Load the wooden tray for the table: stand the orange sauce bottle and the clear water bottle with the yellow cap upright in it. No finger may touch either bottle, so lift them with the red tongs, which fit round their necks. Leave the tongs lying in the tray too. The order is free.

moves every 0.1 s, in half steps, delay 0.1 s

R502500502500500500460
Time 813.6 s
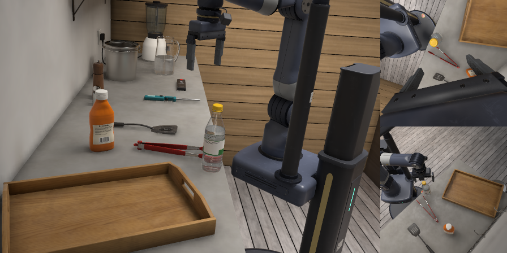C522 R520567531500600500433500426110e591521575

R496508506498498498460
R488524512498492496461
R475546521496486494500
R463568529492478490500
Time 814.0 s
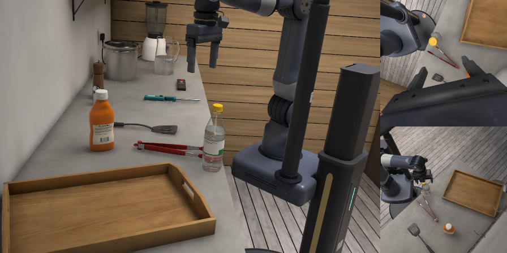C522 R518571532502600499436500424084e590521575

R453586535490474488500
R447596538490470486500
R445600542490470486500
R445600542490470486500
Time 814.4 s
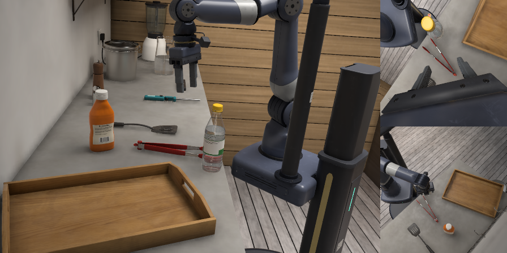C522 R507590539513599493452500412068e580523573

R445602544492468484500
R447602544494468484500
R449594540496470486500
R453586539496474486500
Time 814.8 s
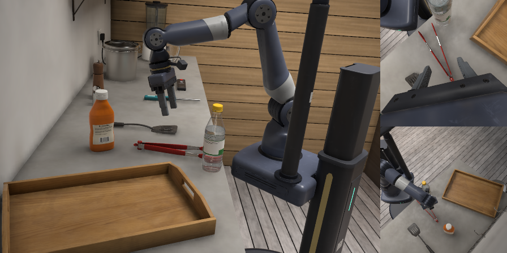C522 R495612548527596493474500403068e560530571

R463570531498478488500
R473552523498484492500
R488528514500492496500
hold
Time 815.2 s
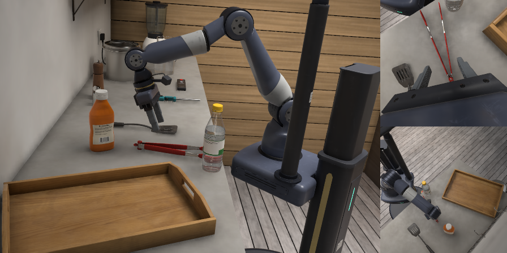C522 R487626554536593495488500401068e544540571

R502500502
R502498500
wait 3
R504496500
hold
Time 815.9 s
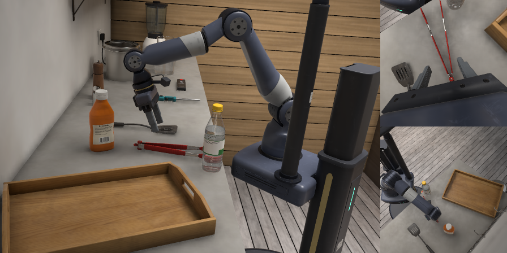C522 R487626555536593496489500401068e543540571

hold
hold
R516516498500498500500
R532536497
R542552495
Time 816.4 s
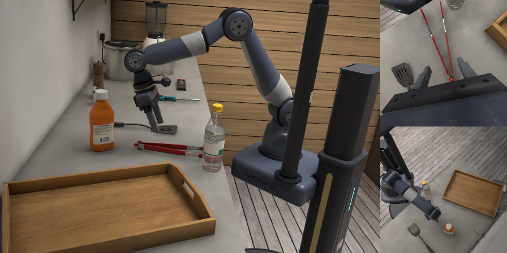C522 R488628554536593496489500401068e544540570

R546560493
R534556495
R518546499
R508540500
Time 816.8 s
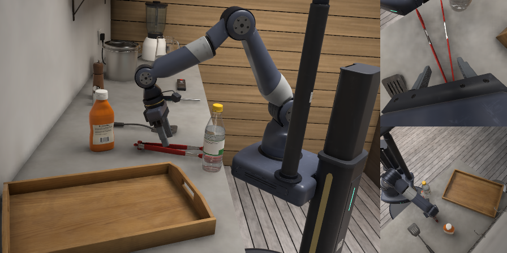C522 R496640553536593497489500401068e545539569

R508536500
R506522500
hold
hold
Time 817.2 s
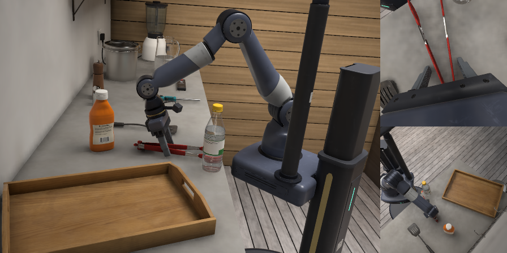C522 R497647553536593497489500401068e542541569

R502498502500500500460
R502498502500500500460
R500498500500500500460
R500498500500500500468
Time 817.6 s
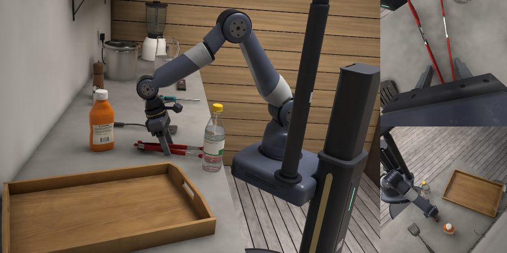C522 R497647553536593497489500401053e542541569

hold
hold
hold
R502500502498500502497
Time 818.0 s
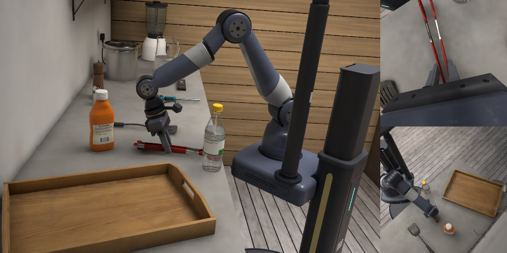C522 R497647553536593497489500401022e542542569

hold
R502500502500500500500
hold
hold
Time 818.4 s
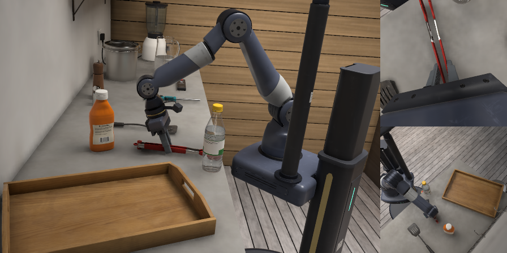C522 R497647553535593496489499401020e542541569

hold
R502476504500500496500
R502452510500500490500
R502430514498500486500
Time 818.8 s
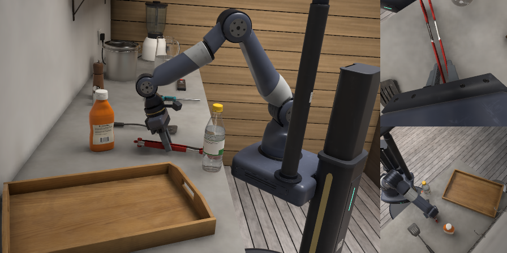C522 R497644553538592496489500401020e542541569

R502418516498502484500
R499406522498512486500
R499402530498524490500
R499398538498536494500
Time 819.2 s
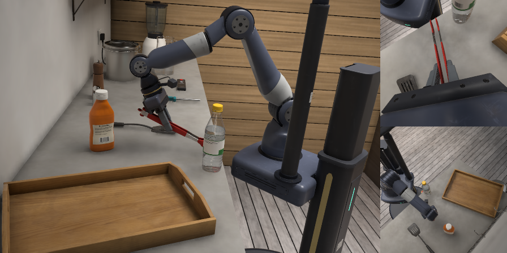C522 R497626558547588492483500401020e545539572

R497396542498546496500
R495398544500550498500
R493404540500550498500
R493420530498550496500
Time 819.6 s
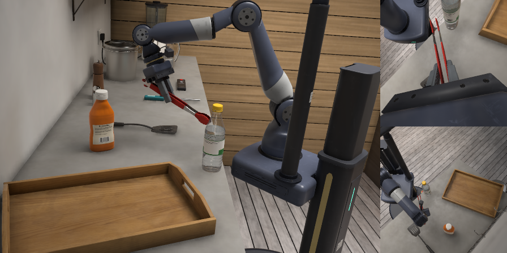C522 R496604567543587476451500413020e552534580

R493438520496550494500
R494456512494552494500
R494468504494552496500
R494476502492552496500
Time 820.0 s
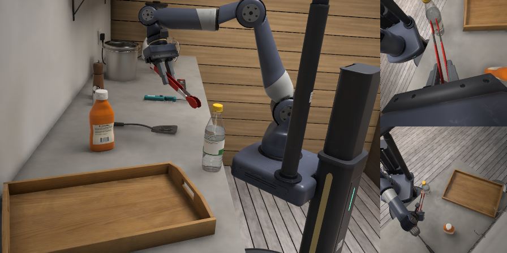C522 R494592570533585458422500438020e557531585

R492478502492552496500
R490482504492552496500
R490482502492552498500
R490484504492552500500
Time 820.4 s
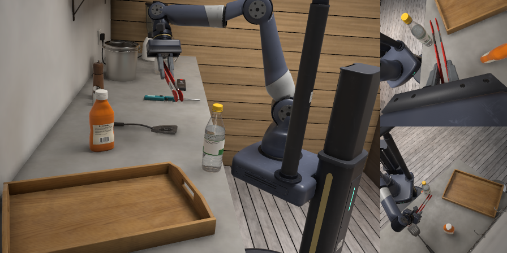C522 R491588570516581443404500473020e563528588

R490486504492552500500
R490488506492552500500
R488490506492552502500
R488492508490552502500
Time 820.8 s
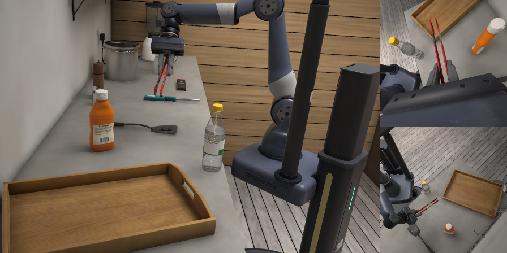C522 R488585571492577437401500512020e572525588

R490496508492552502500
R490498510492552504500
R488498510494552506500
R488500512494552506500
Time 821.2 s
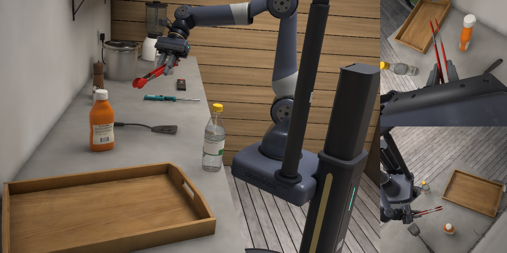C522 R485585573466573440413500549020e582522586

R490504512494552506500
R490506512494552506500
R490506512494548506500
R496502508498530506500
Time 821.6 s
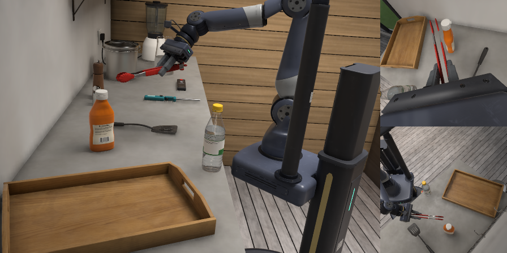C522 R482586575443568455439500579020e593520583

R500500504500510504516
hold
hold
hold
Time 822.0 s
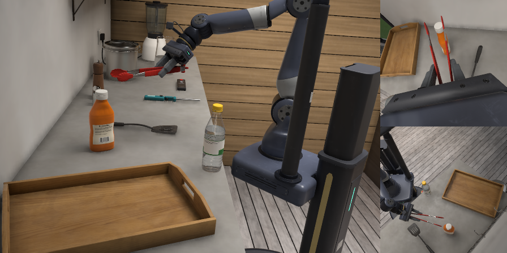C522 R482587576438567460446500584037e596520582

R502498500500500500500
hold
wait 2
R498518502
R492538500
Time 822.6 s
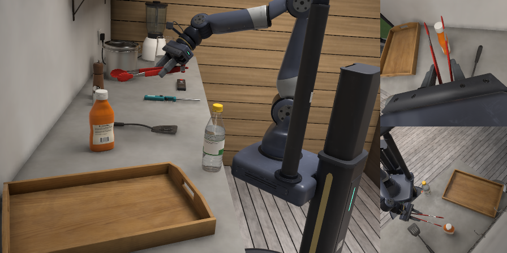C522 R482587576438567460446500584037e596520582

R488552500
R486554498
R482548495
R478536489500502500500
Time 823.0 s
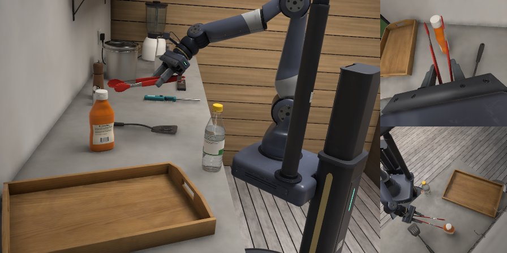C522 R479597575438567460446500584037e590521583

R473522483
R467510481
R469502481
R475500483
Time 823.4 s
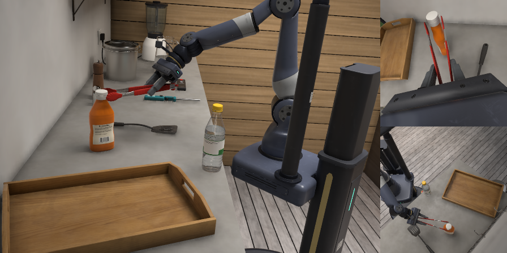C522 R473603572438567460446500584037e582522584

R478498485
R480496487
R488496492
hold
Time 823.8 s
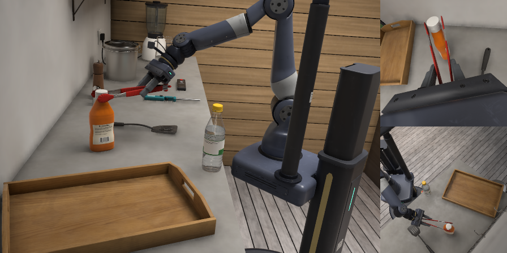C522 R467603569438567460446500584037e577523583

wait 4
R502498502
hold
hold
R504498502
hold
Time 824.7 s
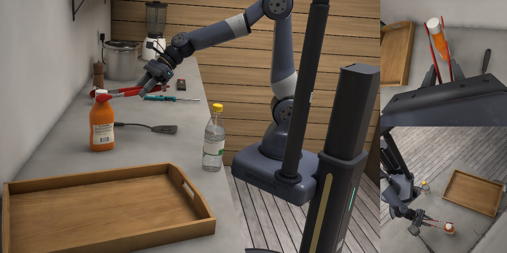C522 R466603568438567460446500584037e577523583

hold
hold
R502496500498500502490
R502494500498500502490
R502496502500500500490
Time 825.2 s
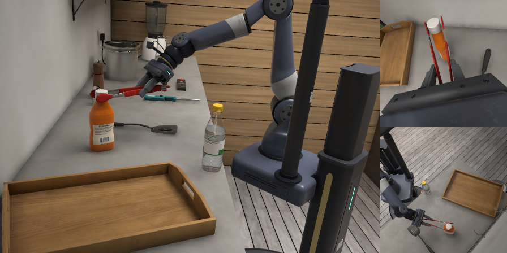C522 R467603568437567460446500584035e577523583

R502498502500500500490
R502498500500500500490
R502498500
hold
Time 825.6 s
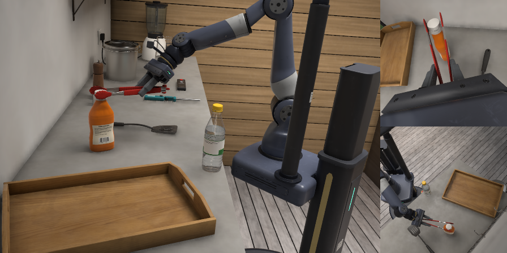C522 R467602568437567461447500585033e577523583

R502500500498500500490
R502498498498498500490
R502498498498498500490
hold
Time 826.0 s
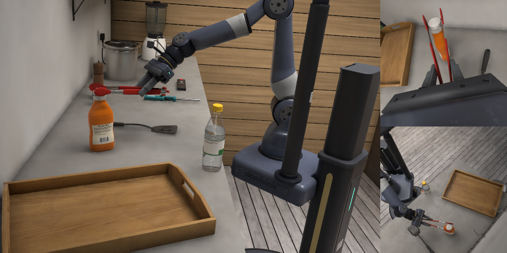C522 R467602569437567461447499585034e577523583

R502500500
hold
R500498500500500500490
R498500496500498500490
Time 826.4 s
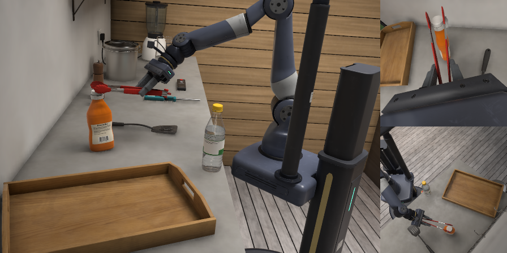C522 R467602569437567460447500585033e577523583

R500498496500498500490
R502500494500496500490
R502500496502496500490
R502498500500498500490
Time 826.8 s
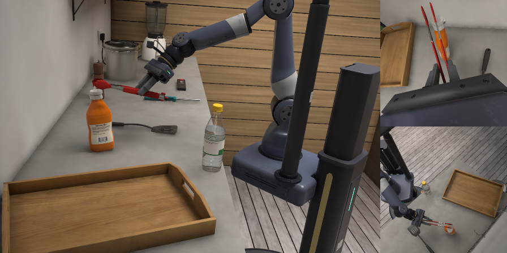C522 R467602568437567460447500585022e577523583

R502496502500498502490
R502498502500500502493
R502498502500500500494
R502498500500500500494
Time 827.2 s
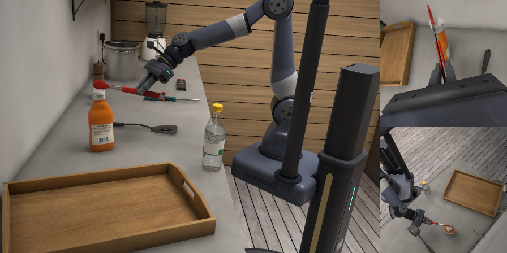C522 R466602568437567460446500584012e577523583

R502498502500500500494
hold
hold
hold
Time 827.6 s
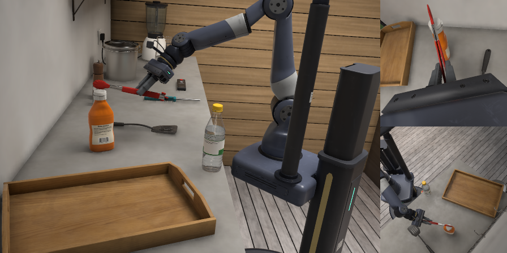C522 R466602568437567460446500584012e577523583

hold
hold
hold
hold
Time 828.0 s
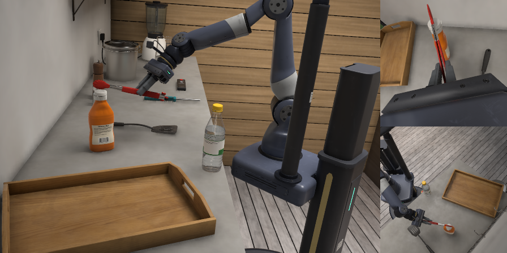C522 R466602568438567460446500584012e577523583

hold
hold
hold
hold
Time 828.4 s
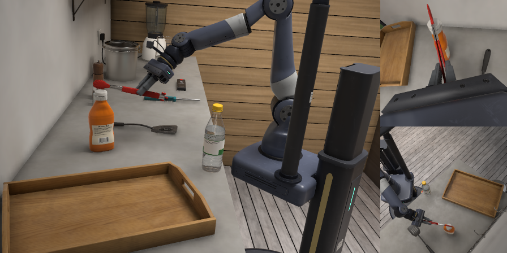C522 R466602568437567460446500584012e577523583

hold
hold
hold
hold
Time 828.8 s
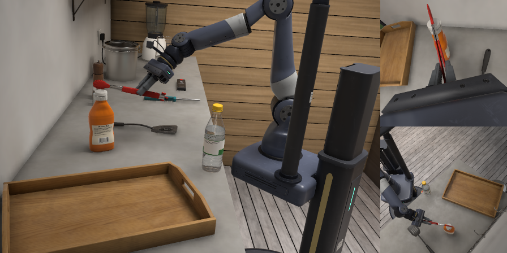C522 R466602568438567460446500584012e577523583

hold
hold
hold
hold
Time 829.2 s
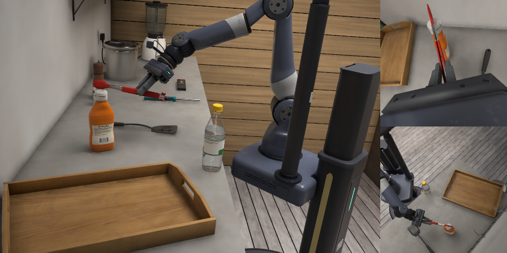C522 R466602568438567460446500584012e577523583

hold
hold
hold
hold
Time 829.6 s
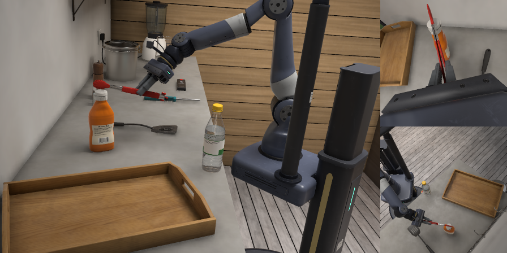C522 R466602568438567460446500584012e577523583

hold
hold
hold
hold
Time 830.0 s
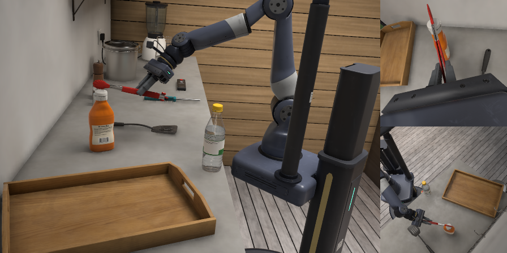C522 R466602568438567460446500584012e577523583

hold
hold
hold
hold
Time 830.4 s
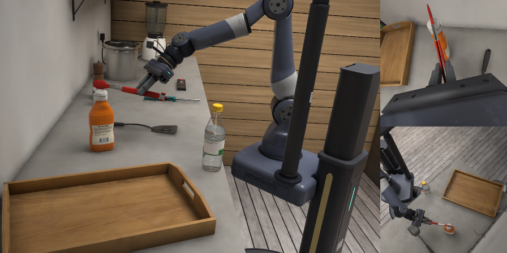C522 R466602568438567460446500584012e577523583

hold
hold
hold
hold
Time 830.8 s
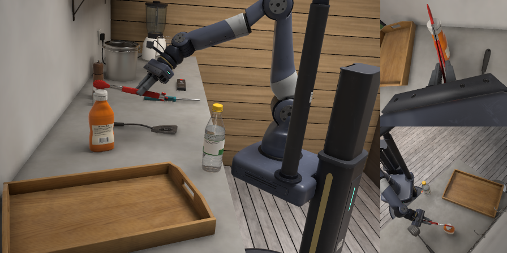C522 R466602568438567460446500584012e577523583

hold
hold
hold
hold
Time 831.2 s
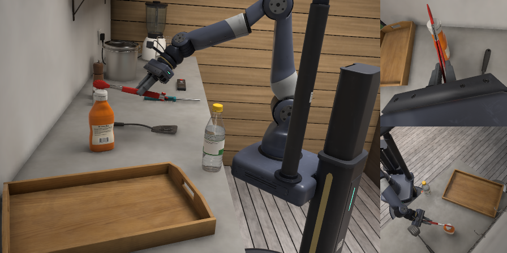C522 R466602568438567460446500584012e577523583

hold
hold
hold
hold
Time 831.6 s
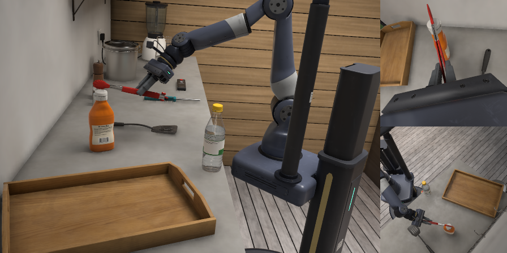C522 R466602568438567460446500584012e577523583

hold
hold
hold
hold
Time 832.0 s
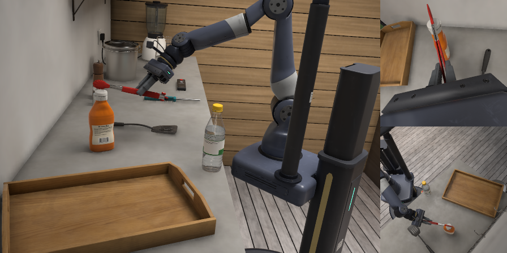C522 R466602568438567460446500584012e577523583

hold
hold
hold
hold
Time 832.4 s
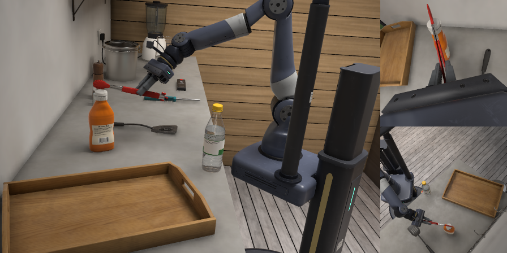C522 R466602568438567460446500584012e577523583

hold
hold
hold
hold
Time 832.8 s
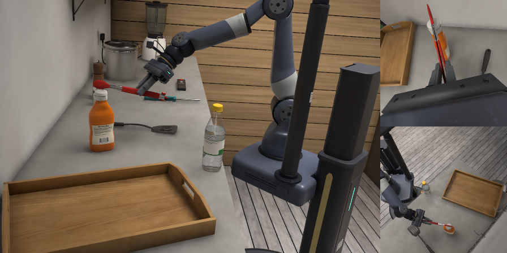C522 R466602568438567460446500584012e577523583

hold
hold
hold
hold
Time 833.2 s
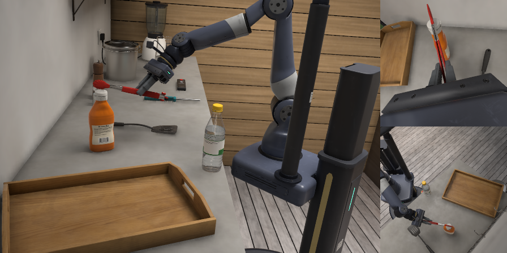C522 R466602568438567460446500584012e577523583

hold
hold
hold
hold
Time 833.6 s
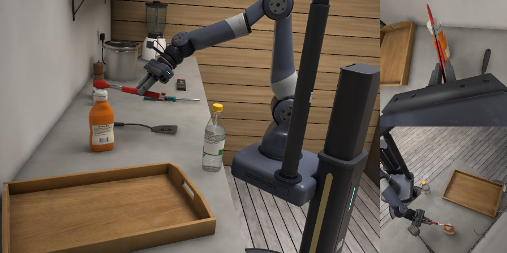C522 R466602568438567460446500584012e577523583

hold
hold
hold
hold
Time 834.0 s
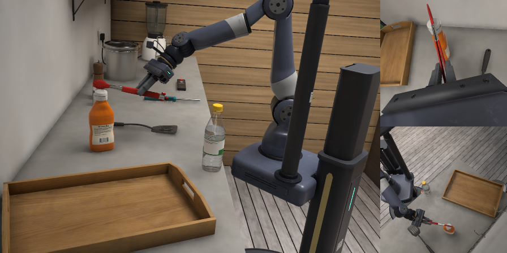C522 R466602568438567460446500584012e577523583

hold
hold
hold
hold
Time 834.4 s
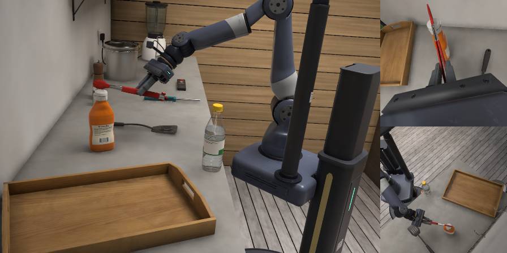C522 R466602568438567460446500584012e577523583

hold
hold
hold
hold
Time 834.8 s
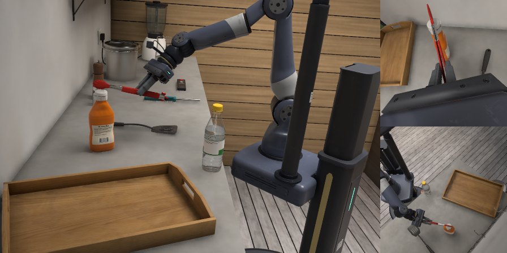C522 R466602568438567460446500584012e577523583

hold
hold
hold
hold
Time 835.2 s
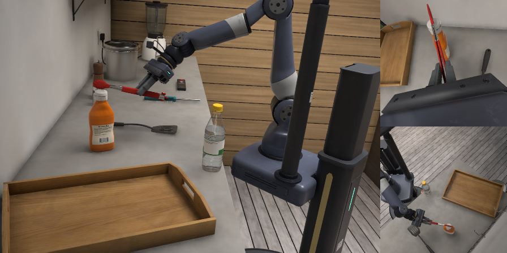C522 R466602568438567460446500584012e577523583

hold
hold
hold
hold
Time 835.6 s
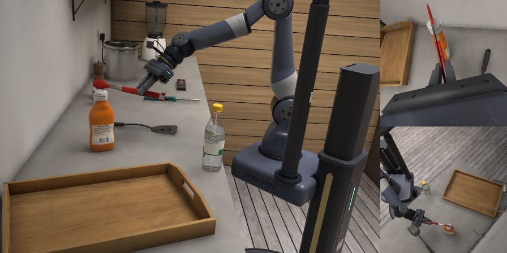C522 R466602568438567460446500584012e577523583

hold
hold
hold
hold
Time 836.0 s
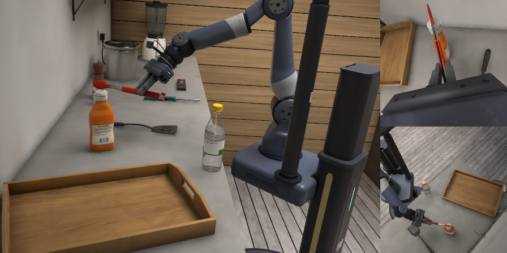C522 R466602568438567460446500584012e577523583

hold
hold
hold
hold
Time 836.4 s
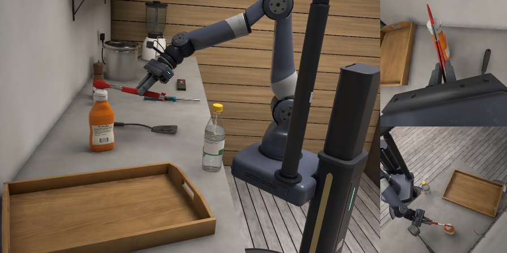C522 R466602568438567460446500584012e577523583

hold
hold
hold
hold
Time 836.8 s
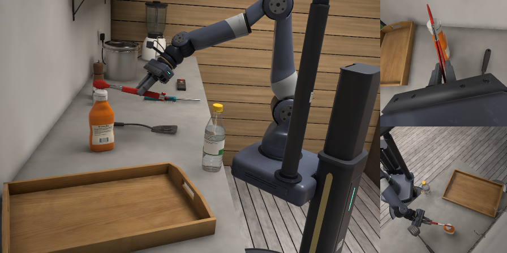C522 R466602568438567460446500584012e577523583

hold
R502486500
R502474500
R506466502
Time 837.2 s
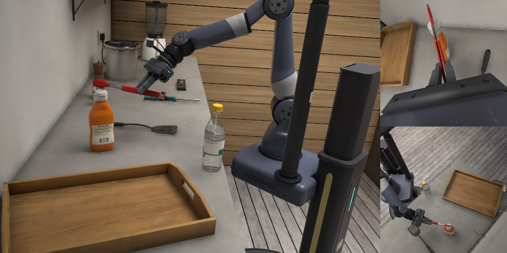C522 R466601568438567460446500584012e577523583

R508466506
R514462510
R520460513
R522460513
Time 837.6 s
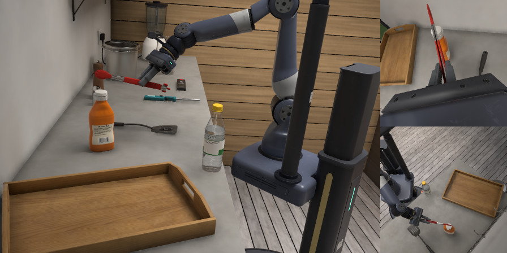C522 R468593570438567460446500584012e582522583

R518466511500500500510
R510478506500500500508
R504492502
hold
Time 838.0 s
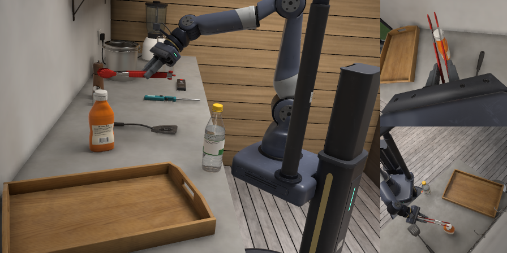C522 R471588571438567460446500584021e587521583

hold
hold
hold
hold
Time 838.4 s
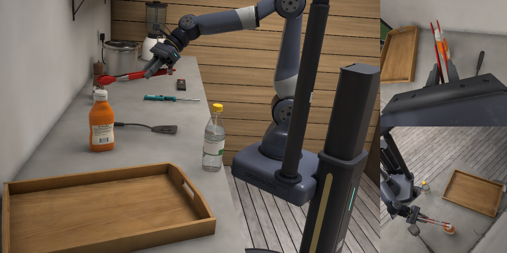C522 R471588571438567460446500584021e587521583

hold
hold
hold
hold
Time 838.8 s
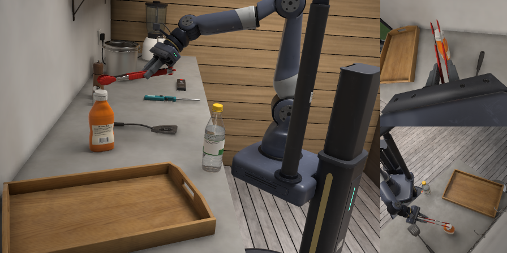C522 R471588571438567460446500584021e587521583

hold
hold
hold
hold
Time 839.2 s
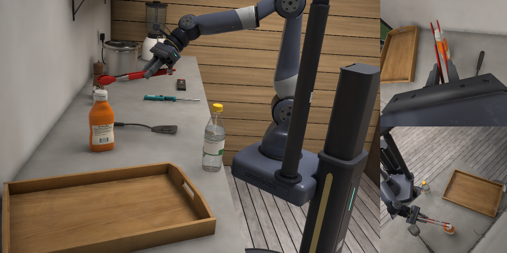C522 R471588571438567460446500584021e587521583

hold
hold
hold
hold
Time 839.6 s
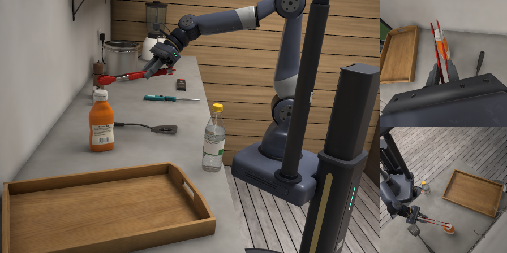C522 R471588571438567460446500584021e587521583

hold
hold
hold
hold
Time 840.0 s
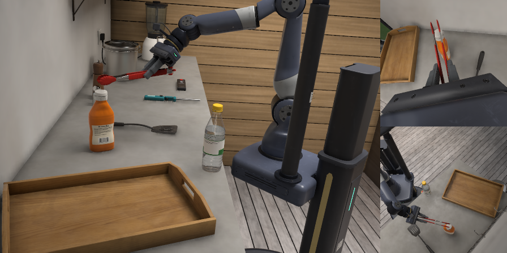C522 R471588571438567460446500584021e587521583

hold
hold
hold
hold
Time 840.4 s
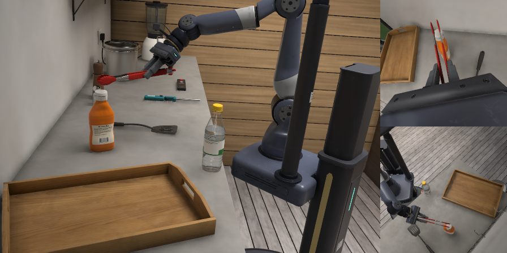C522 R471588571438567460446500584021e587521583

hold
hold
hold
hold
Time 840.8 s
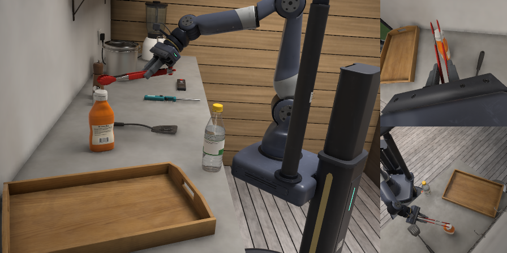C522 R471588571438567460446500584021e587521583

hold
hold
hold
hold
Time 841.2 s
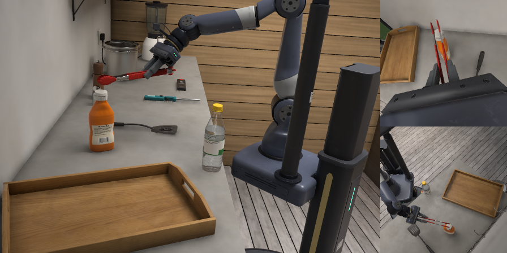C522 R471588571438567460446500584021e587521583

hold
hold
hold
hold
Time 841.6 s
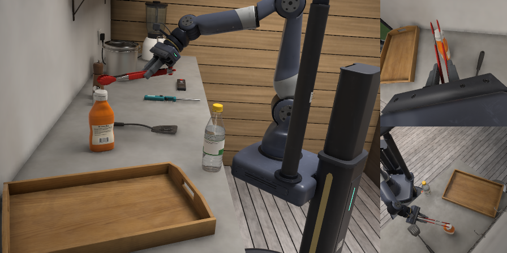C522 R471588571438567460446500584021e587521583

hold
hold
hold
hold
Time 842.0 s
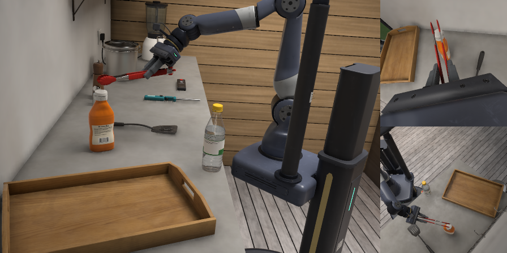C522 R471588571438567460446500584021e587521583

hold
hold
hold
hold
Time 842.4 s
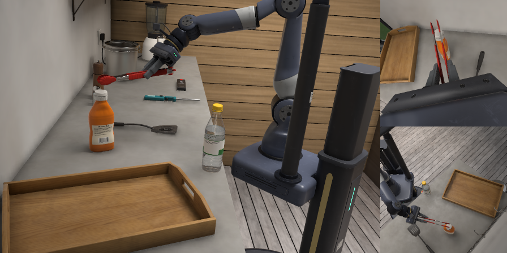C522 R471588571438567460446500584021e587521583

hold
hold
hold
hold
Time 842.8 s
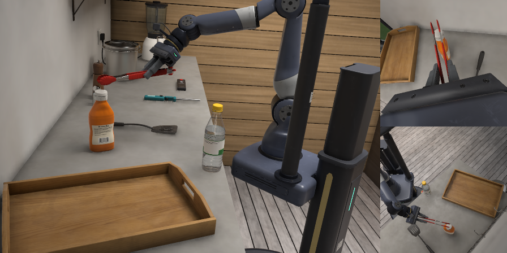C522 R471588571438567460446500584021e587521583

hold
hold
hold
hold
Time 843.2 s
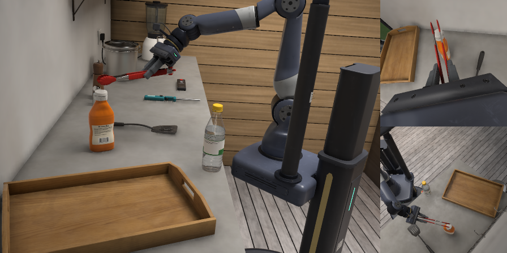C522 R471588571438567460446500584021e587521583

hold
hold
hold
hold
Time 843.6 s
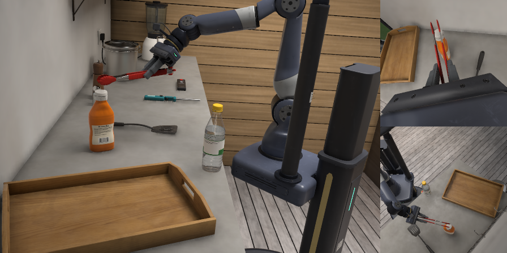C522 R471588571438567460446500584021e587521583

hold
hold
hold
hold
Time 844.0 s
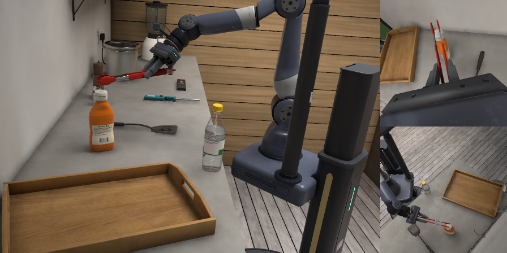C522 R471588571438567460446500584021e587521583

hold
hold
hold
hold
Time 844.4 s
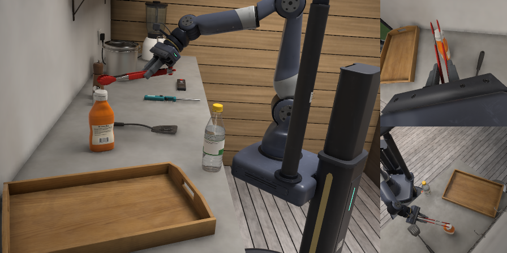C522 R471588571438567460446500584021e587521583

hold
hold
hold
hold
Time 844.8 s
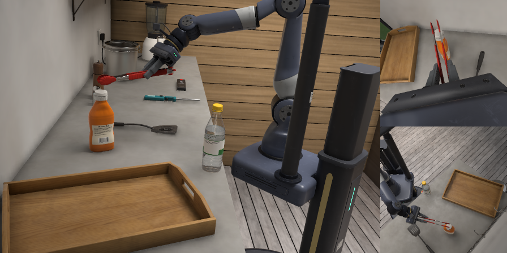C522 R471588571438567460446500584021e587521583

hold
hold
hold
hold
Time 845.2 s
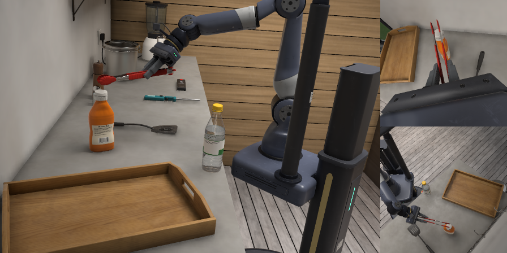C522 R471588571438567460446500584021e587521583

hold
hold
hold
hold
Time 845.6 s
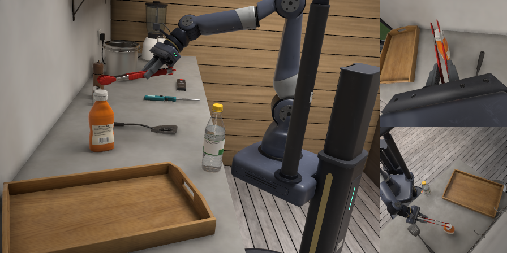C522 R471588571438567460446500584021e587521583

hold
hold
hold
hold
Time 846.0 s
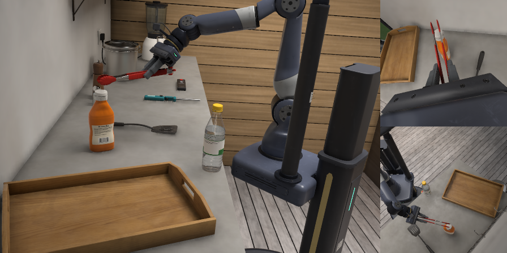C522 R471588571438567460446500584021e587521583

hold
hold
hold
hold
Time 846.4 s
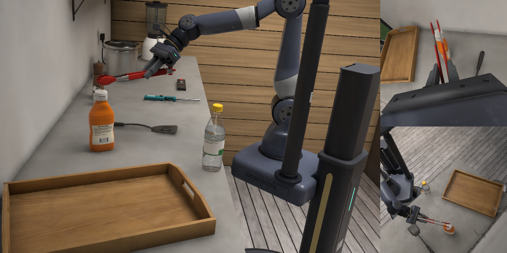C522 R471588571438567460446500584021e587521583

hold
hold
hold
hold
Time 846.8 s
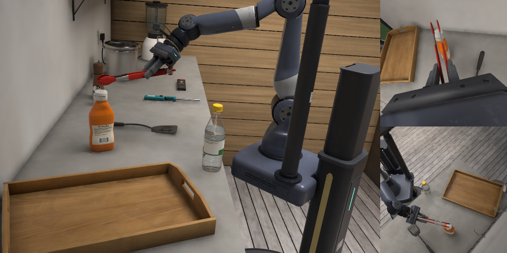C522 R471588571438567460446500584021e587521583

hold
hold
hold
hold
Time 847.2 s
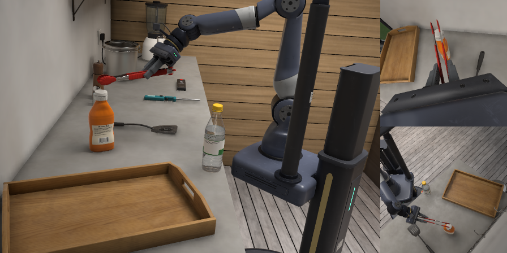C522 R471588571438567460446500584021e587521583

hold
hold
hold
hold
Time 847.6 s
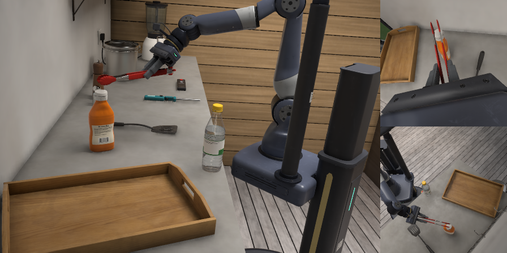C522 R471588571438567460446500584021e587521583

hold
hold
hold
hold
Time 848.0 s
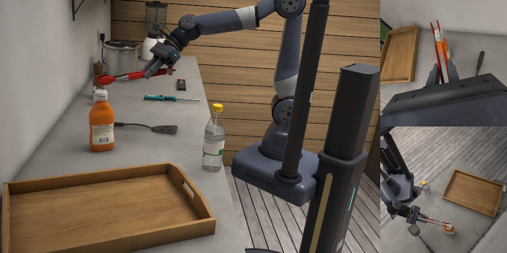C522 R471588571438567460446500584021e587521583

hold
hold
hold
hold
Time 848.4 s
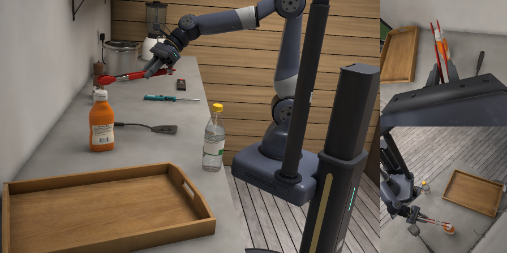C522 R471588571438567460446500584021e587521583

hold
hold
hold
hold
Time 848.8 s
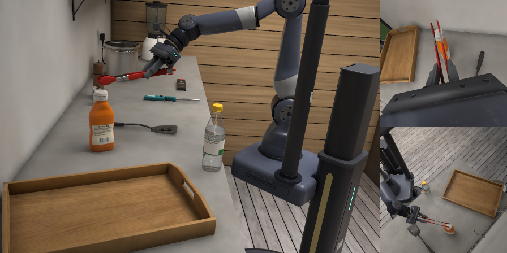C522 R471588571438567460446500584021e587521583

hold
hold
hold
hold
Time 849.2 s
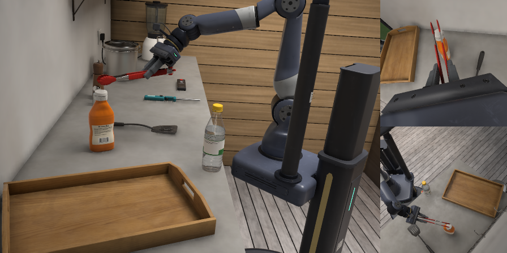C522 R471588571438567460446500584021e587521583

hold
hold
hold
hold
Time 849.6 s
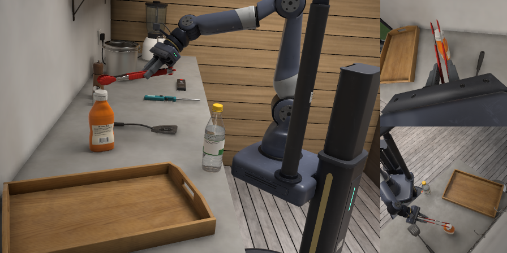C522 R471588571438567460446500584021e587521583

hold
hold
hold
hold
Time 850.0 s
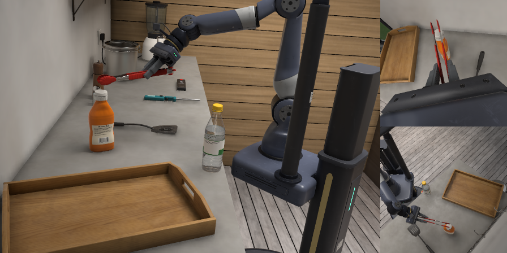C522 R471588571438567460446500584021e587521583

hold
hold
hold
hold
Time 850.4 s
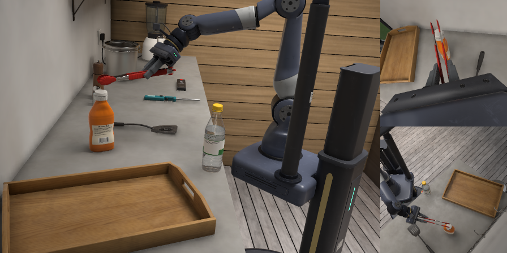C522 R471588571438567460446500584021e587521583

hold
hold
hold
hold
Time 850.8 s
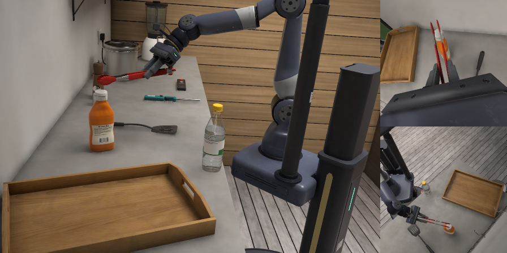C522 R471588571438567460446500584021e587521583

hold
hold
hold
hold
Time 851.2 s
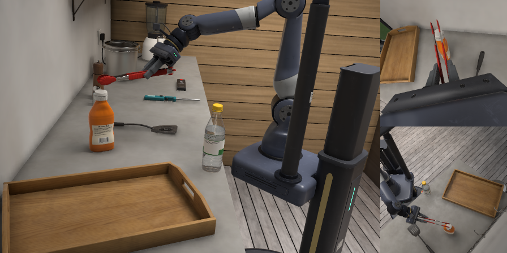C522 R471588571438567460446500584021e587521583

hold
hold
hold
hold
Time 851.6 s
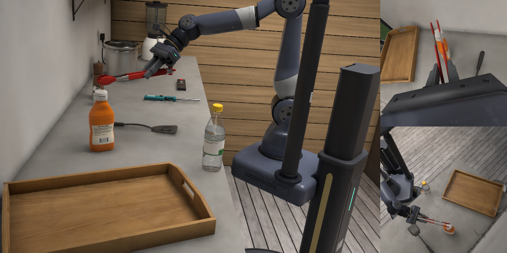C522 R471588571438567460446500584021e587521583

hold
hold
hold
hold
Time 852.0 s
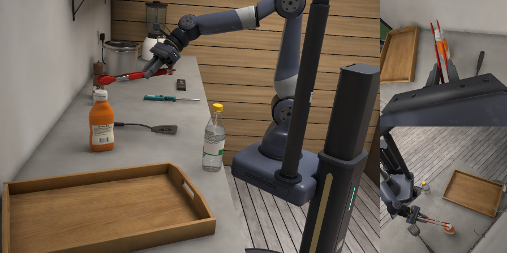C522 R471588571438567460446500584021e587521583

hold
hold
hold
hold
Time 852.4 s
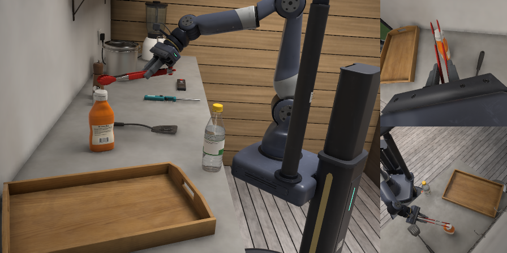C522 R471588571438567460446500584021e587521583

hold
hold
hold
hold
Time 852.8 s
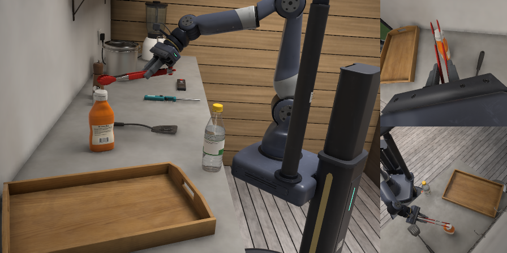C522 R471588571438567460446500584021e587521583

hold
hold
R524496501498490502500
R550494502498478502500
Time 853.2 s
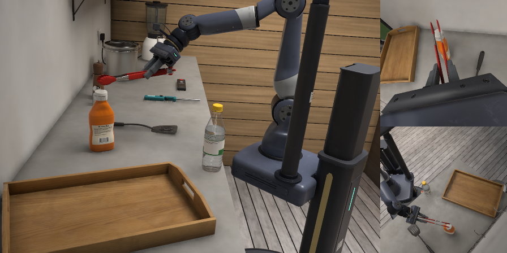C522 R471588571438567460446500584021e587521583

R582492503500466500500
R604492501500456500500
R618492502500448500500
R624492502498446500500
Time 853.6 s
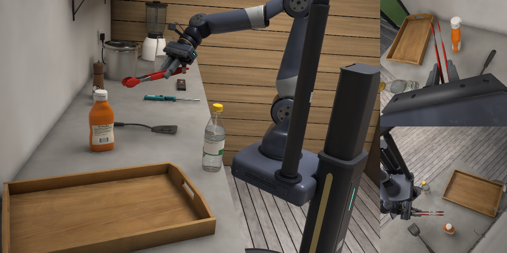C522 R490587571451567444425500566021e594520582

R626492504498446500500
R626492504500444500500
R624492506500446498500
R618492506500450498500
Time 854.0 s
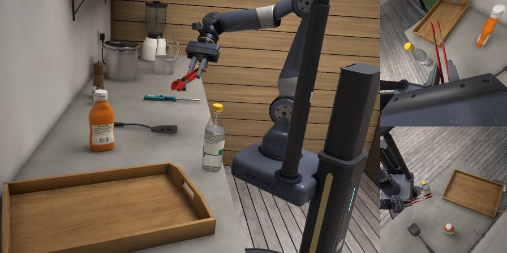C522 R516585572476567429405499531021e602520580

R594494505500460498500
R568496504498470498500
R536498503498482498500
R512498502500494500514
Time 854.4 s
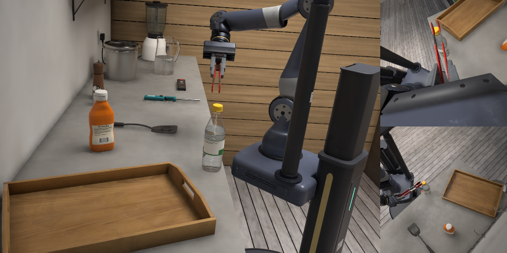C522 R534584573496567425400500506021e606520577

hold
hold
hold
hold
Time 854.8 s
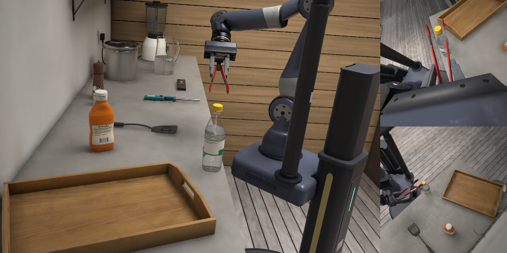C522 R534584573496567426400500504036e607520577

hold
hold
hold
R500500500
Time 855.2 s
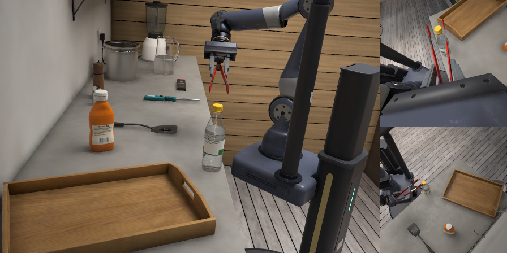C522 R534584573497567426400500504036e607520577

hold
hold
hold
hold
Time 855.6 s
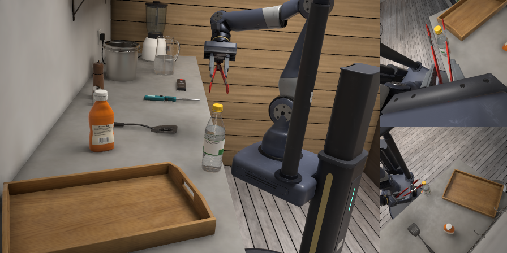C522 R534584572497567426400500504036e607520577

hold
hold
hold
hold
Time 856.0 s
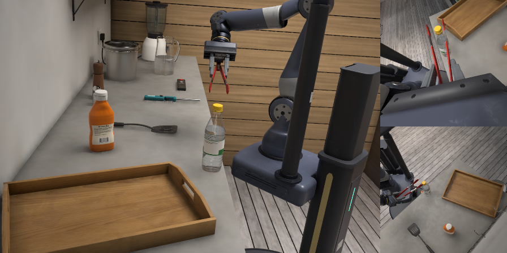C522 R534584572497567426400500504036e607520577

hold
hold
hold
hold
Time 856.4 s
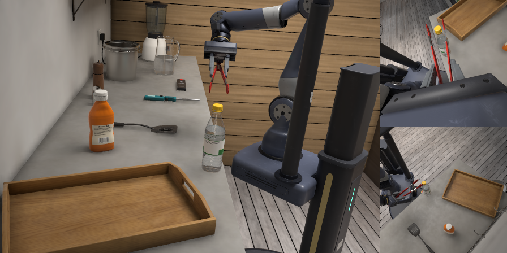C522 R534584572497567426400500504036e607520577

hold
hold
hold
hold
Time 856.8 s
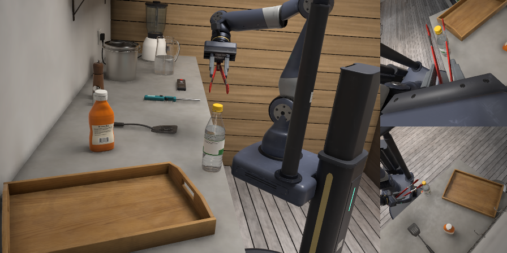C522 R534584572497567426400500504036e607520577

hold
hold
hold
hold
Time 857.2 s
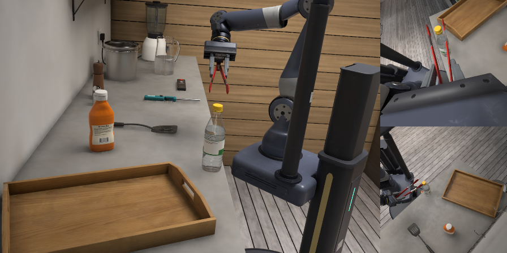C522 R534584572497567426400500504036e607520577

hold
hold
hold
hold
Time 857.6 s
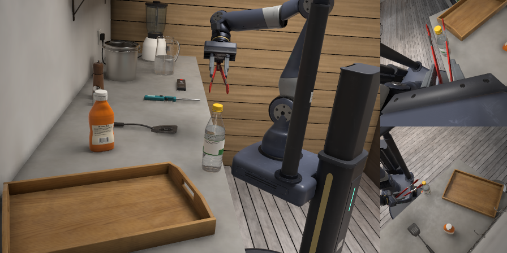C522 R534584572497567426400500504036e607520577

hold
hold
hold
hold
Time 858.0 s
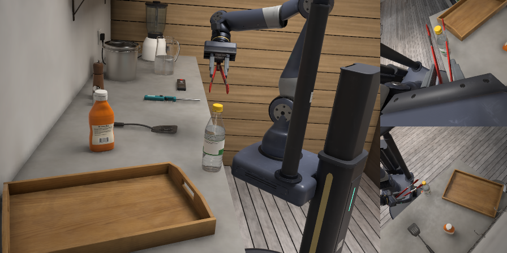C522 R534584572497567426400500504036e607520577

hold
R502520500
R500540498
R500552494500498500500
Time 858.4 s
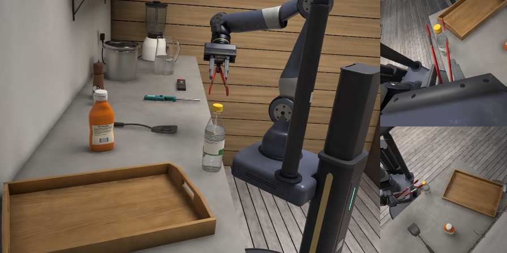C522 R534587572497567426400500504036e606520577

R500556492
R500548486
R501536478498500500500
R501522468
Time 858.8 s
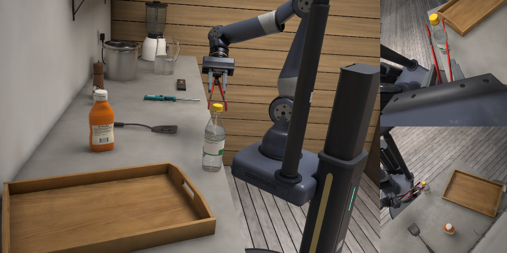C522 R534598570497567426400500503036e602520579

R501510462
R499502464500500500500
R499500470
R501498472
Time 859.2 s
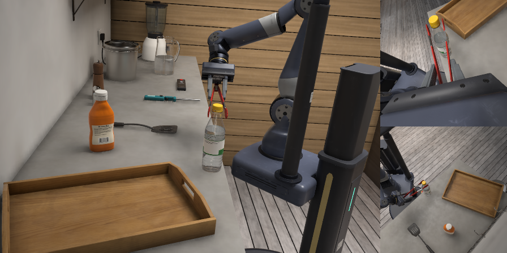C522 R534601562498567426400500503036e603520579

R501498474
R500498484
hold
hold
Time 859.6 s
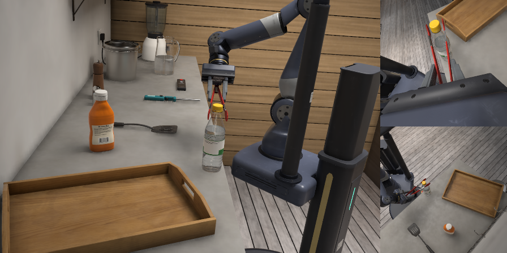C522 R533601557498567426400500503036e605520579

hold
hold
hold
hold
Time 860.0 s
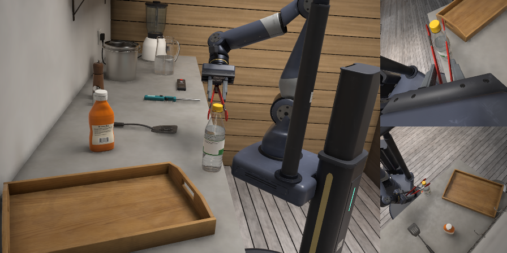C522 R533601557497567425400500503036e605520579

hold
hold
hold
hold
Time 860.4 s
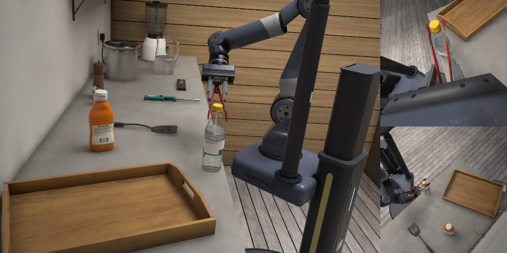C522 R533601557497567425400500503036e605520579

hold
hold
hold
hold
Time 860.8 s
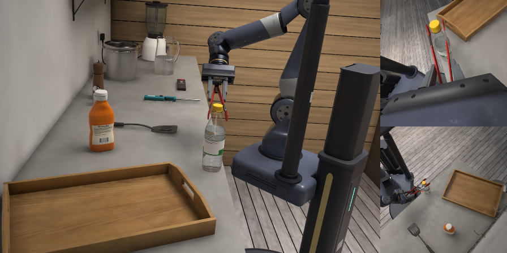C522 R533601557497567425400500503036e605520579

hold
hold
hold
hold
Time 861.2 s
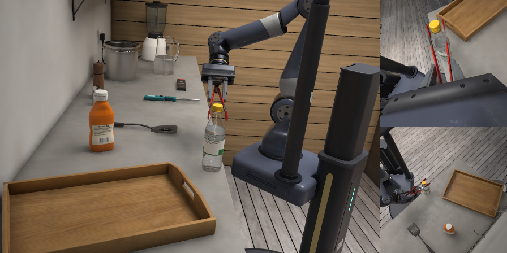C522 R533601557497567425400500503036e605520579

hold
R502494502
R502490502500500500490
R500492502500500500490
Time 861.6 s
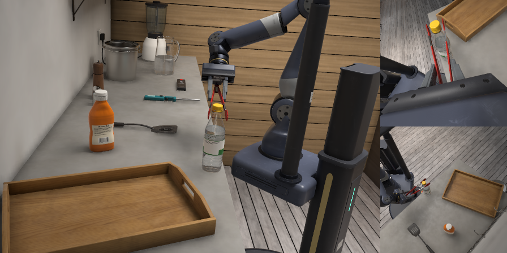C522 R534600557498567425400500503036e605520579

R500496500500500500490
R500498500500500500490
R502498502500500500490
R502500502498500500490
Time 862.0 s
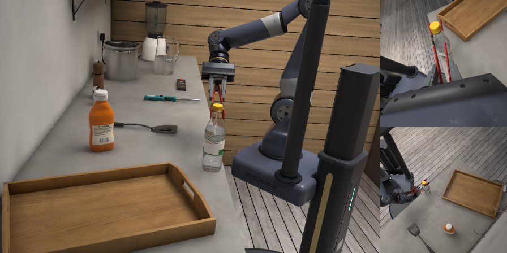C522 R533599557498567426400500503028e606520579

hold
hold
hold
hold
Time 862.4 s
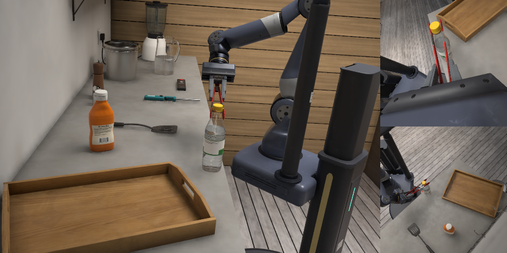C522 R533600557497567425400500504028e605520579

R500490500
R500480500
R502466500
R502458500
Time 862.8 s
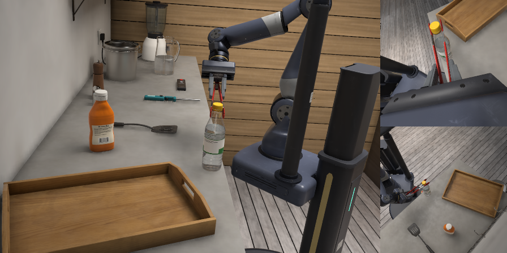C522 R533597557498568427400500503028e607520579

R500448502
R500438502
R502436500
R502442500
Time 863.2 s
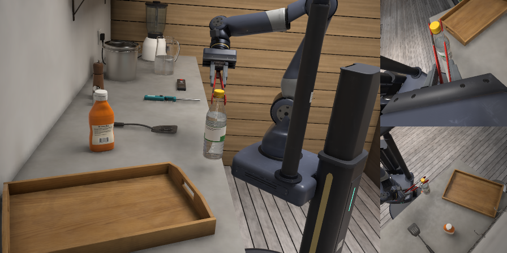C522 R533586558498568427400500503028e611521577

R500454500
R500464502
R502478502
hold
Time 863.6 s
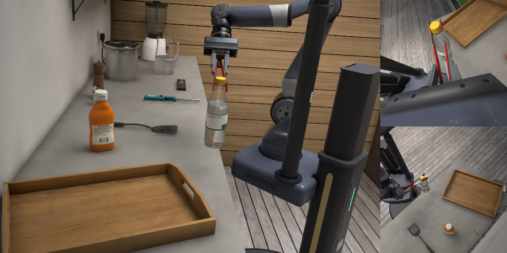C522 R534578557498568427400500503028e614521576

hold
hold
R500496500494500502500
hold
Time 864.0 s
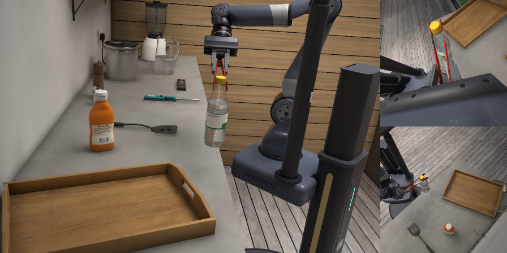C522 R534578558498568426400500503028e614521576

R502496502494500500500
hold
R502498500494500500500
hold
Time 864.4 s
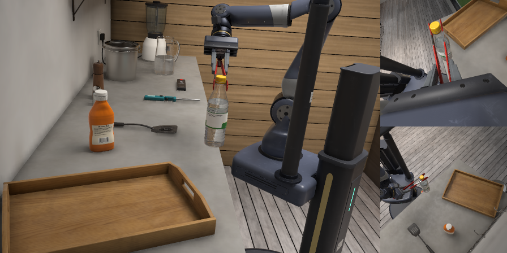C522 R534577558498567426400500503028e614521576

hold
hold
hold
hold
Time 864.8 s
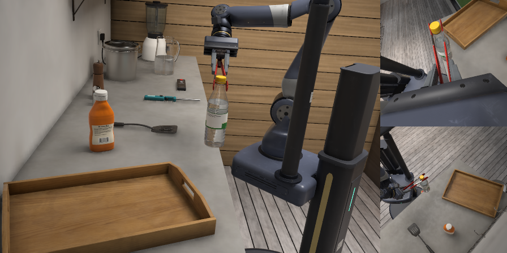C522 R534578557497567426400500503028e614521576

hold
hold
hold
hold
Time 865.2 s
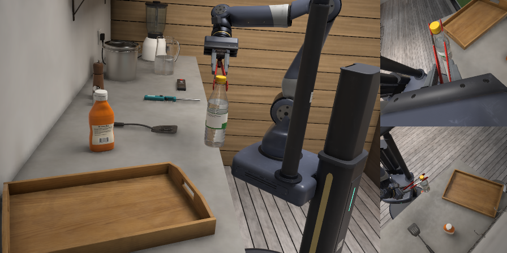C522 R534578557497567426400500503028e614521576

hold
hold
hold
hold
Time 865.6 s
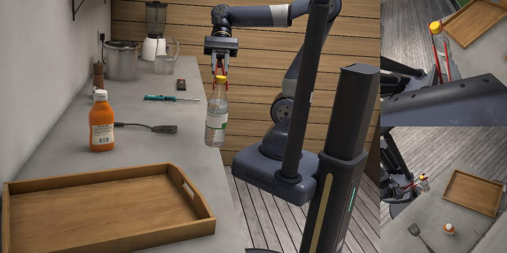C522 R534578557497567426400500503028e614521576

hold
hold
hold
hold
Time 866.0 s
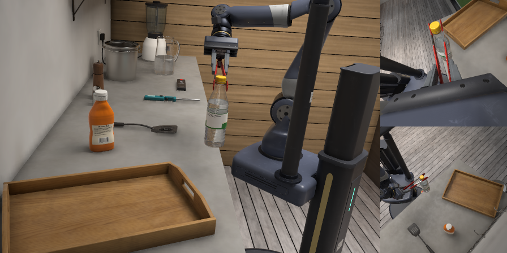C522 R534578557497567426400500503028e614521576

hold
hold
hold
hold
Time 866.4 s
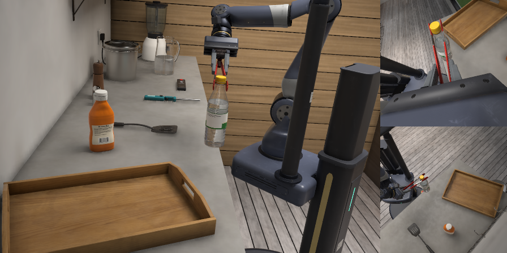C522 R534578557497567426400500503028e614521576

hold
hold
hold
hold
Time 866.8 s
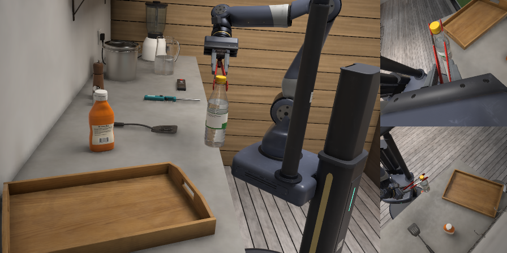C522 R534578557497567426400500503028e614521576

hold
hold
hold
hold
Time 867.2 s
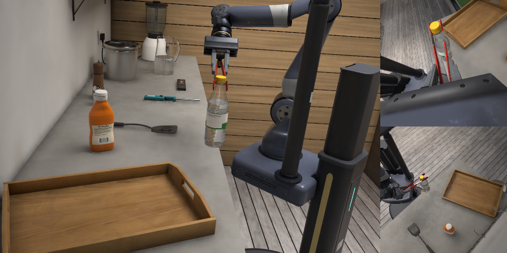C522 R534578557497567426400500503028e614521576

hold
hold
hold
hold
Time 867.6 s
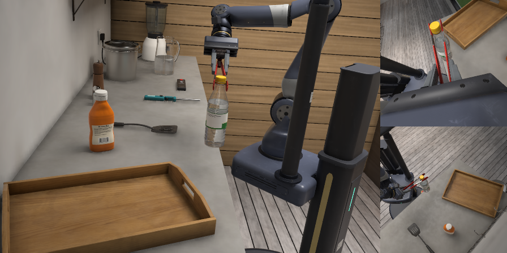C522 R534578557497567426400500503028e614521576

hold
hold
hold
hold
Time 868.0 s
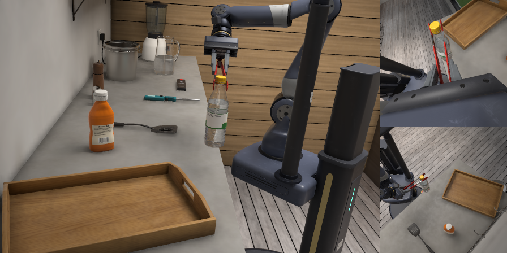C522 R534578557497567426400500503028e614521576

hold
hold
hold
hold
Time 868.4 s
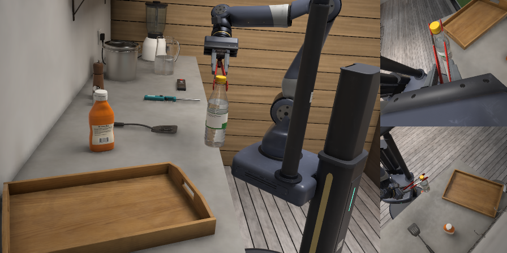C522 R534578557497567426400500503028e614521576

hold
hold
hold
hold
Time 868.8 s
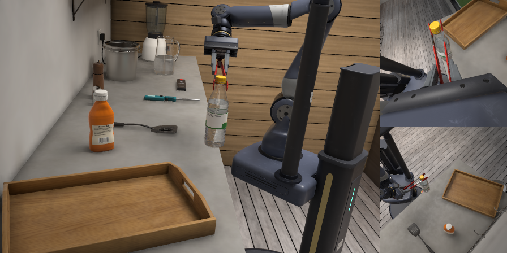C522 R534578557497567426400500503028e614521576

hold
hold
R490496494
R477496481494504500500
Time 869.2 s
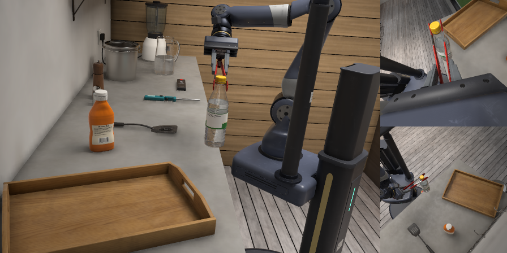C522 R533578557497567426400500503028e614521576

R459496467494508500500
R445494456496510502500
R430494446496512502500
R420496438494514502500
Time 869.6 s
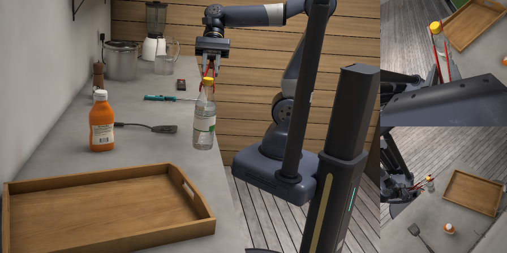C522 R523578549493567426400500509028e610521579

R416496433494514502500
R416494433494516502500
R414494433494516502500
R416494435494514502500
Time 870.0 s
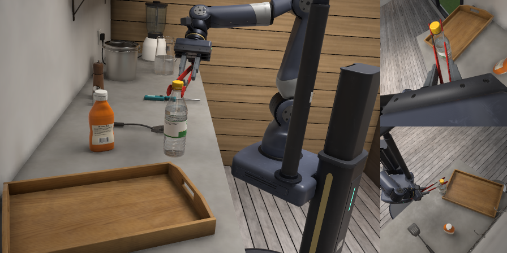C522 R505578535485567427402500520028e598520581

R416494435494514502500
R416494433494516502500
R414494433496516502500
R414494433496514502500
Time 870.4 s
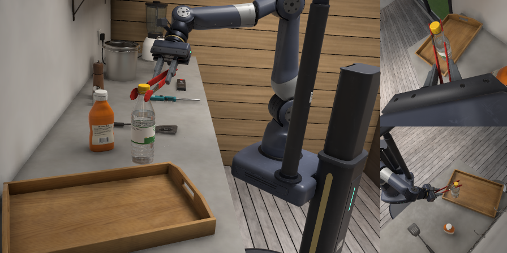C522 R487578520478567429405501531028e583522578

R416492435494514504500
R414492433494516504500
R414492433494516504500
R416492433494514504500
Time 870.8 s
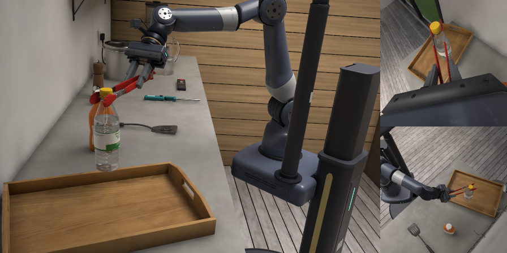C522 R468578505470567432409501541028e567526571

R416492435496514504500
R420494438496514504500
R430502448494514504500
R447514460494510504500
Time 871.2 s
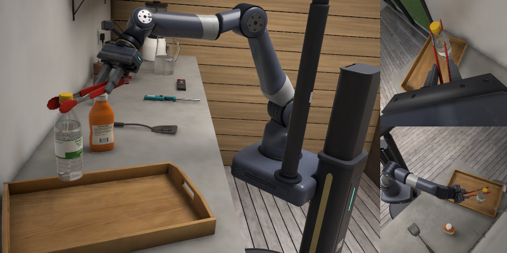C522 R451579491464567435413501550028e552536562

R471532479
R490548494496502504500
R500552504
R502546504
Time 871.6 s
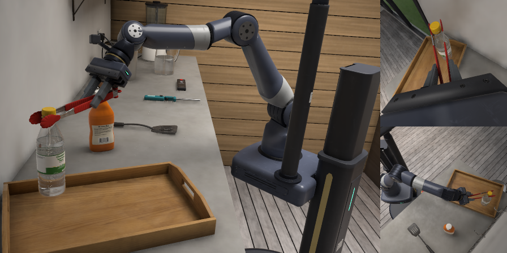C522 R445588487461567436415501553028e546541558

R500536502
R500522500
R502514500
R504512502
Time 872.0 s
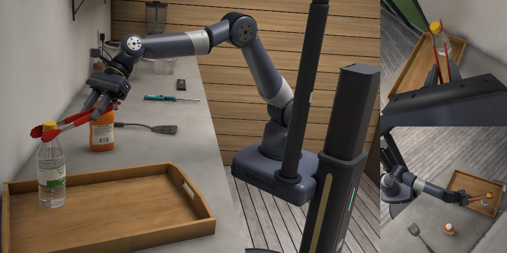C522 R445596487461567436415501553028e545542557

R502506502
hold
hold
hold
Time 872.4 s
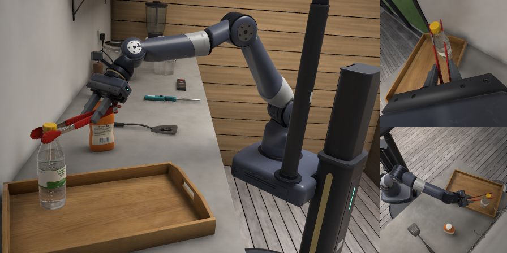C522 R445597487460565435415501553028e545542558

hold
hold
hold
hold
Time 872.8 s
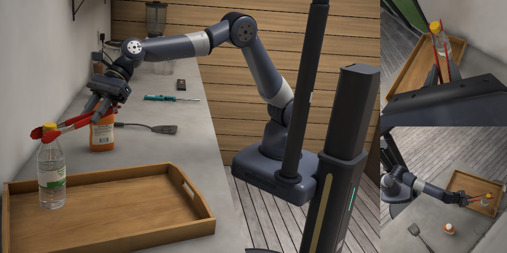C522 R445598487460565435415501553028e544542558

hold
hold
hold
hold
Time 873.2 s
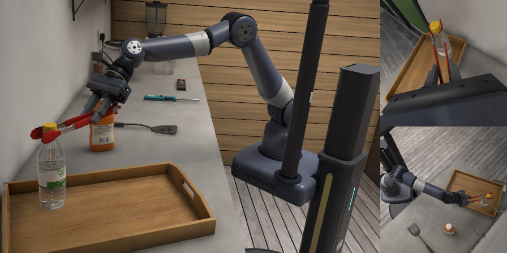C522 R445598487460565435415501553028e544542558

hold
hold
hold
hold
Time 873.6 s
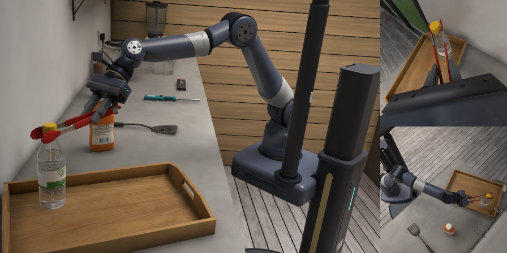C522 R445598487460565435415501553028e544542558

R502500500504500500510
R502500500504500500506
hold
R504494502
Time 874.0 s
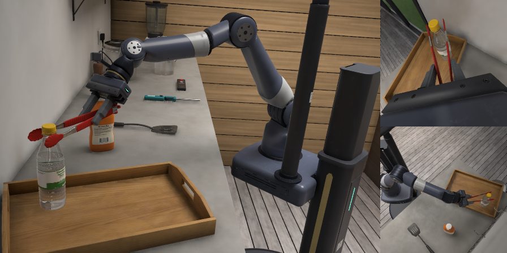C522 R445598487460566436415500553035e544543557

R504492504500500500500
R504484504
R504476506
R504472506
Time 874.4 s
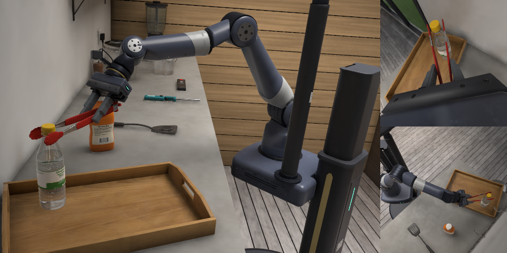C522 R445596488461566437415500553035e545542557

R504470506
R506466508
R510460510
R512454514
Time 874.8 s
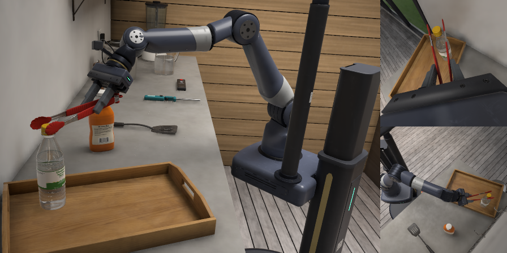C522 R446590489460566437415500553035e546541558

R510456514
R506474508
hold
hold
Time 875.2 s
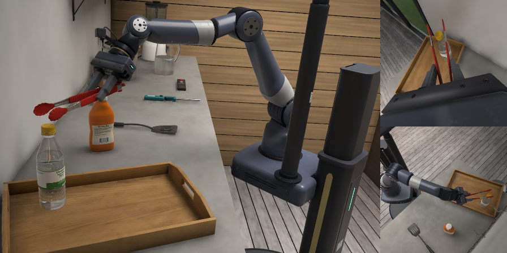C522 R447583491460566437415500553035e549538560

hold
hold
R504498502
hold
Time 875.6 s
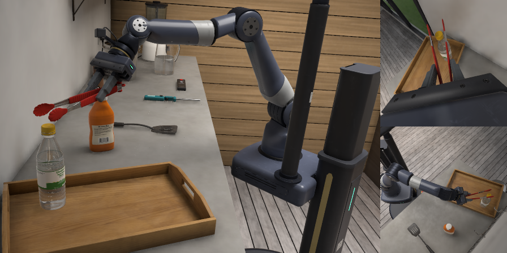C522 R447583491460566437415500553035e549539560

hold
hold
hold
hold
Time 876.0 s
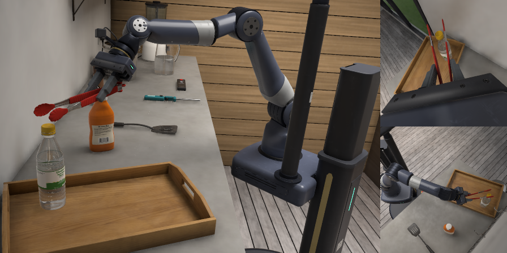C522 R447583491460566437415500553035e549538560

hold
hold
hold
hold
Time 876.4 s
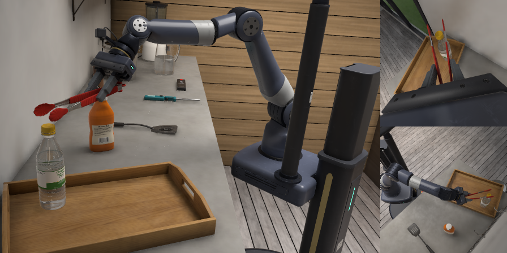C522 R447583491460566437415500553035e549538560

hold
hold
hold
hold
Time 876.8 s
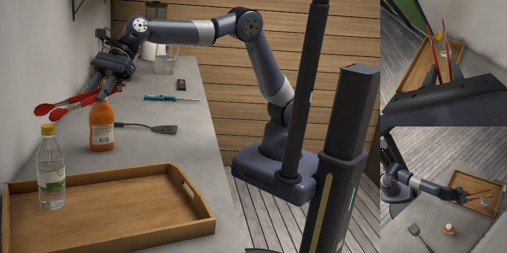C522 R447583491460566437415500553035e549538560

hold
hold
hold
hold
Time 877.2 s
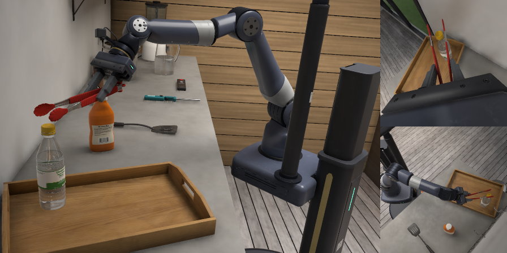C522 R447583491460566437415500553035e549538560

hold
hold
hold
hold
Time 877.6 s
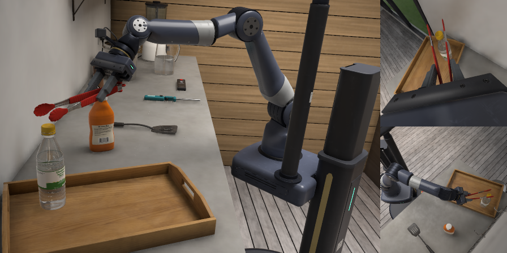C522 R447583491460566437415500553035e549538560

hold
hold
hold
hold
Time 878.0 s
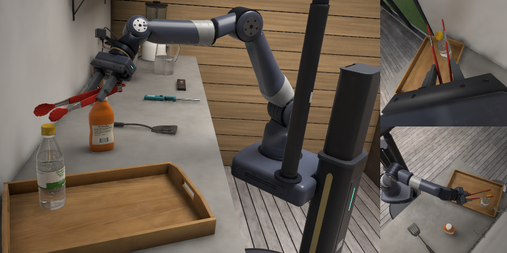C522 R447583491460566437415500553035e549538560

hold
hold
hold
hold
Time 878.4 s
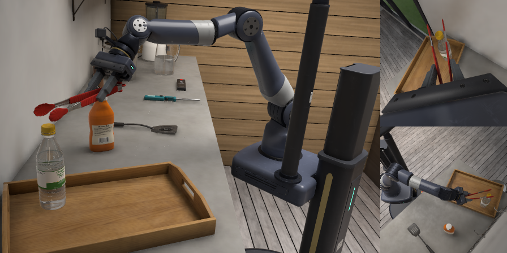C522 R447583491460566437415500553035e549538560

hold
hold
hold
hold
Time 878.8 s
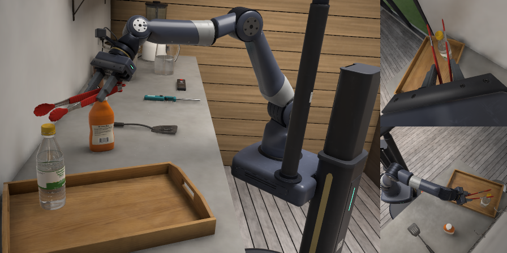C522 R447583491460566437415500553035e549538560

hold
hold
hold
hold
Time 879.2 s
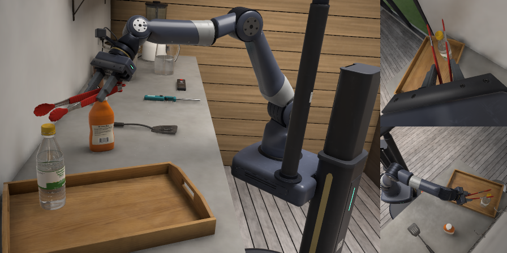C522 R447583491460566437415500553035e549538560

hold
hold
hold
hold
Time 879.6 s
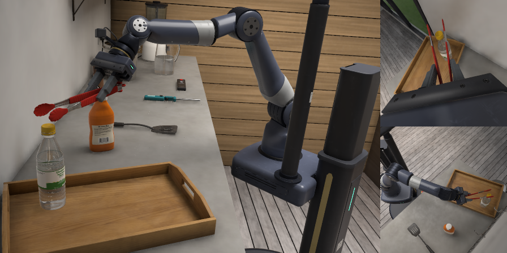C522 R447583491460566437415500553035e549538560

hold
hold
hold
hold
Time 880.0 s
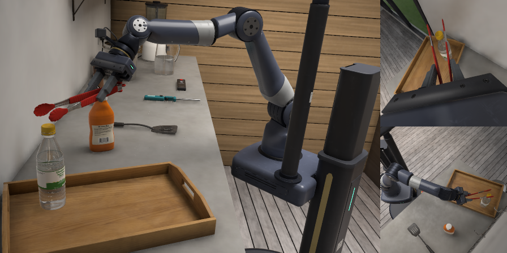C522 R447583491460566437415500553035e549538560

hold
hold
hold
hold
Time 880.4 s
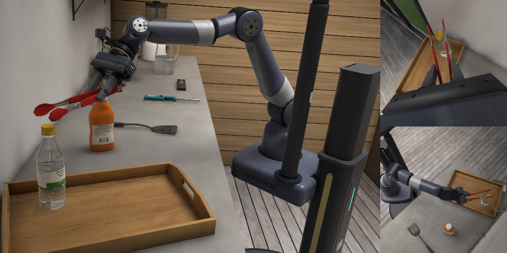C522 R447583491460566437415500553035e549538560

hold
hold
hold
hold
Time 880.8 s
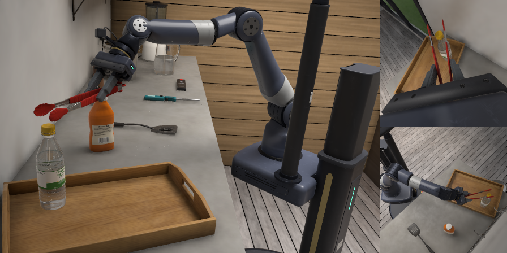C522 R447583491460566437415500553035e549538560

hold
hold
hold
hold
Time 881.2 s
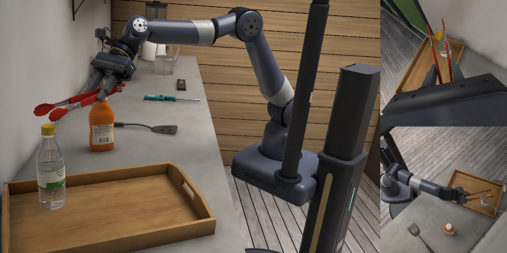C522 R447583491460566437415500553035e549538560

hold
hold
R509498518500502500490
R517498541500506500490
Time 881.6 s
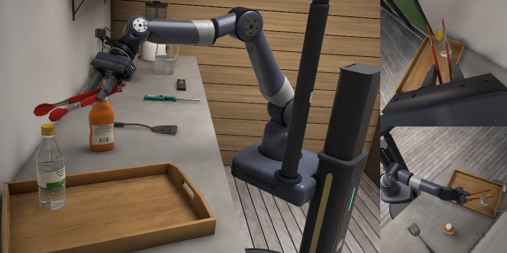C522 R447583491460567437415500553035e549538560

R528496571500510500490
R535500593500514500493
R543502609500516500500
R544504617500518500500
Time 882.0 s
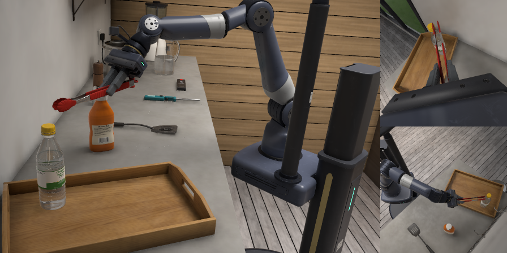C522 R454584508455567440420500560020e557532567

R546504621500518500500
R546502621500518500500
R546502623500518500500
R546504621502518500500
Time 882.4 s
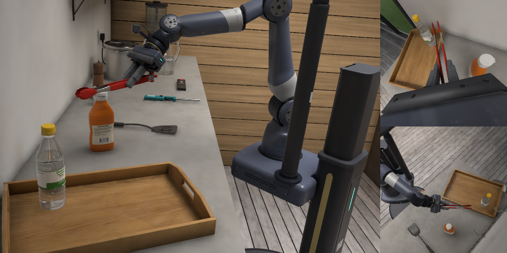C522 R462585530448566446428500569020e573524576

R546504623502518498500
R546502623500518498500
R543502613500516500500
R539502601502516500500
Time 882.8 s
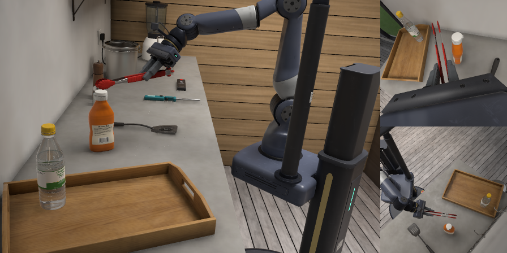C522 R473586559441567454439500579020e586521581

R532502579502512500500
R520500553500508500500
R509500528
R504498510500502500516
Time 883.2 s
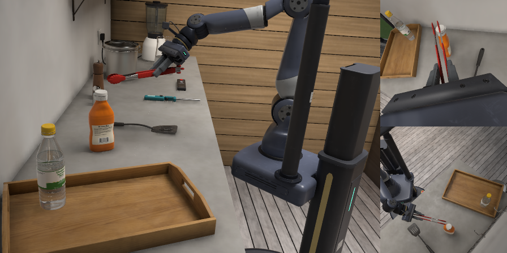C522 R479586574438567459445500584020e593520582

hold
hold
hold
hold
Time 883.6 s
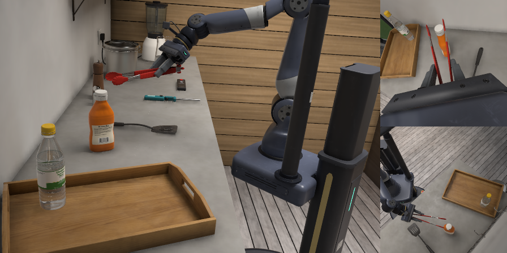C522 R479586574438567459445500584037e594520582

hold
hold
hold
hold
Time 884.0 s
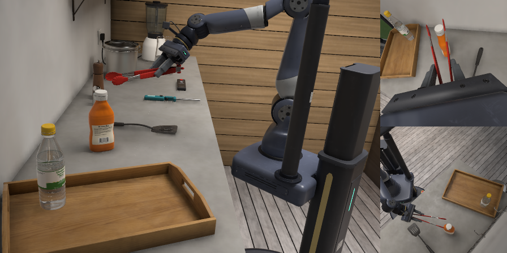C522 R479586574438567459445500584037e594520582

hold
hold
hold
hold
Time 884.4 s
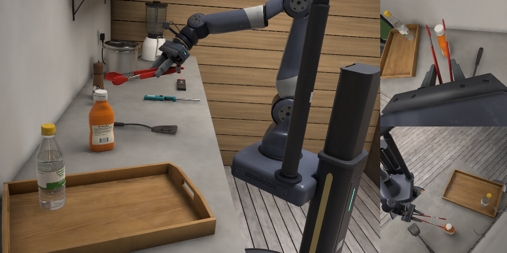C522 R479586574438567459445500584037e594520582

hold
hold
hold
hold
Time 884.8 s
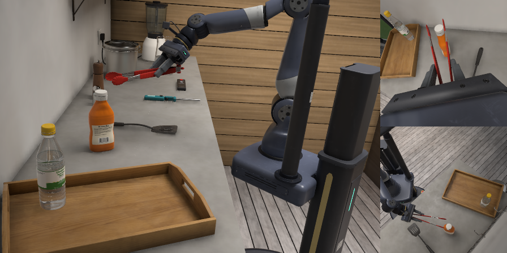C522 R479586574438567459445500584037e594520582

hold
hold
hold
hold
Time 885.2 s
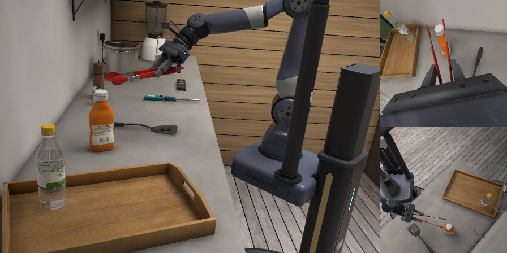C522 R479586574438567459445500584037e594520582

hold
hold
hold
hold
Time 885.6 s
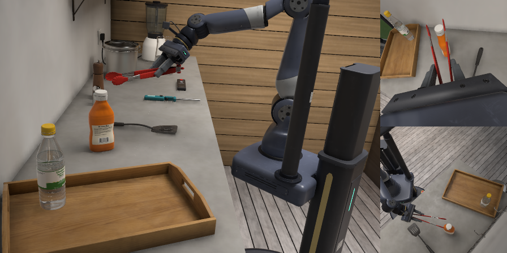C522 R479586574438567459445500584037e594520582

hold
hold
hold
hold
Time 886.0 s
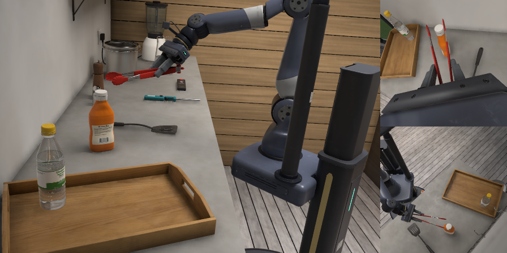C522 R479586574438567459445500584037e594520582

hold
hold
hold
hold
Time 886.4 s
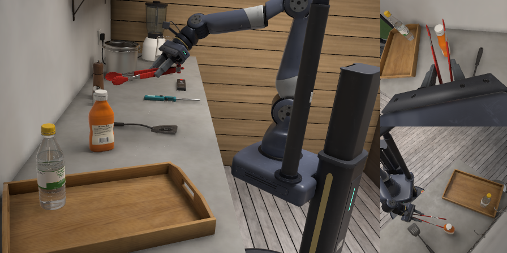C522 R479586574438567459445500584037e594520582

hold
hold
hold
hold
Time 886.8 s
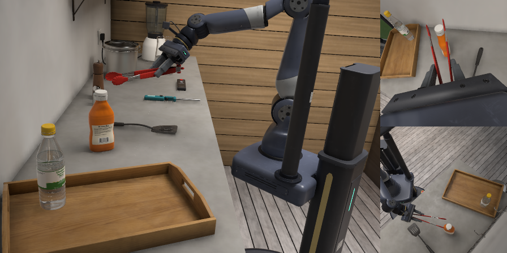C522 R479586574438567459445500584037e594520582

hold
hold
hold
hold
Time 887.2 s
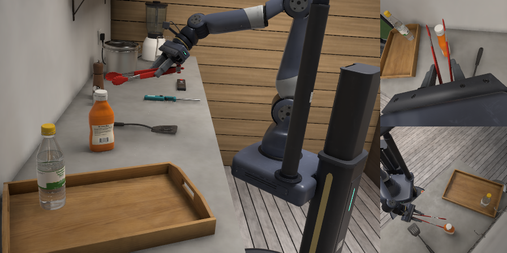C522 R479586574438567459445500584037e594520582

hold
hold
hold
hold
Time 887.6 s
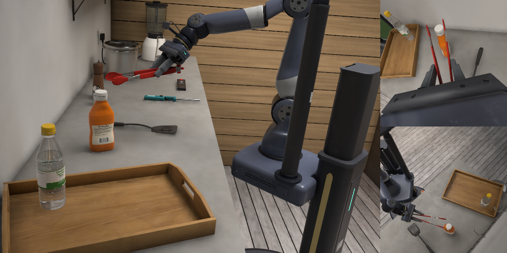C522 R479586574438567459445500584037e594520582

hold
hold
hold
hold
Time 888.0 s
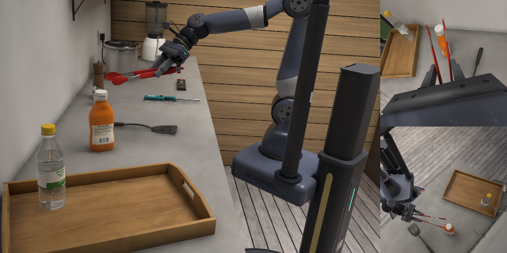C522 R479586574438567459445500584037e594520582

hold
hold
hold
hold
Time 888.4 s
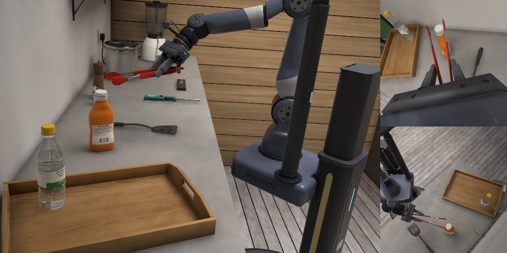C522 R479586574438567459445500584037e594520582

hold
hold
hold
hold
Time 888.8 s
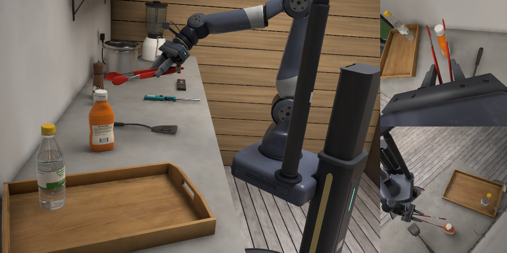C522 R479586574438567459445500584037e594520582

hold
hold
hold
hold
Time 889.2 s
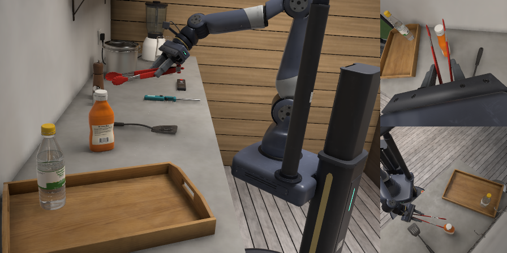C522 R479586574438567459445500584037e594520582

hold
hold
hold
hold
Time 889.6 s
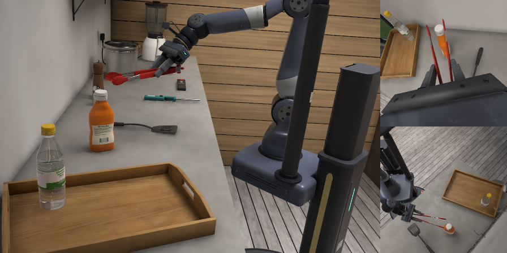C522 R479586574438567459445500584037e594520582

hold
hold
hold
hold
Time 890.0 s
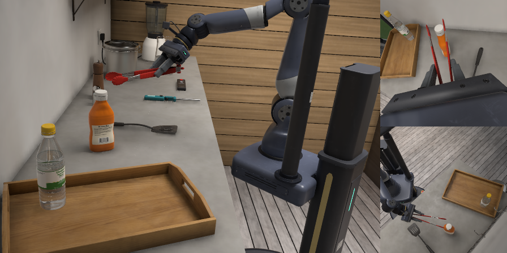C522 R479586574438567459445500584037e594520582

hold
hold
hold
hold
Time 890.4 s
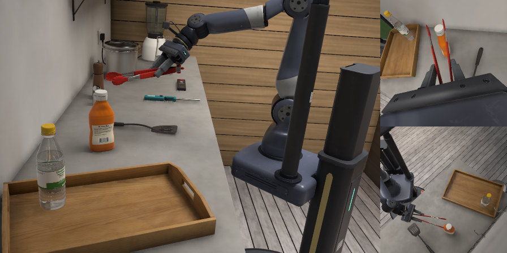C522 R479586574438567459445500584037e594520582

hold
hold
hold
hold
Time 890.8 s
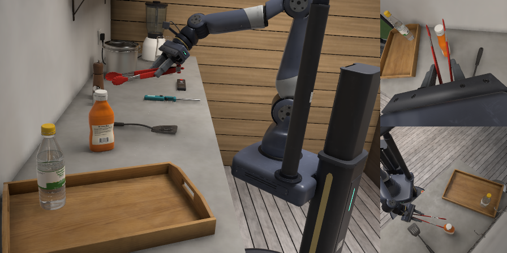C522 R479586574438567459445500584037e594520582

hold
hold
hold
hold
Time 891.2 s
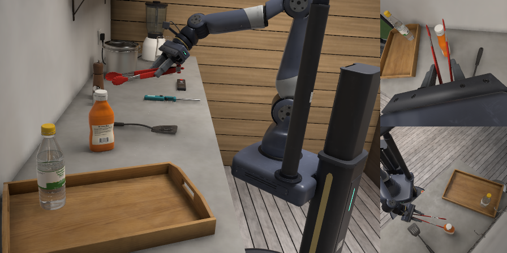C522 R479586574438567459445500584037e594520582

hold
hold
hold
hold
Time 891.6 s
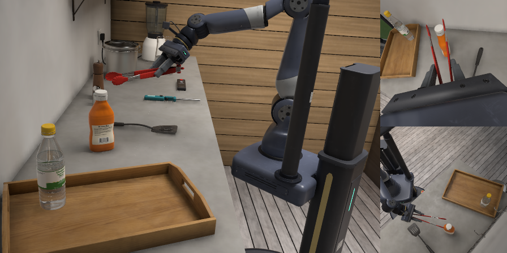C522 R479586574438567459445500584037e594520582

hold
hold
hold
hold
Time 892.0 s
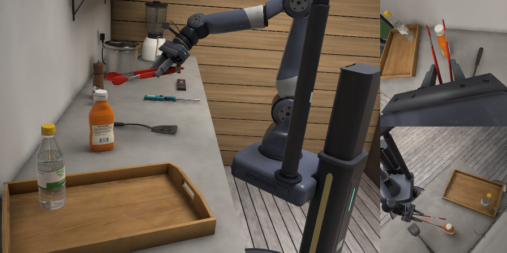C522 R479586574438567459445500584037e594520582

hold
hold
hold
hold
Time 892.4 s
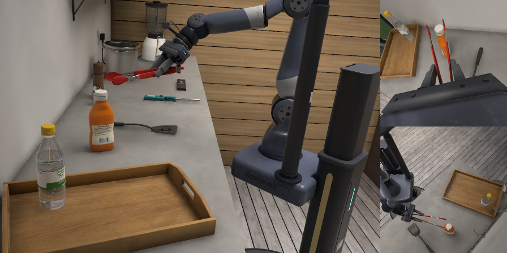C522 R479586574438567459445500584037e594520582

R502518502
R504540502498502502500
R504556502498502504500
R504560502498502504500
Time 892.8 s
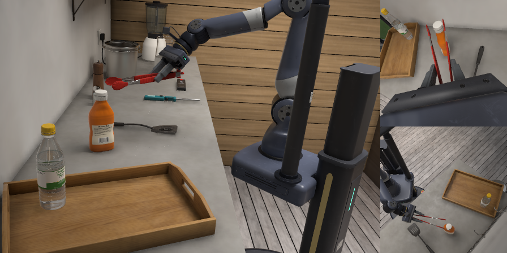C522 R479592575437566459446500584037e592520582

R502558502498502504500
R498550498498502504500
R488536492498502504500
R478522485
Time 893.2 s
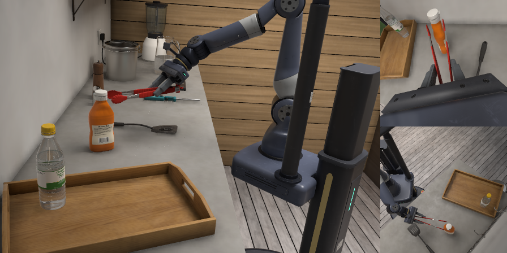C522 R478604574434564459447500585037e587521583

R473514483
R473506483
R474500485
R478498487
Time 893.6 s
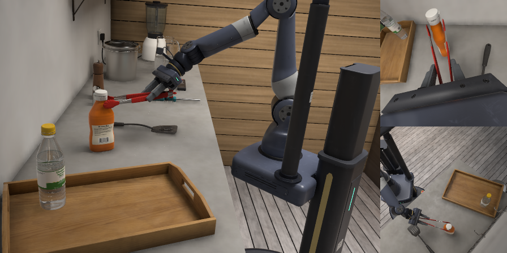C522 R472607570434563459448500585037e580522584

R480496487
R484498488
R490498494
hold
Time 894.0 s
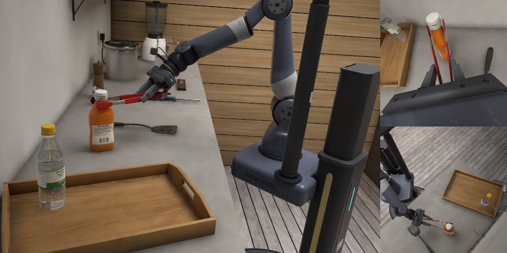C522 R468607568434563459447500585037e576523584

hold
hold
hold
hold
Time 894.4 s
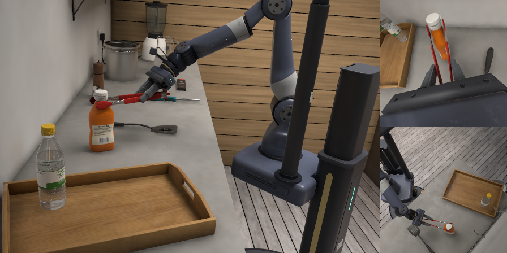C522 R467607568434563459447500585037e576523583

hold
hold
hold
hold
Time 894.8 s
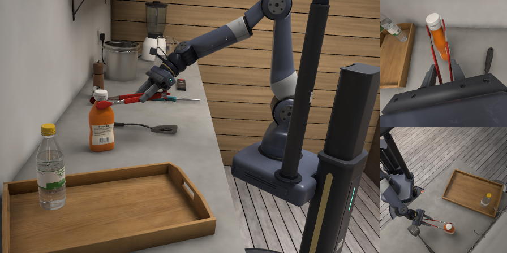C522 R467607568434563459448500585037e576523583

hold
hold
hold
hold
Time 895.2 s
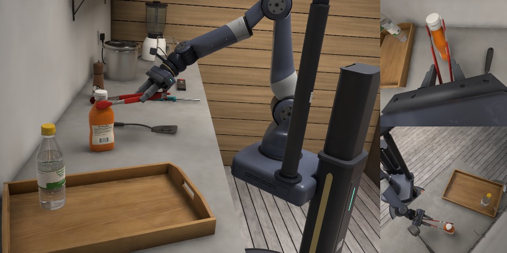C522 R467607568434563459448500585037e576523583

hold
hold
hold
R502500500500500500497
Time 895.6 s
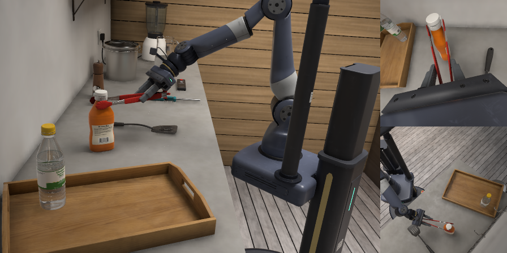C522 R467607568434563459448500585037e576523583

R502500500500500500496
hold
R502498502500500500497
hold
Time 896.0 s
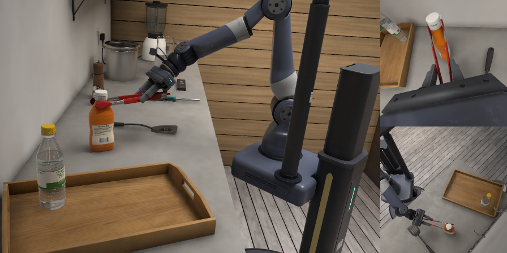C522 R467607568434563460448500585032e576523583

hold
hold
hold
hold
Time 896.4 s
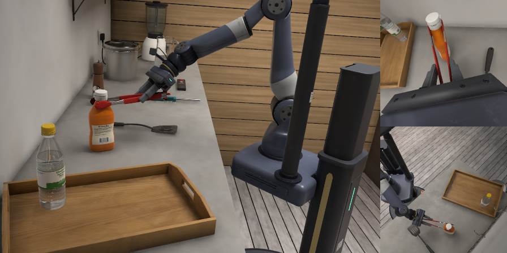C522 R467607568434564460448500585032e576523583

hold
hold
hold
hold
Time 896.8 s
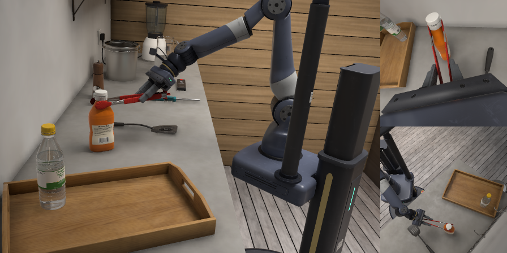C522 R467607568434564460448500585032e576523583

hold
hold
hold
hold
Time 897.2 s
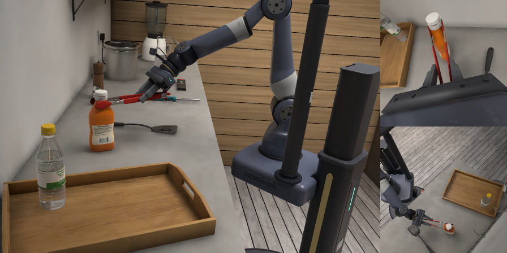C522 R467607568434564460448500585032e576523583

R502498502500500502496
hold
R502498500500500500506
hold
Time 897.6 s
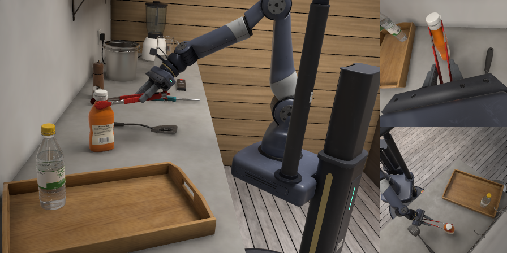C522 R467607568434563460447500585031e576523583

hold
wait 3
R502498502
R502498502498500500504
hold
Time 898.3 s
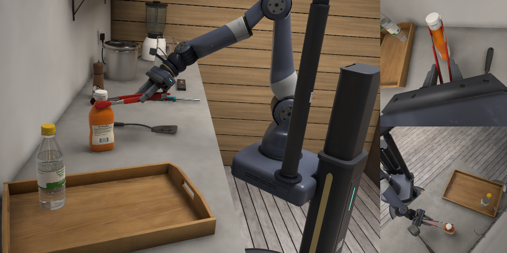C522 R467607568434563459447500585031e576523583

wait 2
R502496500
R502490500
R502486502
R502484502
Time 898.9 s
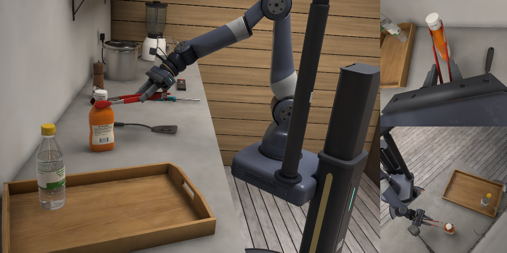C522 R467607568435564459448501585030e576523584

R502482500500500504500
R502480500
R502482500
hold
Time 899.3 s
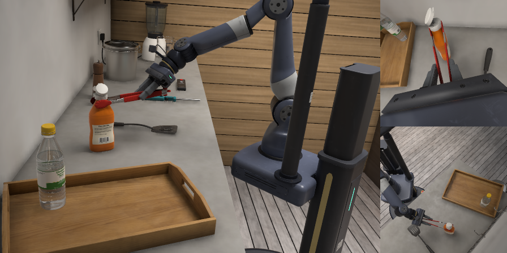C522 R467605568435565460447500585030e577523583

hold
hold
R502494502498500504504
hold
hold
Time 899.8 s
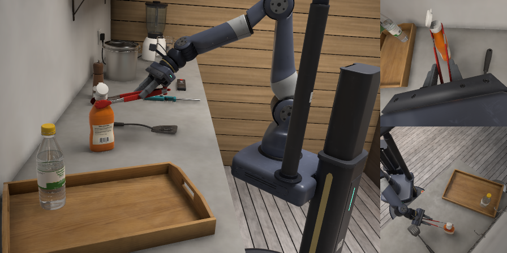C522 R467604568435564460447500585030e578523583

hold
hold
hold
hold
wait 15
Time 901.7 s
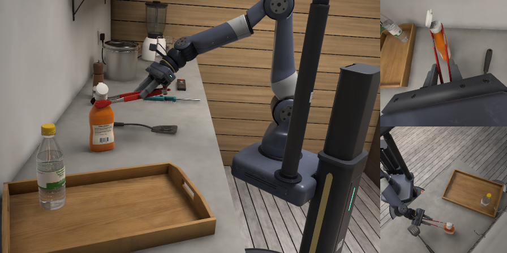C522 R467604568435564460447500585029e578523583

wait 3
R502494502
R502490502
R502488502
R502488500
R504492500500500500507
R502494500
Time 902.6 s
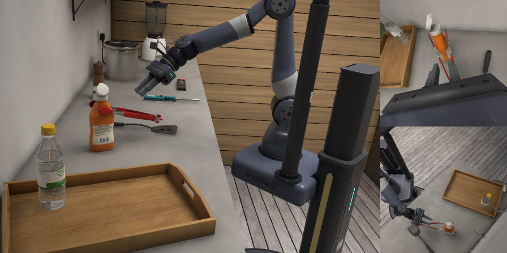C522 R467602568434563459447500585024e579522583

hold
R502498500
hold
hold
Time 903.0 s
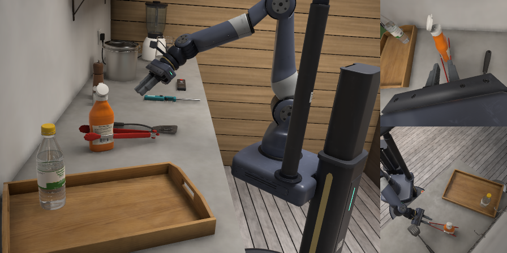C522 R467601568434563459447500585021e579522583

hold
hold
hold
R514522506506502488525
R530544513515502476500
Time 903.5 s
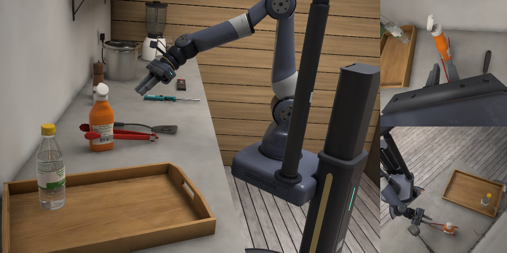C522 R467601568434563459447500585021e579522583

R541564519521502465500
R551576526525504457500
R553582528527506453500
R553578526527506455500
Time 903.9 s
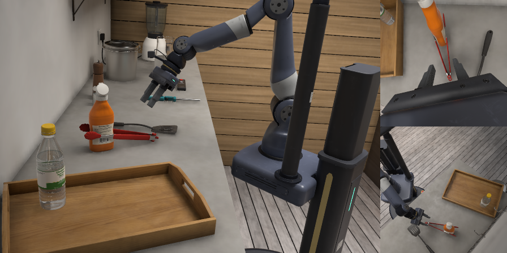C522 R475614571451582471449500586046e576523583

R547566521523504461500
R537550517517502469500
R522526511511502482500
hold
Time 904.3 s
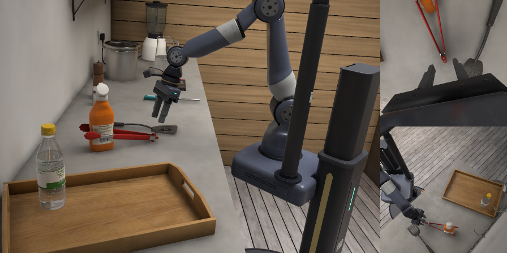C522 R485629576477596487452500588046e569525582

hold
hold
R498516498498500502488
R494534496
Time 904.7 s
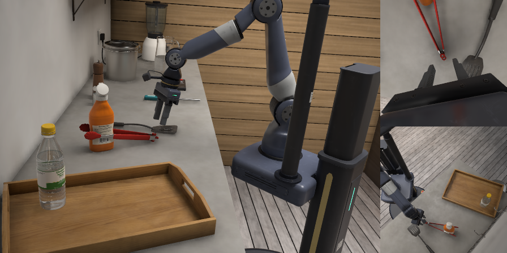C522 R486630576480597489452500588046e568526581

R492548496498500502500
R492552494
R492544496500500504500
R494534496
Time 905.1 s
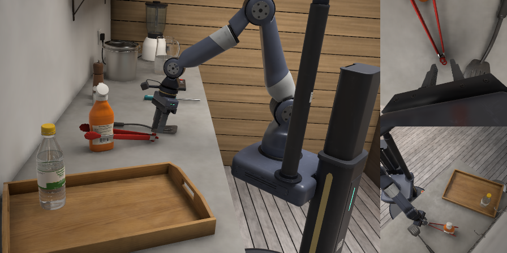C522 R484640575478597488452500588034e561529581

R496528496
R496524498
hold
R502502500
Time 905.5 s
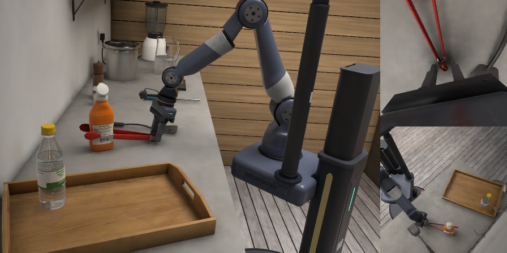C522 R482647574477597488452500588034e556531581

hold
R502500500498500500466
hold
R502498502
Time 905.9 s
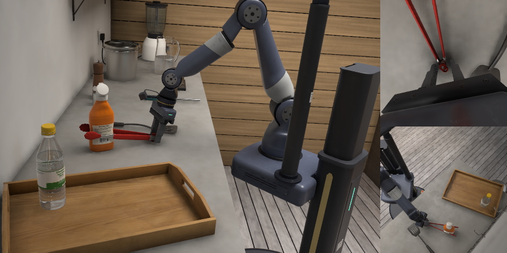C522 R482647574477597488452500588033e556531581

hold
hold
hold
hold
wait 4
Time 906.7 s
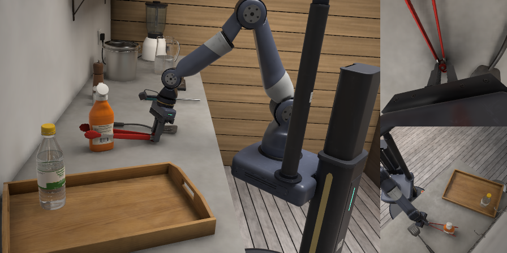C522 R482647574477597487453500588016e556531581

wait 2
R504498502
R506498504
R508496504
R508496504
R508496504
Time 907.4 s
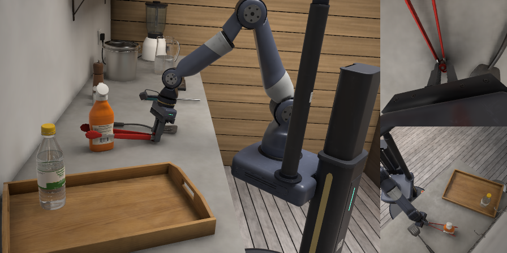C522 R483647574478597487452500588016e556531581

R508496504
R508496504
R508496504
hold
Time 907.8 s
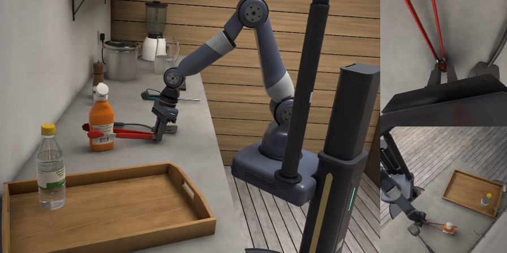C522 R484647575478597488452500588016e557530581

hold
hold
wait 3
R512496506
R520496511
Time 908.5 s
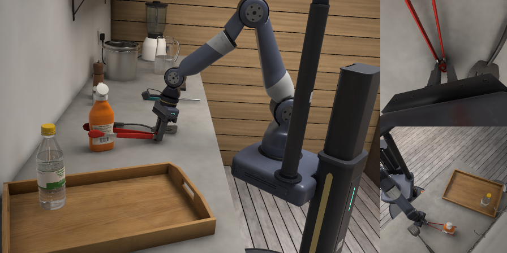C522 R485647575478597488452500588016e558530581

R524496513
R524496513
R526494513
R528494515
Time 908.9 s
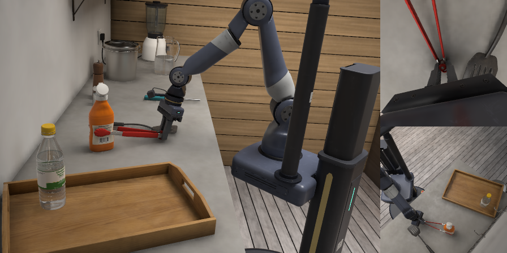C522 R490646578477597488452500588016e561529582

R531492519
R537490521
R541490523
R543490523
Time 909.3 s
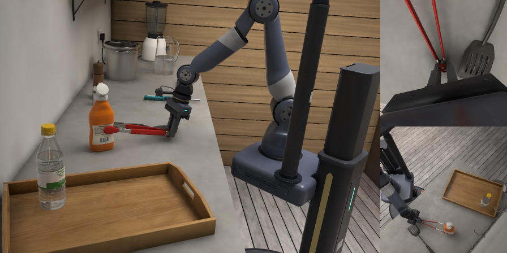C522 R497645582477597488452500588016e566526584

R543490523
R543490521
R543490521
R542492515
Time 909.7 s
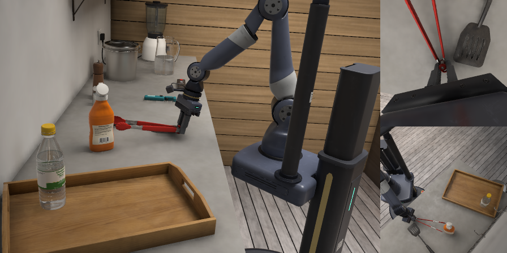C522 R506643587477597487452500588016e574524585

R536494495504500494500
R533498473508500486500
R529500459508498484500
R529500453509500482500
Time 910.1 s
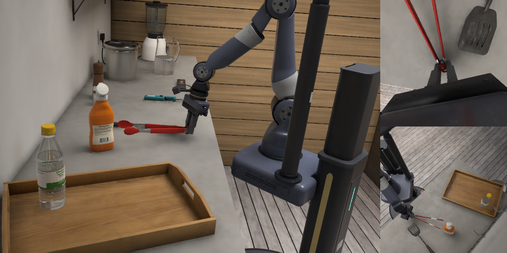C522 R513642584484598492452500588016e579522583

R527500455508500484500
R523502463508500486500
R517508475504500490500
R508514488502500492500
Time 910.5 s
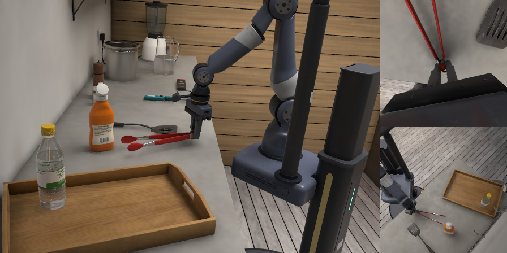C522 R519643575496600499452499588016e579522580

R504516498
R502516500502500496540
R502510500500500498540
R502504500500500500540
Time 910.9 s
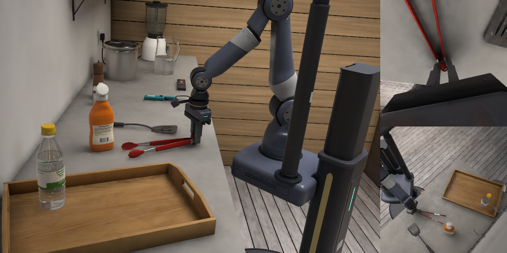C522 R519647574500600500452500588024e574524579

R502500502500500500536
hold
hold
hold
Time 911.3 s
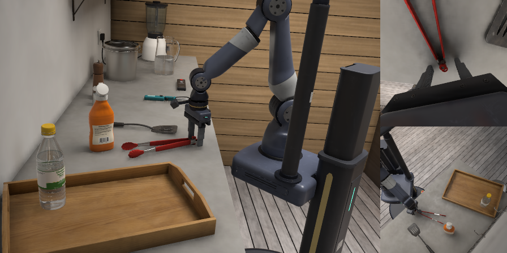C522 R519647574500600500452500588060e573524579

hold
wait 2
R484498492500500502500
R465496481498500504500
R449496472498500504500
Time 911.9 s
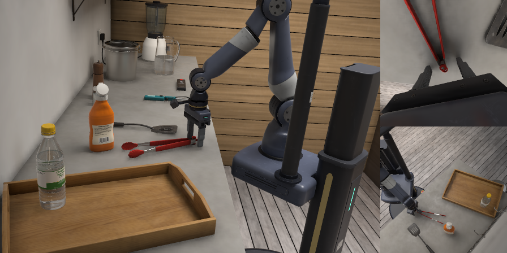C522 R518647573500600500452500588064e573524578

R443498468496500506500
R439498468496500506500
R441496470498500506500
R451500472498500504500
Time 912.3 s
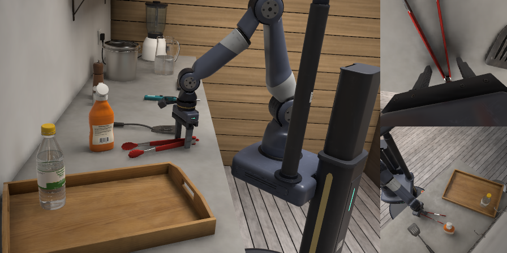C522 R506646567496600498452500588064e566527576

R463502479498500504500
R474506487
R484508492
R492506496
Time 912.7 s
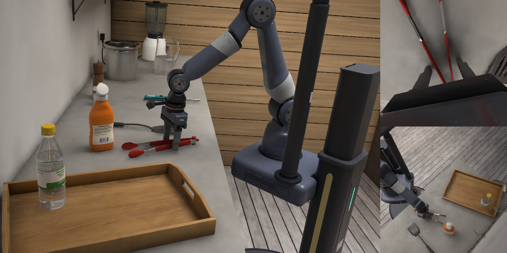C522 R497647562494600497452500588064e560529574

hold
hold
hold
R502500502500500500460
R502500502500500500460
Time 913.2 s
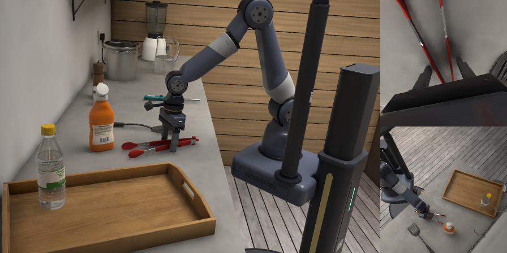C522 R496648561494600497452500588064e559530574

R502498500500500500460
R502498500500500500467
hold
hold
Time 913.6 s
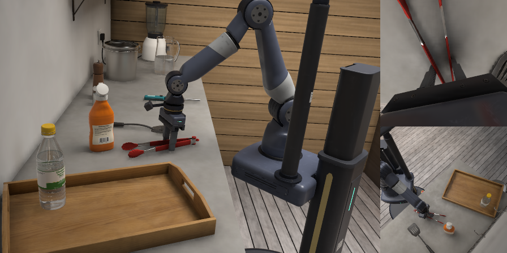C522 R496648561494600497452500588035e558530574

hold
hold
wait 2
R504476502494500512500
R504452502485500526500
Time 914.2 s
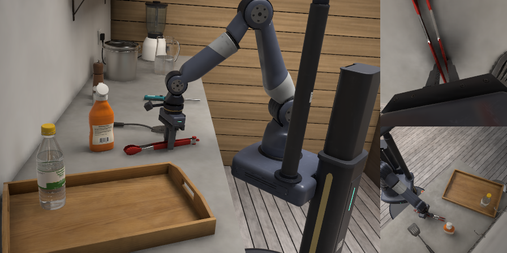C522 R496648561494600497452500588021e558530574

R504434504481500533500
R504428506481500535500
R498426512481500535500
R489424520481498535500
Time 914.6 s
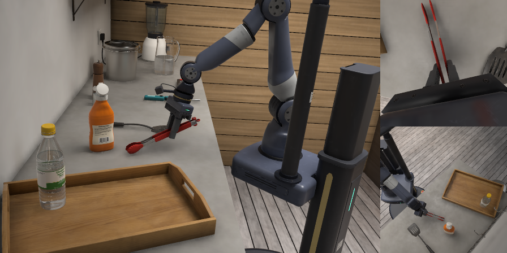C522 R496636562472595485452500588021e575524578

R479426531483498531500
R471426543485498526500
R464428549485496524500
R462430551485496524500
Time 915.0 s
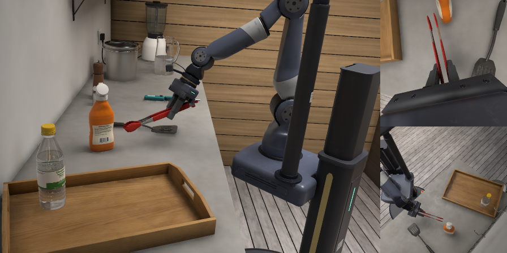C522 R492620568452583473451500587021e588521581

R469440543489496520500
R477454531492498516500
R487474518496500510500
R496490506500500504515
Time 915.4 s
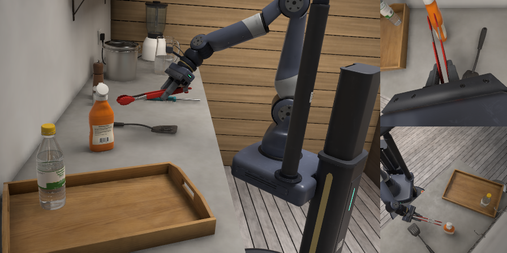C522 R485607577441573465449500586021e590521583

hold
hold
hold
hold
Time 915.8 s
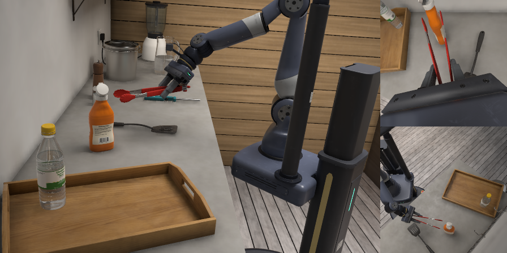C522 R484606578440572465449499586037e590521583

hold
R488506490
R473514475498502500500
R463516469498504500500
R461512471
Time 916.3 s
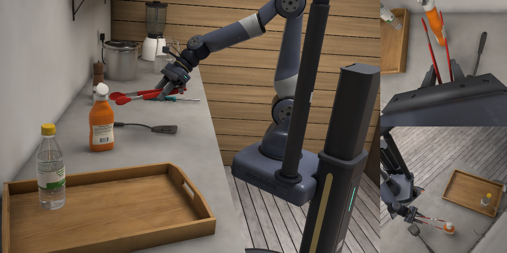C522 R480608574440572465450500586037e587521583

R463508473500502502500
R463504475
R467500479
R471498483
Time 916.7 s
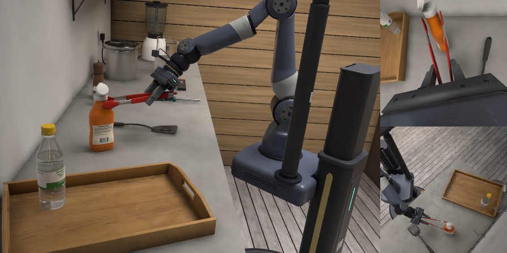C522 R472610568439572466451500587037e579522583

R474498485
R478496487
hold
R498498498
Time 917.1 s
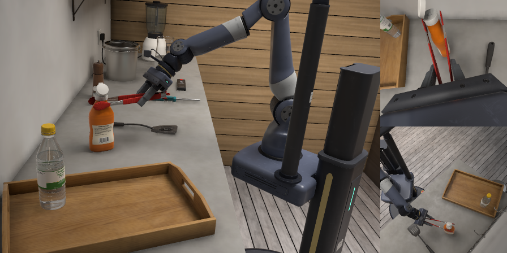C522 R466610565439572466451500587037e574524582

hold
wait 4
R502498504500500500497
R502498504500500500508
R502498502500500502508
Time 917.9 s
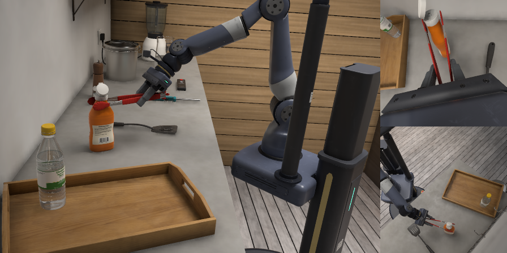C522 R466610565439572466451500587035e573524582

R502496500500500502508
hold
R502498502498500500508
hold
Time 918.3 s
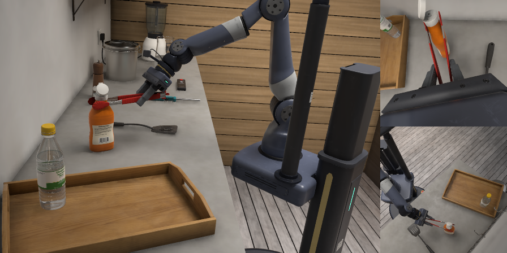C522 R466610565439572466451499587033e574524582

R502498502500500500508
hold
hold
hold
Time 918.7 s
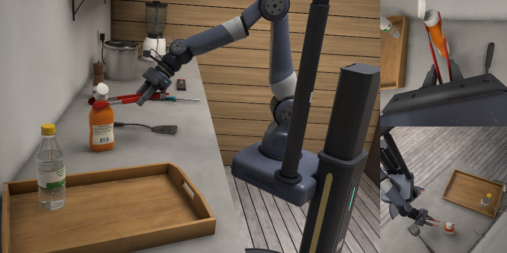C522 R466610566439572466451500587032e573524582

hold
R504498500500500500504
hold
R502498500500500502504
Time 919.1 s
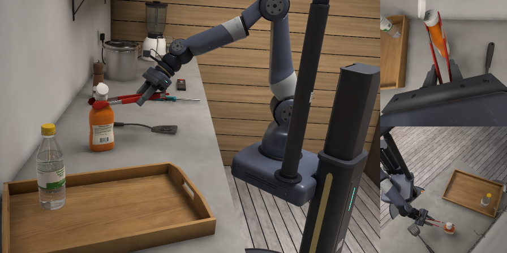C522 R466610566439572466451500587031e573524582

hold
hold
R502496502498500500500
hold
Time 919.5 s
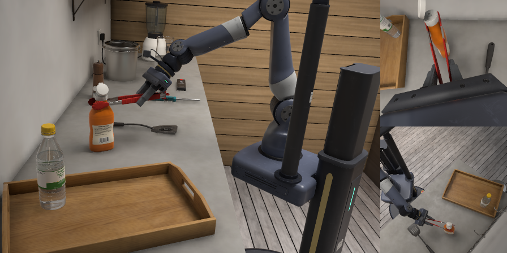C522 R466610565439572466451500587030e574524582

hold
hold
R502498500500500502490
hold
hold
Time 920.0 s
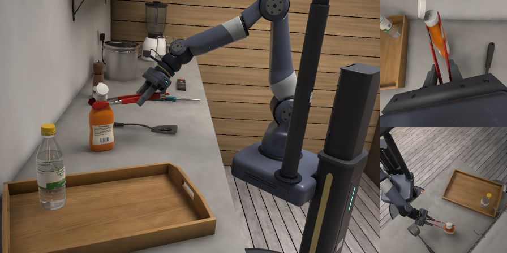C522 R466610565439572466450500587029e573524582

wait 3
R502492502
R502486502
R502480502
R502478500
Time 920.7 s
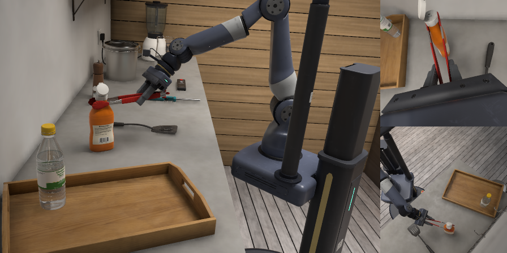C522 R466609566440573466450500587028e574524582

R502476500
R500476500
hold
hold
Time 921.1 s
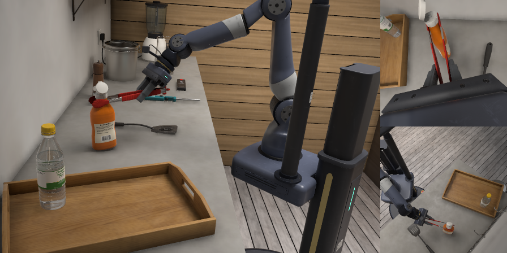C522 R466607566441574467450500587029e575523582

R502490498
hold
hold
hold
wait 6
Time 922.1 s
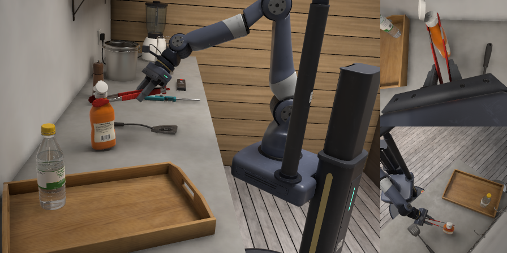C522 R466606566441574467451500587029e575523582

hold
hold
hold
hold
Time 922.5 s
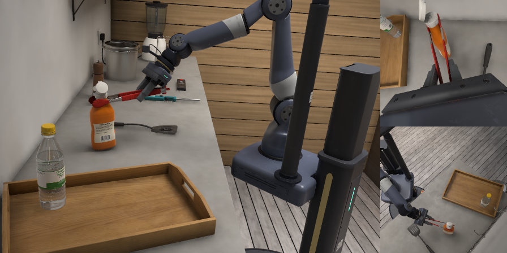C522 R466606566441574467451500587029e575523582

hold
hold
hold
hold
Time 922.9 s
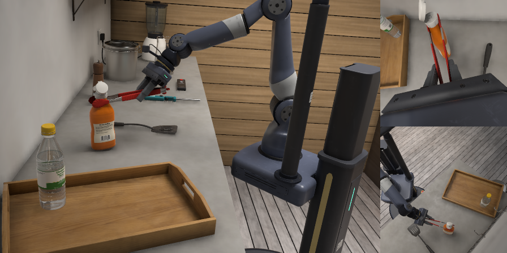C522 R466606566441574467451500587029e575523582

hold
hold
hold
hold
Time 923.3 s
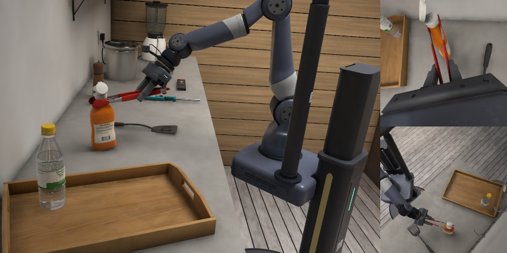C522 R466606566441574467451500587029e575523582

hold
hold
hold
hold
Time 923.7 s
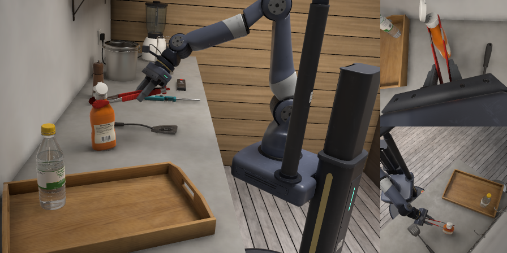C522 R466606566441574467451500587029e575523582

hold
hold
hold
hold
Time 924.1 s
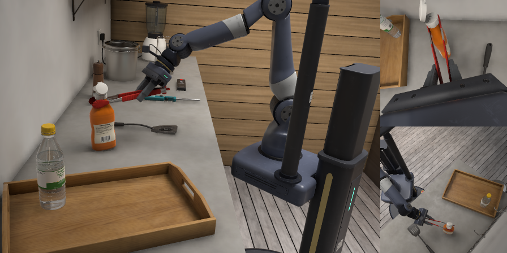C522 R466606566441574467451500587029e575523582

hold
hold
hold
hold
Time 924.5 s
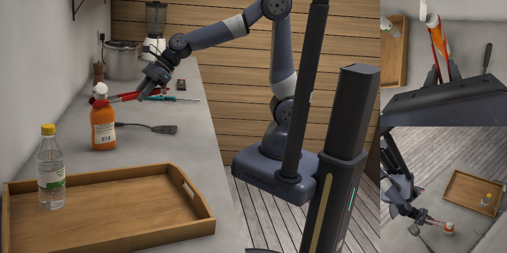C522 R466606566441574467450500587029e575523582

hold
hold
hold
hold
hold
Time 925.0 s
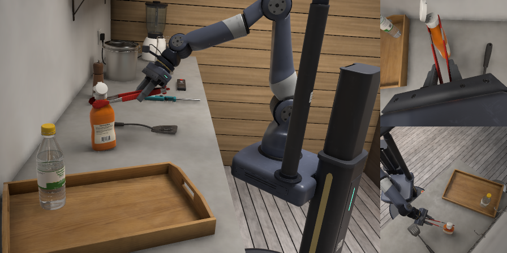C522 R466606566441574467451500587029e575523582

hold
hold
hold
hold
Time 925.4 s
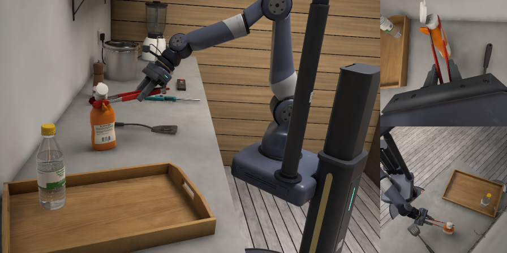C522 R466606566441573466450500587028e575523582

hold
hold
hold
hold
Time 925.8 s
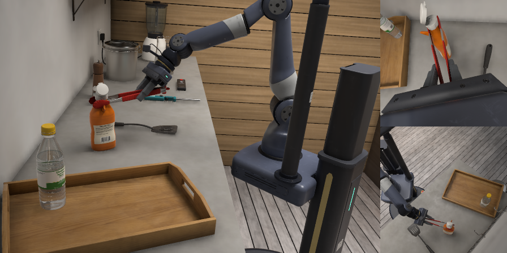C522 R466606566440572466450499587029e576523582

hold
hold
hold
hold
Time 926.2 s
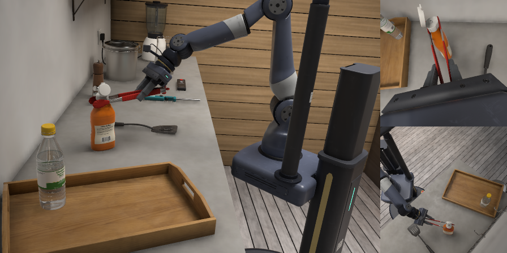C522 R466606566439572466451500587029e576523582

hold
R504486498
R506476492498498504500
R506460486498496506500
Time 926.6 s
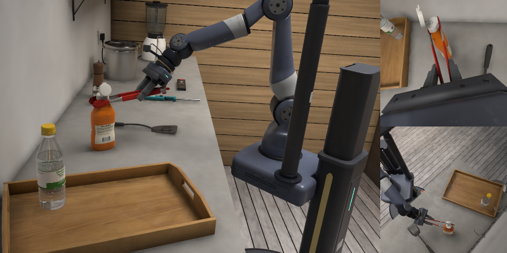C522 R466605565440572466451500587028e576523582

R509442480496496510500
R513428474492496512500
R517426469492494512500
R521436453494490512500
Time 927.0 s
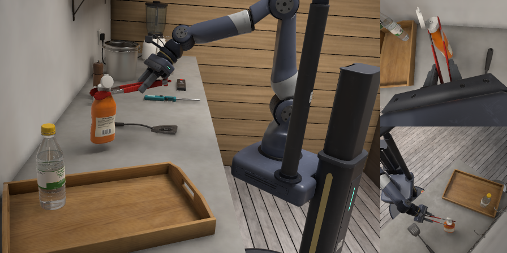C522 R468596561439571463448500586028e582522581

R526452435494484510500
R533472417494480508500
R539486405496478506500
R543492399496476506500
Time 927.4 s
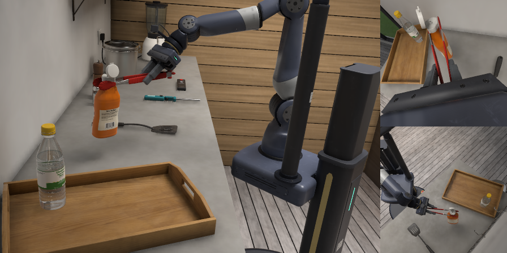C522 R473586548441568456440500580028e588521580

R543492397494476506500
R541492399494476506500
R539494403494476506500
R537500413494478506500
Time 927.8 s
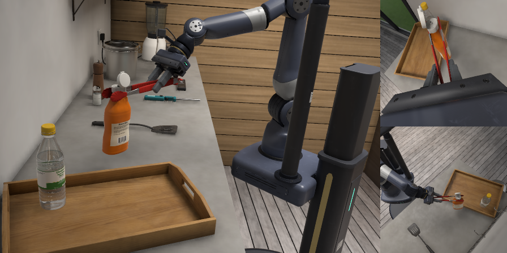C522 R482586526449567446427499568029e589521578

R532510425494482504500
R524528447494490504500
R515542468
R510542484
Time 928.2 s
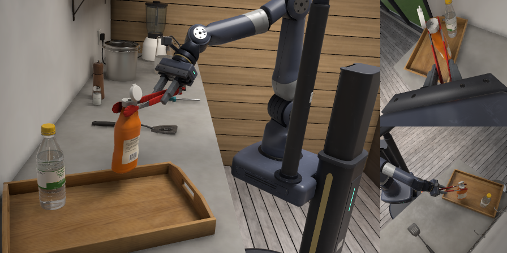C522 R488590510456566440419499558029e587521575

R506534494
R504524498
R502520500
R502506500
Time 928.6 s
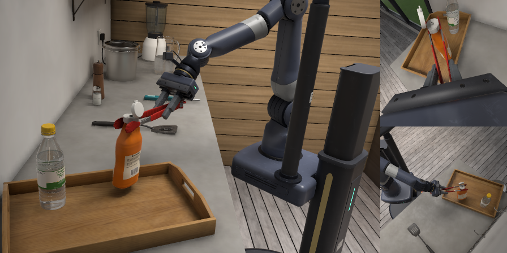C522 R489599507456566439419499558029e584522574

R502496500494500504500
hold
hold
R502492500494498504500
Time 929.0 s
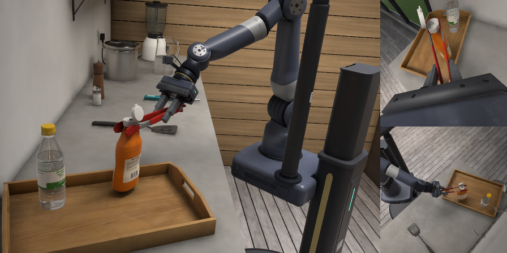C522 R489601507456566439419500558029e583522573

hold
R502492500494500504500
hold
hold
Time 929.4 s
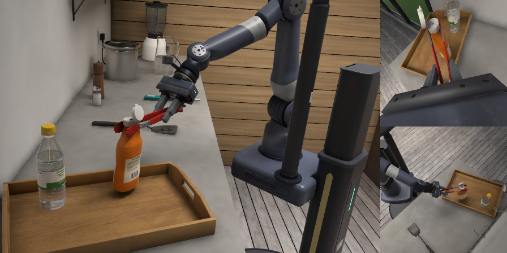C522 R489601507456566439419500558029e583522573

R502498500498500502500
R502504500500500500500
R502504500500500500500
R502502500498500500500
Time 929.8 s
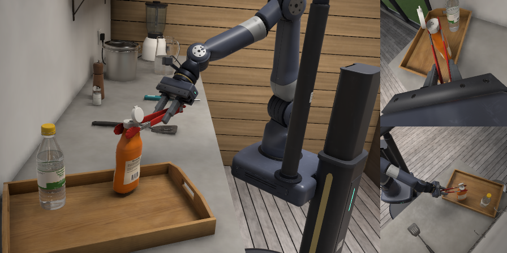C522 R489603507457567440419500558029e582522573

R502500500
R502500500
R502498500496500504500
hold
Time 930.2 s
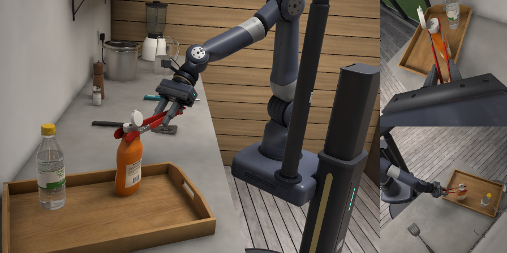C522 R489604507458568441419500558029e581522572

hold
R502494502
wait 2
R502498500502500500510
R502498500502500500507
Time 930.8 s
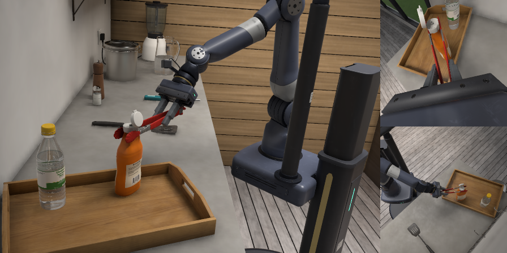C522 R489604507457568441419500558029e581522572

hold
hold
hold
hold
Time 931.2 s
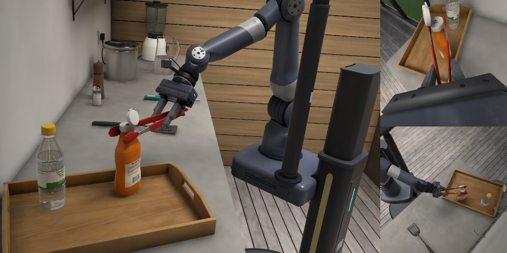C522 R489604507458569441419500558036e581522572

hold
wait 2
R500498504
R498498508
R498498512
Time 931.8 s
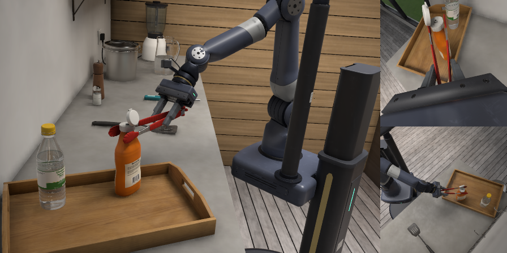C522 R489604507457569441419499558036e581522572

R502498514
R506498514
R508498512
R506498508
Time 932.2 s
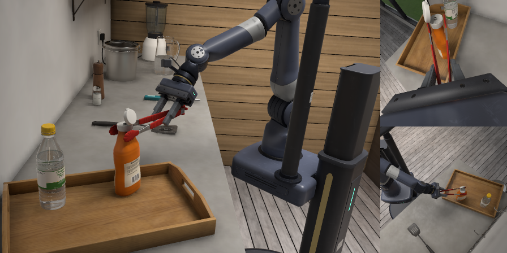C522 R489604510458569441419499558036e582522573

hold
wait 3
R500498504
R496498504
R496498506
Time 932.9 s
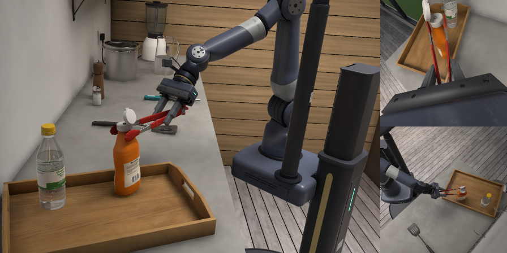C522 R490604511458569441419499558036e582522573

R496498506
hold
hold
hold
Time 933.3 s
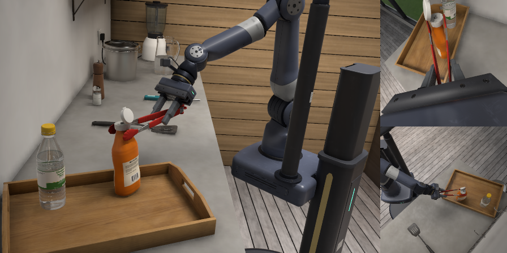C522 R488604511457569441419499558036e581522573

R504500498
R504502496
R504502494
R504502496
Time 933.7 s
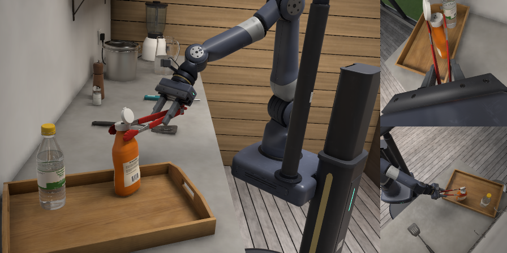C522 R489605511457569441419499558036e581522573

R504502496
R504500494
R504500494
R506498494
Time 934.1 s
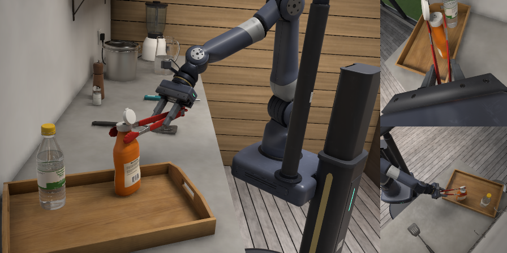C522 R489606509457569441419500558036e581522573

R506498494
R506498494
R506498494
R506498496
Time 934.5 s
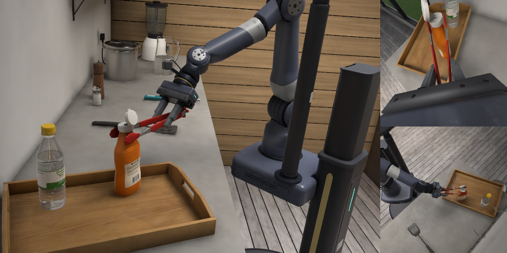C522 R490606508457569441419499558036e581522572

R504498498
hold
hold
hold
hold
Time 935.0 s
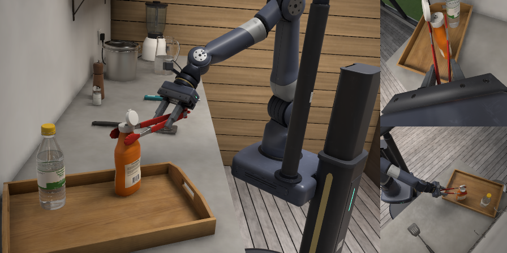C522 R491606507457569441419499558037e582522572

R498498502
R496498504
R496498506
R496498508
R496498508
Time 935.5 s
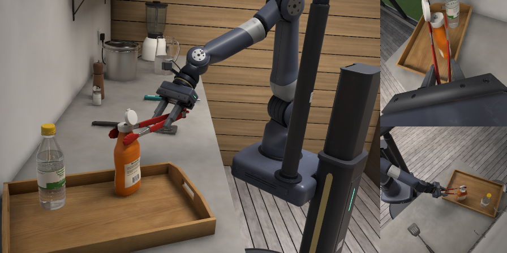C522 R490606508457569441419499558036e581522572

R496498506
R496498506
R496498506
hold
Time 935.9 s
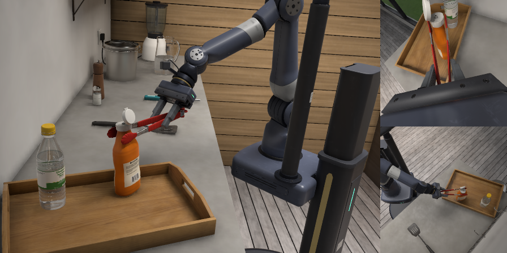C522 R488606509458569441419500558036e580523572

R500498502
hold
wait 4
R504498506
R508498510
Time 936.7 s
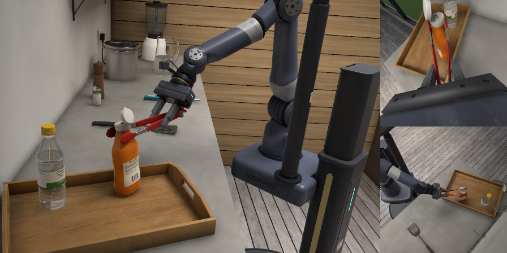C522 R488606509458569441419500558036e580523572

R510496514
R510496514
R508498512
R506498510
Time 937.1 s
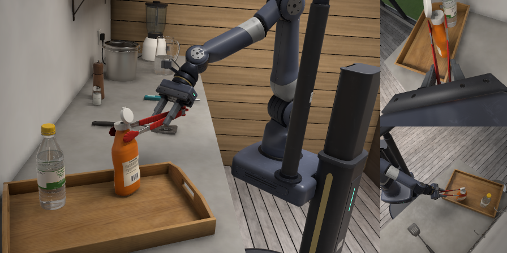C522 R489606512457569441419500558036e582522573

R502498510
R502498508
R502498506
hold
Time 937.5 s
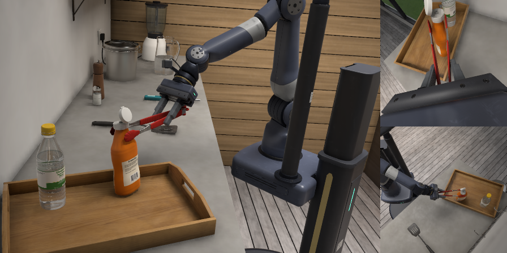C522 R490606513458569441419499558036e582522574

hold
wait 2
R500498502
R496498502
R496498502
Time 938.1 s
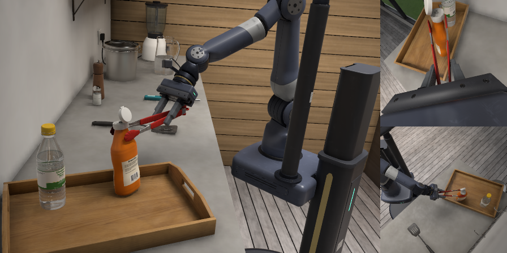C522 R490606513458569441419499558036e582522574

R496498502
R496498502
R496498502
hold
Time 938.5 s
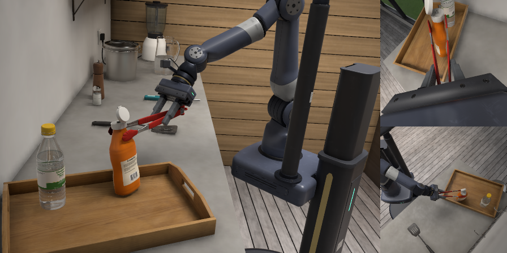C522 R488606514458569441419500558036e581522574

hold
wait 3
R500498496498496500500
R498498492498490500500
R496498490500488500500
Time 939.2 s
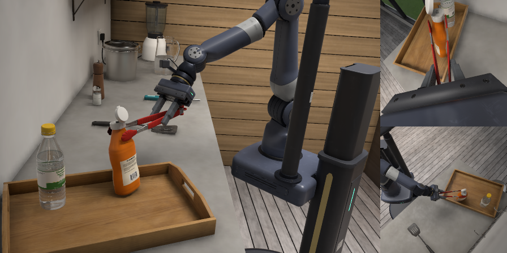C522 R488606513458569441418500558037e580522573

R496498490500488500500
R496498494500486500500
R498498498498484500500
R498498500498484502500
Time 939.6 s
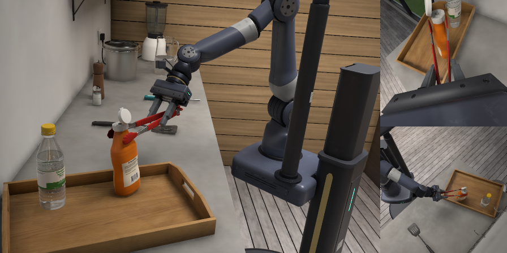C522 R487606511464569437413500550037e577523572

R496500502500484502500
R494498504500484500500
R492498506500484500500
R488498506500484500500
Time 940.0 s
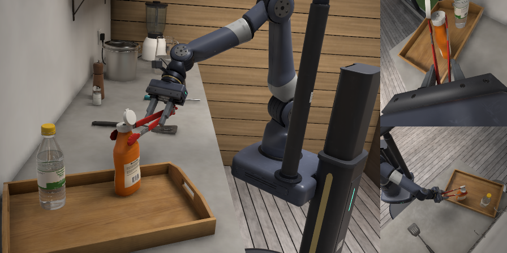C522 R485606511472569433408500539037e573525572

R488498506500484500500
R488500508498486500500
R490498508498488500500
R496498506500492500500
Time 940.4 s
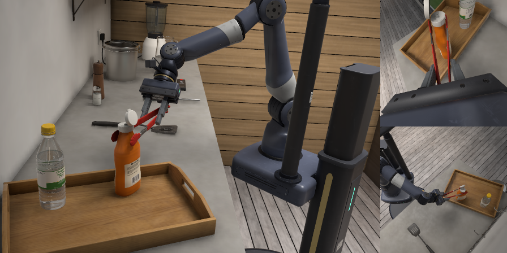C522 R482606512479569431404500528036e567527572

hold
hold
R502498500
hold
hold
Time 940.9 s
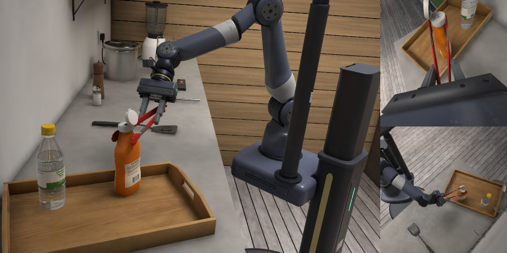C522 R482606513482569430403500525037e565527572

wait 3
R502498502498500500497
R502498502498500500496
hold
hold
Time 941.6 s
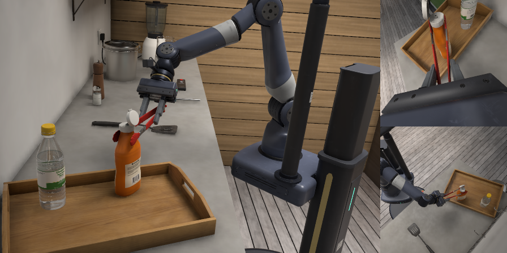C522 R481606513482569430403500525034e565527572

hold
hold
R502498500500500500495
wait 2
R504498502500498500495
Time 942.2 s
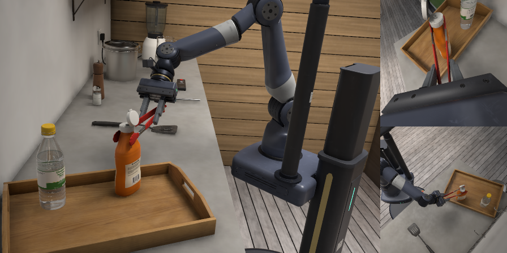C522 R481606513481569430403500526032e565527572

hold
R502498500500498502504
R502498500
hold
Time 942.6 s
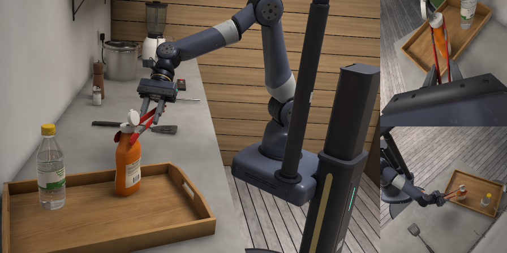C522 R481606513481569430403500526031e565527572

hold
R502498502500500500490
hold
R504498500500498500500
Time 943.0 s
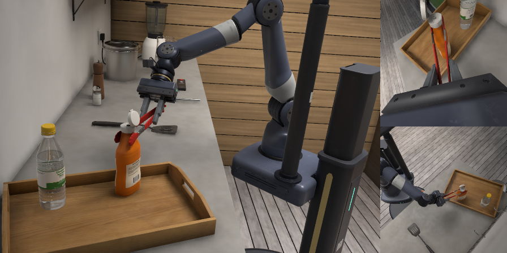C522 R481606513481569430403500526029e565527572

hold
hold
hold
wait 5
R502490500498498500500
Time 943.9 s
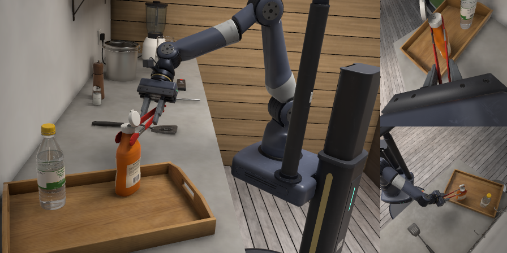C522 R482606513481569430403500526029e565527572

R502484500
R504480498496502502500
R508480496494508504490
R510482494492514504500
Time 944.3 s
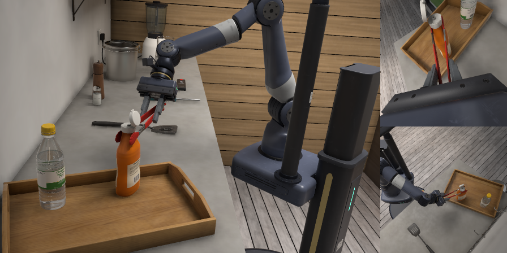C522 R482605513482570431403500526029e566527572

R514486490492520502500
R514490490492522504500
R514492492492522504500
R516488492492524504500
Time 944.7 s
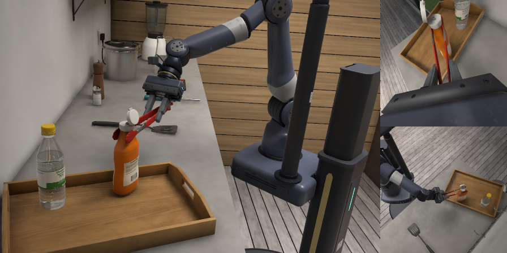C522 R484604511472570434408500539028e573525572

R516488492490524504500
R516490492492522504500
R514492490492522506500
R514492490492524506500
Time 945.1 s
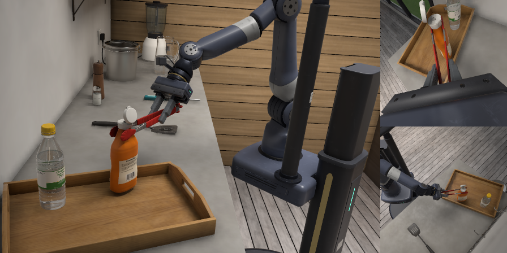C522 R487603509461569439416500555028e579523573

R516492492494524506500
R516490492494522504500
R516490490494522504500
R514490492494522506500
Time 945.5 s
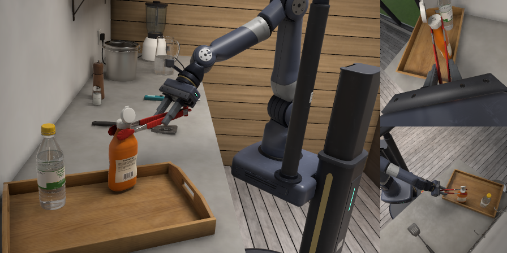C522 R490603508450568447427500568028e585522573

R514490492494520506500
R510488494
hold
R502490498496500508500
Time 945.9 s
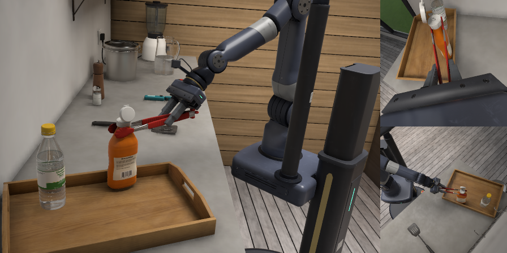C522 R493603506444568453437501577028e588521573

hold
hold
hold
hold
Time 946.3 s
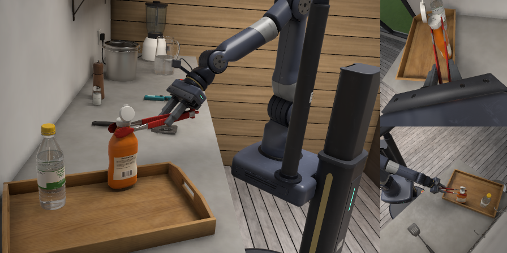C522 R492603506443568454437500578028e588521573

R502492498
hold
R502494500
R500496504
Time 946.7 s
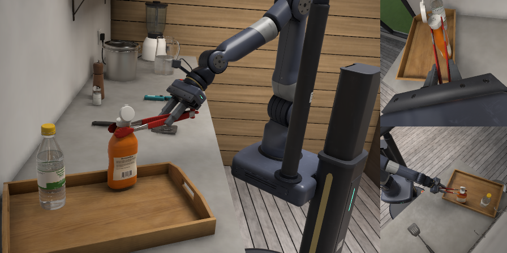C522 R492603506443568454437500577028e588521573

R500496506
R500496506
R500498504
R500500502
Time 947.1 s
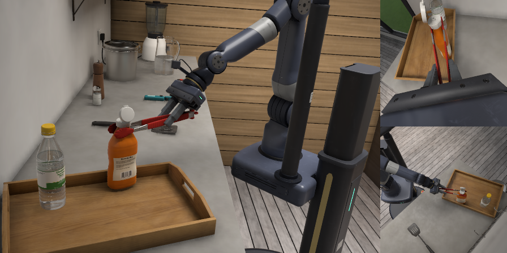C522 R492604507443568453436500577028e587521573

R502500500
R502500498
R504498498
hold
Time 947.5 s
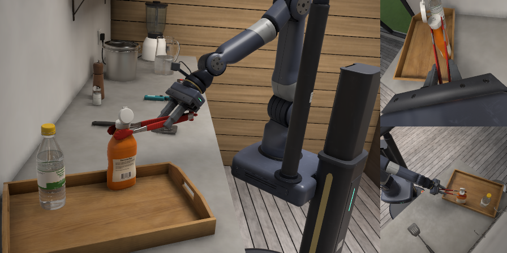C522 R492606508443567453437500577028e586521573

R504494500498500502500
hold
hold
R502498498502500498510
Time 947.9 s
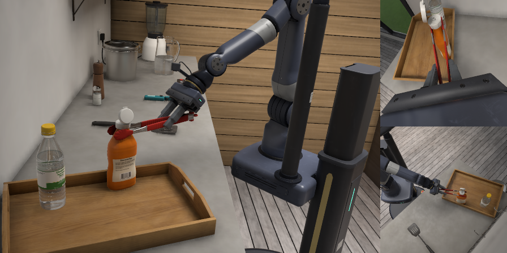C522 R492606508442567453437500578028e586521573

R502498498502500498508
hold
R504496502
hold
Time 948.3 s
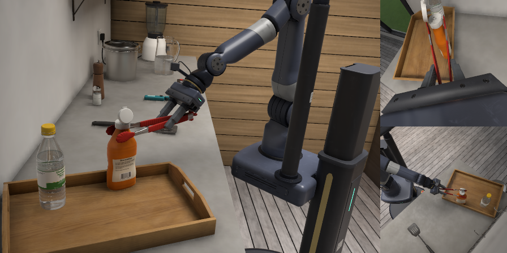C522 R492606507443568454437500578037e586521572

hold
hold
hold
R500498506
R500498508
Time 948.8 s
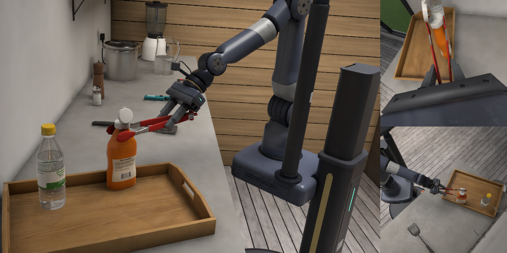C522 R492605507443568454437500578037e587521573

R502498510
R504498510
R508498510
R510502508
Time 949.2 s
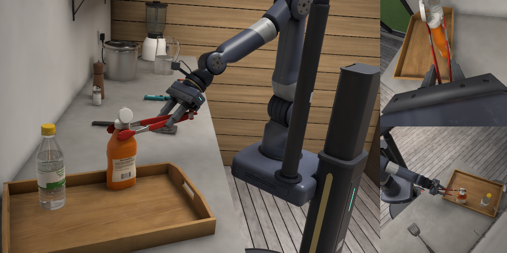C522 R492605509443568454437500578037e587521573

hold
hold
hold
hold
R512498508
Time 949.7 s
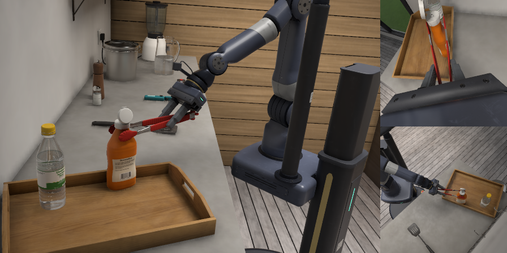C522 R493606510443568454437500578037e588521574

R521498517
R529496523
R531496527
R533498527
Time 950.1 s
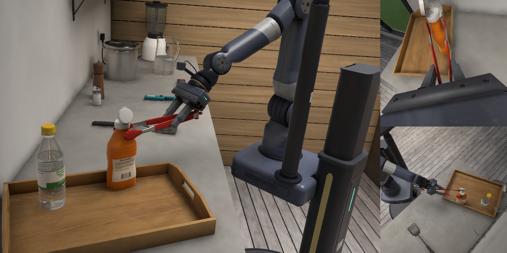C522 R497606513443568454437500578037e591521576

R531498525
R526486515500496500500
R520474503498492500490
R512460488498486500490
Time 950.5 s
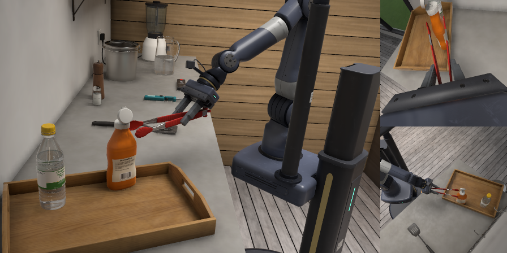C522 R503605517444568453436500577037e598520580

R505448478500484502490
R503444472500482502490
R503448474498484500500
R503458480498486500500
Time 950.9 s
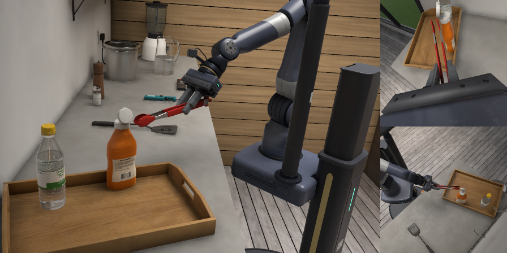C522 R505595513449568447428499569019e601520582

R502470486500490500500
R502484494
hold
hold
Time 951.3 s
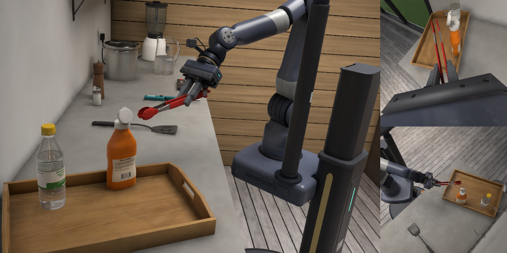C522 R505589509453568444423500564019e601520582

hold
hold
R500498502
hold
R500498502
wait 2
R492498498
R480498493498502502500
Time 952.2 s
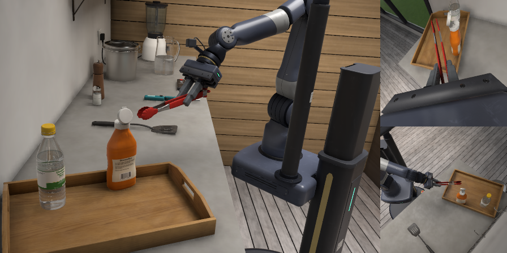C522 R504589509453568443423500564019e601520582

R470500489498504502500
R468498487
R472498491500502500500
R478498497500504500500
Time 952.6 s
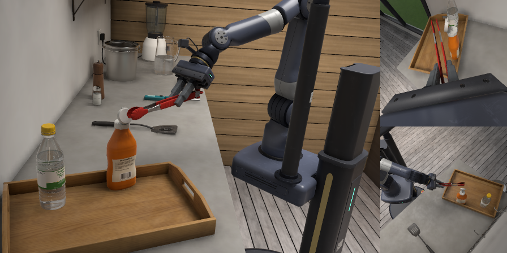C522 R499589507452567444424500565019e596520579

R484498506
R490496512
R494498514
R496498514
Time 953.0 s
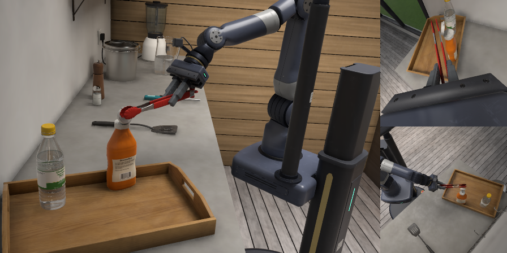C522 R495589508451567445425500566019e593520577

R496500512
R496500510
R496500510
R496500510
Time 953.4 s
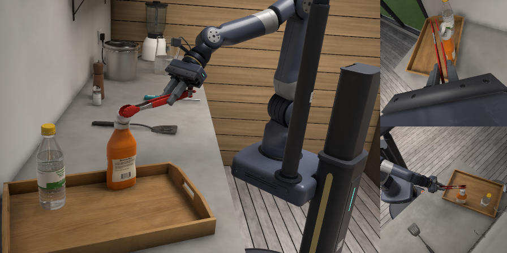C522 R493589510451567445425500566019e593520577

R496500508
R498502508
R498502508
R498502510
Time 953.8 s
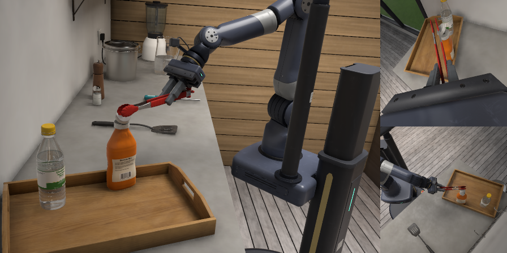C522 R492590511451567445425500566019e592520577

hold
hold
hold
hold
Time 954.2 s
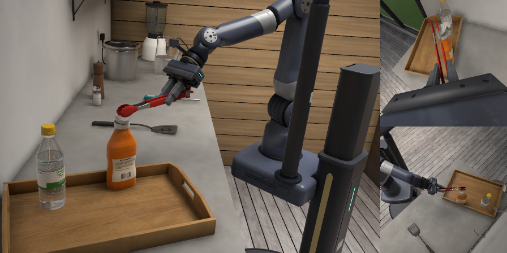C522 R492590512451567445425500566019e592520577

hold
hold
hold
hold
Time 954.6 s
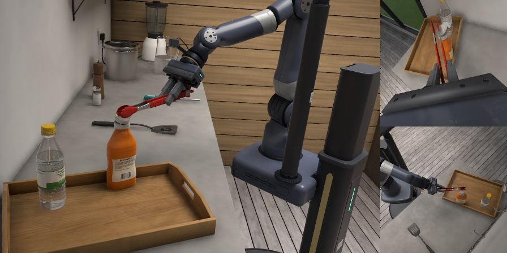C522 R492590512451567445425500566019e592520577

hold
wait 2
R500502504
R498506506
R498506508
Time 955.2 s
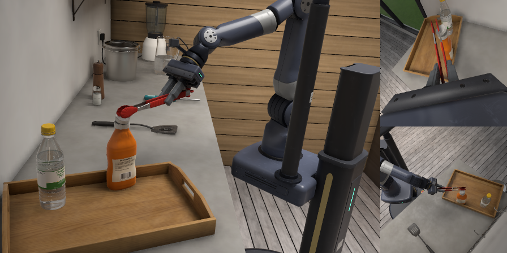C522 R492590512451567445425500566019e592520577

R498506508
R498506506
R498508504
R500506506
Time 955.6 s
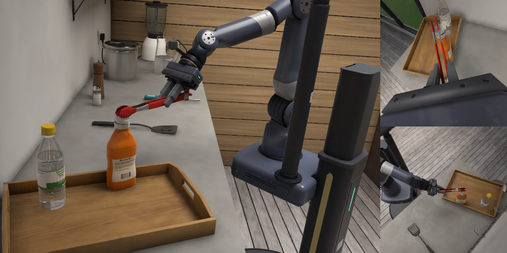C522 R491592513451567445425500566019e591520577

R500506506
R500506506
R500506504
hold
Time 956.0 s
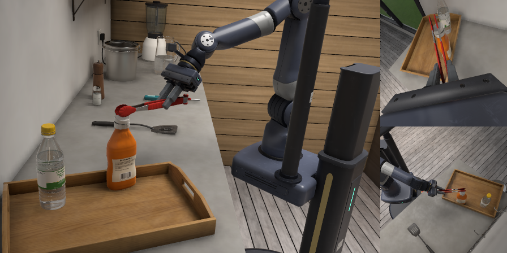C522 R490594514451567445425500566019e590521577

hold
hold
hold
hold
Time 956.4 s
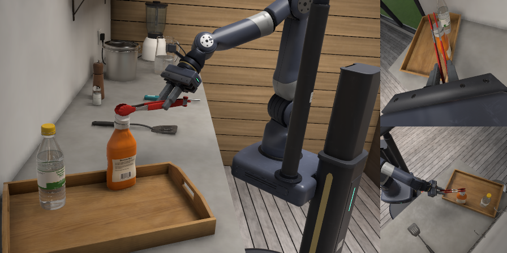C522 R490594514451567445425500566019e590521577

hold
hold
hold
hold
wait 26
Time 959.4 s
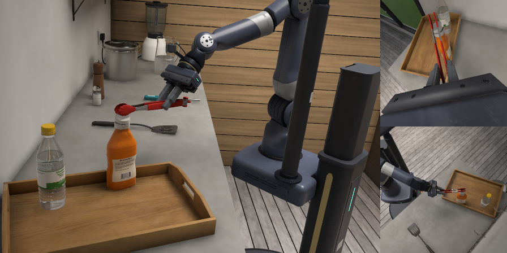C522 R490594514451567445425500566019e590521577

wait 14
R500492502
R496486500500500498491
R490484496504500496491
R484484492506500496493
R482484489506500494494
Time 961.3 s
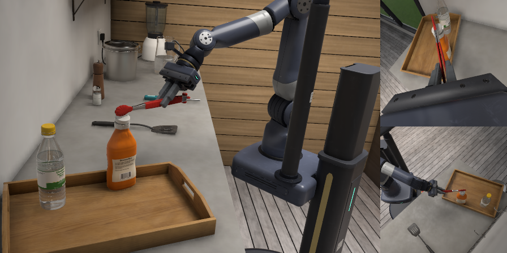C522 R489592513452569446425500566013e589521576

R482484491506500494494
R482484491506500494494
R484484494506500496500
R492490498
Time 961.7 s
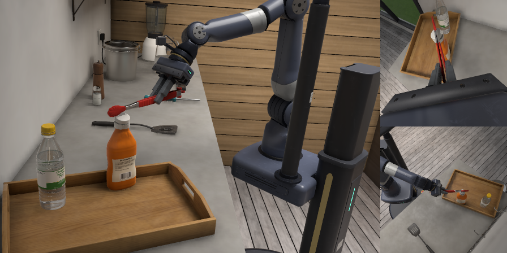C522 R485589511455574450425500566012e585522574

R498496500500500500500
hold
hold
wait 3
R494498492
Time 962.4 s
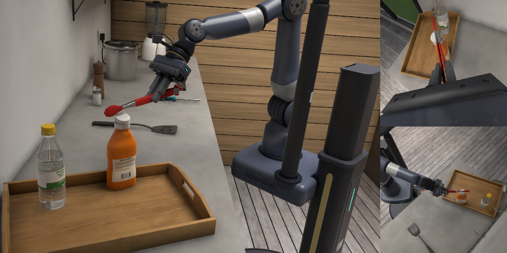C522 R483589510456575451425500566012e583522573

R485498482
R477500471
R473502467
R475504467
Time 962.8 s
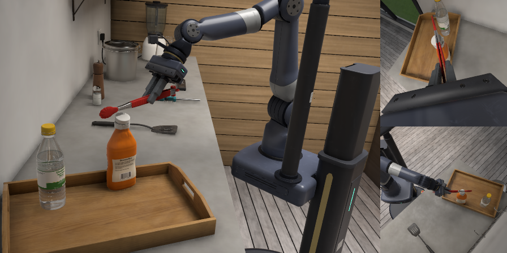C522 R480589507456575451425500566012e579523571

R479506473
R488508488
R498510498
R502508502
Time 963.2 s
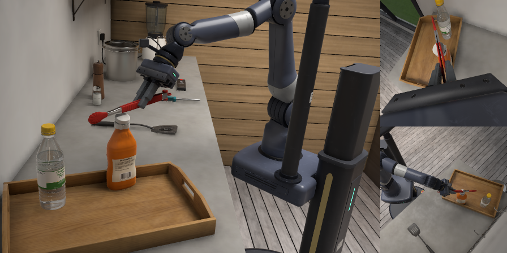C522 R475591501456575451425500566012e574525567

R502506502
R502506502
R502506502
R502506502
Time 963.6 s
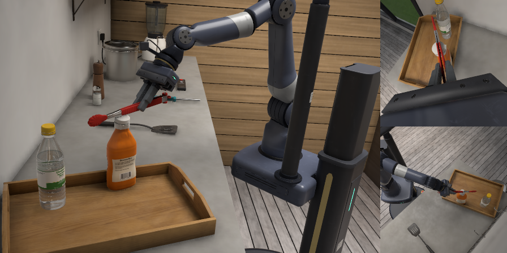C522 R475592501456575451425500566012e573525567

R502506502
hold
R502502500
hold
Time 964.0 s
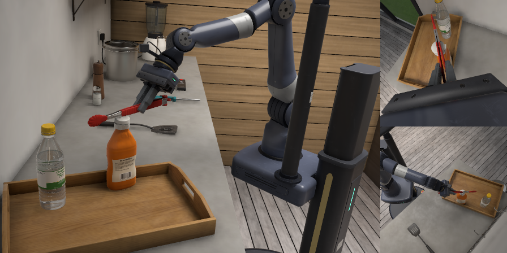C522 R475594501456575450425500566012e573525567

hold
hold
hold
hold
hold
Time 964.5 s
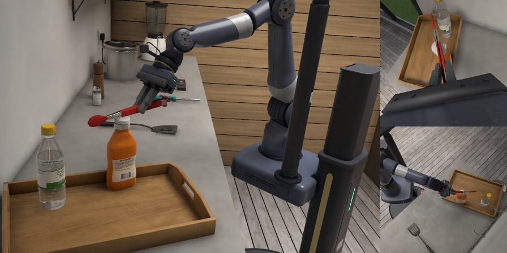C522 R475594501456575451425500566012e573525567

hold
hold
hold
hold
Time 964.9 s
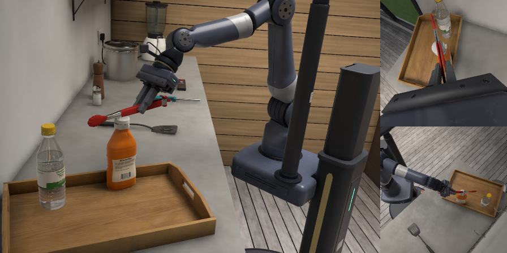C522 R475594501456575451425500566012e573525567

hold
hold
R502498502
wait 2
R502488502
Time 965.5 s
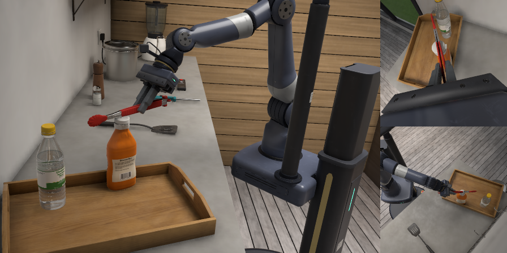C522 R475594501456575451425500566012e573525567

R504478500
R512470498
R520466495
R526466491
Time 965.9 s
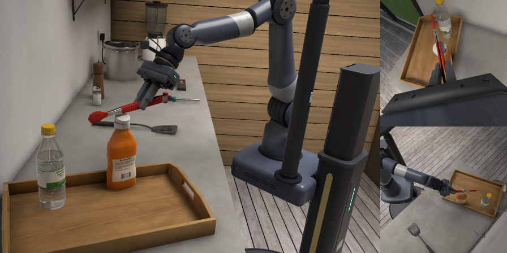C522 R476590501456575451425500566012e574525567

R526472491
R516482494
hold
hold
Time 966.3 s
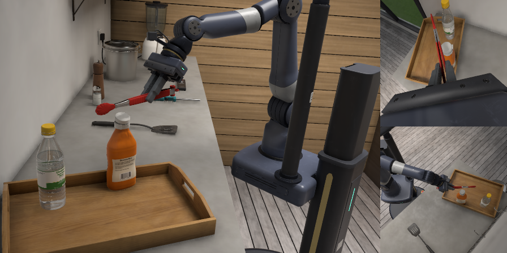C522 R481585499456575451425500566012e578523569

hold
R492504504498500502500
R482512505494500504500
R472520505492500506500
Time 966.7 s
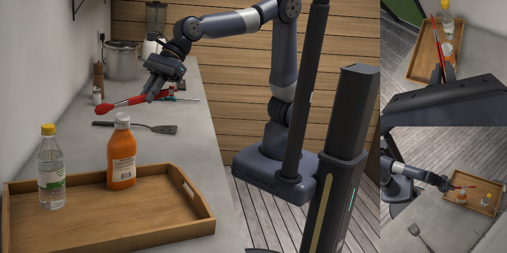C522 R479586499456574450425500566012e578524568

R470522505492500508500
R476522505
R486520506496500504500
R494516504
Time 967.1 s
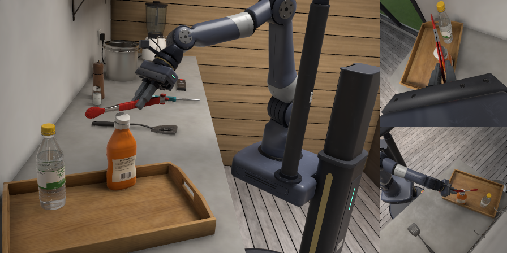C522 R473591499453570447425500566012e574525567

R500512502
R502510500
R504508500
R502508502
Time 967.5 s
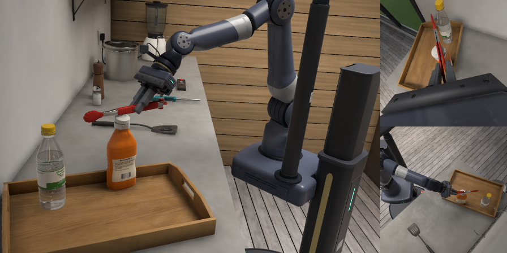C522 R473594499452569446425500566012e572525567

R502508502
R502508502
R502506502
hold
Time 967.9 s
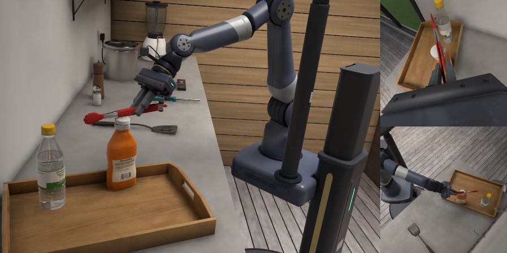C522 R473595500452569446425500566012e572525567

R502504500
hold
hold
hold
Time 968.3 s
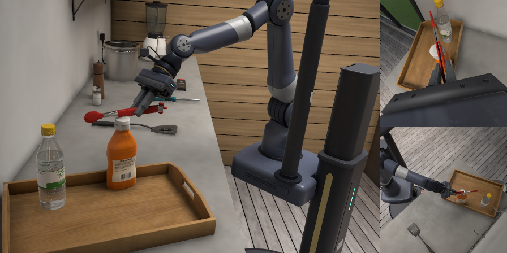C522 R473596500452569446425500566013e572525567

hold
hold
hold
hold
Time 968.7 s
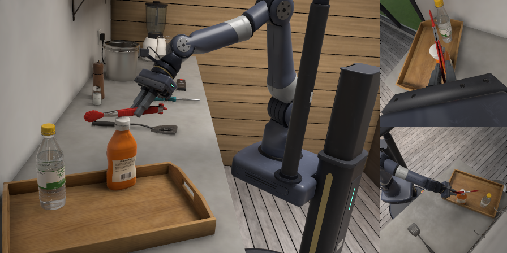C522 R473596499452569446425500566012e572526567

hold
hold
hold
hold
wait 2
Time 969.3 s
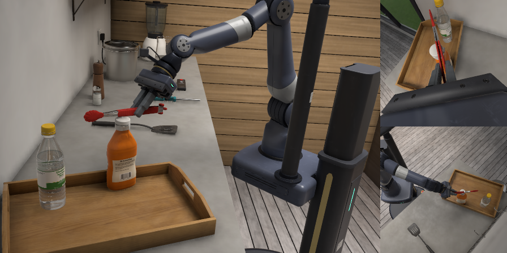C522 R473596499452569446425500566012e572526567

hold
R502490502
R502482502
R502478502
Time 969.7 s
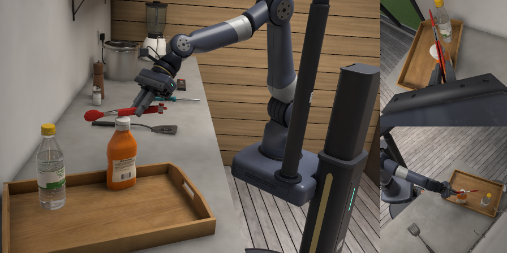C522 R473596499453570446425500566012e572525567

R504478500
R514474496
R524472493
R526474491
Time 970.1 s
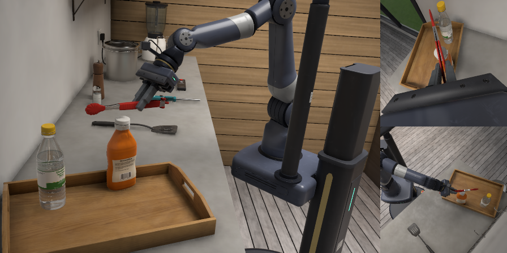C522 R475590499452569446425500566012e574525568

R522480493
R512486496
hold
hold
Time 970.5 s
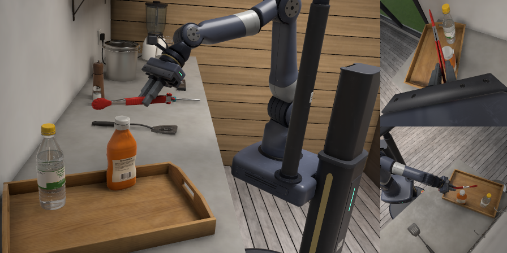C522 R478587497452569446425500566012e578524569

hold
hold
hold
hold
hold
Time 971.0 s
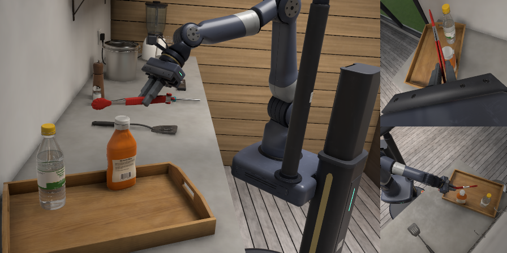C522 R478587497452569446425500566012e578524568

hold
hold
hold
hold
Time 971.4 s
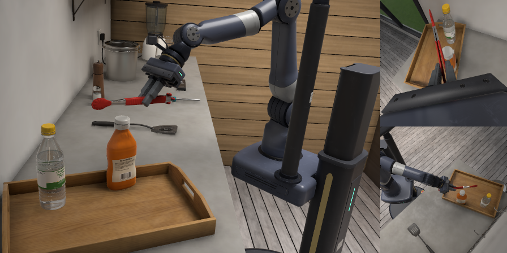C522 R478587497452569446425500566012e577524568

hold
hold
hold
hold
hold
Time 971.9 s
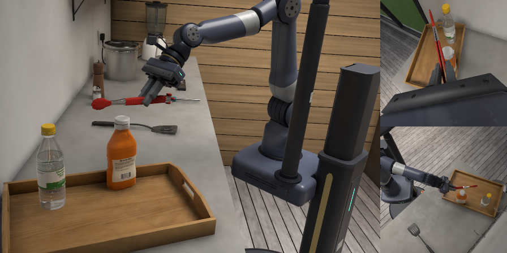C522 R478587497452569446425500566012e577524568

hold
hold
hold
hold
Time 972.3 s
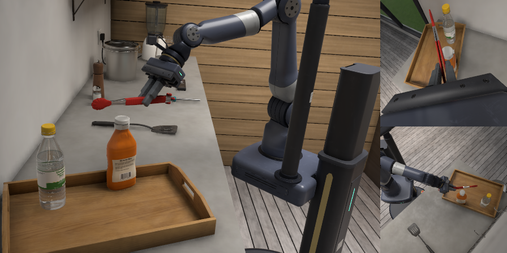C522 R478587497452569446425500566012e577524568

hold
hold
hold
hold
hold
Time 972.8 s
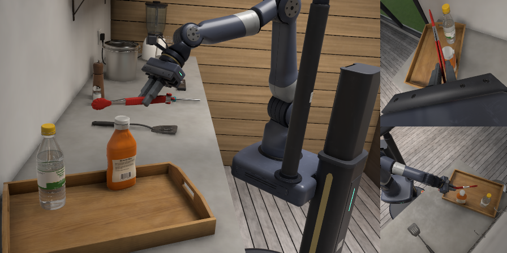C522 R478587497452569446425500566012e577524568

hold
hold
hold
hold
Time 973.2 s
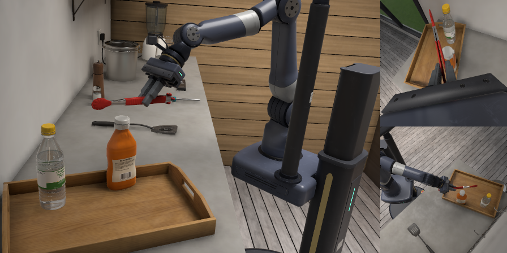C522 R478587497452569446425500566012e577524568

hold
hold
hold
hold
hold
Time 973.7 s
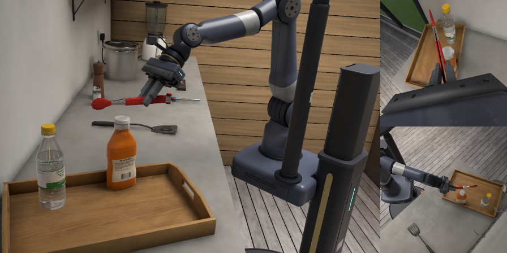C522 R478587497452569446425500566012e577524568

hold
hold
hold
hold
hold
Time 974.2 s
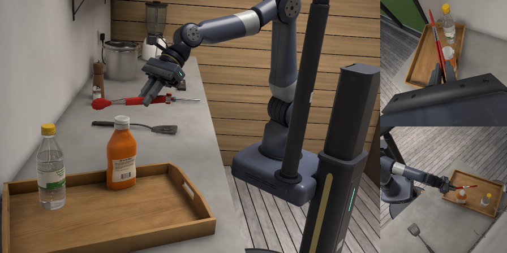C522 R478587497452569446425500566012e577524568

hold
hold
hold
hold
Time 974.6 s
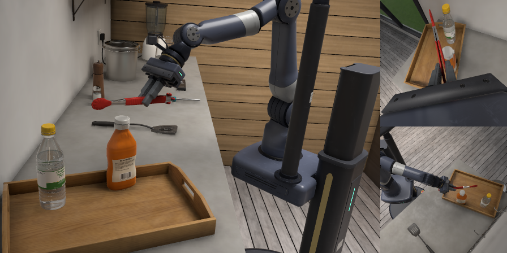C522 R478587497452569446425500566012e577524568

hold
hold
hold
hold
hold
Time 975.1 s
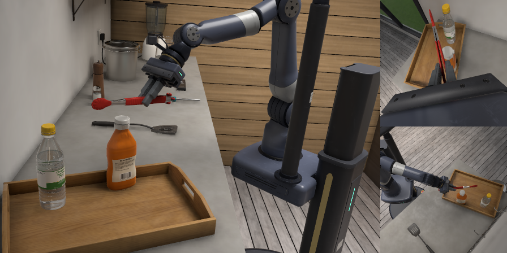C522 R478587497452569446425500566012e577524568

hold
hold
hold
hold
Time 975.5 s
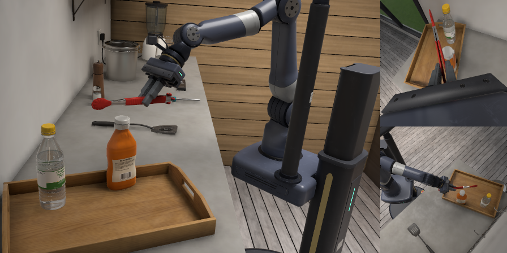C522 R478587497452569446425500566012e577524568

hold
hold
hold
hold
hold
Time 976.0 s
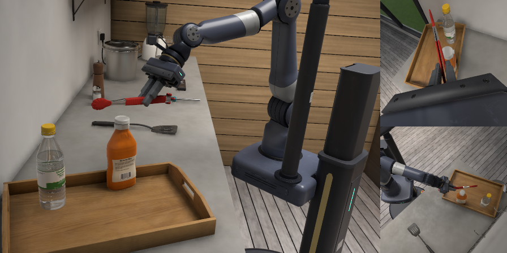C522 R478587497452569446425500566012e577524568

hold
hold
hold
hold
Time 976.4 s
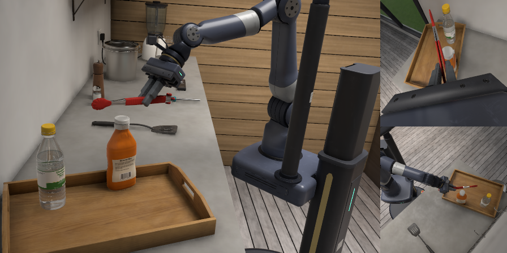C522 R478587497452569446425500566012e577524568

hold
hold
hold
hold
hold
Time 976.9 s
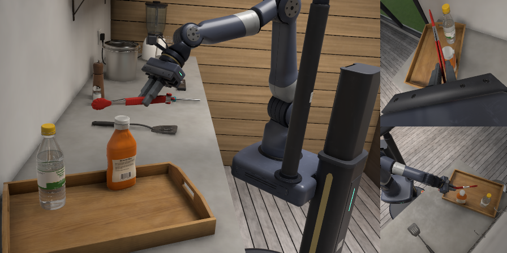C522 R478587497452569446425500566012e577524568

hold
hold
hold
hold
hold
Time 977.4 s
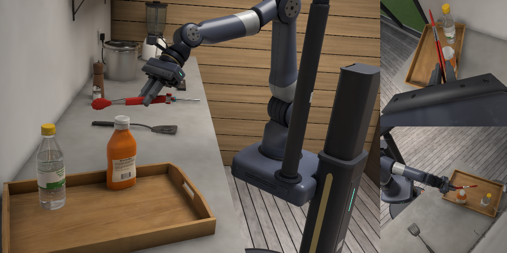C522 R478587497452569446425500566012e577524568

hold
hold
hold
hold
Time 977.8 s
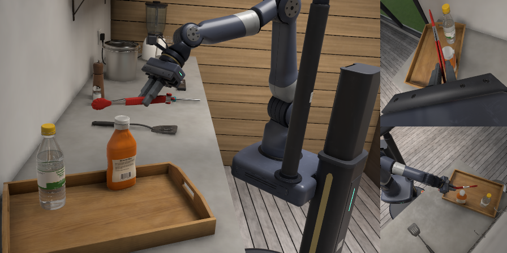C522 R478587497452569446425500566012e577524568

hold
hold
hold
hold
hold
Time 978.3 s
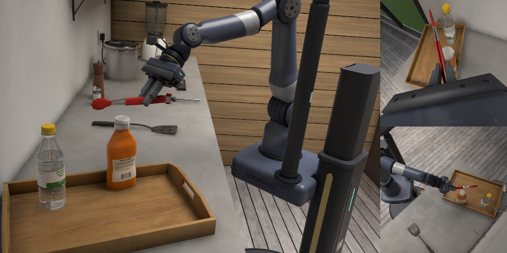C522 R478587497452569446425500566012e577524568

hold
hold
hold
hold
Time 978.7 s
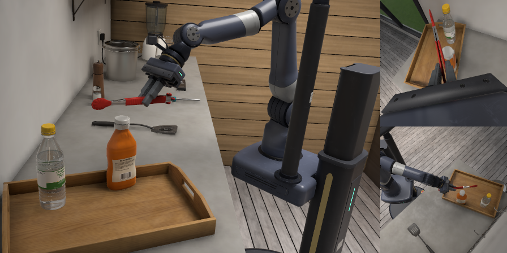C522 R478587497452569446425500566012e577524568

hold
hold
hold
hold
hold
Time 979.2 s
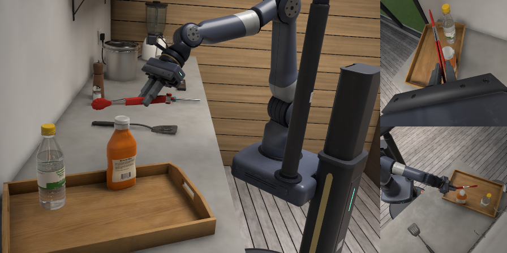C522 R478587497452569446425500566012e577524568

hold
hold
hold
hold
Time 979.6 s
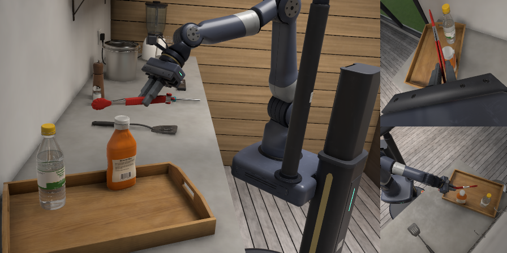C522 R478587497452569446425500566012e577524568

hold
hold
hold
hold
hold
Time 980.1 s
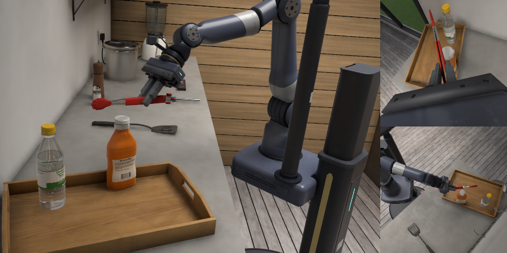C522 R478587497452569446425500566012e577524568

hold
hold
hold
hold
R513490478488496508500
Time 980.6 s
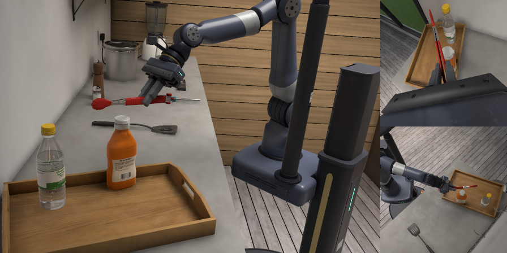C522 R478587497452569446425500566012e577524568

R521482455474494513500
R524480443469498519500
R520484441471504519500
R518488439473506519500
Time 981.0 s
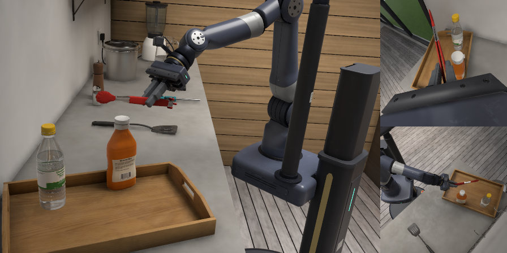C522 R481584489448556436423503564012e580523568

R510500446484510516500
R503510454492516512500
R501512454494518510500
R501508458494516508500
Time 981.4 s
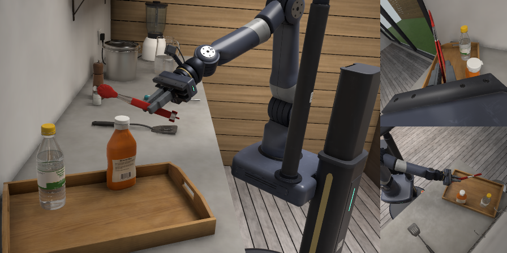C522 R483585477437541434429503570012e579524564

R499506470498512504500
R497510482502510500500
R498514488506508496500
R498512488506508496500
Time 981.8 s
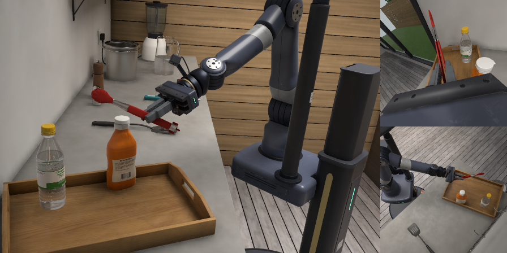C522 R483588470429537440436502577012e577526558

R496510486504508496500
R496512486504508498500
R496510486504508498500
R496512486504508498500
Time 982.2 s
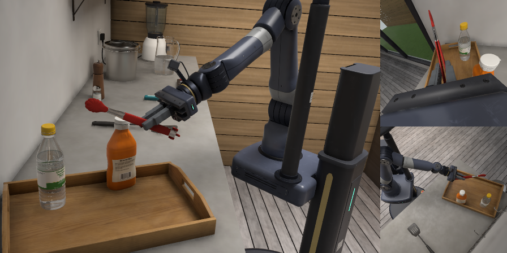C522 R482591467427542446441501580012e575527554

R496510488502508500500
R494518484504510498500
R483540469512518486500
R471568455519524477500
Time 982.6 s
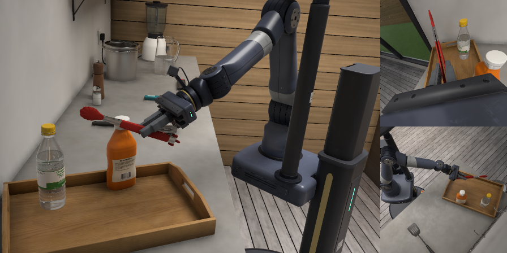C522 R481594463424544452446499584012e573530549

R470588449521522467500
R466602449519516455500
R469606453513510454510
R479598471507504472508
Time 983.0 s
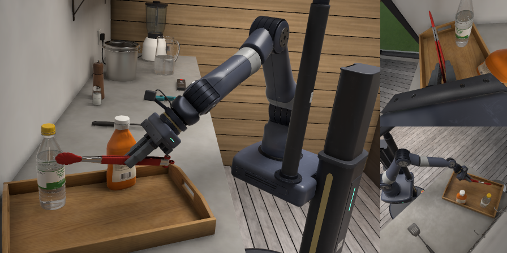C522 R474613452433569472460497592012e562544532

R490582490500500492500
R498576498498500500497
R500570502
R502558502
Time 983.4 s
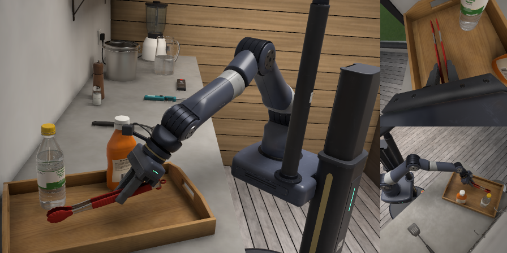C522 R471633448442578476461500592020e554556524

R502540502
R502528502
R500520502
R500508502
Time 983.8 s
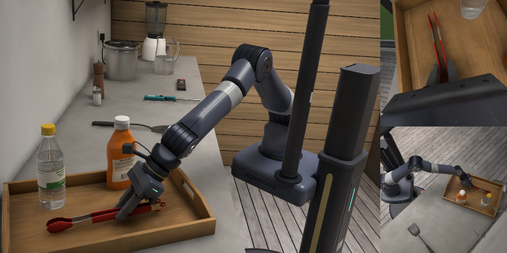C522 R471643448442578476461500592020e552560522

hold
hold
hold
hold
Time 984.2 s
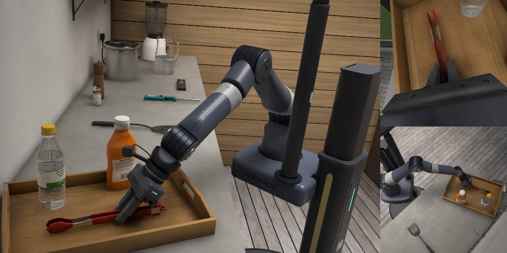C522 R471644448442577476461500592020e552561521

hold
hold
hold
hold
hold
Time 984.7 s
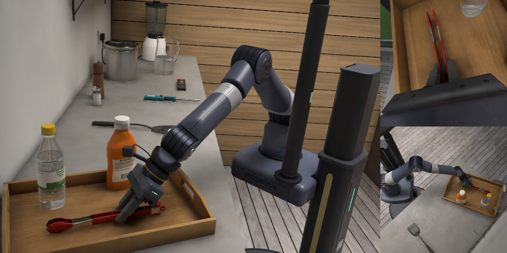C522 R471644448442577476461500592020e552561521

hold
hold
hold
hold
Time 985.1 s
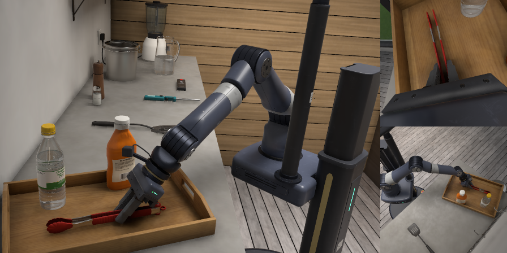C522 R471644448442577476461500592020e552561521

hold
hold
hold
hold
hold
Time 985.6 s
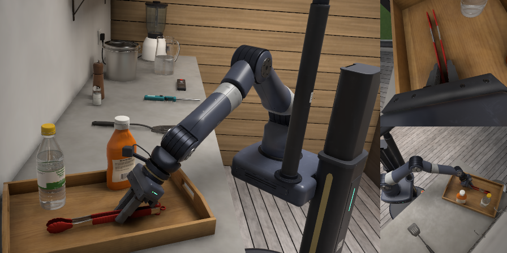C522 R471644448442577476461500592020e552561521

hold
hold
hold
hold
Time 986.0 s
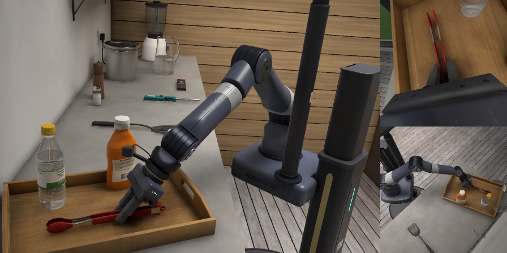C522 R471644448442577476461500592020e552561521

hold
hold
hold
hold
hold
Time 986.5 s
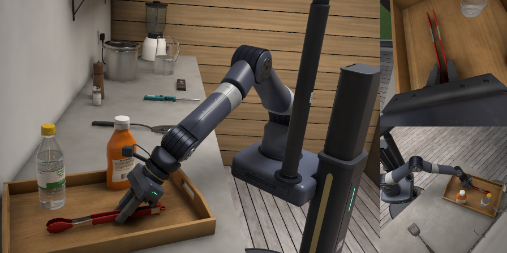C522 R471644448442577476461500592020e552561521

hold
hold
hold
hold
hold
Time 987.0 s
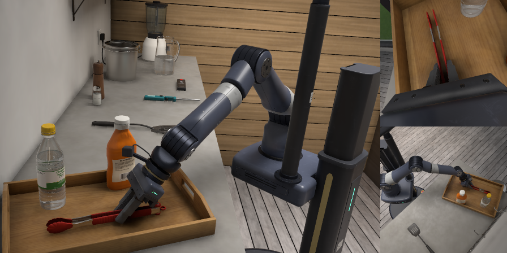C522 R471644448442577476461500592020e552561521

hold
hold
hold
hold
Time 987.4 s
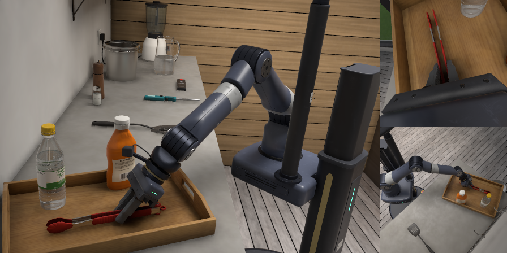C522 R471644448442577476461500592020e552561521

hold
hold
hold
hold
hold
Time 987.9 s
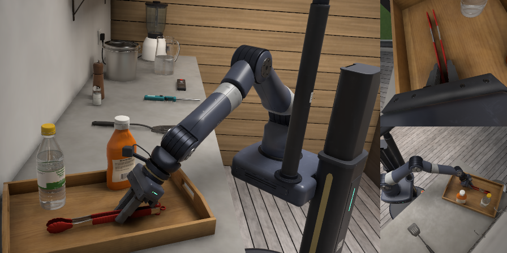C522 R471644448442577476461500592020e552561521

hold
hold
hold
hold
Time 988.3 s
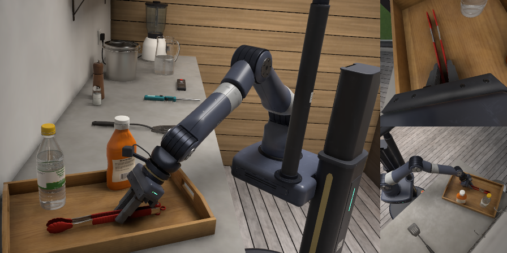C522 R471644448442577476461500592020e552561521

hold
hold
hold
R502502502
R502504502500500500538
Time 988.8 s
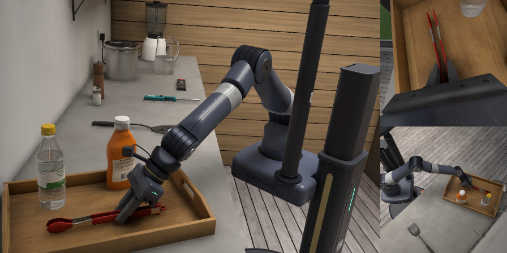C522 R471644448442577476461500592020e552561521

hold
hold
R500502500
hold
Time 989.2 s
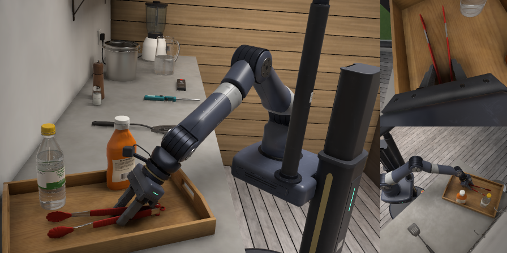C522 R471644448441577476462500592045e552561521

hold
R500500500
R500482502
R502462502
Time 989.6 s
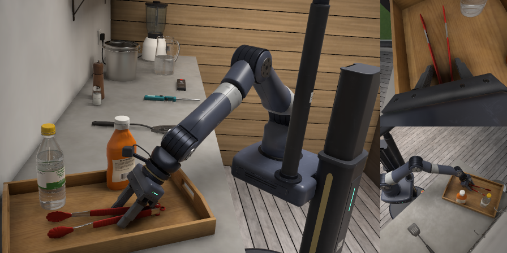C522 R471644448442577475461500592058e552561521

R506440500
R512430500
R522416501
R530404501
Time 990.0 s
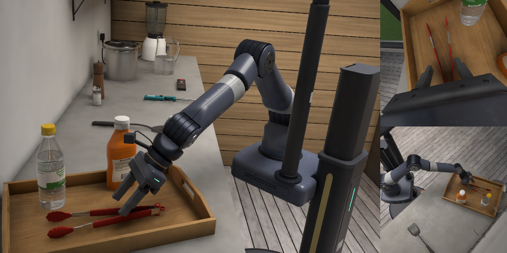C522 R472634448442577476461500592058e555556524

R534400501
R534398499
R532400499
R532404501
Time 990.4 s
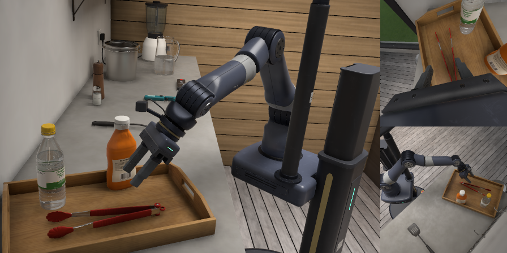C522 R479613448442577476461500592058e562547528

R528422501
R520444501
R508472500
R502490502
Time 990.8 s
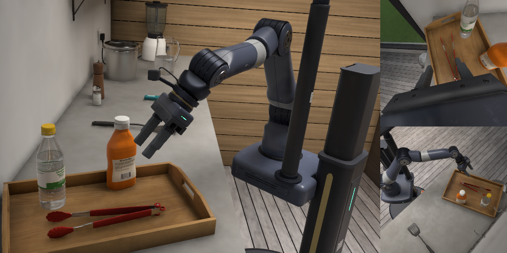C522 R484596447442577476461500592058e566542531

hold
hold
hold
hold
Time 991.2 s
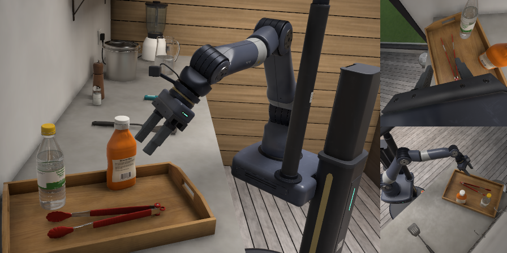C522 R485595447442577476461500592058e566542531

hold
hold
hold
hold
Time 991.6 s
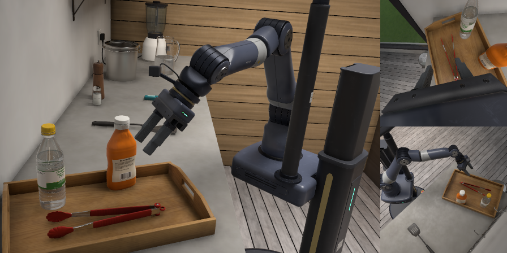C522 R485595447442577476461500592058e566542531

hold
hold
hold
hold
hold
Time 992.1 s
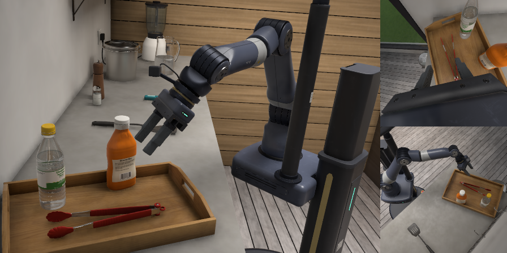C522 R485595447442577476461500592058e566542531

hold
hold
hold
hold
hold
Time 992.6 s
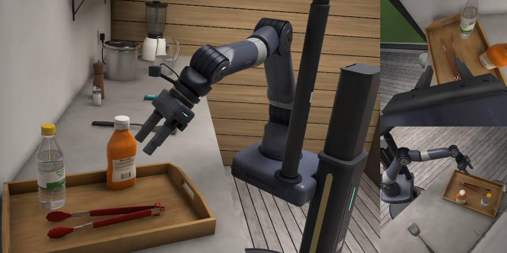C522 R485595447442577476461500592058e566542531

hold
hold
hold
hold
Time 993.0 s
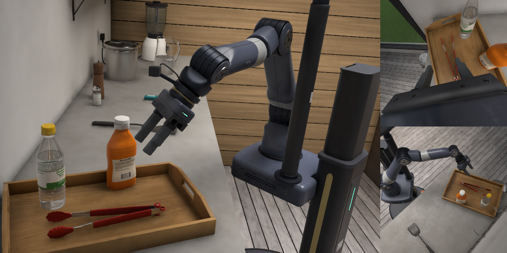C522 R485595447442577476461500592058e566542531

hold
hold
hold
hold
hold
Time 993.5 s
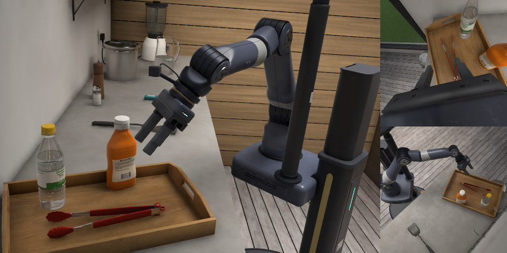C522 R485595447442577476461500592058e566542531

done
